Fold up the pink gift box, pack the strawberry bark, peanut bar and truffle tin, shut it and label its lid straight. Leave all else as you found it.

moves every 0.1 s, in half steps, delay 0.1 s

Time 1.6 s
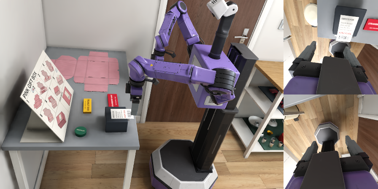C535 R546690582500600500492500600094e574608656 L513677472500600500492500600094e592612446

hold
R500496500 L500496500
R500484500e500484500 L500484500e500484500
R500466500e500466500 L500466500e500466500
R500448500e502450501 L500448500e500450500
R502436501e504444501 L502436501e500442503
R502436501e504444501 L502436501e502442501
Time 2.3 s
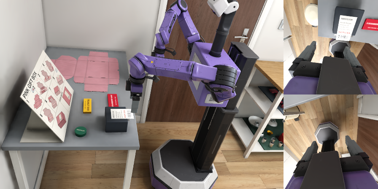C535 R546684582500600500492500600094e575601656 L513671472500600500492500600094e592605446

R500440500e503444500 L500438500e502444501
R500448500e498446499 L500448500e500448500
R498448499e498446499 L498448499e500448500
R500448500e500448500 L500450500e500448500
R500450500e498448499 L500450500e500448500
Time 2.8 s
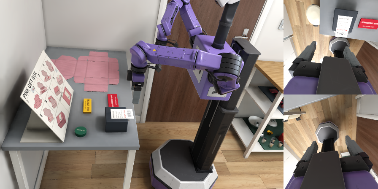C535 R546671582500600500492500600094e575589656 L513658472500600500492500600094e593593446

R500462500e494452498 L502460501e498452496
R500478500e493468499 Le498468496
L500492500
hold
hold
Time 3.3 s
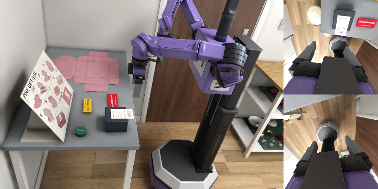C535 R546665582500600500492500600094e574583656 L513652472500600500492500600094e592587446

hold
hold
hold
B506500498
B518500493
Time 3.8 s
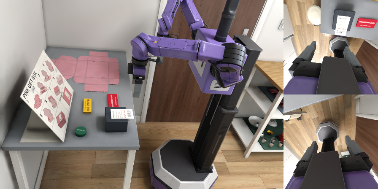C535 R546665582500600500492500600094e573583656 L513652472500600500492500600094e592587446

B533500488
B545499483
R489504501 B555499479
B562499477
B565499477
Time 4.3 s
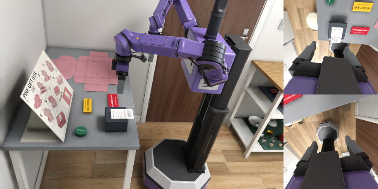C535 R527665585500600500497500600094e556583658 L488652478500600500497500600094e561587447

B564498476
B561498477
B554499481
B544499486
B531499489
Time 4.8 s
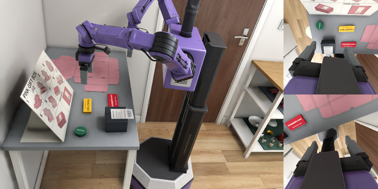C535 R498666592500600500505500600094e534583663 L451652488500600500505500600094e524587452

B518500493
hold
hold
hold
hold
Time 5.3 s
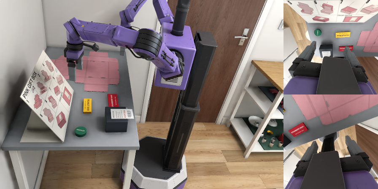C535 R493665594500600500507500600094e531583663 L444652491500600500507500600094e518587453

hold
R477512509500498500500 L514516517500516500500
R456524521500496500500 L537532537500534500500
R427540533500494500500 L562550560500554500500
R408552540500492500500e452542507 L574562576500568500500e497522482
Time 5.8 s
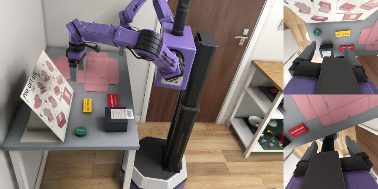C535 R488668596500600500505500600094e528585664 L447655494500600500518500598094e518588451

R392560547500490500500e445550506 L580572584500576500500e489524485
R386564550500490500500e445554503 L582574588501578498500e481524492
R384564553500490500500e444552497 L585576588501578498500e473520504
R385564552502490501500e447554491 L587574590501578498500e464518514
R382564552500490503500e445556487 L588576588500580500500e456518523
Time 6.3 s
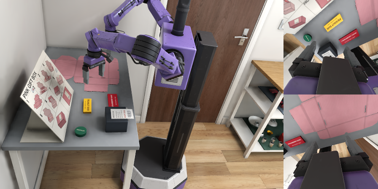C535 R465680606501600500498500600094e516596664 L465671513500600500568500573094e514592450

R382564552500490503500e446560483 L586580587500580500500e447518534
R383568550499490502500e444564479 L580592582501574498500e438524545
R390574548500490503500e445568475 L571608574501566498500e429532555
R409588538500492503500e450570473 L551624554501546498500e428544554
R434598528500494503500e457570474 L532630533503528500500e432556549
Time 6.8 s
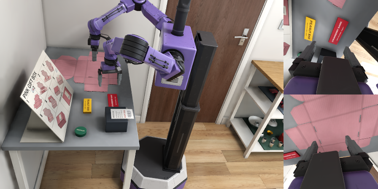C535 R441695617501600500491500600094e504610659 L482691530500600499596500527094e501598460

R461594514 L514618514503512500500e446556536
R482580506 L505596504e461548527
R496550502 L501560498e477532517
hold
hold
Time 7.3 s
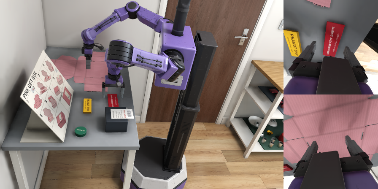C535 R434712620501600500489500599094e499619656 L485712533500600500598499518094e492606466

R501500498
L498500499500500500500
hold
hold
R501510498 L503518503
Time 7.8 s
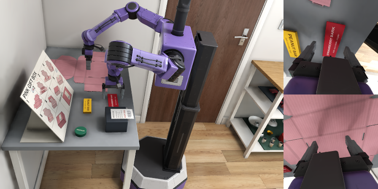C535 R434713619500600500489500599094e499619656 L485712533500600500598500518094e492607466

R501520498500498500500 L507536504499500502495
R503530500 L507546504
R501530498 L504538501500502500495
R501522498 L500524500500500500495
L501510498500500500495
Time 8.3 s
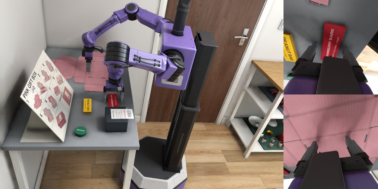C535 R435717619500600500488500599094e498622655 L486719533500600500598500518084e489610470

L501502498500500500495
L500500500500500500495
L500500500500500500495
L500500500500500500495
L500500500500500500495
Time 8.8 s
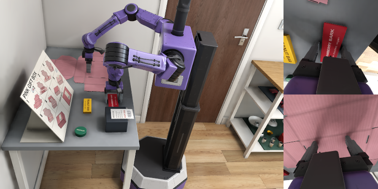C535 R435718619500600500488500599094e498622655 L486720533500600500598500518071e489610470

L500498500500500500495
L500498500500500500495e501504493
L500500500500500500495
L500500500500500500495
L500500500500500500495
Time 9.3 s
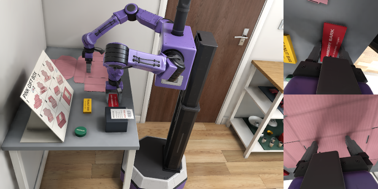C535 R435718619500600500488500599094e498622655 L486720533500600500598500518059e489611469

L500500500500500500495
hold
L500500500500500500495
hold
L500500500500500500505
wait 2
R500504500 L500482500500500500505
R500506500 L500464500
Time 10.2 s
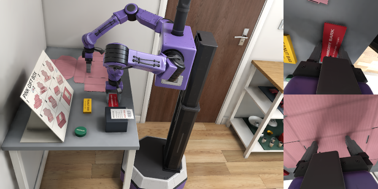C535 R435718619500600500488500599094e498622655 L485719533500600499598500518056e489611469

R500510500 L500450500
R502510501 L502450501
L503464500
hold
hold
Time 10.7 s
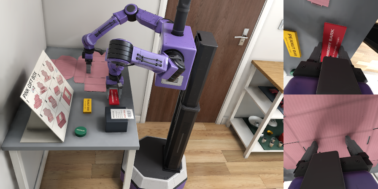C535 R435719619500600500488500599094e498622654 L486711533500600500598500518056e493605467

hold
R511504493 L481500492500484500500e503504490
R520504486500502500500 L463498482500466500500e507504482
R532504478 L442498469500446500500e511502478
R535504475 L433496461502436501500e513498479
R539504473500502500500 L426496458500428503500e513496482
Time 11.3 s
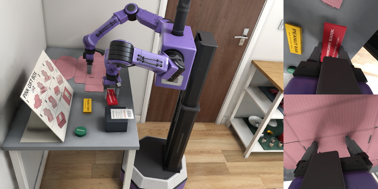C535 R438719617500600500489500599094e499620655 L479710530500600500592500538056e494605464

R539504473500504500500 L424496456499426502500e510496485
R539506473 L425498452500424500500e509498487
R536506473 L429496447500426500500e510498485
R538506474501502498500 L437498436500426500500e515496479
R539506473501504498500 L447498423499428502500e522498471
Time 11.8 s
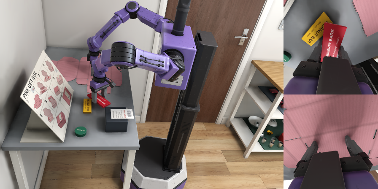C535 R445719611499600500491500600094e499617655 L463710520500600500558500581056e497605460

R539504473 L463500408499432502500
R539504473 L475500400499438502500
R539506473501502498500 L486502396500442500500
R539504473500502500500e498492496 L489504399500444500500e542506451
R539504476500502500500 L488514409500450500500e534512458
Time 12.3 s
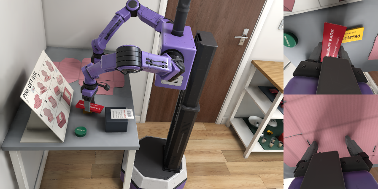C535 R453719605500600500493500600093e500614654 L457710499500600500513500599056e505605450

R539504476500502500500 L490524423500458500500e522518468
R538504474500504500500 L493534449500472500500e505520485
R536504473 L497540476e491520498
R538506474 L499538492
R534504476500502500500 L500530500
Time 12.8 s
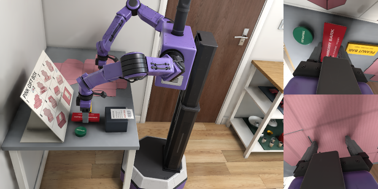C535 R461719600500600500495500600094e500611652 L455716487500600500488500599056e506609447

R524506484 L500518500
hold
hold
hold
hold
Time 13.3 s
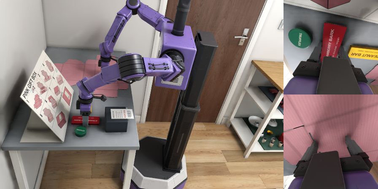C535 R465719597500600500496500600094e500610651 L455720487500600500488500599056e505610447

R510504495501502498500 L499500502498500499516
R521504491
R527504486500502500500
R529504488500502500500 L500496500
R529504485e498498493 L501478498
R530504486501504498500e498498493 L502456501
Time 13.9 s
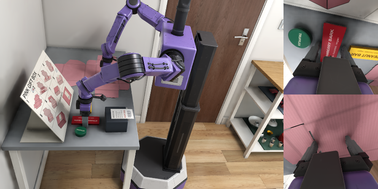C535 R469719595500600500498500600094e500609650 L455719487500600500488501599072e505609448

R529504485 L502434501
R530504486500504500500 L500424500
R530504486 L500424500
R530504486 L500432500500500500500e530478486
R529504485500502500500 L500454500
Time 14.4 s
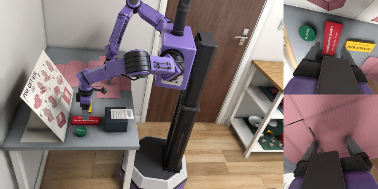C535 R475719592500600500500500600094e499607648 L455705487500600500488500599072e512603445

R527504486
R529506485501504498500 L500494500
R529506488
R527504486e496500489
R529504488500502500500
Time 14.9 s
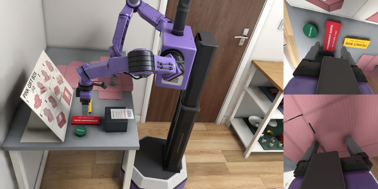C535 R481719589500600500503500600094e499605645 L455701487500600500488500599072e513602444

R519504490
hold
hold
hold
R510504498500502500500
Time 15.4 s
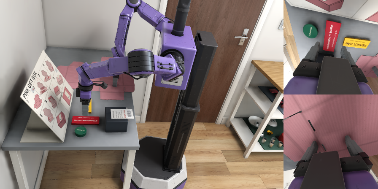C535 R484719588500600500503500600094e499604645 L455701487500600500488500599072e513602444

R521504497
R529504496500504500500
R532504496
R529504496500504500500
R529504496
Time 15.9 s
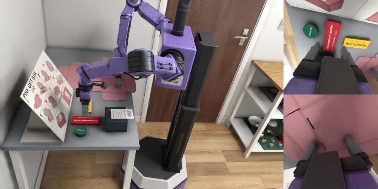C535 R490719587500600500505500600094e499603643 L455701487500600500488500599072e513602444

R529504496501504498500
R531504495501504498500e497500492
R531504495
R529504496500502500500
R523504498
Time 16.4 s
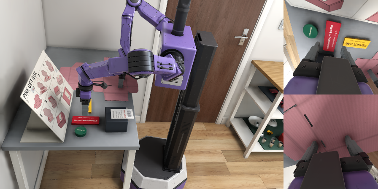C535 R495719586500600500508500600094e499602642 L455701487500600500488500599072e513602444

hold
hold
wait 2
R500480500 L502500523
R499454502 L504498548
R488434508e534464537 L507496582502500501500
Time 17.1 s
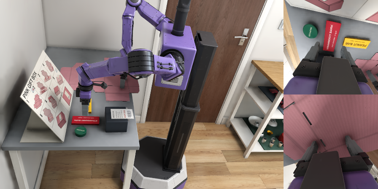C535 R497718586500600500508500600094e501599642 L455701488500600500488500599072e511601446

R479434522500498500500 L508494604503498500505
R465448538498496499500 L510494621e451478566
R450464555498492499500 L509494628503498500505e449482575
R429474577497490500500 L509494631504498501500e451484579
R412478594497488500500 L509494631504498501503e454486585
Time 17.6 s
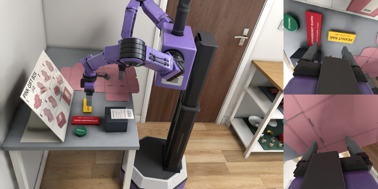C535 R492707591500600499506501600094e507595652 L457700509500600501487499599080e503597457

R402478609497486500500 L509492634e458488590
R397478615497484500500 L509494634504498501503e462494594
R394478618497484500500 L509494634e466496595
R393476616497484500500 L509494631504498501504e471500593
R394476615500486500500 L510494624e476504590
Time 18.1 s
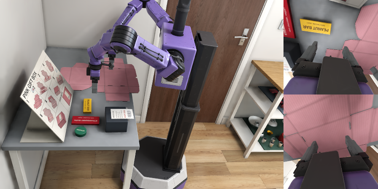C535 R469701616501600496495504600094e519604671 L459698540499600503486497599090e493595482

R398478610500486500500 L508494614504498501504
R414482595499488502500 L506496597
R432486574499490502500 L505496575
R458490543 L504496545503500500500
L502498520
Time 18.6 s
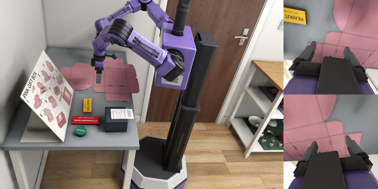C535 R450697637501600494485506599094e518608673 L460697562499600504485496599094e490596497

R495498503
hold
hold
hold
R501500498e495478485
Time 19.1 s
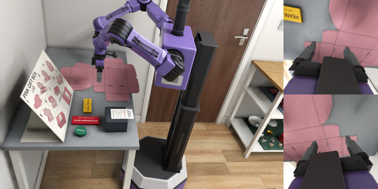C535 R449697638501600495485505599094e518608673 L460697564499600505485495599094e490596497

Re489454467
R500498497500498500500e483432446
Re482428435
Re481430426
Re480438422
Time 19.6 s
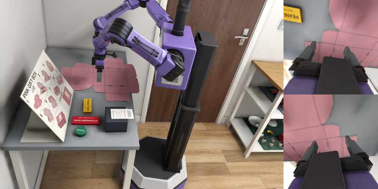C535 R449697638501600495484505599094e515596663 L460697564499600505485495599094e490596497

Re481446418
Re480454415
Re484466429
hold
hold
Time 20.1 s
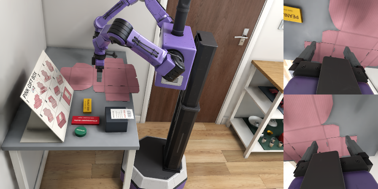C535 R449697638501600495484505599094e512587647 L460697564499600505485495599094e490596497

L502500501
R500500503
hold
R500502500 L501502498
R499522507500502500500 L502522491
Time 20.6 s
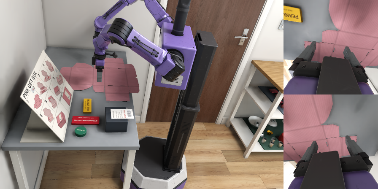C535 R449697638501600495484505599094e511587647 L460697564499600505485495599094e490596497

R499550517500502500467 L503550481500500500466e488522495
R498580527 L504580474e481536497
R498598530500502500473 L503598471500500500460e477546502
R499592523 L503590479500500500488
R501572511 L502570488
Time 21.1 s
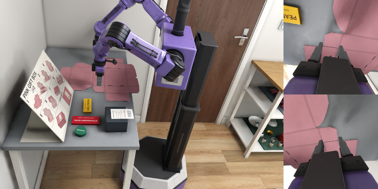C535 R448711642501600495485505599050e505597649 L461711559499600505485495599050e486603497

R500548503 L503548497
R500534500 L503534500
R500522500 L501522498
hold
hold
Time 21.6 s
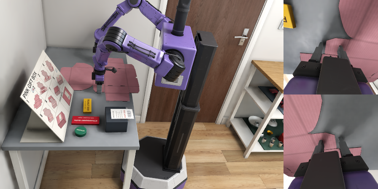C535 R448720643501600495486505599050e502601649 L461720559499600505485495599050e485607500

R502502491 L498502509
R503502484 L497502516
R504502480 L497502519
R504502483 L499500517
R502500488 L498500512
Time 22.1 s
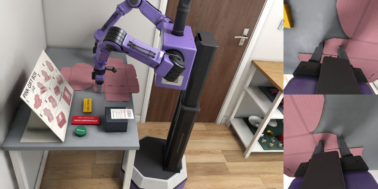C535 R449720641501600495486505599051e502600648 L461720560499600505485495599051e485607502

R501498493 L498498509
R500492494 L498492509
R500488494 L498486509
R501480493 L499478507
R502476488 L501474508e502492488
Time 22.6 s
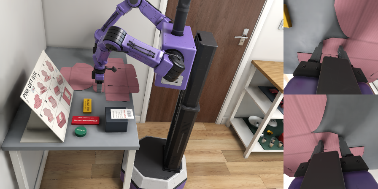C535 R449719641501600496486504599052e503599647 L461719561499600504485496599052e485606502

R502468486496500499500 L500468513504500501500e503490487
R503464481493500499500 L497464516507500501500
R503460479484500497500 L497458521516500503500
R504458474474500496500 L496456526526500504500
R505460470463500494500 L495456530537500506500
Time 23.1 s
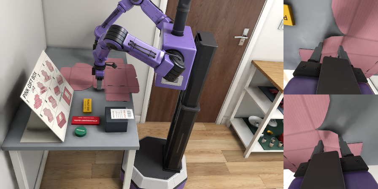C535 R449711639501600492486508599052e506595650 L461711563498600508485492599052e486603497

R503462471454500492500 L495460527547500506500
R496472489449498488500 L492468509553502503500
R487484512446496483494 L492480485554506499494e506558360
R475504539444492479500 L488502458558508494500
R469520552441492476496 L487520441563510494496
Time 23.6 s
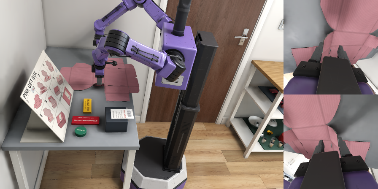C535 R449705637510591460486541590046e510607664 L460704565497591541488459590046e488610474

R473542548444492479500 L487544444559508495500
R481552531453494484494 L488554461551506496494
R492546503467496490500 L489546491534504497500
R500530482481498494494 L490528518520502498494
R503506469491498498500 L491504532
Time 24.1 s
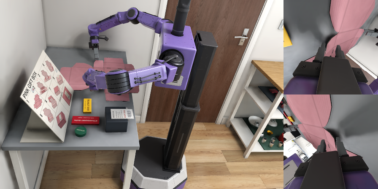C535 R444713644524571433490570571030e502634662 L457713557503570571490430570030e494636455

R506490465498498499494 L496490533503502500494
R508480472506492492500 L501480527497508492500
R510478479519484487500 L504478520487514481500
R508478478542478478500 L503476521465520467500
R505478473565476476500 L499478526444524458500e445452624
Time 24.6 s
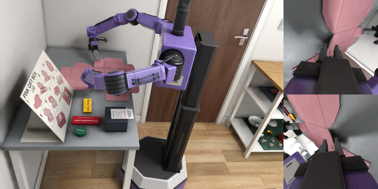C535 R445711638531572438489568573024e500629658 L457711563512571569489432572024e489634462

R505480473576476473500 L497480531434524451500
R505484475574480471500 L497484529437522451500
R504488480560484470500 L498488524451516456500
R503494484543488474500 L499492517469512463500
R501498490524492481500 L499496510484506476500
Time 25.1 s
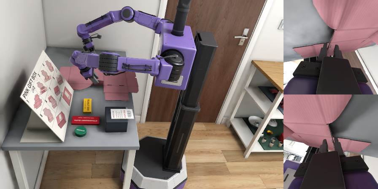C535 R446707633554582483486528595024e491626639 L456707568547582532486472595024e480630494

R502498494511496491476 L500498503493502489476
L502500501497500497500
hold
hold
R498500499 L500500500
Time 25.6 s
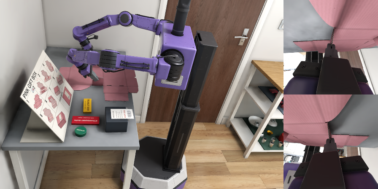C535 R447707632559580491485522597002e490628636 L456707569554580527485478596002e480632498

hold
hold
hold
R505498504487500512500 L507498495508502515500
R509496511474498525500 L511496491517504533500
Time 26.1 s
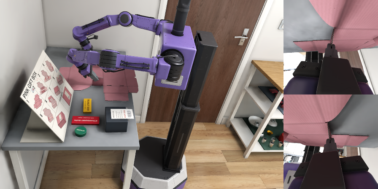C535 R446707632559580491485522596002e491627636 L456707569554580527485478596002e480631497

R514492514458494540500 L519494484527506552500e514450388
R515490516451490548500 L523490480530508560500e524456376
R508492512449484551500 L519492474535512564500e532466380
R499496507447480552500 L510496469536518562500e538482388
R492500501446474551500 L506500465536522562500e543496394
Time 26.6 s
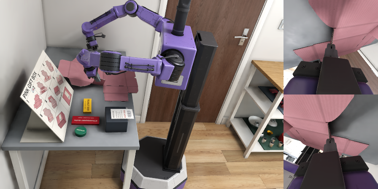C535 R449706635535587466470545584003e502614657 L459706565521588543503455589002e485623472

R487504497446470551500 L503502463533526563500e546514400
R484506494450466552500 L501504462529530562500
R484508494455464553500 L497508463525534563500
R482510493459462554500 L493510465519538564500
R481510492462460554500 L492510467517540567500
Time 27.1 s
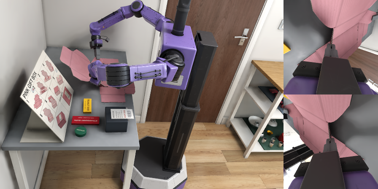C535 R446706634515577438435555553003e510622671 L459706557492577564543445572003e496628452

R478510489466458555500 L489510467512542566500
R475510486469456555500 L486510467511542564500
R472510484470454556500 L483510467506544563500
R473510482472450555500 L482510469503546561500
R475508484476448553500 L481508473499550560500
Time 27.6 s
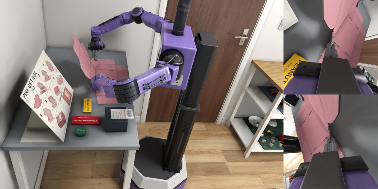C535 R441708631510563423406532514002e508634670 L457708550480562576582469547002e506639442

R476506485481446553500 L481504479496552557500
R479504487487446552500 L483502486492556556500
R485502490490444552500 L487500491489556553500
R491500492494444553500 L491498498484556552500e495520509
R497498495499446557500 L496498502480552554500
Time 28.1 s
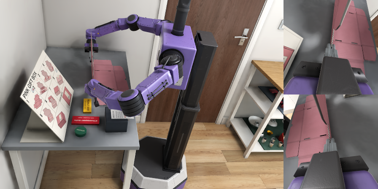C535 R437709629519558420404493473002e502643660 L454709546487558580599507510002e509647441

R501496496501454561500 L502496507476544559500
R507496498502460565500 L508496509474538562500
R514496499501470569500e557464575 L513496509473530566500
R520496501499478572500 L519498508473522569500e506482490
R524498502496484573500 L522502508476516569500e514496486
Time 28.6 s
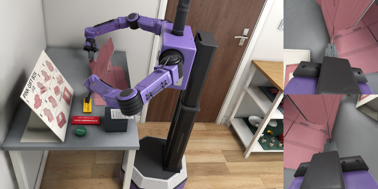C535 R438708628513566426430454446002e509637670 L454708547483566573585547476002e508645441

R526502504496488570500 L525504508477512567500e519516490
R521502503495492561500 L520504507482508555500e522532493
R517502501495494549500 L518504507486506544500e519530493
R510502503497496529500 L510502503492504528500
R504502501
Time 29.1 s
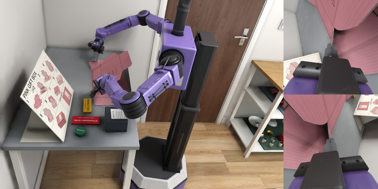C535 R442709628488565425462427443002e524637682 L459708549459565564557573463002e512649439

L502502501
hold
R500500500
hold
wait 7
R493498499500500484500 L493500499506500484500
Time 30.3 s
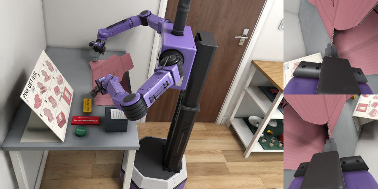C535 R443709628486564425464426443002e525637682 L459708549457564564554575462002e512649439

R486496498501502464500 L487498497511498465500
R479496497503506444500 L480498493517496446500
R479498497503510434500 L478498492522492437500e477466509
R477498499503514429500 L477498491525486434500e482488511
R479500500501518428500 L478500492526480433500e492514509
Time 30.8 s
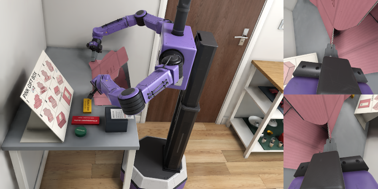C535 R440708628505566425440442445002e511637672 L456708548476567571577558472002e508643441

R482502500502526430500 L484502491526472435500e498518506
R490506502502536433500 L490504494526464438500
R497504503502546439500 L498504496525454443500
R502504504503552444500 L504504498521448447500
R509502502502556454500 L509502502515446458500
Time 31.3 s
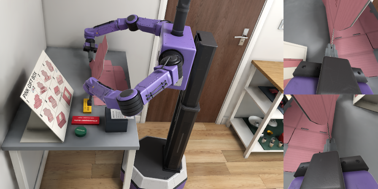C535 R437709628519559422409481464002e503642662 L453709546487559580598519502002e509646440

R512502502503556463500 L512500505509444465500
R514500499504550474500 L512500505505450473500e485442503
R514498499501540483500 L513498506503460481500e482450509
R513498498502530488500 L513498509502472486500e495486503
R510498498501526493500 L511498509501476490500e511520493
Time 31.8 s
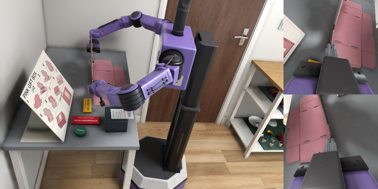C535 R439709629503559419400504500002e511635673 L455709547471558576592496539002e508638440

R508498497501524493500 L509498508501476493500e523546488
R508498497501524493500 L508498506501476493500e523550491
R511498496502528494500 L509498508501472493500
R516496493505542494500 L512498513497458492500
R523496488507558495500 L517498520495442490500
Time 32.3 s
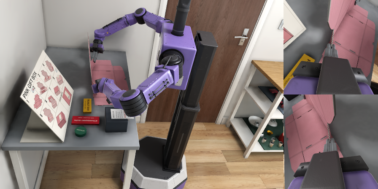C535 R441709628490561422403510520002e519631679 L457709548461561569582490556002e512648439

R529494485510570495500 L518496526492430491500
R528496482510572495500 L517496530492424491500
R525496477510574495500 L512496532491424492500
R520496470510572498500 L508498533490424494500
R520496467508572499500 L506498534490426494500e457596634
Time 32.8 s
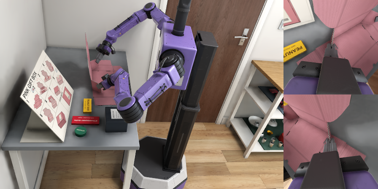C535 R446708625454568443427508568002e531618684 L461707553436568536541491591002e505665453

R517496467508572499500 L503498537490426497500e475602650
R516498469511572499500 L500500540490426497500e500604663
R513498472511572499500 L499500538488428498500e525598668
R511502475511564499500 L499500536488436498500e549590658
R510502479508552499522 L499500528491450498522e560570633
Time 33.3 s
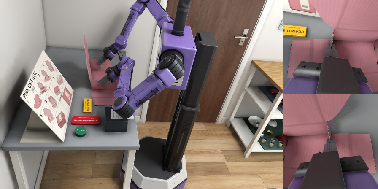C535 R450707618431570482475500597002e513597662 L462707560430571490485499599002e505685485

R499502502500494500500 L498500499500500500500
hold
L497498497
hold
L500500500500500500500
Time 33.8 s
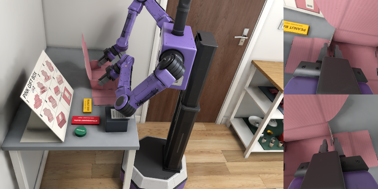C535 R450707618430570484478500597024e514597662 L461707560430571488483500599024e505685484

L498500499
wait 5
R498502499 L500502500
Re492500501 Le500486497
Re487498502 Le500476494
Re485496503 Le498466493
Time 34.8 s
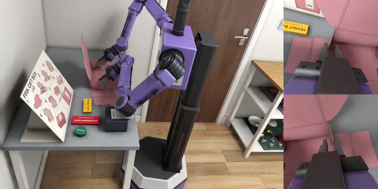C535 R450707618431570484477500597024e513597662 L461707560430571488483500599024e505684484

Re487496502 L501498498e498470493
R502500501 L500498500e498482496
hold
hold
hold
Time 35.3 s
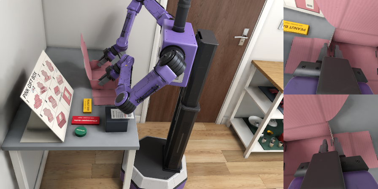C535 R450707618431570484477500597024e511596663 L461707560430571488483500599024e504680484

hold
R504498495497482500507 L502500507503518503507
R508496494493464502516 L505498515506536505516
R511496493490446502500 L507498519508556506500
R511496496487438502503 L510498519508564506503e476430414
R507498511487434500500 L510498498509568505500e493422394
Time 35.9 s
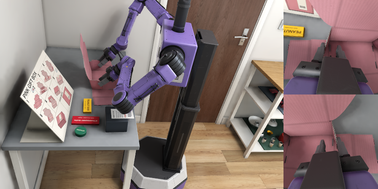C535 R451706617435569467457503590044e521603675 L462707562428569506505496600044e500671473

R501500530490434499500 L511500475510566503500
R496500551493436499500e598630570 L512500458510566501500
R495496564493436499505 L515496452510566501505
R495482559491432498500 L513484451510568501500
R494470547488430498500 L511472454510570501500
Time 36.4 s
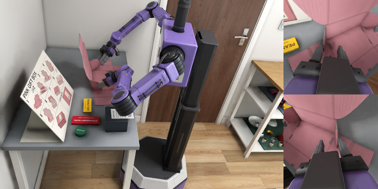C535 R450706625460566436420509559048e537626688 L464706557439566544552491585049e506653447

R492460540492434494500 L508462457508566497500
R492456540496442489500 L508458460508560491500
R492464538508470481500 L501460474503532481500
R494480529522506474500 L494474492492492469500
R496494520534538469500 L494490510481460458500
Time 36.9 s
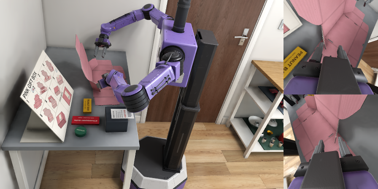C535 R449698634493566425405517524048e527624684 L466699548466566567580483558049e511634438

R497500513541556467500 L496498517474444454500
R498502514543560468500 L497500519472440453500
R498502514543562468500e490436484 L497500519471438454500
R500502513543560468500e478428471 L497502519471438454500
R501500514544562467500e462422455 L499500520471438454500
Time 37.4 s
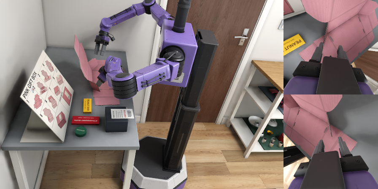C535 R448699638487587453428525565048e527611682 L465699552471587539541475587049e495629453

R503500515544562467500 L502500520474440454500
R504496517543562468500 L504496520474440454500
R504496514539556470500 L504496517475444458500
R505496512533548473500 L504496517479452463500
R503498508524534481500 L504498511485466474500
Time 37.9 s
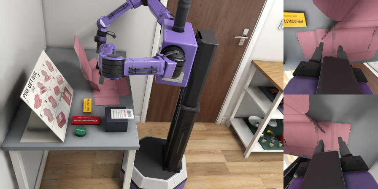C535 R449698641496599486469512594048e516595667 L465698556491599511493488599049e485620472

L503498508492482485500
hold
R502498501501502498500
hold
R500500500500500500500
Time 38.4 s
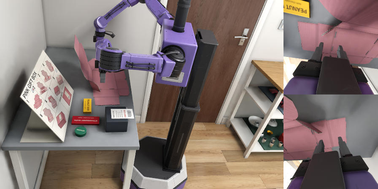C535 R449698642501600495481505598048e513593662 L466698557499600505480495598049e484619476

hold
hold
hold
B495500501
B484500505
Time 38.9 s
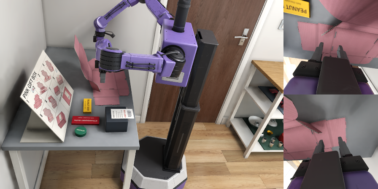C535 R449698642501600495481505598048e514593662 L466698557499600505481495598049e484619476

B469500511
B455499518
B444499523
L507496495 B439498523
R501498498 B440498521
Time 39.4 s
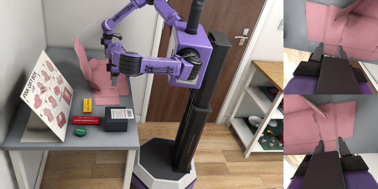C535 R469698633501600495475505597048e531593658 L490698550499600505475494597049e512619470

B447499518
R496504502 L496502502 B458499513
B472499509
B487499505
hold
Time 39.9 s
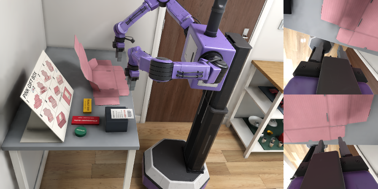C535 R485698627501600495471505595048e546593655 L510698545498600505471494595049e536619466

L493504502
hold
hold
hold
hold
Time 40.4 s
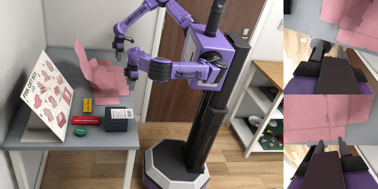C535 R484698628501600495471505596048e546593655 L509698546499600505471495596049e535619466

hold
hold
Le499478510 B500500500
Le502436525
Le506402542
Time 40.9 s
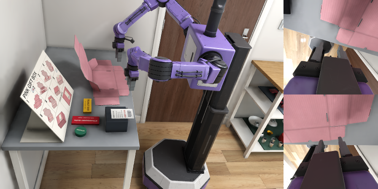C535 R484698628501600495471505596048e546593655 L509698546499600505471494596049e535616468

Le512386560
L500500500e518388571
Le525394582
Le531404587
Le536416591
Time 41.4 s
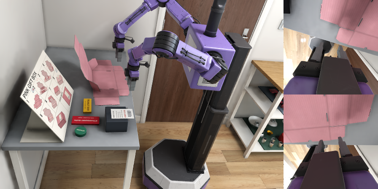C535 R484698628502600495471505596048e546593655 L509698546499600505471495596049e538596479

L498498499e539430593
Le540442592
Le541454590
Le540464586
Le539472583
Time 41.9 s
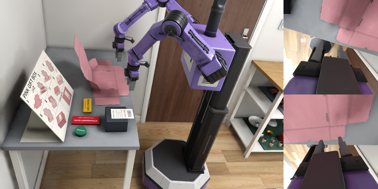C535 R484698628502600495471505596048e546593655 L509698546499600505471495596049e547580503

Le536482575
hold
L500500500
hold
hold
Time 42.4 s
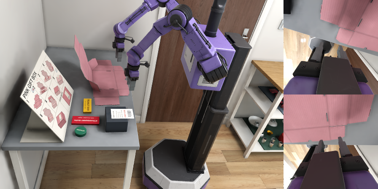C535 R484698628501600495471505596048e546593655 L509698546499600505471495596049e552577512

hold
R500502503 L499502502
R499520517500504500500 L490520515500504500500
R499542536500508500500 L477542530500508500500e466544513
R496570557500512500500 L462570551500512500500e443576514
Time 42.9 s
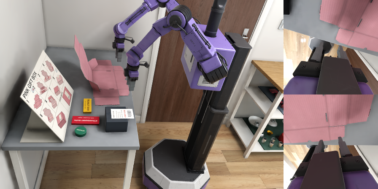C535 R484701630501600495473505596048e545595656 L507701548499600505473494596049e550580513

R494586569500514500500 L452586562500514500500e431598510
R496580554 L463578547e442590503
R498562530500506500500 L479562524499506502500e461566496
R502544507 L495544506
R501532498 L501536498
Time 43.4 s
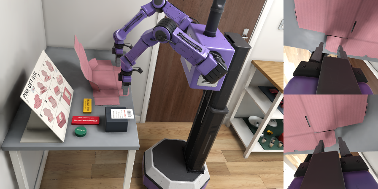C535 R483716640501600494479506598048e542604658 L501716556500600504479496598049e539597514

R501526498 L501526498
R498518499 L499518502
R501510493 L498508509
R505502485 L498504514e494510498
R506502481 L499500517e493512496
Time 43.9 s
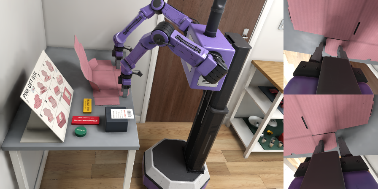C535 R483720639501600495479505598049e540606657 L501720557499600504479495598048e538600515

R504500483 L497500516e492512494
Le497506497
R501496490 L496496507
R501492493 L496492507
R501486493 L498486509
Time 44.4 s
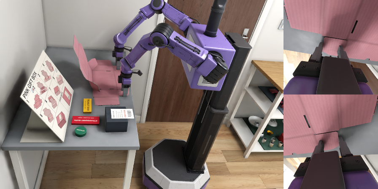C535 R483719637501600496479504598051e540605656 L500719558499600504479496598051e537601514

R502480491 L498480509
R502474488 L499474510
R503470484496500499500 L500468513504500501500
R503466481493500499500 L499464517509500502500
R504462477484500497500 L496460523516500503500
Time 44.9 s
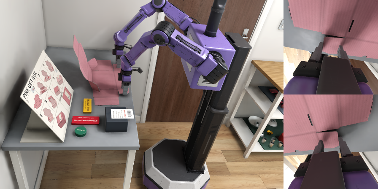C535 R484714636501600495480505598051e542602656 L500714559499600504479496598051e538598513

R505458473475500495500 L494458526526500506500
R506458468462500492500 L492458530538500508500
R506462471452500491500 L494460529546500511500
R508472491447502494500 L504470511551498514500
R509484518444504497496 L515482489551496517496
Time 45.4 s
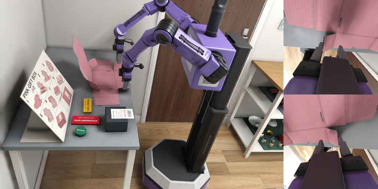C535 R485705632505596471480529594049e548605666 L499705563493596529480471594049e538592501

R511506546440506499500 L527502465554492523500
R512520560436508501495 L534518450555490525496
R513540556441510502500 L535540453553490524500
R511552536451510503494 L526552470546492520494
R510546506466506503500 L511546499532494514500
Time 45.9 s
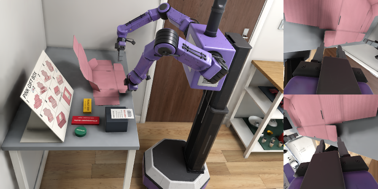C535 R487710642503575434485566574036e555622676 L506710555475575561484435574037e537600477

R510530482480504502494 L500528521519498508493
R510504469 L497504534
R509490468493504502494 L496490533505498504494
R503486479484514510500 L495488522511484515500
R498492490470528519500 L495492509519472530500
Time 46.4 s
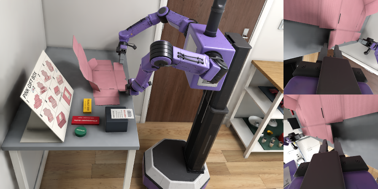C535 R489712637498567426486573566024e557625678 L505712561469567568486426566024e534606478

R496496499472536526500 L497496500514462536500
R499496502484536528500 L498496499501464533500
R500496500496526520500 L500498497496474520500
R503498500499514510476 L498500496495486509476
L498500496
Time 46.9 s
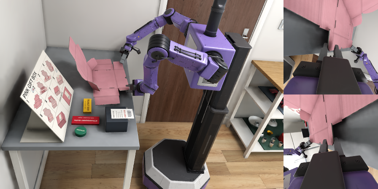C535 R489711637472555422487579560005e569629684 L505712561443556561487421560022e532606490

R498500499
hold
L501502498499500502500
hold
hold
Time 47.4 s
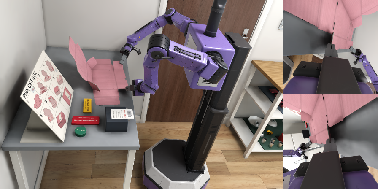C535 R488712637471555421487579560002e569629684 L505711561442555560487421560002e532606491

hold
R495496503497498482500 L495496496509498487500
R490492505493498462500 L492490494521496473500
R488488505488502443500e442498469 L486486488533496455500
R490486502486506433500 L483486483540494447500
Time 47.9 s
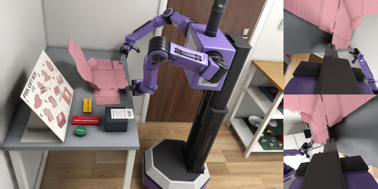C535 R487710638480555419501583556002e564628682 L504710560449555566476417551002e533608481

R496484499486512427500 L482486482541494440500
R503484497487516426500 L484488481539494439500
R505484494490520426500 L483490483536492436500
R506486492490522426500 L481494479533490434500
R505488491491526427500 L477496475530486434500e580652421
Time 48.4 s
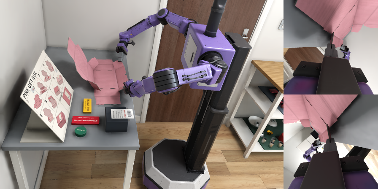C535 R487707638499552415550574545002e554628676 L501707557472552580437426526002e545632449

R505490488491530427500 L475498474529484432500
R505492491493532428500 L478500479527482431500
R505494497493532428500 L480498486523482430500
R504494498494532430500 L481498489518482429500
R504496498496532431500 L481498489514480428500
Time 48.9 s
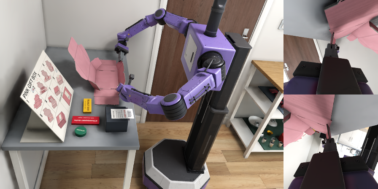C535 R488705636505547412589538524002e550628672 L496707553487545588407463505002e553648445

R503496497497532432500 L484498491511476428500
R500498497499536433500 L487500494507470433500e486484507
R498496499502542439500 L494498498504460437500e491474498
R498498499505550444500 L499500502498452443500
R497496497510552445500 L499496504494450442500
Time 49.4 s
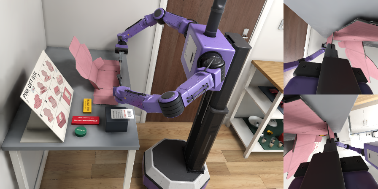C535 R488705635500546411599491496002e551626673 L494706552487545589403511480002e550645446

R493498496514548444500 L495496503491454440500
R484498494515540439500 L486498504490464434500
R477502493516532435500 L479500503490472431500
R471504494517524431500 L473504501490478428500
R468506494517518431500 L472504502491482427500e455458562
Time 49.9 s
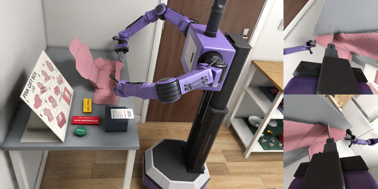C535 R484705634498556417580451465002e548619669 L491706553488557582426550455002e542630453

R467510496516512432500 L472508499493488428500e460482563
R469512497513508435500 L473508501495492435500
R477510496510504451500 L480508499496494452500
R486508498507502467500 L487506500498496469500
hold
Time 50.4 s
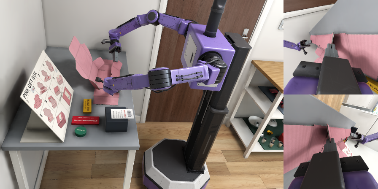C535 R478707633518560422551426455002e537628656 L486707553509560580456574449002e536628464

R501500498501500496500 L500500500500500497500
R510496501500498513500 L508500499498500514500
R517492501497496531500 L516498500501502533500
R526488504491494550500 L524494499501504551500
R530488505487490562500 L528492498504508564500e528494445
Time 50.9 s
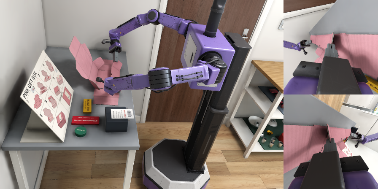C535 R480706633512560421560433458002e540623661 L488707553501560580446567450002e537627460

R532490506485486566500 L528494498505512568500e534514445
R529492506484484568500e562492563 L525496498507518569500e540536444
R523496507483476567500 L520500496510524566500
R519498506481468563500 L515502495509532563500
R512500505482462558500 L510502495508538559500
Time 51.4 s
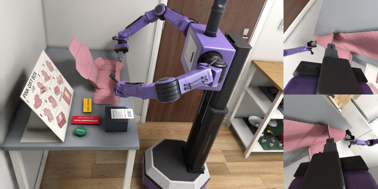C535 R486705635497552414591467476002e551621672 L493706552484551585413534464002e546635449

R509502505484458552500 L507504495506544555500
R505502504488458545500 L503504497505542546500
R503502503492464538516 L500504497504538538516
R502500501493476523500 L500502497502524523500
hold
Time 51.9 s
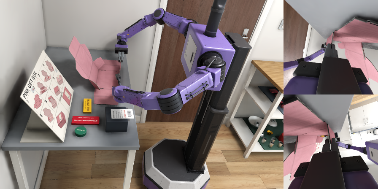C535 R487705636506544411600497505018e548628671 L493707552494544589400503492018e548645448

hold
R501502498502500501500 L500500503499500502500
R503508497515498507500 L500504506486502504500
R504516495531498513500 L501508511469504508500
R504518495550498519500 L504512517450504513500
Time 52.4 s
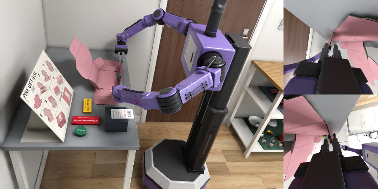C535 R488706635506550414600501508018e549626671 L494707553495550586400499494018e546641449

R505520497561498521500 L505512515436502514500
R504514498571500521500 L507508511426498513500e438312626
R504508501575504520500 L503502500422496512500e457294674
R502500501577506518500 L501500493421492509500
R503498503574508515500 L498498490424490506500
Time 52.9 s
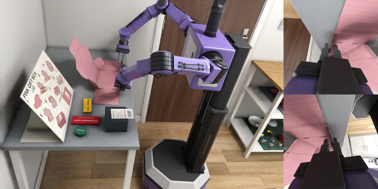C535 R489709634496586449599511510018e551603668 L495709555489586551401489497018e535604477

R502498504563508512500 L497500492432490503500
R500498503552508510482 L498498496446492501482
R499498502532506506500 L501500498466494500500
R498498499516502503500 L500498500
L502500501494500500500
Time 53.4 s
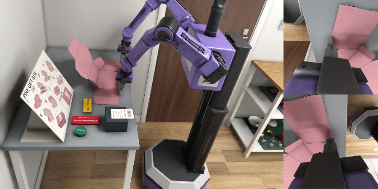C535 R489709635488597481598514510002e546588650 L494709554485597517401486496002e540591506

hold
hold
hold
R493500496503482500500 L495500503497518497500
R484498494507460501500 L486500504494540498500e479530466
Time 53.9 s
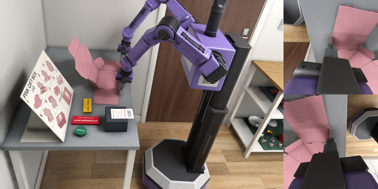C535 R489709635488598481598514512002e546588649 L494709554485598516401485499002e540591506

R474496488510434501500 L475498508490568497500e469548453
R467496483513414500500 L468498512488586498500e465562455
R464496475514400502500 L463496521486600498500e466570469
R466496469514392502500 L464496527486608498500e469576487
R470496461514388502500 L467496532486612498500e474576509
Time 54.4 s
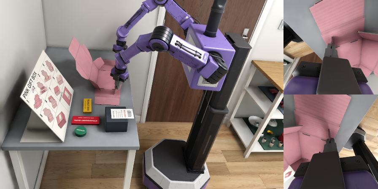C535 R483708632498599487572511569002e542593648 L488708556496599512419490558002e533603498

R475496458514388502500 L472498539486612498500e481574526
R482496456514388502500 L479498543486612498500
R489496454514390502500e483514477 L485500545486610498500
R496498455514392502500e486510480 L492500543486606498500
R502500457514400502500e489506482 L499502541487600497500
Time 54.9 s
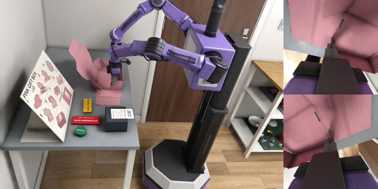C535 R479707623503600500497500600002e537597643 L483707564503600500489500599002e531616507

R506500465511416499500 L503502534488586498500
R506500474508434499538 L504502527491566498538
R505500485506460500500 L503502515494540500500
R502500491
hold
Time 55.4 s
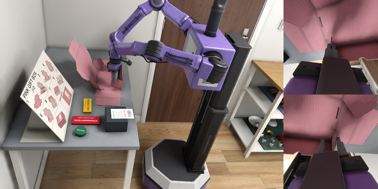C535 R480707618501600507454494589040e536597641 L483707570503600493534506594016e532621514

hold
hold
R499498504500500500540 L500498497500500500540
R492498519500500500540 L494498482500500500540
R483494533500498500540 L487494466500500500525
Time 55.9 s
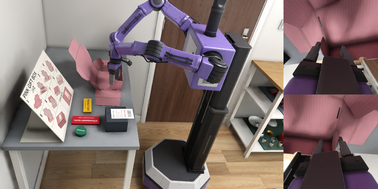C535 R480707618502600507454494588066e536597641 L483707570502600493534506594080e532621514

R480480536499494502514 L486478461503506500500
R484458528497486500500 L488458468503514500500e494474461
R490428518493474502500 L493428481506528502500e496460455
R494412513492458503500 L495412485507542504500
R488434524488438505500 L492434472512562505500
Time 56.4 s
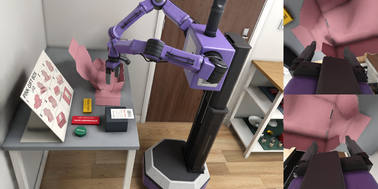C535 R476697624500600504442497581094e541595648 L480697563500600496547504588094e531614504

R481472541486420504500 L486474454516580506500
R473508556482408503500 L480508441518592507500e495520398
R468522562480404504500 L476522435518596507500e496536400
R472524560482408506500 L479524438518590507500e500542411
R476520556484418507500 L486520443516582506500e505542423
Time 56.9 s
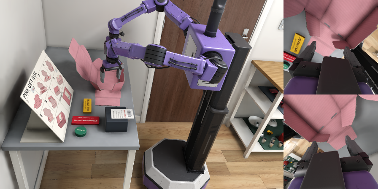C535 R471696635499599490405502530094e545605662 L477696551497600509591499542094e530617485

R485516545488432505500 L491516453513568506500e505538441
R487512534489448504500 L491510464509554505500e505530460
R492508519493468502500 L494508479506532502500
R495504509
hold
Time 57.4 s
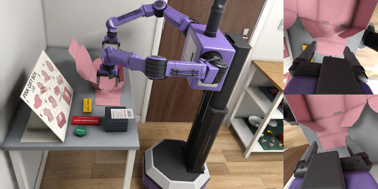C535 R468698642501598482400500494094e545613665 L475698544499598517600500507094e531622476

hold
L501500498500500500500
hold
R500500500
R498504499500498500500 L500504500
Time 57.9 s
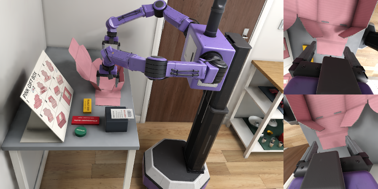C535 R468698642501598482400500494094e545613665 L475698544499598517600500507094e531623476

R495528496502496501500 L503528497500498500500
R489556488502494501500 L505556497500496500500
R488574477502494501500 L503574505
R489572464500494500500 L502570520500496500500
R496548452 L500548537499496502500e493528536
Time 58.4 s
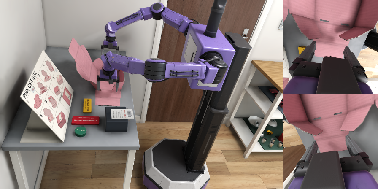C535 R466709638502599483400500490094e540618661 L475709545499598517600499509094e531627478

R503524444500498500492e484508481 L501522551499498502490e491520542
R508506438e492500488 L499504560
R509500437500500500477e490492484 L496500563500500500468
R508502438502500501500e489492482 L495504561
R507506440504500501482 L493508560497500500483
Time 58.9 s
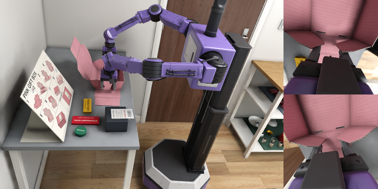C535 R467712626502599483401500489062e537618657 L475712557499599516599500510062e529631489

R508514441507500501500 L493514557494500500500
R507520443510500501509 L495518556490500499510
R507526446513500500500 L497526553487500500500
R506528450514500502531 L497528550486500501532
R505526460 L496526541490500499500
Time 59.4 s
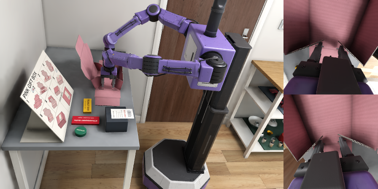C535 R469716614501600491401500489081e533617648 L474716569499600509599500510082e531636507

R505520473506500500513 L498518527494500500512
R503512484 L500510516
R501504496500500500500 L500504503
R496498520494500500500 L499500476506500502500
R491494548489500501490 L500496450512500502490
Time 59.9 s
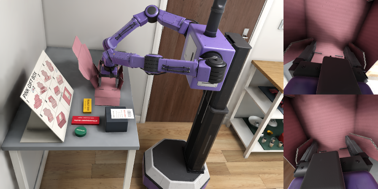C535 R469719611501600493401500489093e532617646 L474719572499600507599500510094e532638513

R489492572484500500490 L501494428514500502490e481480381
R489492580486500498465 L506490419516500500466e486478381
R490488589488502498500 L510486411511498499500e495478385
R490486594494506498503 L510482406507492498500e503472395
R491484587500530497500e520504532 L511486413501470496508e504472412
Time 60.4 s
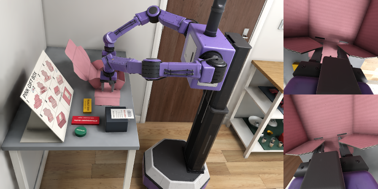C535 R467717628502599484400500490057e536620656 L475717554498599517599500512049e529632488

R495486574502554494500 L508486426498446493500
R495488559506578492500 L508490441497422492500
R494490550508592491500 L506490450496410489500
R496492544508598491500 L506492456495402488500e505462485
R496492541506600490500 L505494457496400486500e505468488
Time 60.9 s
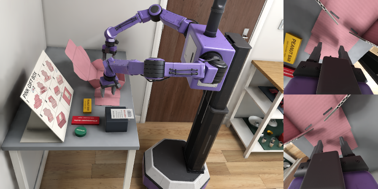C535 R466714642499599487410505544057e538618658 L477714541496599513579495561057e531624478

R496492541506600490500 L505494457495400488500e505468491
R498494543506598490503 L507494458495400488503e504468495
R499494541508596491500 L507492461495404488500e504468498
R497494537508590491500 L506492463496410489500e503472500
R498494530506576492500 L506494468495424490500e504478498
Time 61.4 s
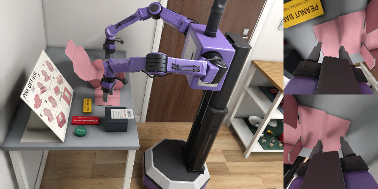C535 R465713651499600493463506593060e537614656 L478713532497600507517494598060e532617477

R498494524505558494500 L505496475497442492500e503484500
R501496514503536497500 L502498486498464496500e502488501
R501498508
L501500498
hold
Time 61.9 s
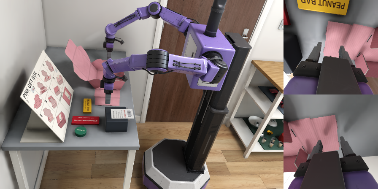C535 R465712654500600495490505599060e537613654 L478712529499600505489495599060e532615477

hold
R498514499 L499512502
R497528500500498497500 L497526503
R496538502 L497538503
R495538503 L497538503500500497500
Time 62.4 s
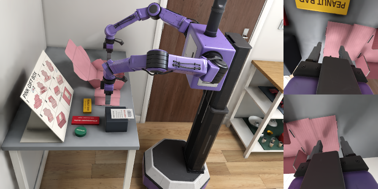C535 R465716654501600495489505599060e535617653 L478716529499600505490495599060e531617478

R497530503 L497528503
R498518499 L499518504
R501508493 L499508507
R503502487 L500502513
R503502484 L498500514
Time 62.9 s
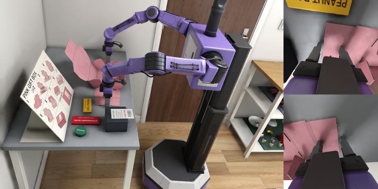C535 R464720653501600495489505599060e534620652 L478720530500600505490495599060e531620481

R502500486 L498500514
R501500490 L498498509
R501496493 L500496506
R501492490 L500490506502500501500
R501484490 L501484508
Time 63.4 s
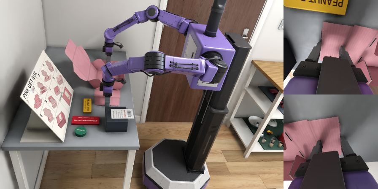C535 R464719652501600496489504599062e534618651 L477719532500600504490496599062e530620482

R502476488 L501476511
R503468484e509480508 L500468516502500501500e500488497
R501462480503500500500 L499460520497500500500
R502458473509500502500 L498456527490500499500
R501460464519500503500 L497458534481500497500
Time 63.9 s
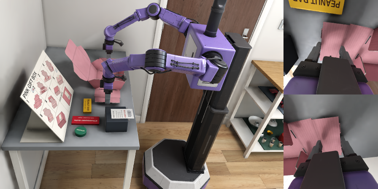C535 R465713651501600499489501599063e535613651 L477713533500600501489499599063e531616483

R502462457524498502500 L496462541476500498500
R505470451530498502500 L495470546469500497500
R503478450531498503500 L494476550467502498500
R502488457526498504500 L494486544473502498500
R500486479516500503500 L495488525
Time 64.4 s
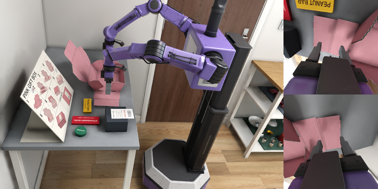C535 R465706642498598522489478597060e533602638 L476706542503598478490522597060e530616503

R502482507493500499500 L501484493507500501500
R498480533471500497510 L506482465531500503510e501464403
R496502551454500495500 L506500447546500505500e503472361
R495532556450500494500 L505528444552500507500e508500352
R494562547450500494500 L505560454549500505500
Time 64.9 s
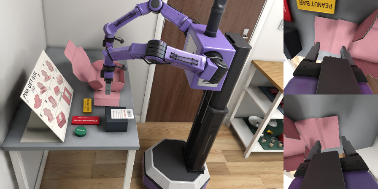C535 R465705647500600503489497599070e536607649 L477705536500600497490503599070e531612486

R494576537457500495500 L503576466543500505500
R497560521470500498500 L503560481529500503500
hold
hold
hold
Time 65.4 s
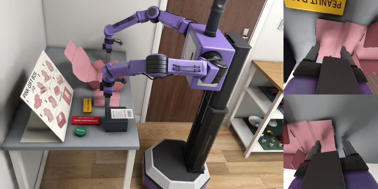C535 R464716652503598482489518598070e536621655 L477716532498599517490483598070e532619474

hold
hold
R505508485503502500500 L497508482501500498500
R508512472503504500500 L496514468501502498500
R510514467502504501500 L495516472
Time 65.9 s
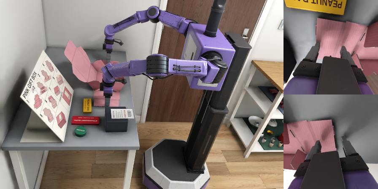C535 R465717651502599483490517598070e536620655 L477717529498598517490483598070e533620472

R505510473 L497512492
R503506481 L499506507
R500500487 L500502513
R499484489 L500488516
R500466487 L499472517e502488501
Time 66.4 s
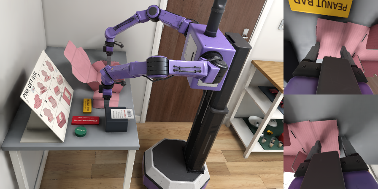C535 R466718646501599483491517598070e536618654 L477717529499599517490483598070e533620473

R503454481498500499500 L497456519503500500500e503486497
R504450477496500499500 L497448521506500500500
R505450470488500498500 L497448529512500502500
R503454469483500499488 L497452534517500501488
R503462469479500497500 L497462534521500503500
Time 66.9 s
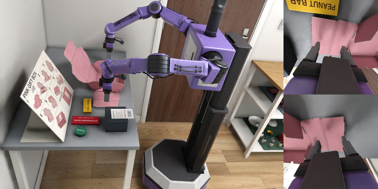C535 R466707641502598478491522597069e538612656 L476707534498597523490477597063e533617472

R502472473479500497469 L498472527521500503475
R501484480484500497500 L499486517516500500500
R501496490493500499480 L499496507508500499480
R499508510e502512507 L499508489
R498514527503500500500e502516507 L502514473497500500500
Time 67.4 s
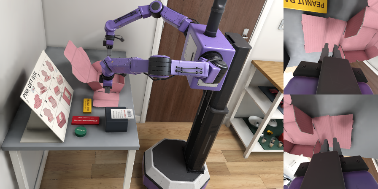C535 R466704637503595469491531595018e539613657 L476704538498595532491468594018e534618469

R498512527 L504514474
R500506516
hold
R502502501502500501482 L501500498500500500482
R500500500
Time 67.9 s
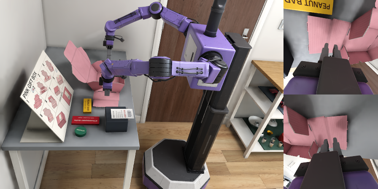C535 R466706641503595470491530595001e539615658 L476706535498595531491469595007e535618467

R500500500
hold
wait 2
R502502523512502502500 L499490473487502500500
R503510542521504503540 L500488448477502499540
R505528541524504502540 L500504442474504499540e502486501
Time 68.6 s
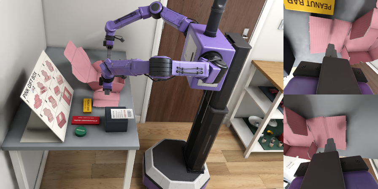C535 R466706643502596474491527596002e539614658 L476705532498596528491472596000e535617467

R505548525516502500540 L501534456480502499540
R502560507507500501530 L499558476490502499534
R499558502 L498562490
R498540499 L498546499
R500518500500500500500
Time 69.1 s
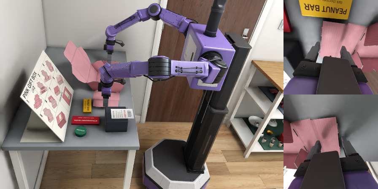C535 R467717647501598482492518598070e537618656 L476714525499598517493483598070e534619469

L502504501
hold
hold
R501500496 L500510497
R501502493 L501518496
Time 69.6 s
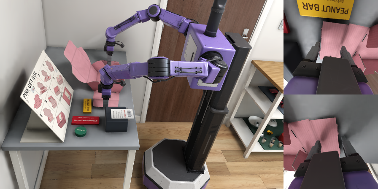C535 R467718647501598482492518598070e537618656 L476715525498598517493483598070e534620470

R502502488502500501500 L500520500
R502504486 L499514507
R501502483 L500508513
R502500486 L500502516
R500494487 L500492513
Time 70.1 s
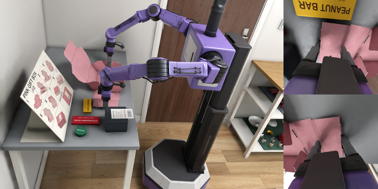C535 R467718644501599483492517598071e536617655 L476718526499599517492483598071e533621471

R501486490 L499484510500500500500
R500476487 L498476512
R502470486 L500470516
R501464480496500499500 L500464521503500500500e503490497
R502460473493500499500 L499458528507500501500e503486497
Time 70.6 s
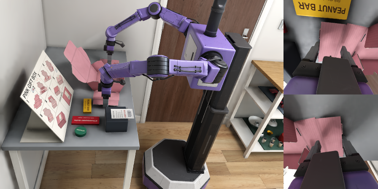C535 R467713643501599484492516598072e537613655 L476713528499599516492484598072e533619472

R503458466486500498500 L499458536514500502500e503494490
R504460461480500499487 L498460540520500501486
R503466466476500498500 L499464536523500501500
R502472470476500498474 L498470530523500501474
R501482480 L499482520517500501500
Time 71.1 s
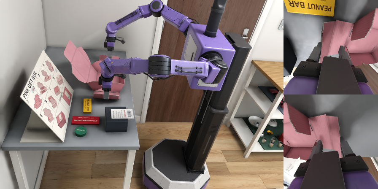C535 R468705636502596471493529595038e539611658 L475705535498596528493472596038e534617469

R501494490491500498480 L499494510510500501480
R499506510498500499500 L501506490503500500500
R496514526503500500500 L501514474498500499500
R498514527 L501514474
hold
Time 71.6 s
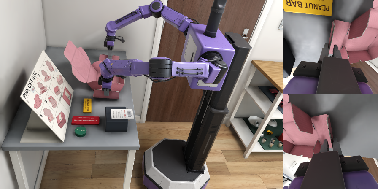C535 R468706638503595469493531595018e539612658 L475706533498595531493469595018e535618467

L501502496
R500500500500500500482 L501500498499500502482
hold
hold
hold
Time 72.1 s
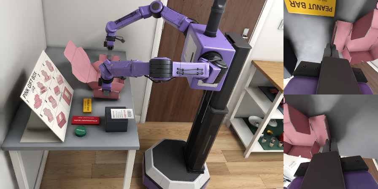C535 R467706638502595469493531595007e539613658 L476706532498595530493469595007e535618466

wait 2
R501480493507500501500 L499478507493500499500
R502458486514500502500e508456491 L498458514486500498500
R501440474524500502500e507438480 L499440526477500499500
R504438467527500502500 L500438534473500498500
R505442457528500501500 L499442544472500499500
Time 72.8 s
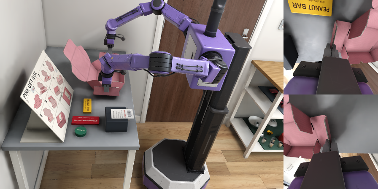C535 R468698635501598480493520598007e540604656 L475698535499598520492480598007e534611473

R503446450527500502500 L495448549473500498500e488470582
R504454443526500501500 L495454556474500499500e491480584
R505460439523500501500 L495458561477500499500e491492587
R506468437520500501500 L495466564480500499500
R507476440516500500500 L495476561484500500500
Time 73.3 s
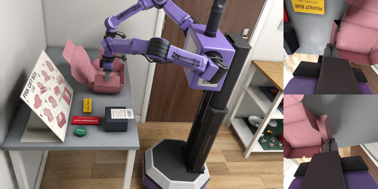C535 R469688623500600499493501600007e540592643 L474688547501600501492499600007e532607492

R504486456 L498486546
L499494523
R499502507488500498500 L499502492512500502500
R498506530476500498500 L500508469523500504500
R499512547466500497500 L503510453533500504500
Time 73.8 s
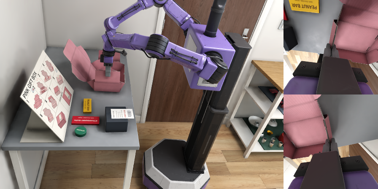C535 R469687620500600498492502600007e539592642 L474687551501600502492498600007e532607494

R498514551463500497500 L504512449539500504500
R498516548461500496500 L505514451539500504500
R496520544461500496500 L504520456540500502500
R496522539462500499500 L502522460538500501500e521542402
R496522539462502499500 L502522460538500501500e524548407
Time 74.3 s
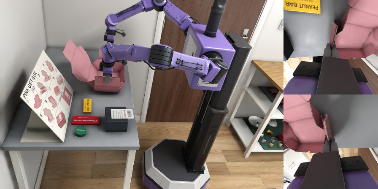C535 R468691630503595470493530595007e542603657 L475691541497595530493470595007e535610471

R497520537463502500500 L504520461537500503500e526554414
R497518534466500500523 L503518466534500503523
R498512524477500499500 L504514477523500501500
R500506513
hold
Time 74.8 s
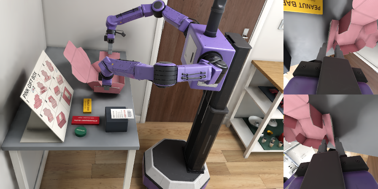C535 R468694636504587450494550586030e543613663 L475694534496587549493451587030e539619457

R500496503502500501500 L500496497
R501476511503496503500 L501478480
R503456518509488505500 L504464459494500500500
R510456506525468511500 L505484426483500499500
R519468484543448518516e507442485 L508526410473500498470
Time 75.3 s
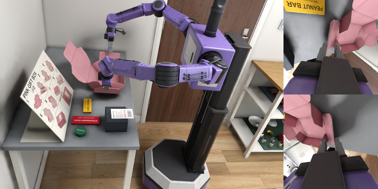C535 R468689638505589455486545588030e544610663 L476690529496588547493453588030e542616455

R525482464556432521500e505432473 L505576439486500498500e503526490
R522486456560422525517e503430463 L500606484507500501525
R515494452551414523500e497446461 L497606529521500500500
R506502450540408521500 L495582546523500501500
R499512449522402514500 L498546540514500502500
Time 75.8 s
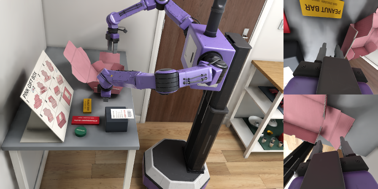C535 R472686629502600495432505573060e544597656 L476709524497588548493452587035e541627455

R492520448509398508512
R490526447503398503500 L501504508
R486526449502404501522 L500500503502500501500
R488524456500418500500e479536490 L500500500
R490518465500436500500
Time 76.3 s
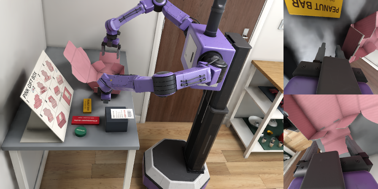C535 R470691619500600500401500515094e540600652 L476711528496586551493449586035e540629456

R496512480500462500500
hold
hold
hold
R486514501
R475526502497500500500
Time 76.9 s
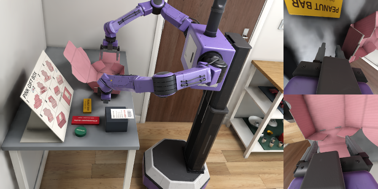C535 R469693616500600500400500493094e537605651 L476711528496586551493449586035e540629455

R475534502
R486528501
R504520501
R514510502
R520508501
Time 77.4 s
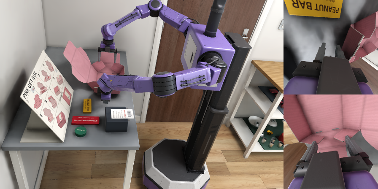C535 R466698616500600499400500493094e535608649 L476711528496586551493449586035e540629455

R516508500
R510508501
R510508501501500498494
R508510499
R505510497501498498493
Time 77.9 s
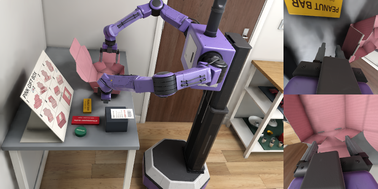C535 R469699616499600499400499493087e536607651 L476711528496586551494449586035e540629455

R502512494
R502514491498500499487
R502518488
R502518488498500499485
R502524488
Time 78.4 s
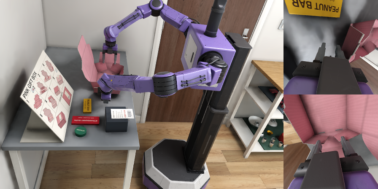C535 R470701615500600499400500493053e536608650 L476711528496586551494449586035e540629455

R501522490500500500485
R501528493
R498524496500500500487
R498528499
R497520500498500499491
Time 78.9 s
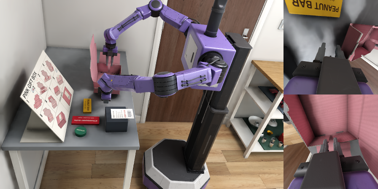C535 R470703613499600500400499492017e535609648 L476711528496586551494449586035e540629455

R497522500
R497516500
hold
hold
R497516500
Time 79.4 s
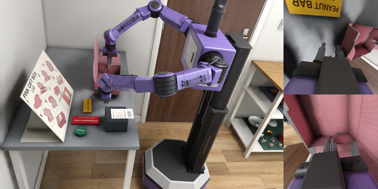C535 R470705613500600500400500492003e534610648 L476711527496586551494449586035e540629455

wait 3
Le506518492
Le510532488
Le509538489
hold
hold
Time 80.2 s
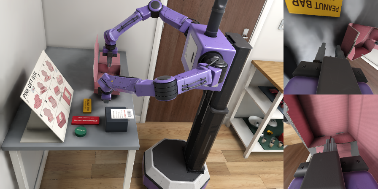C535 R470705613500600500400500492003e534610648 L476711527496586551494449586035e541633454

hold
hold
L495502525508500499500
L491498548516500500500
L491482560516500500500
L490464558510498501506e489498517
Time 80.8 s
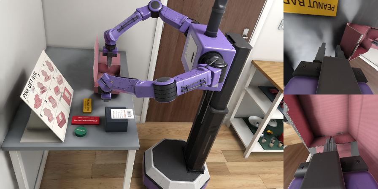C535 R470705613500600500400500493002e534610648 L476710532496583556494444583035e541635455

L491452553
L493452554497500500510
L492456559496500499500
L491464563493500499504
L491476566494500498500
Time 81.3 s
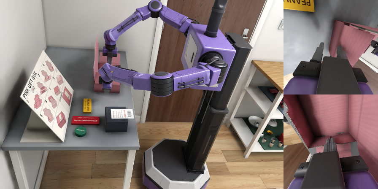C535 R470705613500600500400500493002e534610648 L475700545495583556493444582049e537631461

L491490569493500499500e475488555
L493504567491500498500e477496561
L492516562490500499500
L494514544492500501500
L495512525494500500500
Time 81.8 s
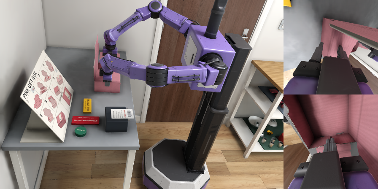C535 R470705613499600500400499493002e535611648 L473700558496586551493449586049e532629473

hold
hold
hold
L495520509484500497500
L494536516467502496500
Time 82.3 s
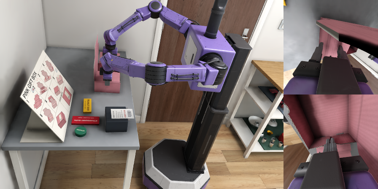C535 R470705613499600500400499493002e535611648 L473700559496587549493451587050e531628476

L495550512451502495500
L496556502443502496493
L497556495443500496500
L497552495446500496494
L496544499457500498500
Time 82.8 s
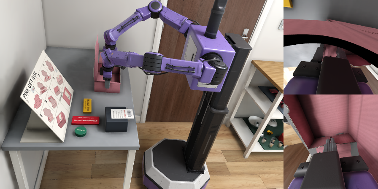C535 R470705613499600499400499493002e535611648 L473710560500599513493487599038e529627498

L496540502472500499500
L497532497484500500500
L498528496493500499490e499518507
Re498506499 L498516490498500499490e501514493
L499508492500500500490
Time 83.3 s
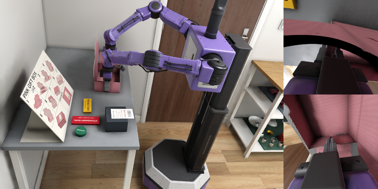C535 R470705613499600499400499493002e535611649 L473716560500600500493500600031e530631506

L499502486500500500490
L499500486498500499490
L498500487496500499490
hold
hold
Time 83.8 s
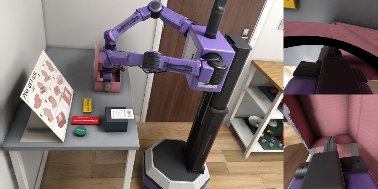C535 R470705613499600499400499493002e535611648 L473715558500600502492498600022e530630503

hold
L497504495496500499495
hold
hold
hold
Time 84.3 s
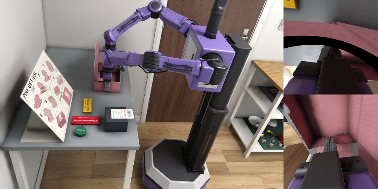C535 R470705613499600499400499493002e535611648 L473715558500600501492499600021e530630504

L492502491493500515500
L489502488490502531500
L485502484484502550500
L482502484482502558507e506432505
L483500486482502561506
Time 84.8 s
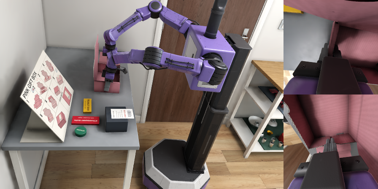C535 R469705613499600499400499493002e535611648 L472715557477597495493503600020e530621502

L483498489485504558500
L487500491489504546500
L490504494491502532500
L494512495493500518500
L494518495
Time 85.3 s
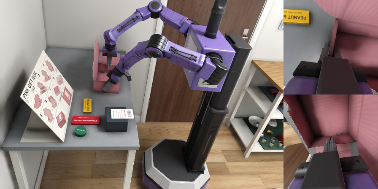C535 R469705613499600499400499493002e535610648 L470714556447584490493508599019e532612509

L497524495
L497528495496498499500
hold
L497524495
hold
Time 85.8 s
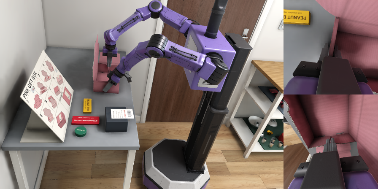C535 R469705613499600499400499493003e534611648 L470715556447584489493508599019e532613510

hold
L497524495493500502500
L495526493490500502500
hold
L495526493493498502500
hold
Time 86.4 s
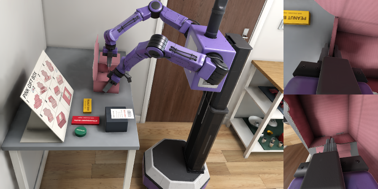C535 R470705613499600499400499492003e534611648 L470715556447584489494510599019e532614510

hold
L495520493
L497512495
L497504495e502500504
L497498495e502498501
L497498492
L497500492492498503500
L497508492
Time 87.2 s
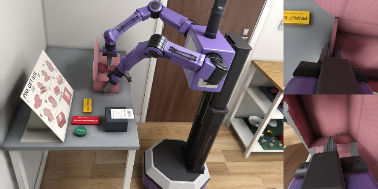C535 R469705613499600499400499492002e535611648 L470715555447584487493511599018e533613510

L495514493
L495522493
L497528495
hold
hold
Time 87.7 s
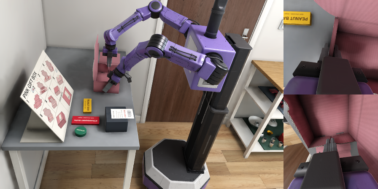C535 R469705613499600499400499493002e535611648 L470716555447584486493512599019e533614511

hold
L495524493
hold
hold
hold
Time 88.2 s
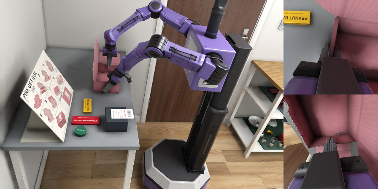C535 R469705613499600499400499493002e535611648 L470716555447584486493512599019e532614511

R500492500 L495520493
R502470501500502497500 L495518493
R502450507500508497500
R500438516501518498500
R502446528501532498500
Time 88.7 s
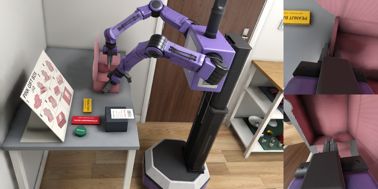C535 R470701614499600499400499494005e536608649 L470716555447584486493512599019e533614511

R503456542501548498500e525472524
R509460557498568499500
R509458573497586497494
R505464583492598494500
R500478587489600488500
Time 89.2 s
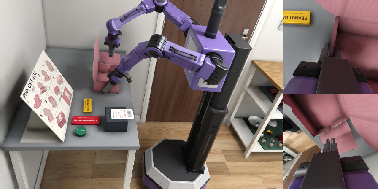C535 R473689625500600499408500540000e544599656 L470716555447584486493512599019e532614511

R490496583482594484500
R484512578476588482500
R477520573473582482500e499548528
R476524571472578484500e494554526
R475532566470574483500
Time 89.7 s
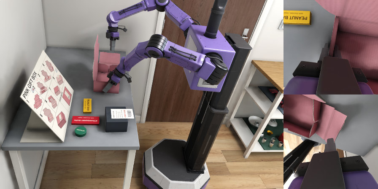C535 R470688642505598481455519587000e545605661 L470716555448584486493512599019e533614511

R476546559469568484500
R482580527466548487500
R489606491465526491535
R497606461469510497500
R499584449474502499500
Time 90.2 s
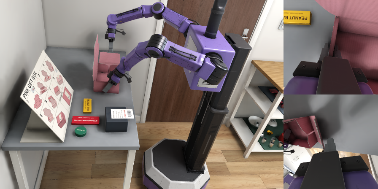C535 R467702650504590456493544589015e541622662 L470716555447584486493512599019e533614511

R499550457484500500500
hold
hold
hold
hold
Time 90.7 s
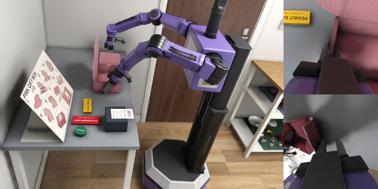C535 R468711643503585448494552585035e540627661 L470716555448584486493512599019e533614511

hold
hold
hold
R496504499
R493506499
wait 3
R498502475493502499500
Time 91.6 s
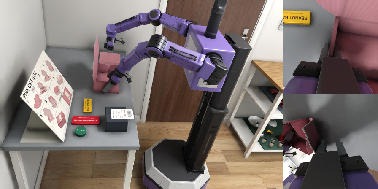C535 R467711643503585448494552585035e539627660 L470716555448584486493512599019e533614511

R501498453487502497500
R501480440486502498500
R500464442491502498506
R499452446497502500500
R499452446503500500504
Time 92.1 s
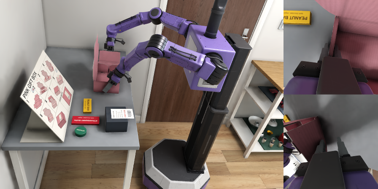C535 R468706633503582442496558581041e540623661 L470716555448584486493512599019e532614511

R498456443506500500500
R499464439506500500505
R500478432506500500500
R502490430506500500500e493474484
R500508432511500499500e488482477
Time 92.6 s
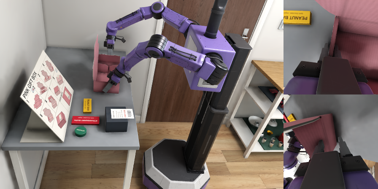C535 R469699621503584445495555584049e541615660 L470716555448584486493512599019e532614511

R499522436517500499500
R499534449530500499500
R497544466541500501500
R496552489553500503500
R496558505556498503481
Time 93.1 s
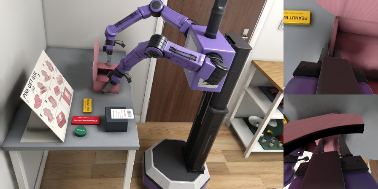C535 R469705610502594466495534594050e536608649 L470716555448584486493513599019e532614511

R495554509556498503500
R497548503550500503490
R496542499537500503500
R497538497524500499489
R496532505511500499500
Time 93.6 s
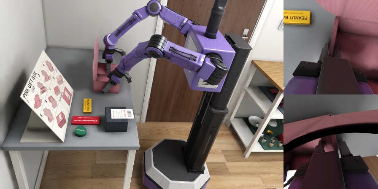C535 R469714611500600498494502600039e530606631 L470716555448584486493512599019e533614511

R496524507506500500483
R495512512
R497508510500500500490
R497504513501500498490
R497502516503500500490
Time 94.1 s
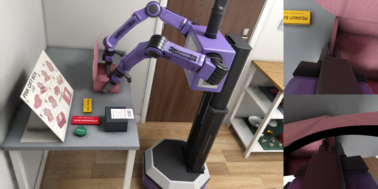C535 R469715612500600498494502600026e530607631 L470716555448584486493513599019e533614511

hold
hold
hold
hold
R496504507504500498494
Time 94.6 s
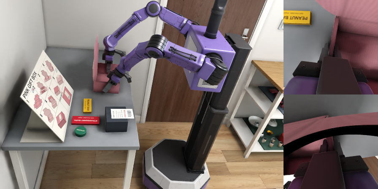C535 R469715613500600499494501600022e530606632 L470716555448584486493512599019e533614511

R494504508505500507500
R489506509507500522500
R485506511510500540500
R481506513510498556500
R480504514509498563500
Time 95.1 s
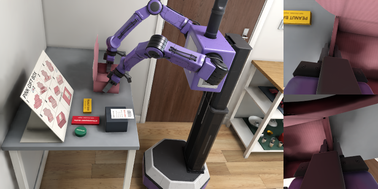C535 R468715614481598502494497600020e532600628 L470716555448584486493513599019e532614511

R481502513509496563500
R484500513507496553500
R487500510506498539497
R488504508505500525500
R491512508505500512500
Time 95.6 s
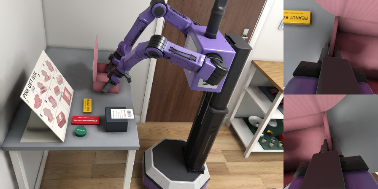C535 R466715614447585503494492600018e535596601 L470716555448584485493513599019e533614511

R492514509
R494514508504500501496
R494514508503502500509
R496504502500500500500 L496504502500500500500
hold
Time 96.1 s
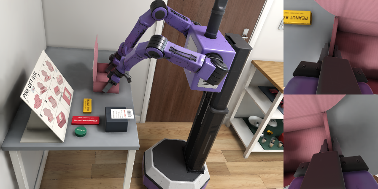C535 R465715614445584504494491599018e535597598 L470716555448584485492512599019e532614511

hold
R497504500500500500500
hold
R495504503502500501510 L498506499
R492502509506500502500 L498510499
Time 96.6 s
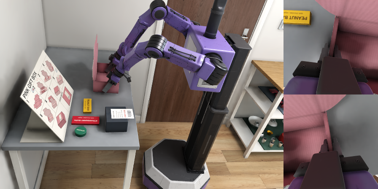C535 R465715615446584504494492599028e536597599 L469716555448584486492512599019e532614511

R491506511509500502489 L498512499
R492514509
R494522508
R495528509e484518500
R495528509e486518498
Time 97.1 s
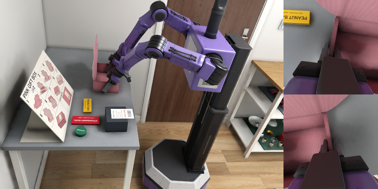C535 R465715615445583506493488599019e535598596 L469716555448585486492511599019e532615511

hold
hold
hold
hold
R495506503500500500500 L495504503500500500500
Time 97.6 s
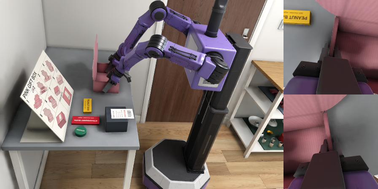C535 R465716615445584506493488599019e534598597 L469716555448584486492511599019e532614511

hold
hold
R496506502
hold
R497502500500500500500 L497502500500500500500
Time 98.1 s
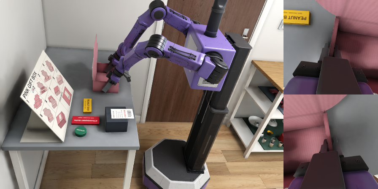C535 R465716615446584506494489599018e534597598 L469716556449585487492511599018e532614511

R499502502500500500497
R499502502500500500508
L500502500
hold
R500500500500500500500 L500500500500500500500
hold
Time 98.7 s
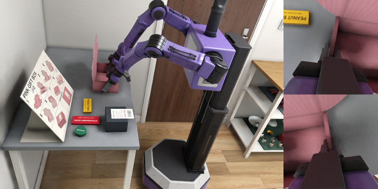C535 R464716615447584506494489599018e534597599 L469716556449585487492510599018e532614511

hold
hold
R500500500500500500510 L500500500500500500510
hold
hold
hold
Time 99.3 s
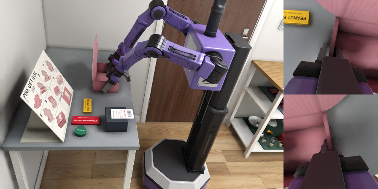C535 R465716615447585505494490599018e534597600 L469716556449585487492510599028e532614511

hold
hold
R499500502502500501500 L501496498497500500500
R497490503 L503484497496502499500
R502478504501500493512 L507468495498500490512
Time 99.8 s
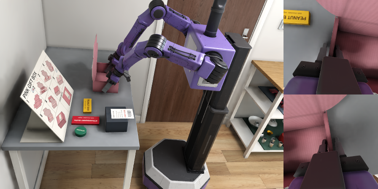C535 R464715615447585506494489599028e534596599 L469715556449585487492511599028e532613511

R512460502498502472500 L511450499506498471500
R518442497495502451500 L519434503512498452500
R522422495492504435500 L520424507518498436500e488512437
R526408501489504430500 L527420499519498432500e488520443
R533404523488506434500 L533422470518498439500
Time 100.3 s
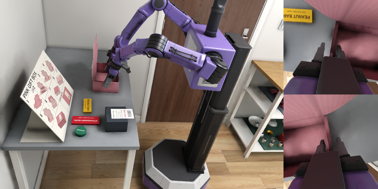C535 R467705615472596505493493600040e537589628 L472703556475596492494507600040e531612500

R539408538483512443500 L543432431514498456500
R543416539476528451500 L550454392508496475500
R543420524468544454500 L555476371503494490503e527458373
R540426508465554455500 L558492358501494496500e536464368
R535430496464556456500 L556500354500494497508e548474367
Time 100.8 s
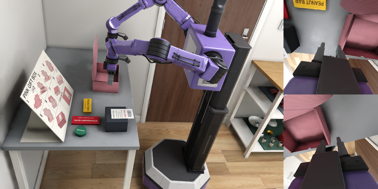C535 R476686621511599489512510599040e541590643 L481692538499600499492501600043e535605478

R533432489465556457500 L556502354500494497500e556480372
R533432486465558457500 L556504354498494499507e565488377
R530428486465558457500 L556502354498492499500e574494382
R530428486464558456497 L558504355498492499507e582500388
R528428489465556457500 L555502358e590508395
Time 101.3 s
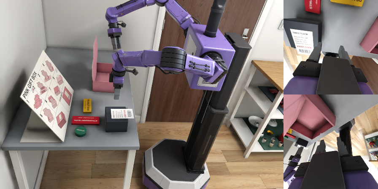C535 R483671619528585455557523579039e544591651 L493692507499600500487500599065e549602451

R526428488465556457500 L553504367498494499511e590516406
R525428490464556459500 L544504387e580520424
R523426488464558459500 L534504416498496499500
R522428490464556459500 L520502452
R519432493466554460497
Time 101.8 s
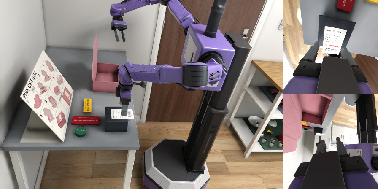C535 R488655616524560424590516541037e553590661 L503693483499600500484500599076e565605435

R515440495470546464497 L502500494
R511452496476536472497
R507472495486522483497
R503486497494510492497
R501498498
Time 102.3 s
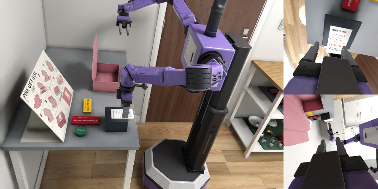C535 R491645616512542410599500513034e562589668 L504693482500600499484501599076e565605435

hold
hold
hold
hold
hold
hold
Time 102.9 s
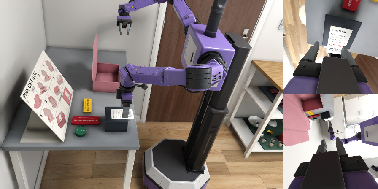C535 R491645615511541409599499512034e562589668 L503693481500600499484501599076e565605435

R502498501
R504498501
hold
hold
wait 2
B503500499
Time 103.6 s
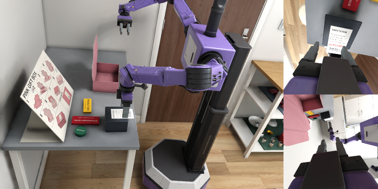C535 R491644615511541409599499512034e562589668 L504693481500600499484501599076e565605435

B513500498
B527500496
B542500493
B553500490
B560499489
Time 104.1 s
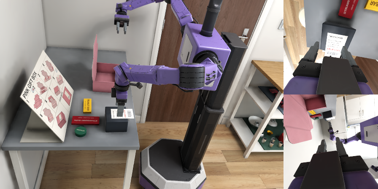C535 R480644617510541409599500511034e549589669 L491692483499600499485501599076e548605436

B561499489
B558499491
B551500494
B539500495
B524500496
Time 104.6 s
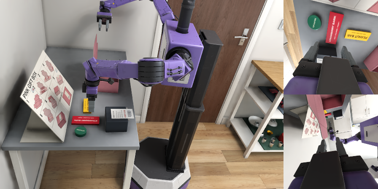C535 R452645621507541409600499507034e524589670 L458693486500600499488501599076e516605437

hold
hold
hold
hold
hold
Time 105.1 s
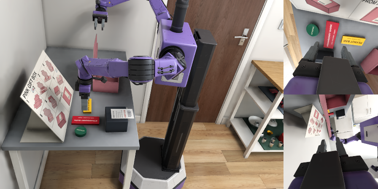C535 R450644622506541409600500507034e523589671 L455692487499600499489501599076e514605438

R494502500
hold
hold
hold
hold
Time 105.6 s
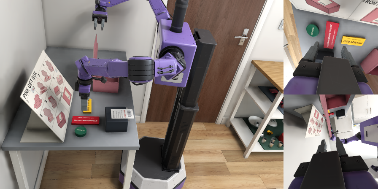C535 R449644622506541409600499507034e523589671 L454693487500600499489501599076e514605438

hold
L498526499
L501554498
L500588497
L500606497501500498503e466542513
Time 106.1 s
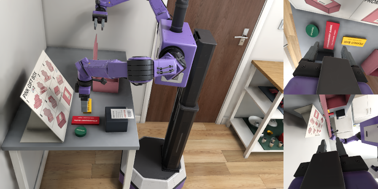C535 R449644622506541409600499507034e523589671 L454698487500600499489501599076e511607439

L498602496
L500586497
L500552497502500501500
hold
hold
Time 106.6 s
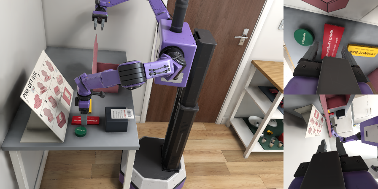C535 R449644622506541409600499507034e523589671 L454716486501600500489500599079e506614441

hold
hold
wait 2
L500502500
L497506500
L497510500500500500494
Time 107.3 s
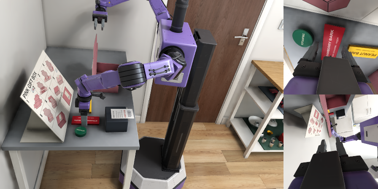C535 R449644622507541409600499507034e523589671 L454717486500600500489500599079e506614441

L497512500
L500512500500500500495
L500512500500500500494
L500512500
hold
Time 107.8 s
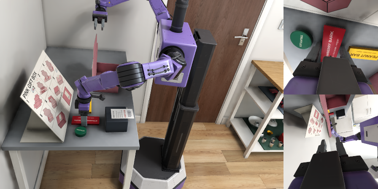C535 R449644622506541409600499507034e523589671 L454719486501600500489500599067e505615442

hold
hold
L501498498500500500495
hold
L500500500500500500495
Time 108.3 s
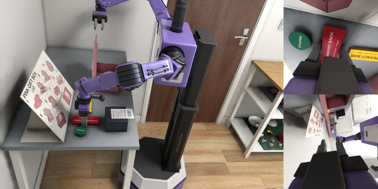C535 R449644622507541409600499507034e523589671 L454720486500600500489500599062e505615442

L500500500
L500500500500500500495
hold
L500500500500500500495
hold
L500500500500500500505
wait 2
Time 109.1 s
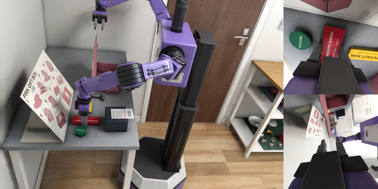C535 R449644622507541409600499507034e523589671 L454720486500600500489500599056e505615442

L500482500
L500460500
L500430500e528474482
L503408503500502500505e531472482
L513390516500516500500e537466481
L525386532500534500500e536460486
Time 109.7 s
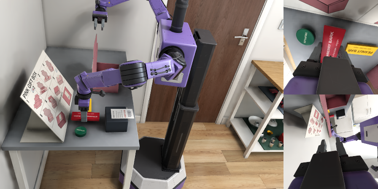C535 R449644622507541409600499507034e523589671 L454708486500600500489500599056e510610439

L541412551500554500500e524470494
L553446564498568499500e507482501
L558476571498576499500
L558490573500580500500
L557498575501580498500
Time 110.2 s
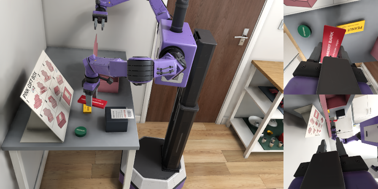C535 R449644622507541409600499507034e523589671 L463693498500600499533501595056e512605439

L557500581501578498500e471498525
L554500591501578498500e458498537
L550500605500576500500e444494557
L537500623500572500500e427486582
L523500640500562500500e418490606
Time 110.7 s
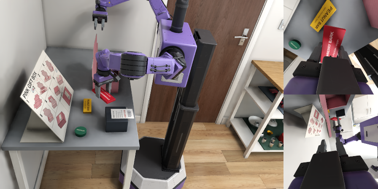C535 R449644621507541409600499507034e523589671 L475693517500600499580500560056e502604449

L508498651503548500500
L497498655503538500500
L491498655503530500500e439508637
L488500656503528500500e450518636
L487500654503526500500e461526638
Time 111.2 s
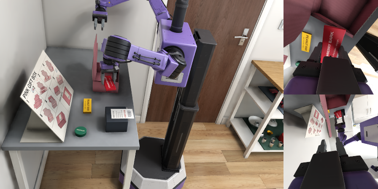C535 R449644622506541409600499507034e523589671 L476693546500600499595500532056e489603472

L485500653502528501500e474528638
L485506653502526501500e484538636
L486520643502526501500e493548628
L490560604e497562600
L492600559503510503500e497572566
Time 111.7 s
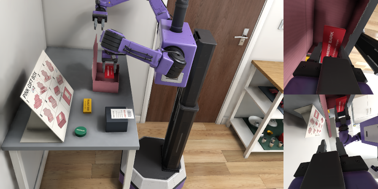C535 R449644622506541409600499507034e523589671 L473695582501600499600499509056e483613506

L496616520e496574536
L496604502
L497578497
L497554497500498500500
L498530499
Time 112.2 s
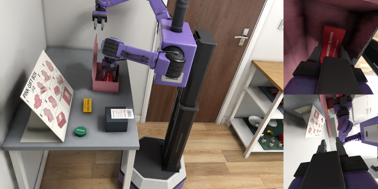C535 R449644621507541409600499507034e523589671 L472716586500600500600500507056e482625512

L498514499500498500516
hold
hold
L500500500500500500500
L500494500
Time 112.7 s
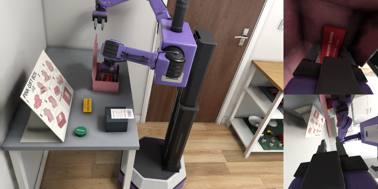C535 R449644622507541409600499507034e523589671 L472719586500600500600500507072e482626512

L500470500
L500440500e499466486
L498402499e500446479
L501382493e502434473
L503386463e501428446
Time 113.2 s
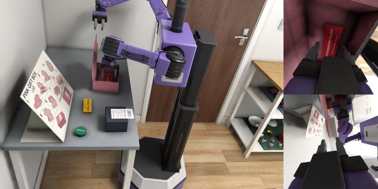C535 R449644622507541409600499507034e523589671 L472705586500600500600500507072e482618509

L507410427503500500500e502434415
L509446387503498500500e503450379
L512476363506498500496e509470360
L512494350506496500500e519482348
L515500347e532490346
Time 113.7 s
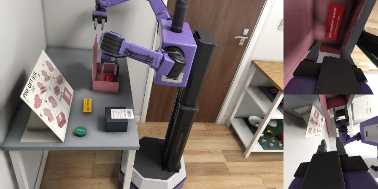C535 R449644622507541409600499507034e523589671 L474693564499600504600500508068e484608484

L515502347503496500500e547496346
L515502347503498500495e562506348
L509502347506496500500e580516345
L497502350508496499500e593524354
L463504368510494501500e587532382
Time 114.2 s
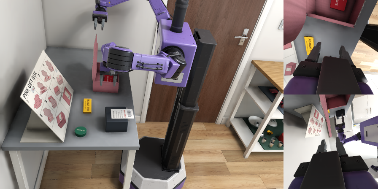C535 R449644622507541409600499507034e523589671 L476693532499600508599500511063e498609451

L425506394513494500500e567538418
L388518434514492502500e527540462
L374534466514492502500
L393568487512492502500
L427598496
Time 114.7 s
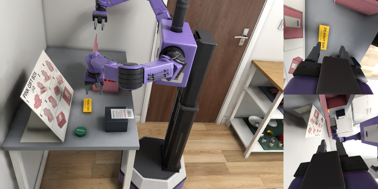C535 R449644622506541409600499507034e523589671 L455698517497598519599500516063e503617443

L464606499504498501500
L487592500e479540519
L497558500e489528509
Le496520502
Re500498500 L500506500
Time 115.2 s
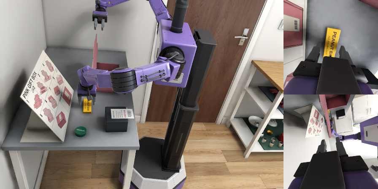C535 R449644622506541409600499507034e523589671 L451715517497598521599499517063e499625446

Le503504497
hold
hold
hold
hold
L500504500
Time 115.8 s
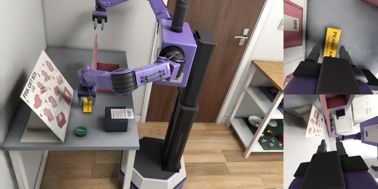C535 R449644622507541409600499507034e523589671 L451715517497598521599500517063e499625446

L503510500
L504514498500500500495
L504514498
L501512498500500500494
L500512500
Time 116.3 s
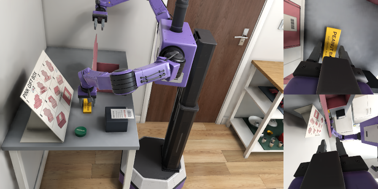C535 R449644622507541409600499507034e523589671 L451717517497598521599500517052e499626446

L500512500
hold
hold
hold
L500500500500500500495
hold
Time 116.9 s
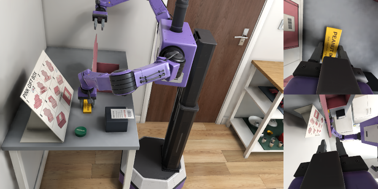C535 R449644622507541409600499507034e523589671 L451719517497598521599500517052e499627447

L500500500500500500495
hold
L500500500500500500495
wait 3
L500482500
L500460500
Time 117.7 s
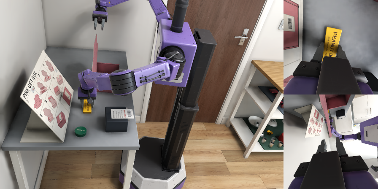C535 R449644622507541409600499507034e523589671 L451719517497598521599500517044e499626447

L500428500
L506406500
L527390502e533458470
L556390503500502500500
L594416510500506500500
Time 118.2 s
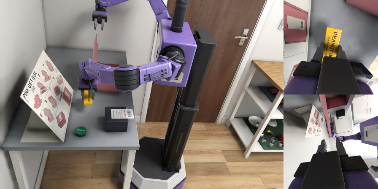C535 R449644622507541409600499507034e523589671 L455699517496598521599500517044e504618442

L622452523498508499500
L618482559498510499500
L593494598500508497500e458482543
L552500631500508497500e419478586
L519502647e404484615
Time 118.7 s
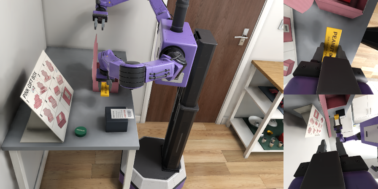C535 R449644621506541409600499507034e523589671 L476693531498598520599500511044e502613445

L497500655e407486631
L490500657503502500500e419492638
L488498656503504503500e433498643
L488500656e448504645
L487500657502504501500e460512645
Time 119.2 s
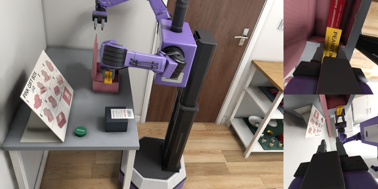C535 R449644622506541409600499507034e523589671 L474693564498598520600500508044e485611475

L488508653e473522640
L490544620503502500500
L494582581
L498604540e493566549
L499598517
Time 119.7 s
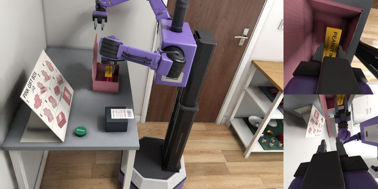C535 R449644622506541409600499507034e523589671 L472704587499598520600499507044e481619498

L499578504
L500556500
L500532500
L501514498500500500515
hold
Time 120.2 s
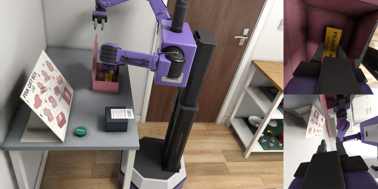C535 R449644622506541409600499507034e523589671 L472715588499598521600500507044e481626501

hold
hold
L499496502
L500472500
L500438500e500468487
L500398497e503446479
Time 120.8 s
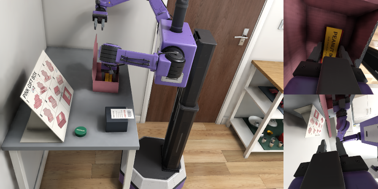C535 R449644622507541409600499507034e523589671 L472713588499598521600500507059e481624500

L500378487500502500500e506434465
L505398444499506502500e509436434
L509436397497510500503e513454398
L513472359496512502500e521474368
L513490343496512499504e531488356
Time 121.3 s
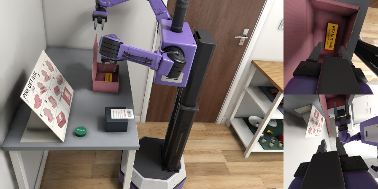C535 R449644622507541409600499507034e523589671 L473694577499598520600501504062e483612484

L516498340496514499500e543496358
L516502340494514500505e557502356
L517502341494514500500e571508358
L516502340494514500504e586514363
L508502339494516500500e599522369
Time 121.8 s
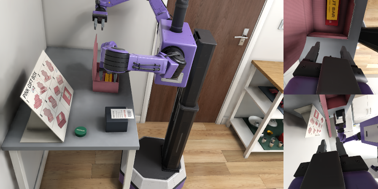C535 R449644622507541409600499507034e523589671 L476693543499598518600502494075e496613453

L498504338494520500500
L484504340492526501500
L472504342489532501500
L455504346487538502500
L443504349487542502500
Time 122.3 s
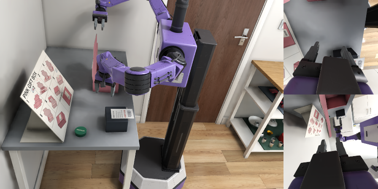C535 R449644622507541409600499507034e523589671 L473693509501599514597502476074e517618432

L436504350486544504500e550526472
L433504351486546504500
L431512352486546504500
L433524356486544504500
L447558384489534504500
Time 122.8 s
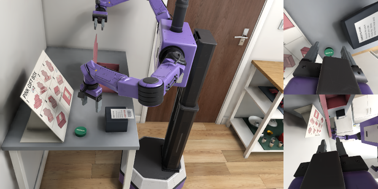C535 R449644622506541409600499507034e523589671 L459694478501600505584502446074e526622428

L462590415492524503500
L479604453494514500500
L490592478
L498560493
hold
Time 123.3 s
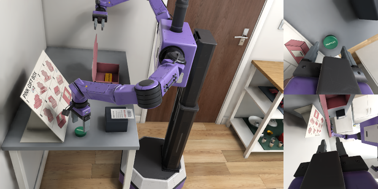C535 R449644621506541409600499507034e523589671 L453711464501600500575499434074e522625429

hold
hold
L500502500
hold
L499506502
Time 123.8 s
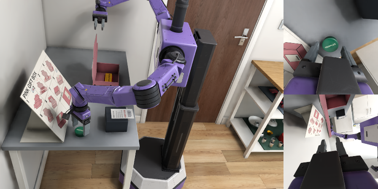C535 R449644622506541409600499507034e523589671 L453714464500600500575500434074e521625429

L499508502500500500495
L499512502
L500512500
L500514500500500500495
L500514500
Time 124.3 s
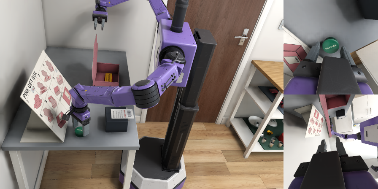C535 R449644622507541409600499507034e523589671 L453716464501600500575499434064e520626430

L500514500
L500514500
L502514501
hold
L500504500
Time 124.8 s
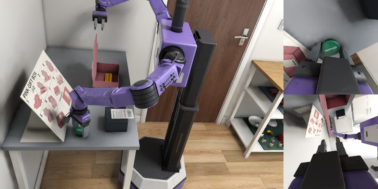C535 R449644622506541409600499507034e523589671 L453719464501600500575499434064e519627430

hold
L501500498500500500495
hold
L500500500
L500498500500500500495e503506497
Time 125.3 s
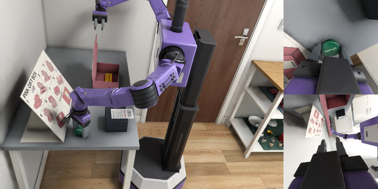C535 R449644622507541409600499507034e523589671 L453719464501600500575499434059e519627430

hold
L500500500500500500495
hold
L500500500500500500495
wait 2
L500480500
L500456500
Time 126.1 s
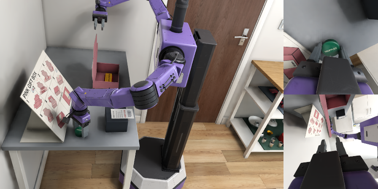C535 R449644622507541409600499507034e523589671 L453719464501600500575499434057e520627430

L500424500
L503400505500498500500
L514386530500490500500
L530390560500478500500
L549420597500464500500
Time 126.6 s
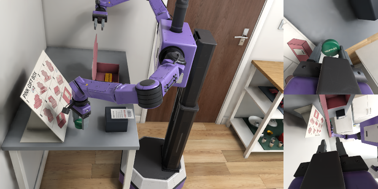C535 R449644621507541409600499507034e523589671 L454701467500600500577500437057e525622428

L561458623500452500500e485484508
L569486641500446497500e459484520
L570498646501444498500
L570500649501444498500
L567502649501446498500
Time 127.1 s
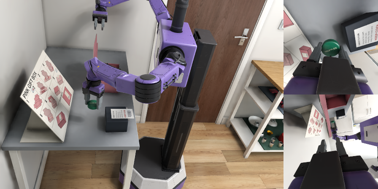C535 R449644622507541409600499507034e523589671 L467693494500600499595500468057e517618432

L556500653501454498500e404460579
L542500657501462498500e396462601
L526500661503472500500e395468620
L512500662503480500500e401474634
L499500665503488500500e412482646
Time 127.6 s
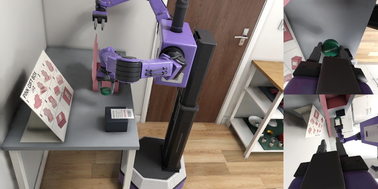C535 R449644622506541409600499507034e523589671 L476693523500600499600500496057e500611448

L493500665503492500500e426492655
L488500666502494501500e440502657
L488500666502494501500e456508654
L488500666503494500500e471512654
L487506663e484522652
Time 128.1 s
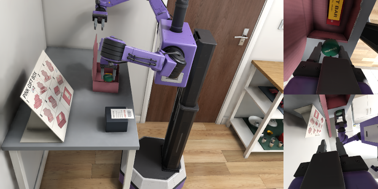C535 R449644622506541409600499507034e523589671 L474693561500600499600500504057e483609487

L489528646503496500500e494536640
L491556621e499556618
L496580578e501564582
L498590540503498503500e501558545
L501580511e499550523
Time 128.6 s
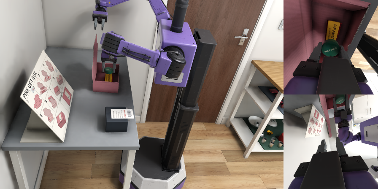C535 R449644622506541409600499507034e523589671 L472703587501600499600499506057e482619510

L502560501
L500534500
L500514500500500500513
hold
hold
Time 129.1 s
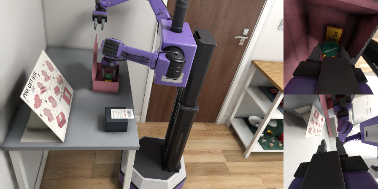C535 R449644622506541409600499507034e523589671 L472712588500600500600500507070e482624511

hold
L500496500
L500472500
L500440500
L501406493501494498500e501444474
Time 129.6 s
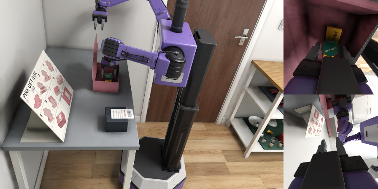C535 R449644622507541409600499507034e523589671 L472709588500600500600500507070e482621511

L506388481504484495500e501436456
L511408457508462494500
L517442433512442489500
L520474418514428486500
L521486413516424485500e511468386
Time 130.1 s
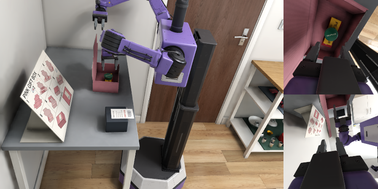C535 R449644622507541409600499507034e523589671 L474692578504600507593494535070e483608496

L521488413516424485500e518474384
L521488413516422485500e525480385
L520488412514422483500
L520490412514422483500
L519490413516424485500e552482389
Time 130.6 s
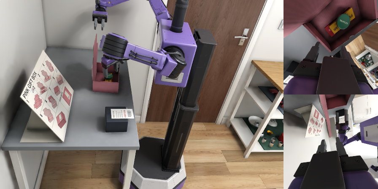C535 R449644622507541409600499507034e523589671 L478689561506598521563480575070e487604476

L517488415516424485500e561490389
L515488421518426479500e565502390
L513488427519428474500e568512398
L506488437523434467500e568528405
L502488449525438461500e565542414
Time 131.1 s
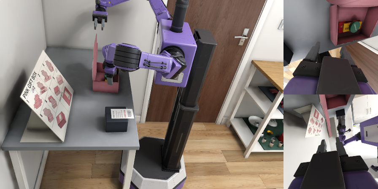C535 R449644622507541409600499507034e523589671 L481687543505592539504461592070e503603448

L494488461529444454500
L489488470533448449500
L484486479537454447500
L482486487540458447496
L479486490541460446500
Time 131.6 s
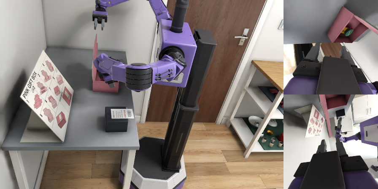C535 R449644622506541409600499507034e523589671 L479684536516575564454448572065e514615435

L477484493541462446495
L475484492541462446500
L474482491543462447494
L474482491544460445500
L472482489541462448500
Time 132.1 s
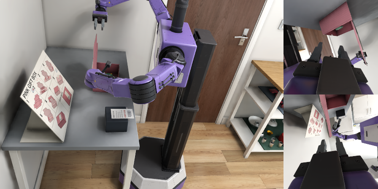C535 R449644622506541409600499507034e523589671 L474680534518543588418458538054e519624431

L480488493528474464500
hold
L497498500505496494500
hold
hold
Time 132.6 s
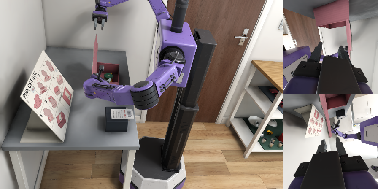C535 R449644622507541409600499507034e523589671 L471679534513528595408468522054e520628430

L491494495514488483495
L478488492528474464500
L454484489538464449495
L431484491538464449496
L401488499531472461500e462532523
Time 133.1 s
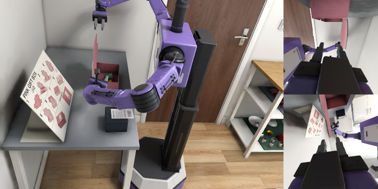C535 R449644621506541409600499507034e523589671 L465676532501508600401490502045e520631430

L382494509519482477513
L385498515509490489500
L405498516
L441498510
hold
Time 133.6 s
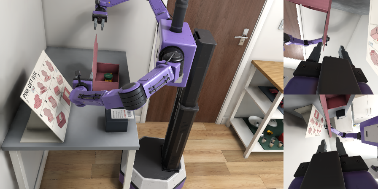C535 R449644622506541409600499507034e523589671 L443676534493500600400501493058e508635438

hold
hold
L500500500500500500500
hold
hold
hold
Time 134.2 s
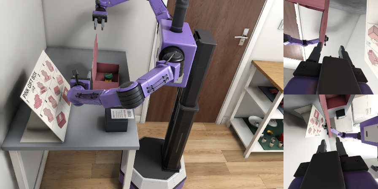C535 R449644622507541409600499507034e523589671 L442676534493500600400501493058e507635439

R498510477 L495500512
R496522455500500497494 L492498525
R496532436 L490498539499500502500
R497534432500500497496 L492500546
R500530435 L495500546
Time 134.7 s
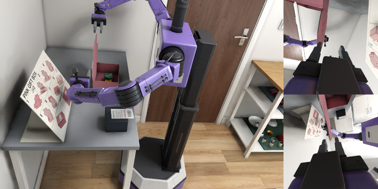C535 R448649613507541409600498507024e519589668 L441676540493500600400500493058e504636441

R504524443 L499500541
R506516463 L502498525
hold
hold
R500500500
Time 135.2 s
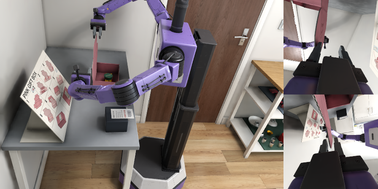C535 R449652605507541409600498507024e517589666 L441675545493500600400500493058e502636443

R500500500500500500476
hold
hold
hold
L500500500
hold
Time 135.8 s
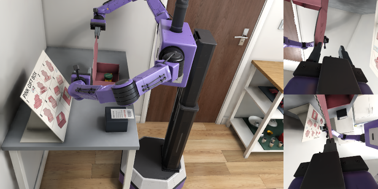C535 R449652605507541409600498507002e517589666 L441675545493500600400500493058e502636443

hold
L521500503502500501500
L544500506
L561500515
L563500525
L556500540
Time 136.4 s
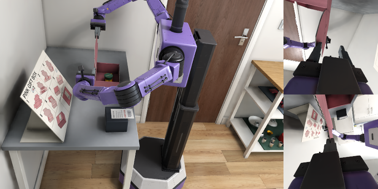C535 R449652605508541409600498508002e517589666 L449675547493500600400500493058e506636440

L547500550500500500500
L533498563
L521498568
L508498567
L503498561
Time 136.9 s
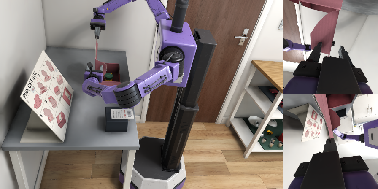C535 R449652605508541409600498508002e517589666 L456676559493500600400500493058e503638443

L496498541
L490500521500500500460
L482500506500498500460
L480500499500498500460
L484500500
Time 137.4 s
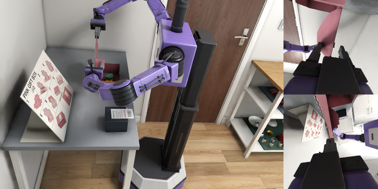C535 R449652605507541409600498507002e517589666 L454675564493500600400500493059e500639447

hold
L496500499500500500460
L498500499500500500476
L498500499
hold
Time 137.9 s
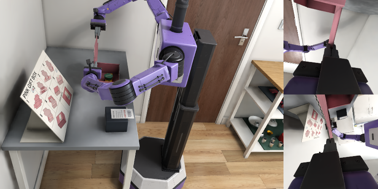C535 R449652605507541409600498507002e517589666 L453675564493500600400500493005e499639447

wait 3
R495500493 L497500492500498500500
R490500484500498500500 L495500485500496500500
R485500477500496500500 L491500477500494500500
R485500474500496500500 L490500475
R485500474500496500500 L490500475500496500500
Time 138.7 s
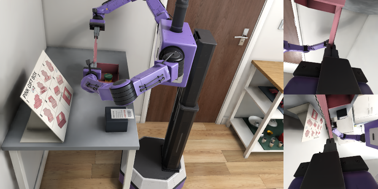C535 R447652602509541409600498509002e514589664 L452675562492500600400500492005e501639445

R488500477500496503500 L490500478500496500500
R500500484499498517500 L493500484
R514502493497498537500
R526504501493500557500
R531508503492498572500
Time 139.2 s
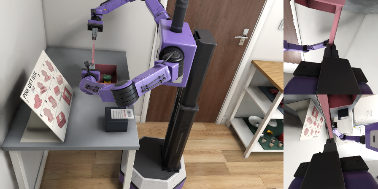C535 R447652599505541409599511510002e517589666 L450675558490500600400500490005e502638444

R531512503491498579500
R529514503491498582500 L497500500501498498500
R526518504491498582500
R526522504491498582500
R523524504491498582500
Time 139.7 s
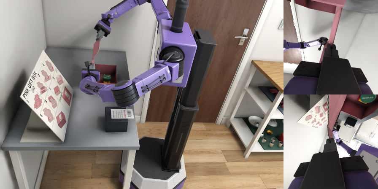C535 R453655599483531407576565508002e531599680 L450675558490500600401498490005e502638444

R521526503491498582500
R517528501491498582500
R514530502491498582500
R510532501491498582500
R507532501491498582500
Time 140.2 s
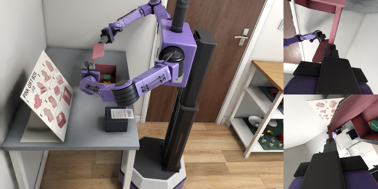C535 R457661600470510405525597502002e539620688 L450675558490500599401498490005e502638444

R501532498492498583500 L500500500
R498530499493498579500
R497522497496498557500
R498512499500500531500
R500502497503500503500
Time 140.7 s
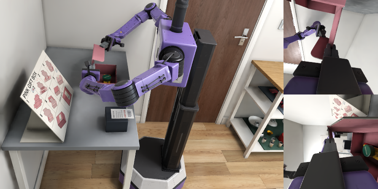C535 R457667600471488405472596496002e532625687 L450675558490500599401499490005e502638444

R501492498503498481500
R503482500505498457500
R503474500506498437500
R501468498508500426500
R501468498508500423500e524464502
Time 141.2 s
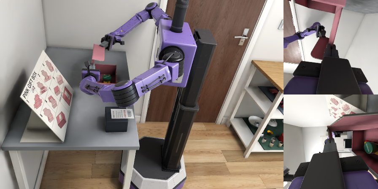C535 R457664600469499405498600500002e538622688 L450675558490499599401499490005e502639444

R496468499509500421500e505446494 Le504504498
R491470498508500423500e483424483
R488474498507500430500e471422475
R490478499505500441528
R493486499504500461500
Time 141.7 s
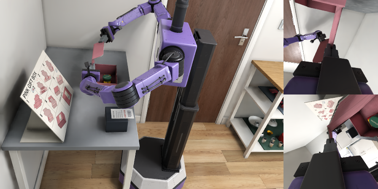C535 R455658600475521406552585506002e536608685 L450675558490498599401499490005e503640444

hold
hold
R502498504
R506492526
R509488547498498499500
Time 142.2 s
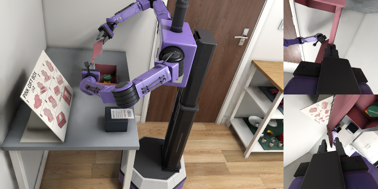C535 R455656600478526406562578507030e535605684 L450675558490499599401500490005e503640444

R504490564495498488500
R494498563491494474500
R476510559487492457500
R463518553483488446504
R454524550479486438500
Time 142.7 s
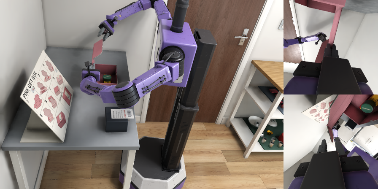C535 R454656613485523404574567505030e532604683 L451675558490499599401499490005e503640444

R452524551476486432509
R450524552476486430500
R449524554477486428505
R443534549479486432500
R436548538481488439500
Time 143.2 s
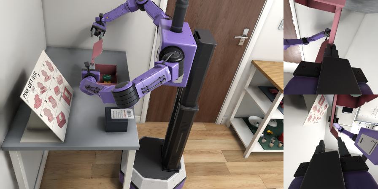C535 R444660623503511401596528506044e514611675 L450675558490499599401500490005e503640444

R435570508487492460500
R439582479493496481514
R462566452
R485538440
R499512455500502500500
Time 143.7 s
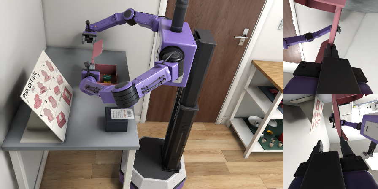C535 R431675622511500401599501511058e496634660 L450675558490499599401500490005e503640444

hold
hold
R500500500
hold
hold
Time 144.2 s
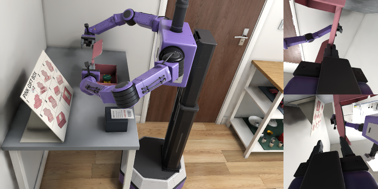C535 R431675618511500401599501511058e496632660 L450675558490499599401499490005e503640444

R521500500500498503500
R543500499499496504500
R561500494
R564500484500498503500
R562500471
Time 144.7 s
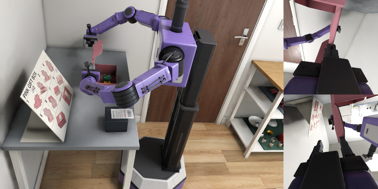C535 R438675618512500401599503512057e501626666 L450675558490499600400499490005e502640444

R555500457
R543500447e509462505
R532500441e500472497
R519500440e492476488
R510500442e490484487
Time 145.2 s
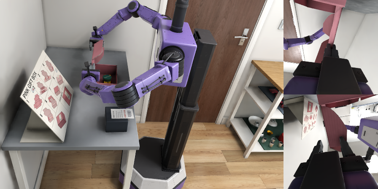C535 R448675608512500401599503512058e503618668 L450675558490499600400499490005e502640444

R501500459e491496489
R493500478500500500460e492500491
R485500493500500500460
R481498497500500500460
R484498497
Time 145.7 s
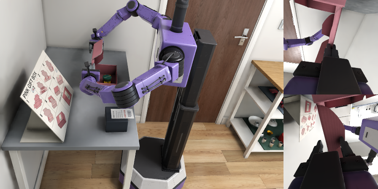C535 R447676601513500401599503513058e501618665 L450675558489499599401500489005e503640444

hold
R498500499498502499460
R501500498500502500477
R501500498
hold
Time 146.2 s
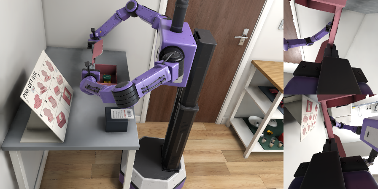C535 R446675601512500401599502512004e500618665 L451675558490499600400499490005e503639444

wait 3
R517502511499500517500 L512502513498498514500
R533506526497500534500 L529504527497498531500
R550510540494500550500 L546508542494498547500
R556516548493500557500 L555514550493498554500
R558520552492500562500 L557518554493498557500
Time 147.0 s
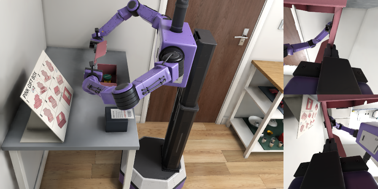C535 R451676605512500401597522511004e506618670 L456676562490500599403479490006e504643444

R558526552494500563500 L555522552493500560500
R557530551494500563500 L554528551493500560500
R552534550495500561500 L551530551495500559500
R546534547495500559500 L544530548496500554500
R539532541494500550518 L536528541497500547500
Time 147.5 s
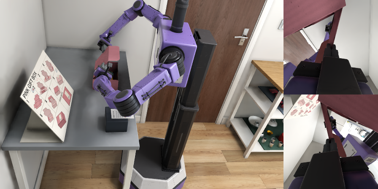C535 R463681616511501401577563509004e515620678 L467681573490500599422437492006e506654447

R525524526497500534500 L524520528498500530500
hold
hold
R501500498500500500505
R507506501
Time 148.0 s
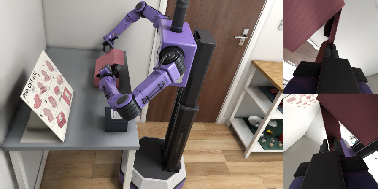C535 R467685620511501401564577508028e517622679 L471685577489501599435425493005e506659448

R513510503499500502516
R516514509
R514512517499500502506
R510504538500500497500
R506496555501500490503
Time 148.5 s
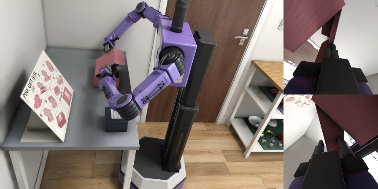C535 R469687622511500401563577507050e518623680 L471685577489501599435425493005e506659448

R505490549501500477500
R507486532504500461509
R510480513507498443500
R512476508508498428510
R515472505509498418500
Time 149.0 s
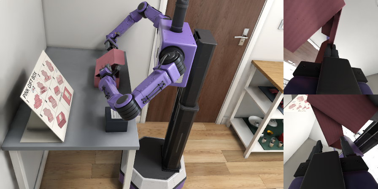C535 R471684630511500401581558509071e521621682 L471685577489501599435425493005e506659449

R515472505509498413511
R516470503508496410500e503470497
R514472502508496410503
R516474490509496418500
R516478475507498430500
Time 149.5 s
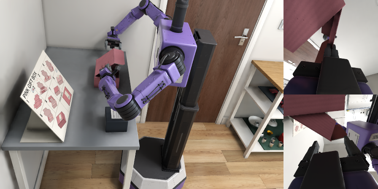C535 R474678631513499401599497513085e523615682 L471685577489500599434425493005e506659449

R516484448505498454500
R514494431503500479495
R513506435499500507500
R512516452498500527493
R509520474496500541500
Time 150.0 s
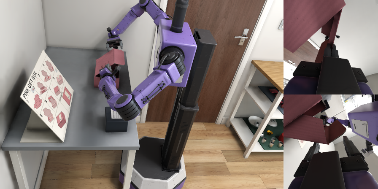C535 R477676620513499401596475513074e522612681 L471685577490500600435425494006e506658448

R505520488496498541500
R502514494498498530500
R501508498500498516500
R500504500
hold
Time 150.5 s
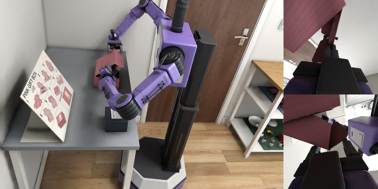C535 R478679618514500401599496514074e522613681 L472685577491500600435424494005e506658448

hold
L497498503501498498517
hold
hold
hold
L503502497501500498512
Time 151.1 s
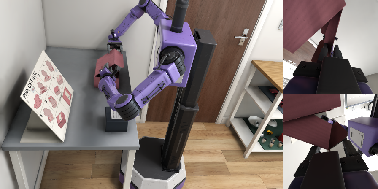C535 R478679618514500401599497514074e522613681 L471685577490500599434425493023e506659449

L508506494501500496500
L513510485501502496511
L515508476
L509500458501500498504
L495490438
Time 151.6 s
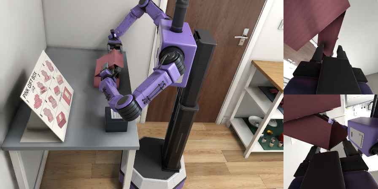C535 R478679618514500401599497514074e522613681 L473686574491500600433426493050e509658446

L470482427496504505500
L438480431488514514500
L422490449478524526488
L422510471470534538500
L434528488464540545482
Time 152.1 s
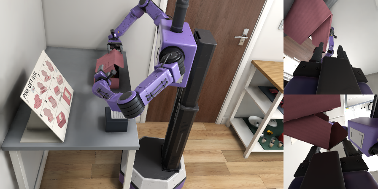C535 R478679618514500401599497514074e522613681 L466683562496504600438422501038e508647441

L439538495460544550500
L442540498460544550487e436456569
L441540495459544552500e441460573
L440542496460544550495
L439542498459544552500
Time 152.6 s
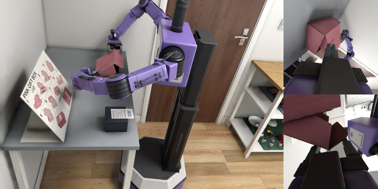C535 R478679618514500401599497514074e522613681 L451691560522538590480412542000e491634458

L442544516460544550500
L445548543463542547500
L458550580469532537500
L478546612481518523500
L498542635491508511500
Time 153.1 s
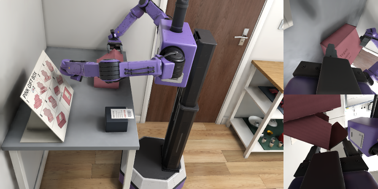C535 R478679618514500401599497514074e522613681 L439701567528568567524427564000e481631483

L509538644
L512532637
L512524621502498501500
L512516603
L510510587
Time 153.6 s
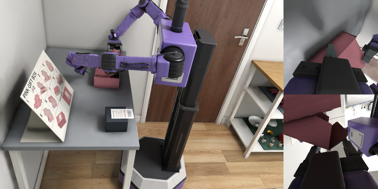C535 R478679618514500401599497514074e522613681 L440708595528571565528429565000e482639508

L508506565
L504504538
hold
L500502503
hold
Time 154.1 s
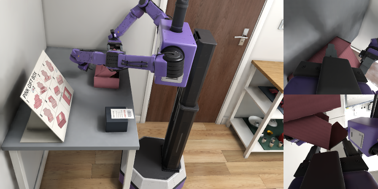C535 R478679618514500401599497514074e522613681 L441709606527571565527429565000e485641517

hold
R500502497499500502500 L507500501
L513500500
R500502494500502503500 L518500500500498500500e489494472
R501502493500502506500 L518502500
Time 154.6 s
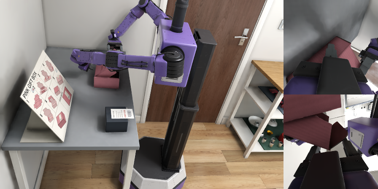C535 R478679618514500401599497514074e522614681 L443709606527571565527429565000e484640515

R502510494499502520500 L513500500
R503518497497500537492
R501524498494500553500
R497524500493500560486
R496524499493500560500
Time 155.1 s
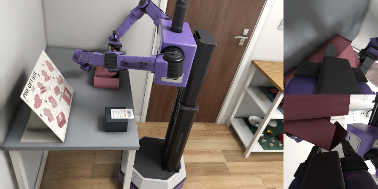C535 R478682617513501401597520513057e522617682 L445709606527571566527429565000e484640513

R497526500496500554490
R506532500498500540500
R510536501499502526497
R510530501
hold
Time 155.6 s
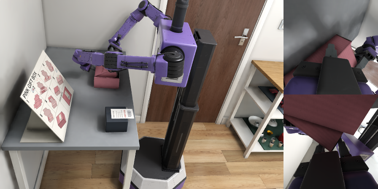C535 R480688617513502401586550512045e522621682 L445709606526571566527429565000e484640513

R500506500500500500500
hold
hold
R508514499503498487500
R521526500503498479519
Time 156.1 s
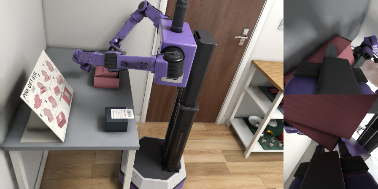C535 R480690617513501401585552511045e521621682 L445709606526571566527429565000e484640513

R527542499503498479500
R526548501502500488523
R520550501500500503500
R513548500500500513500
R507538501500500516500
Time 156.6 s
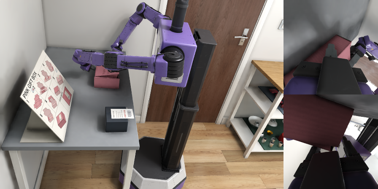C535 R485699617513501401589545512073e518626680 L445709606527570566527429565000e484640513

R503526500500500513500
R500514500 L501500498
R500506500
hold
R500504500
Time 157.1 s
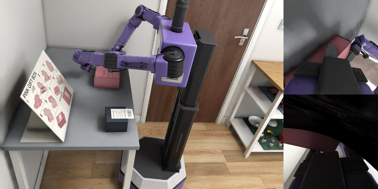C535 R485703617513501401585552512074e517628680 L445709606527570566527429565000e484640513

hold
L500500500
R500494500e495490496 L500492500e500490503
R500478500e495474496 L500476500e500474503
R500458500e495454496 L500454500e500456503
R500440500501500498503e500442500 L500440500e500442500
R501430498e505434504 L501430498e498436499
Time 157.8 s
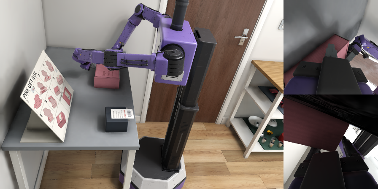C535 R485698617513502401585551512073e516622679 L445705606527570566527429565000e484634513

R501432498e505436504 L501432498e497436497
R500436500e503438503 L500436500e498438499
R500448500e497446497 L500448500e500446503
R500462500e491458495 L500462500e503460505
Le502480504
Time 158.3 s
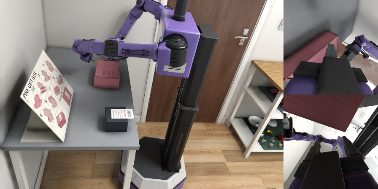C535 R485685617513502401585550512076e517609680 L445691606527570566527429565000e483621512

hold
hold
hold
hold
hold
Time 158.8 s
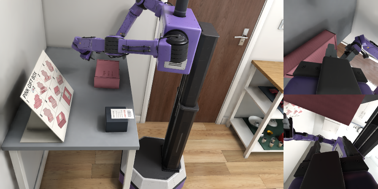C535 R485683617513502401585550512076e516608679 L445690606527570566527429565000e484620513

B498500499
B489500492
B474500480
L509496502 B458501468
R516494503 B448502460
L516492503 B444502458
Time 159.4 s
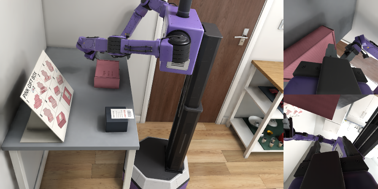C535 R500684622507502400586550507076e542608683 L459690613532570564530429563000e495620519

B447502462
B457501470
B472501480
B488500492
R490504499 L491504498
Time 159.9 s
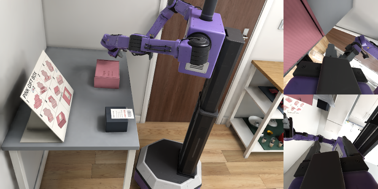C535 R532683628495502400586551497076e573608684 L490689624538571560538429560000e511620525

hold
hold
hold
hold
hold
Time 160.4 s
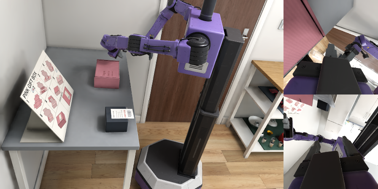C535 R531683628496502400586550497076e572608684 L489689623538570560537429560000e511620525

hold
R497500500
hold
hold
hold
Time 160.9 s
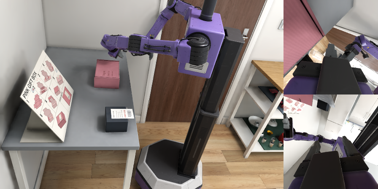C535 R531683628496502400586550497076e573608684 L489690624538570560538429560000e511620525

R496496499 L501500496500498500500
R479478497 L504498480503490503500
R456458494502496504500 L509496455507478504519
R433448490504480520500 L520492425513466506500
R421452488509464536500 L525490400516456509530
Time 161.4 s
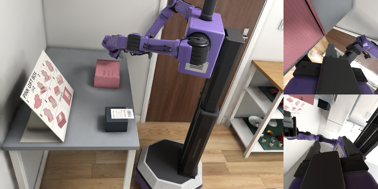C535 R526679628497502400586552498076e571605683 L490689620532570564534428561014e506614512

R425470489511450549500 L529490386519450508500
R436488492513444553495 L533492378519446508500
R449502496513442556500 L536492378519444508500
R452506498513442556493 L537492376519442508500
R452508498514442557500 L535494375521442510500
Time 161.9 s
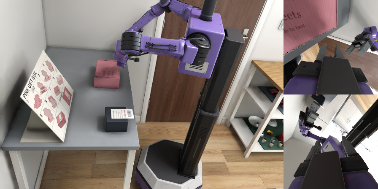C535 R512675626531516406556577532063e552607671 L496687595498561579516422560030e505601483

R449510498514442557492 L534498371521444510500
R448512500514442557500 L532502370521444510500
R448512500514442557493 L531504368519444508500
R446512501514442557500 L532510370519442508500
R444512504514442557492 L531516371521442510500
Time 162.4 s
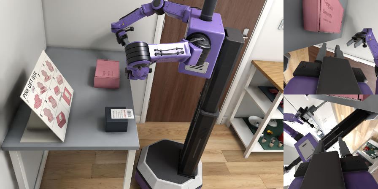C535 R501677626555543429501585553049e540608657 L503687566460547579498414551030e514609458

R441512505514442557500 L531524368519442511500
R438512505514442557493 L529528367519444511500
R436512504513442559500 L533526365518444510500
R435512505513442559493 L536520365521444510500
R434510504513442559500 L539514362519444511500
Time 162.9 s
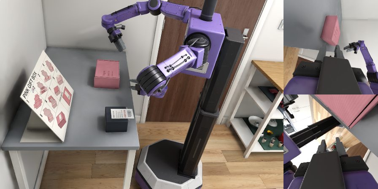C535 R488680627555573460445568548027e534604646 L509691538427533560486407534030e530622441

R432508505514442557492 L539512362519442511500
R431508504514442557500 L540514361518442510500
R428508504514442557493 L539518362518444510500
R428506502513442559500 L538528366518446510500
R428504502513444559488 L534534377518450510500
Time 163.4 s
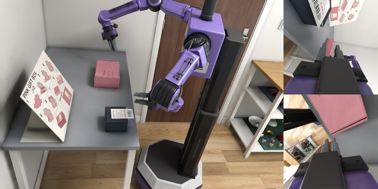C535 R473681627530595488407532520012e533596642 L518694508406520528483402513030e542629435

R435502500511450552500 L530536400513458509500
R448502500509458542500 L524532423510468506500
R466502500506474526500 L515522455
L507512480503490503500
R496502502500496506500
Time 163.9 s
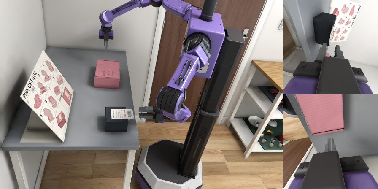C535 R461682627501600500401501490000e534590643 L523700490401514505486401501030e546634435

L500502500500498500500
hold
hold
L479500500
L460502500
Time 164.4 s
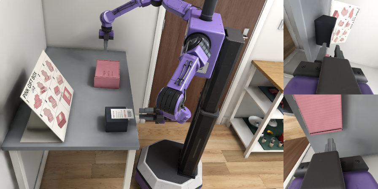C535 R461682627500600500401500489000e535590643 L523700490401514504486401500030e545635435

L445502500
L445504500498502499500
L460502500
hold
hold
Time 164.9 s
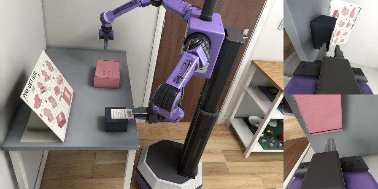C535 R461682627500600500401500489000e535590643 L513700490401514505486401501030e542631436

hold
hold
L500500500500500500470
hold
hold
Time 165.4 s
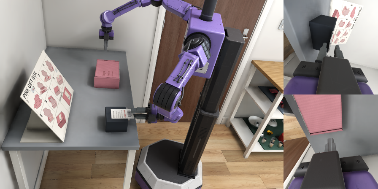C535 R461682627500600500401500489000e535590643 L513700490401515505486401501001e542631436

hold
hold
hold
L504482501
L507464501
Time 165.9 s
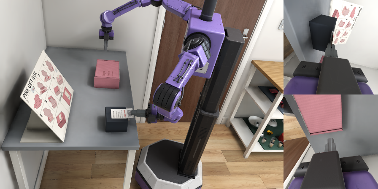C535 R461682627500600500401500489000e535590643 L513700490401514505486401500000e542631435

L518448500
L530442502
L540428515
L535416535
L498430570e495510506
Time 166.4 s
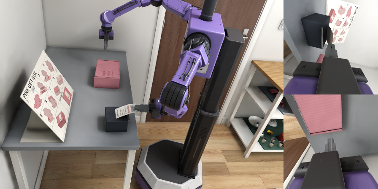C535 R461682627500600500401500489000e535590643 L518688491401515505485401501000e550624430

L455458599500502503500
L422486620
R497502500 L409498628500504500500
L421502635
L439504640
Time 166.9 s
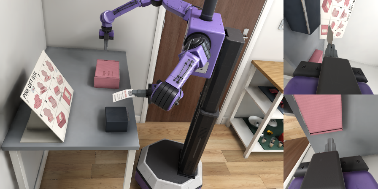C535 R461682627500600500401500489000e535590643 L507682513401514506486401501000e534635443

L461504648500504500500
L472504653
L474504654
L465504652501504498500e465544628
L452504649e467526625
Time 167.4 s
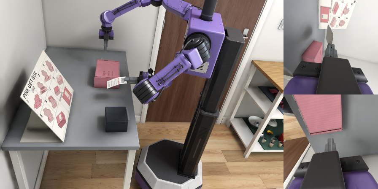C535 R461682627500600500401500489000e535590643 L498682545401514507487401501000e521648470

L445504645e473514621
L439504642500504500500e478506618
L437504641e488502616
L436504643498506499500e498502614
L437504641e509502613
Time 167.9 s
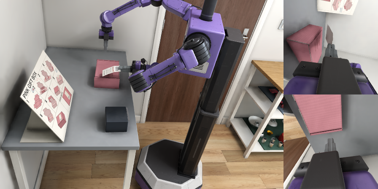C535 R461682627500600500401500489000e535590643 L485683576401513508487401501000e518650497

L441508637e519502611
R501500496 L449514625501504498500e528504606
R498508477500502500500 L474530589
R495518454 L501544551
R490528423 L517552520
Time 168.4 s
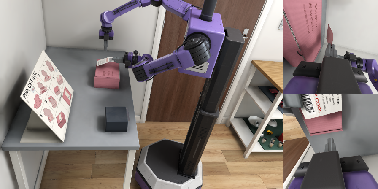C535 R461683626500600500401500489000e534591641 L475686602402514510486401502000e523652518

R486536402500502500500e476534445 L519552506
R486542390 L516548500
R488548397500502500500 L511540499500502500500
R491552424 L507528501
R495552454
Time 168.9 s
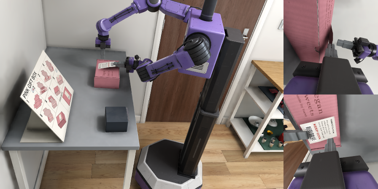C535 R458691605500600500400500491000e529599628 L478696604402514511486401502000e527655521

R498538480
hold
hold
R500500500
hold
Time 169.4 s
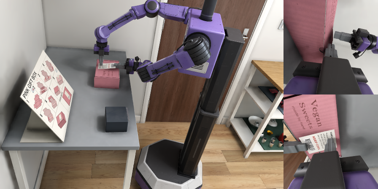C535 R458697601500600500400500491000e528603625 L479697604402514511486401502000e528655521

hold
R500508500
R500516500
R500524500
R500522500
R500516500
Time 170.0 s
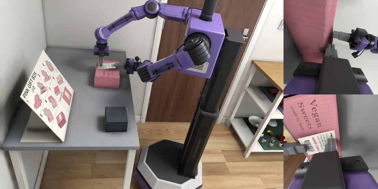C535 R457700601500600500400500491000e528606624 L479697604402514511486401502000e528655521

L501500498500500500510
L501500498500500500509
hold
hold
L502500501
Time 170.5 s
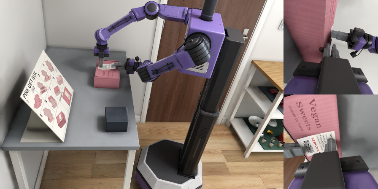C535 R457701601500600500400500491000e528606624 L479697603402514512486401502009e528655521

L517496501500504497500
L536494504500508494500
L551494504498514493500e494506476
L554500504498516490503
L550514506498518490503
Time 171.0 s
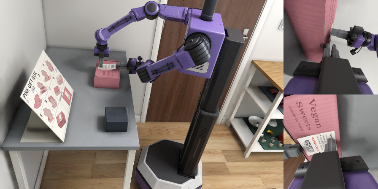C535 R457701601500600500400500491000e528606624 L485696604403517517483401503009e527656517

L539530504498516490488
L524546502498514490500
L508552499498510493500
L496544499498508496500
L487530500
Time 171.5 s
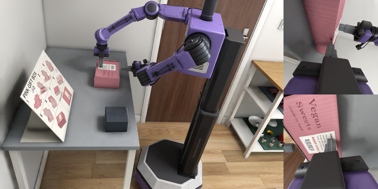C535 R457701601500600500400500491000e528606624 L492704605406524526477403507000e527658515

L487516500
hold
hold
hold
R503504500
R514506502
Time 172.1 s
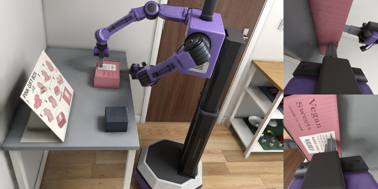C535 R457701601500600500400500491000e528606624 L490707604407524528477403507000e527658514

R529506503
R543506505
R550506503
R550506503
R547506503
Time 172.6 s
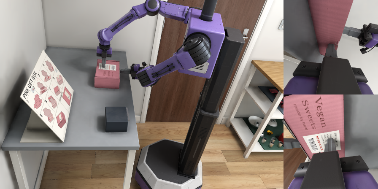C535 R464701602499600500400499491000e529599629 L490707604407524528477403507000e528658514

R547506503
R546506505
R547504506
R547504503
R547504503
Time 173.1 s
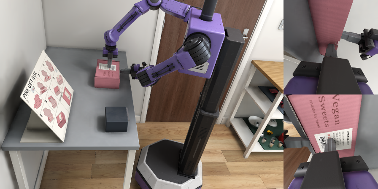C535 R473701603499600500400499491000e531591632 L490707604407524528477403507000e528658514

R543504505
R531504503
hold
hold
hold
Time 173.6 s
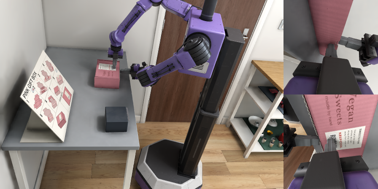C535 R479701603499600500400499491000e532588633 L490707604407524528477403507000e527658514

R500482503 L516500487
R501462508 L532500472e498508475
R496450526 L536500449e492508454
R495454546501500498510 L528498430e488504437
R492458577500500500507 L519498401e479496414
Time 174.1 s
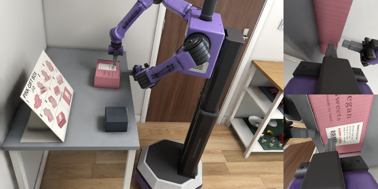C535 R479695607500600500400500491000e534584636 L495707597407524528477403508000e526659508

R490458604500500500519 L516500377e476488396
R486456627 L513500359e479480380
R488454637501500498518 L511494352e484472374
R487452639 L504486351e490462370
R489454633500500500525 L496478357500498500540e494454374
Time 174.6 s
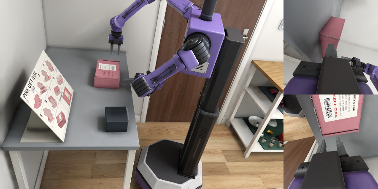C535 R477685633500600500400500491035e542581651 L498706568407525528477403508000e522654483

R489460614 L489474380500498500540
R492470590 L487476407500498500540
R496482554 L491484445502500501527
hold
hold
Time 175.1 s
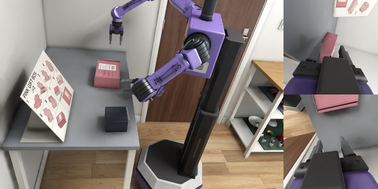C535 R475679650500600499400500491060e547581659 L496701550407525528476403507060e522646466

hold
hold
L500500500
R500500500
hold
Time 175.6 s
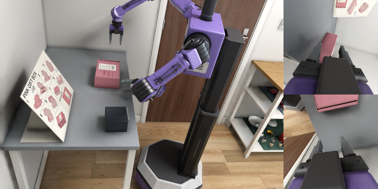C535 R475679650500600500400500491060e547581659 L496701550407524528477403507060e522646466

hold
hold
hold
hold
hold
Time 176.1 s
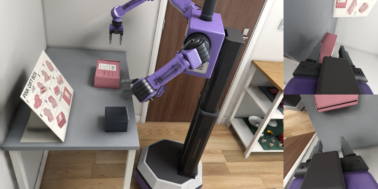C535 R475679650500600500400500491060e547581659 L496701550407524528477403507060e522646466

done
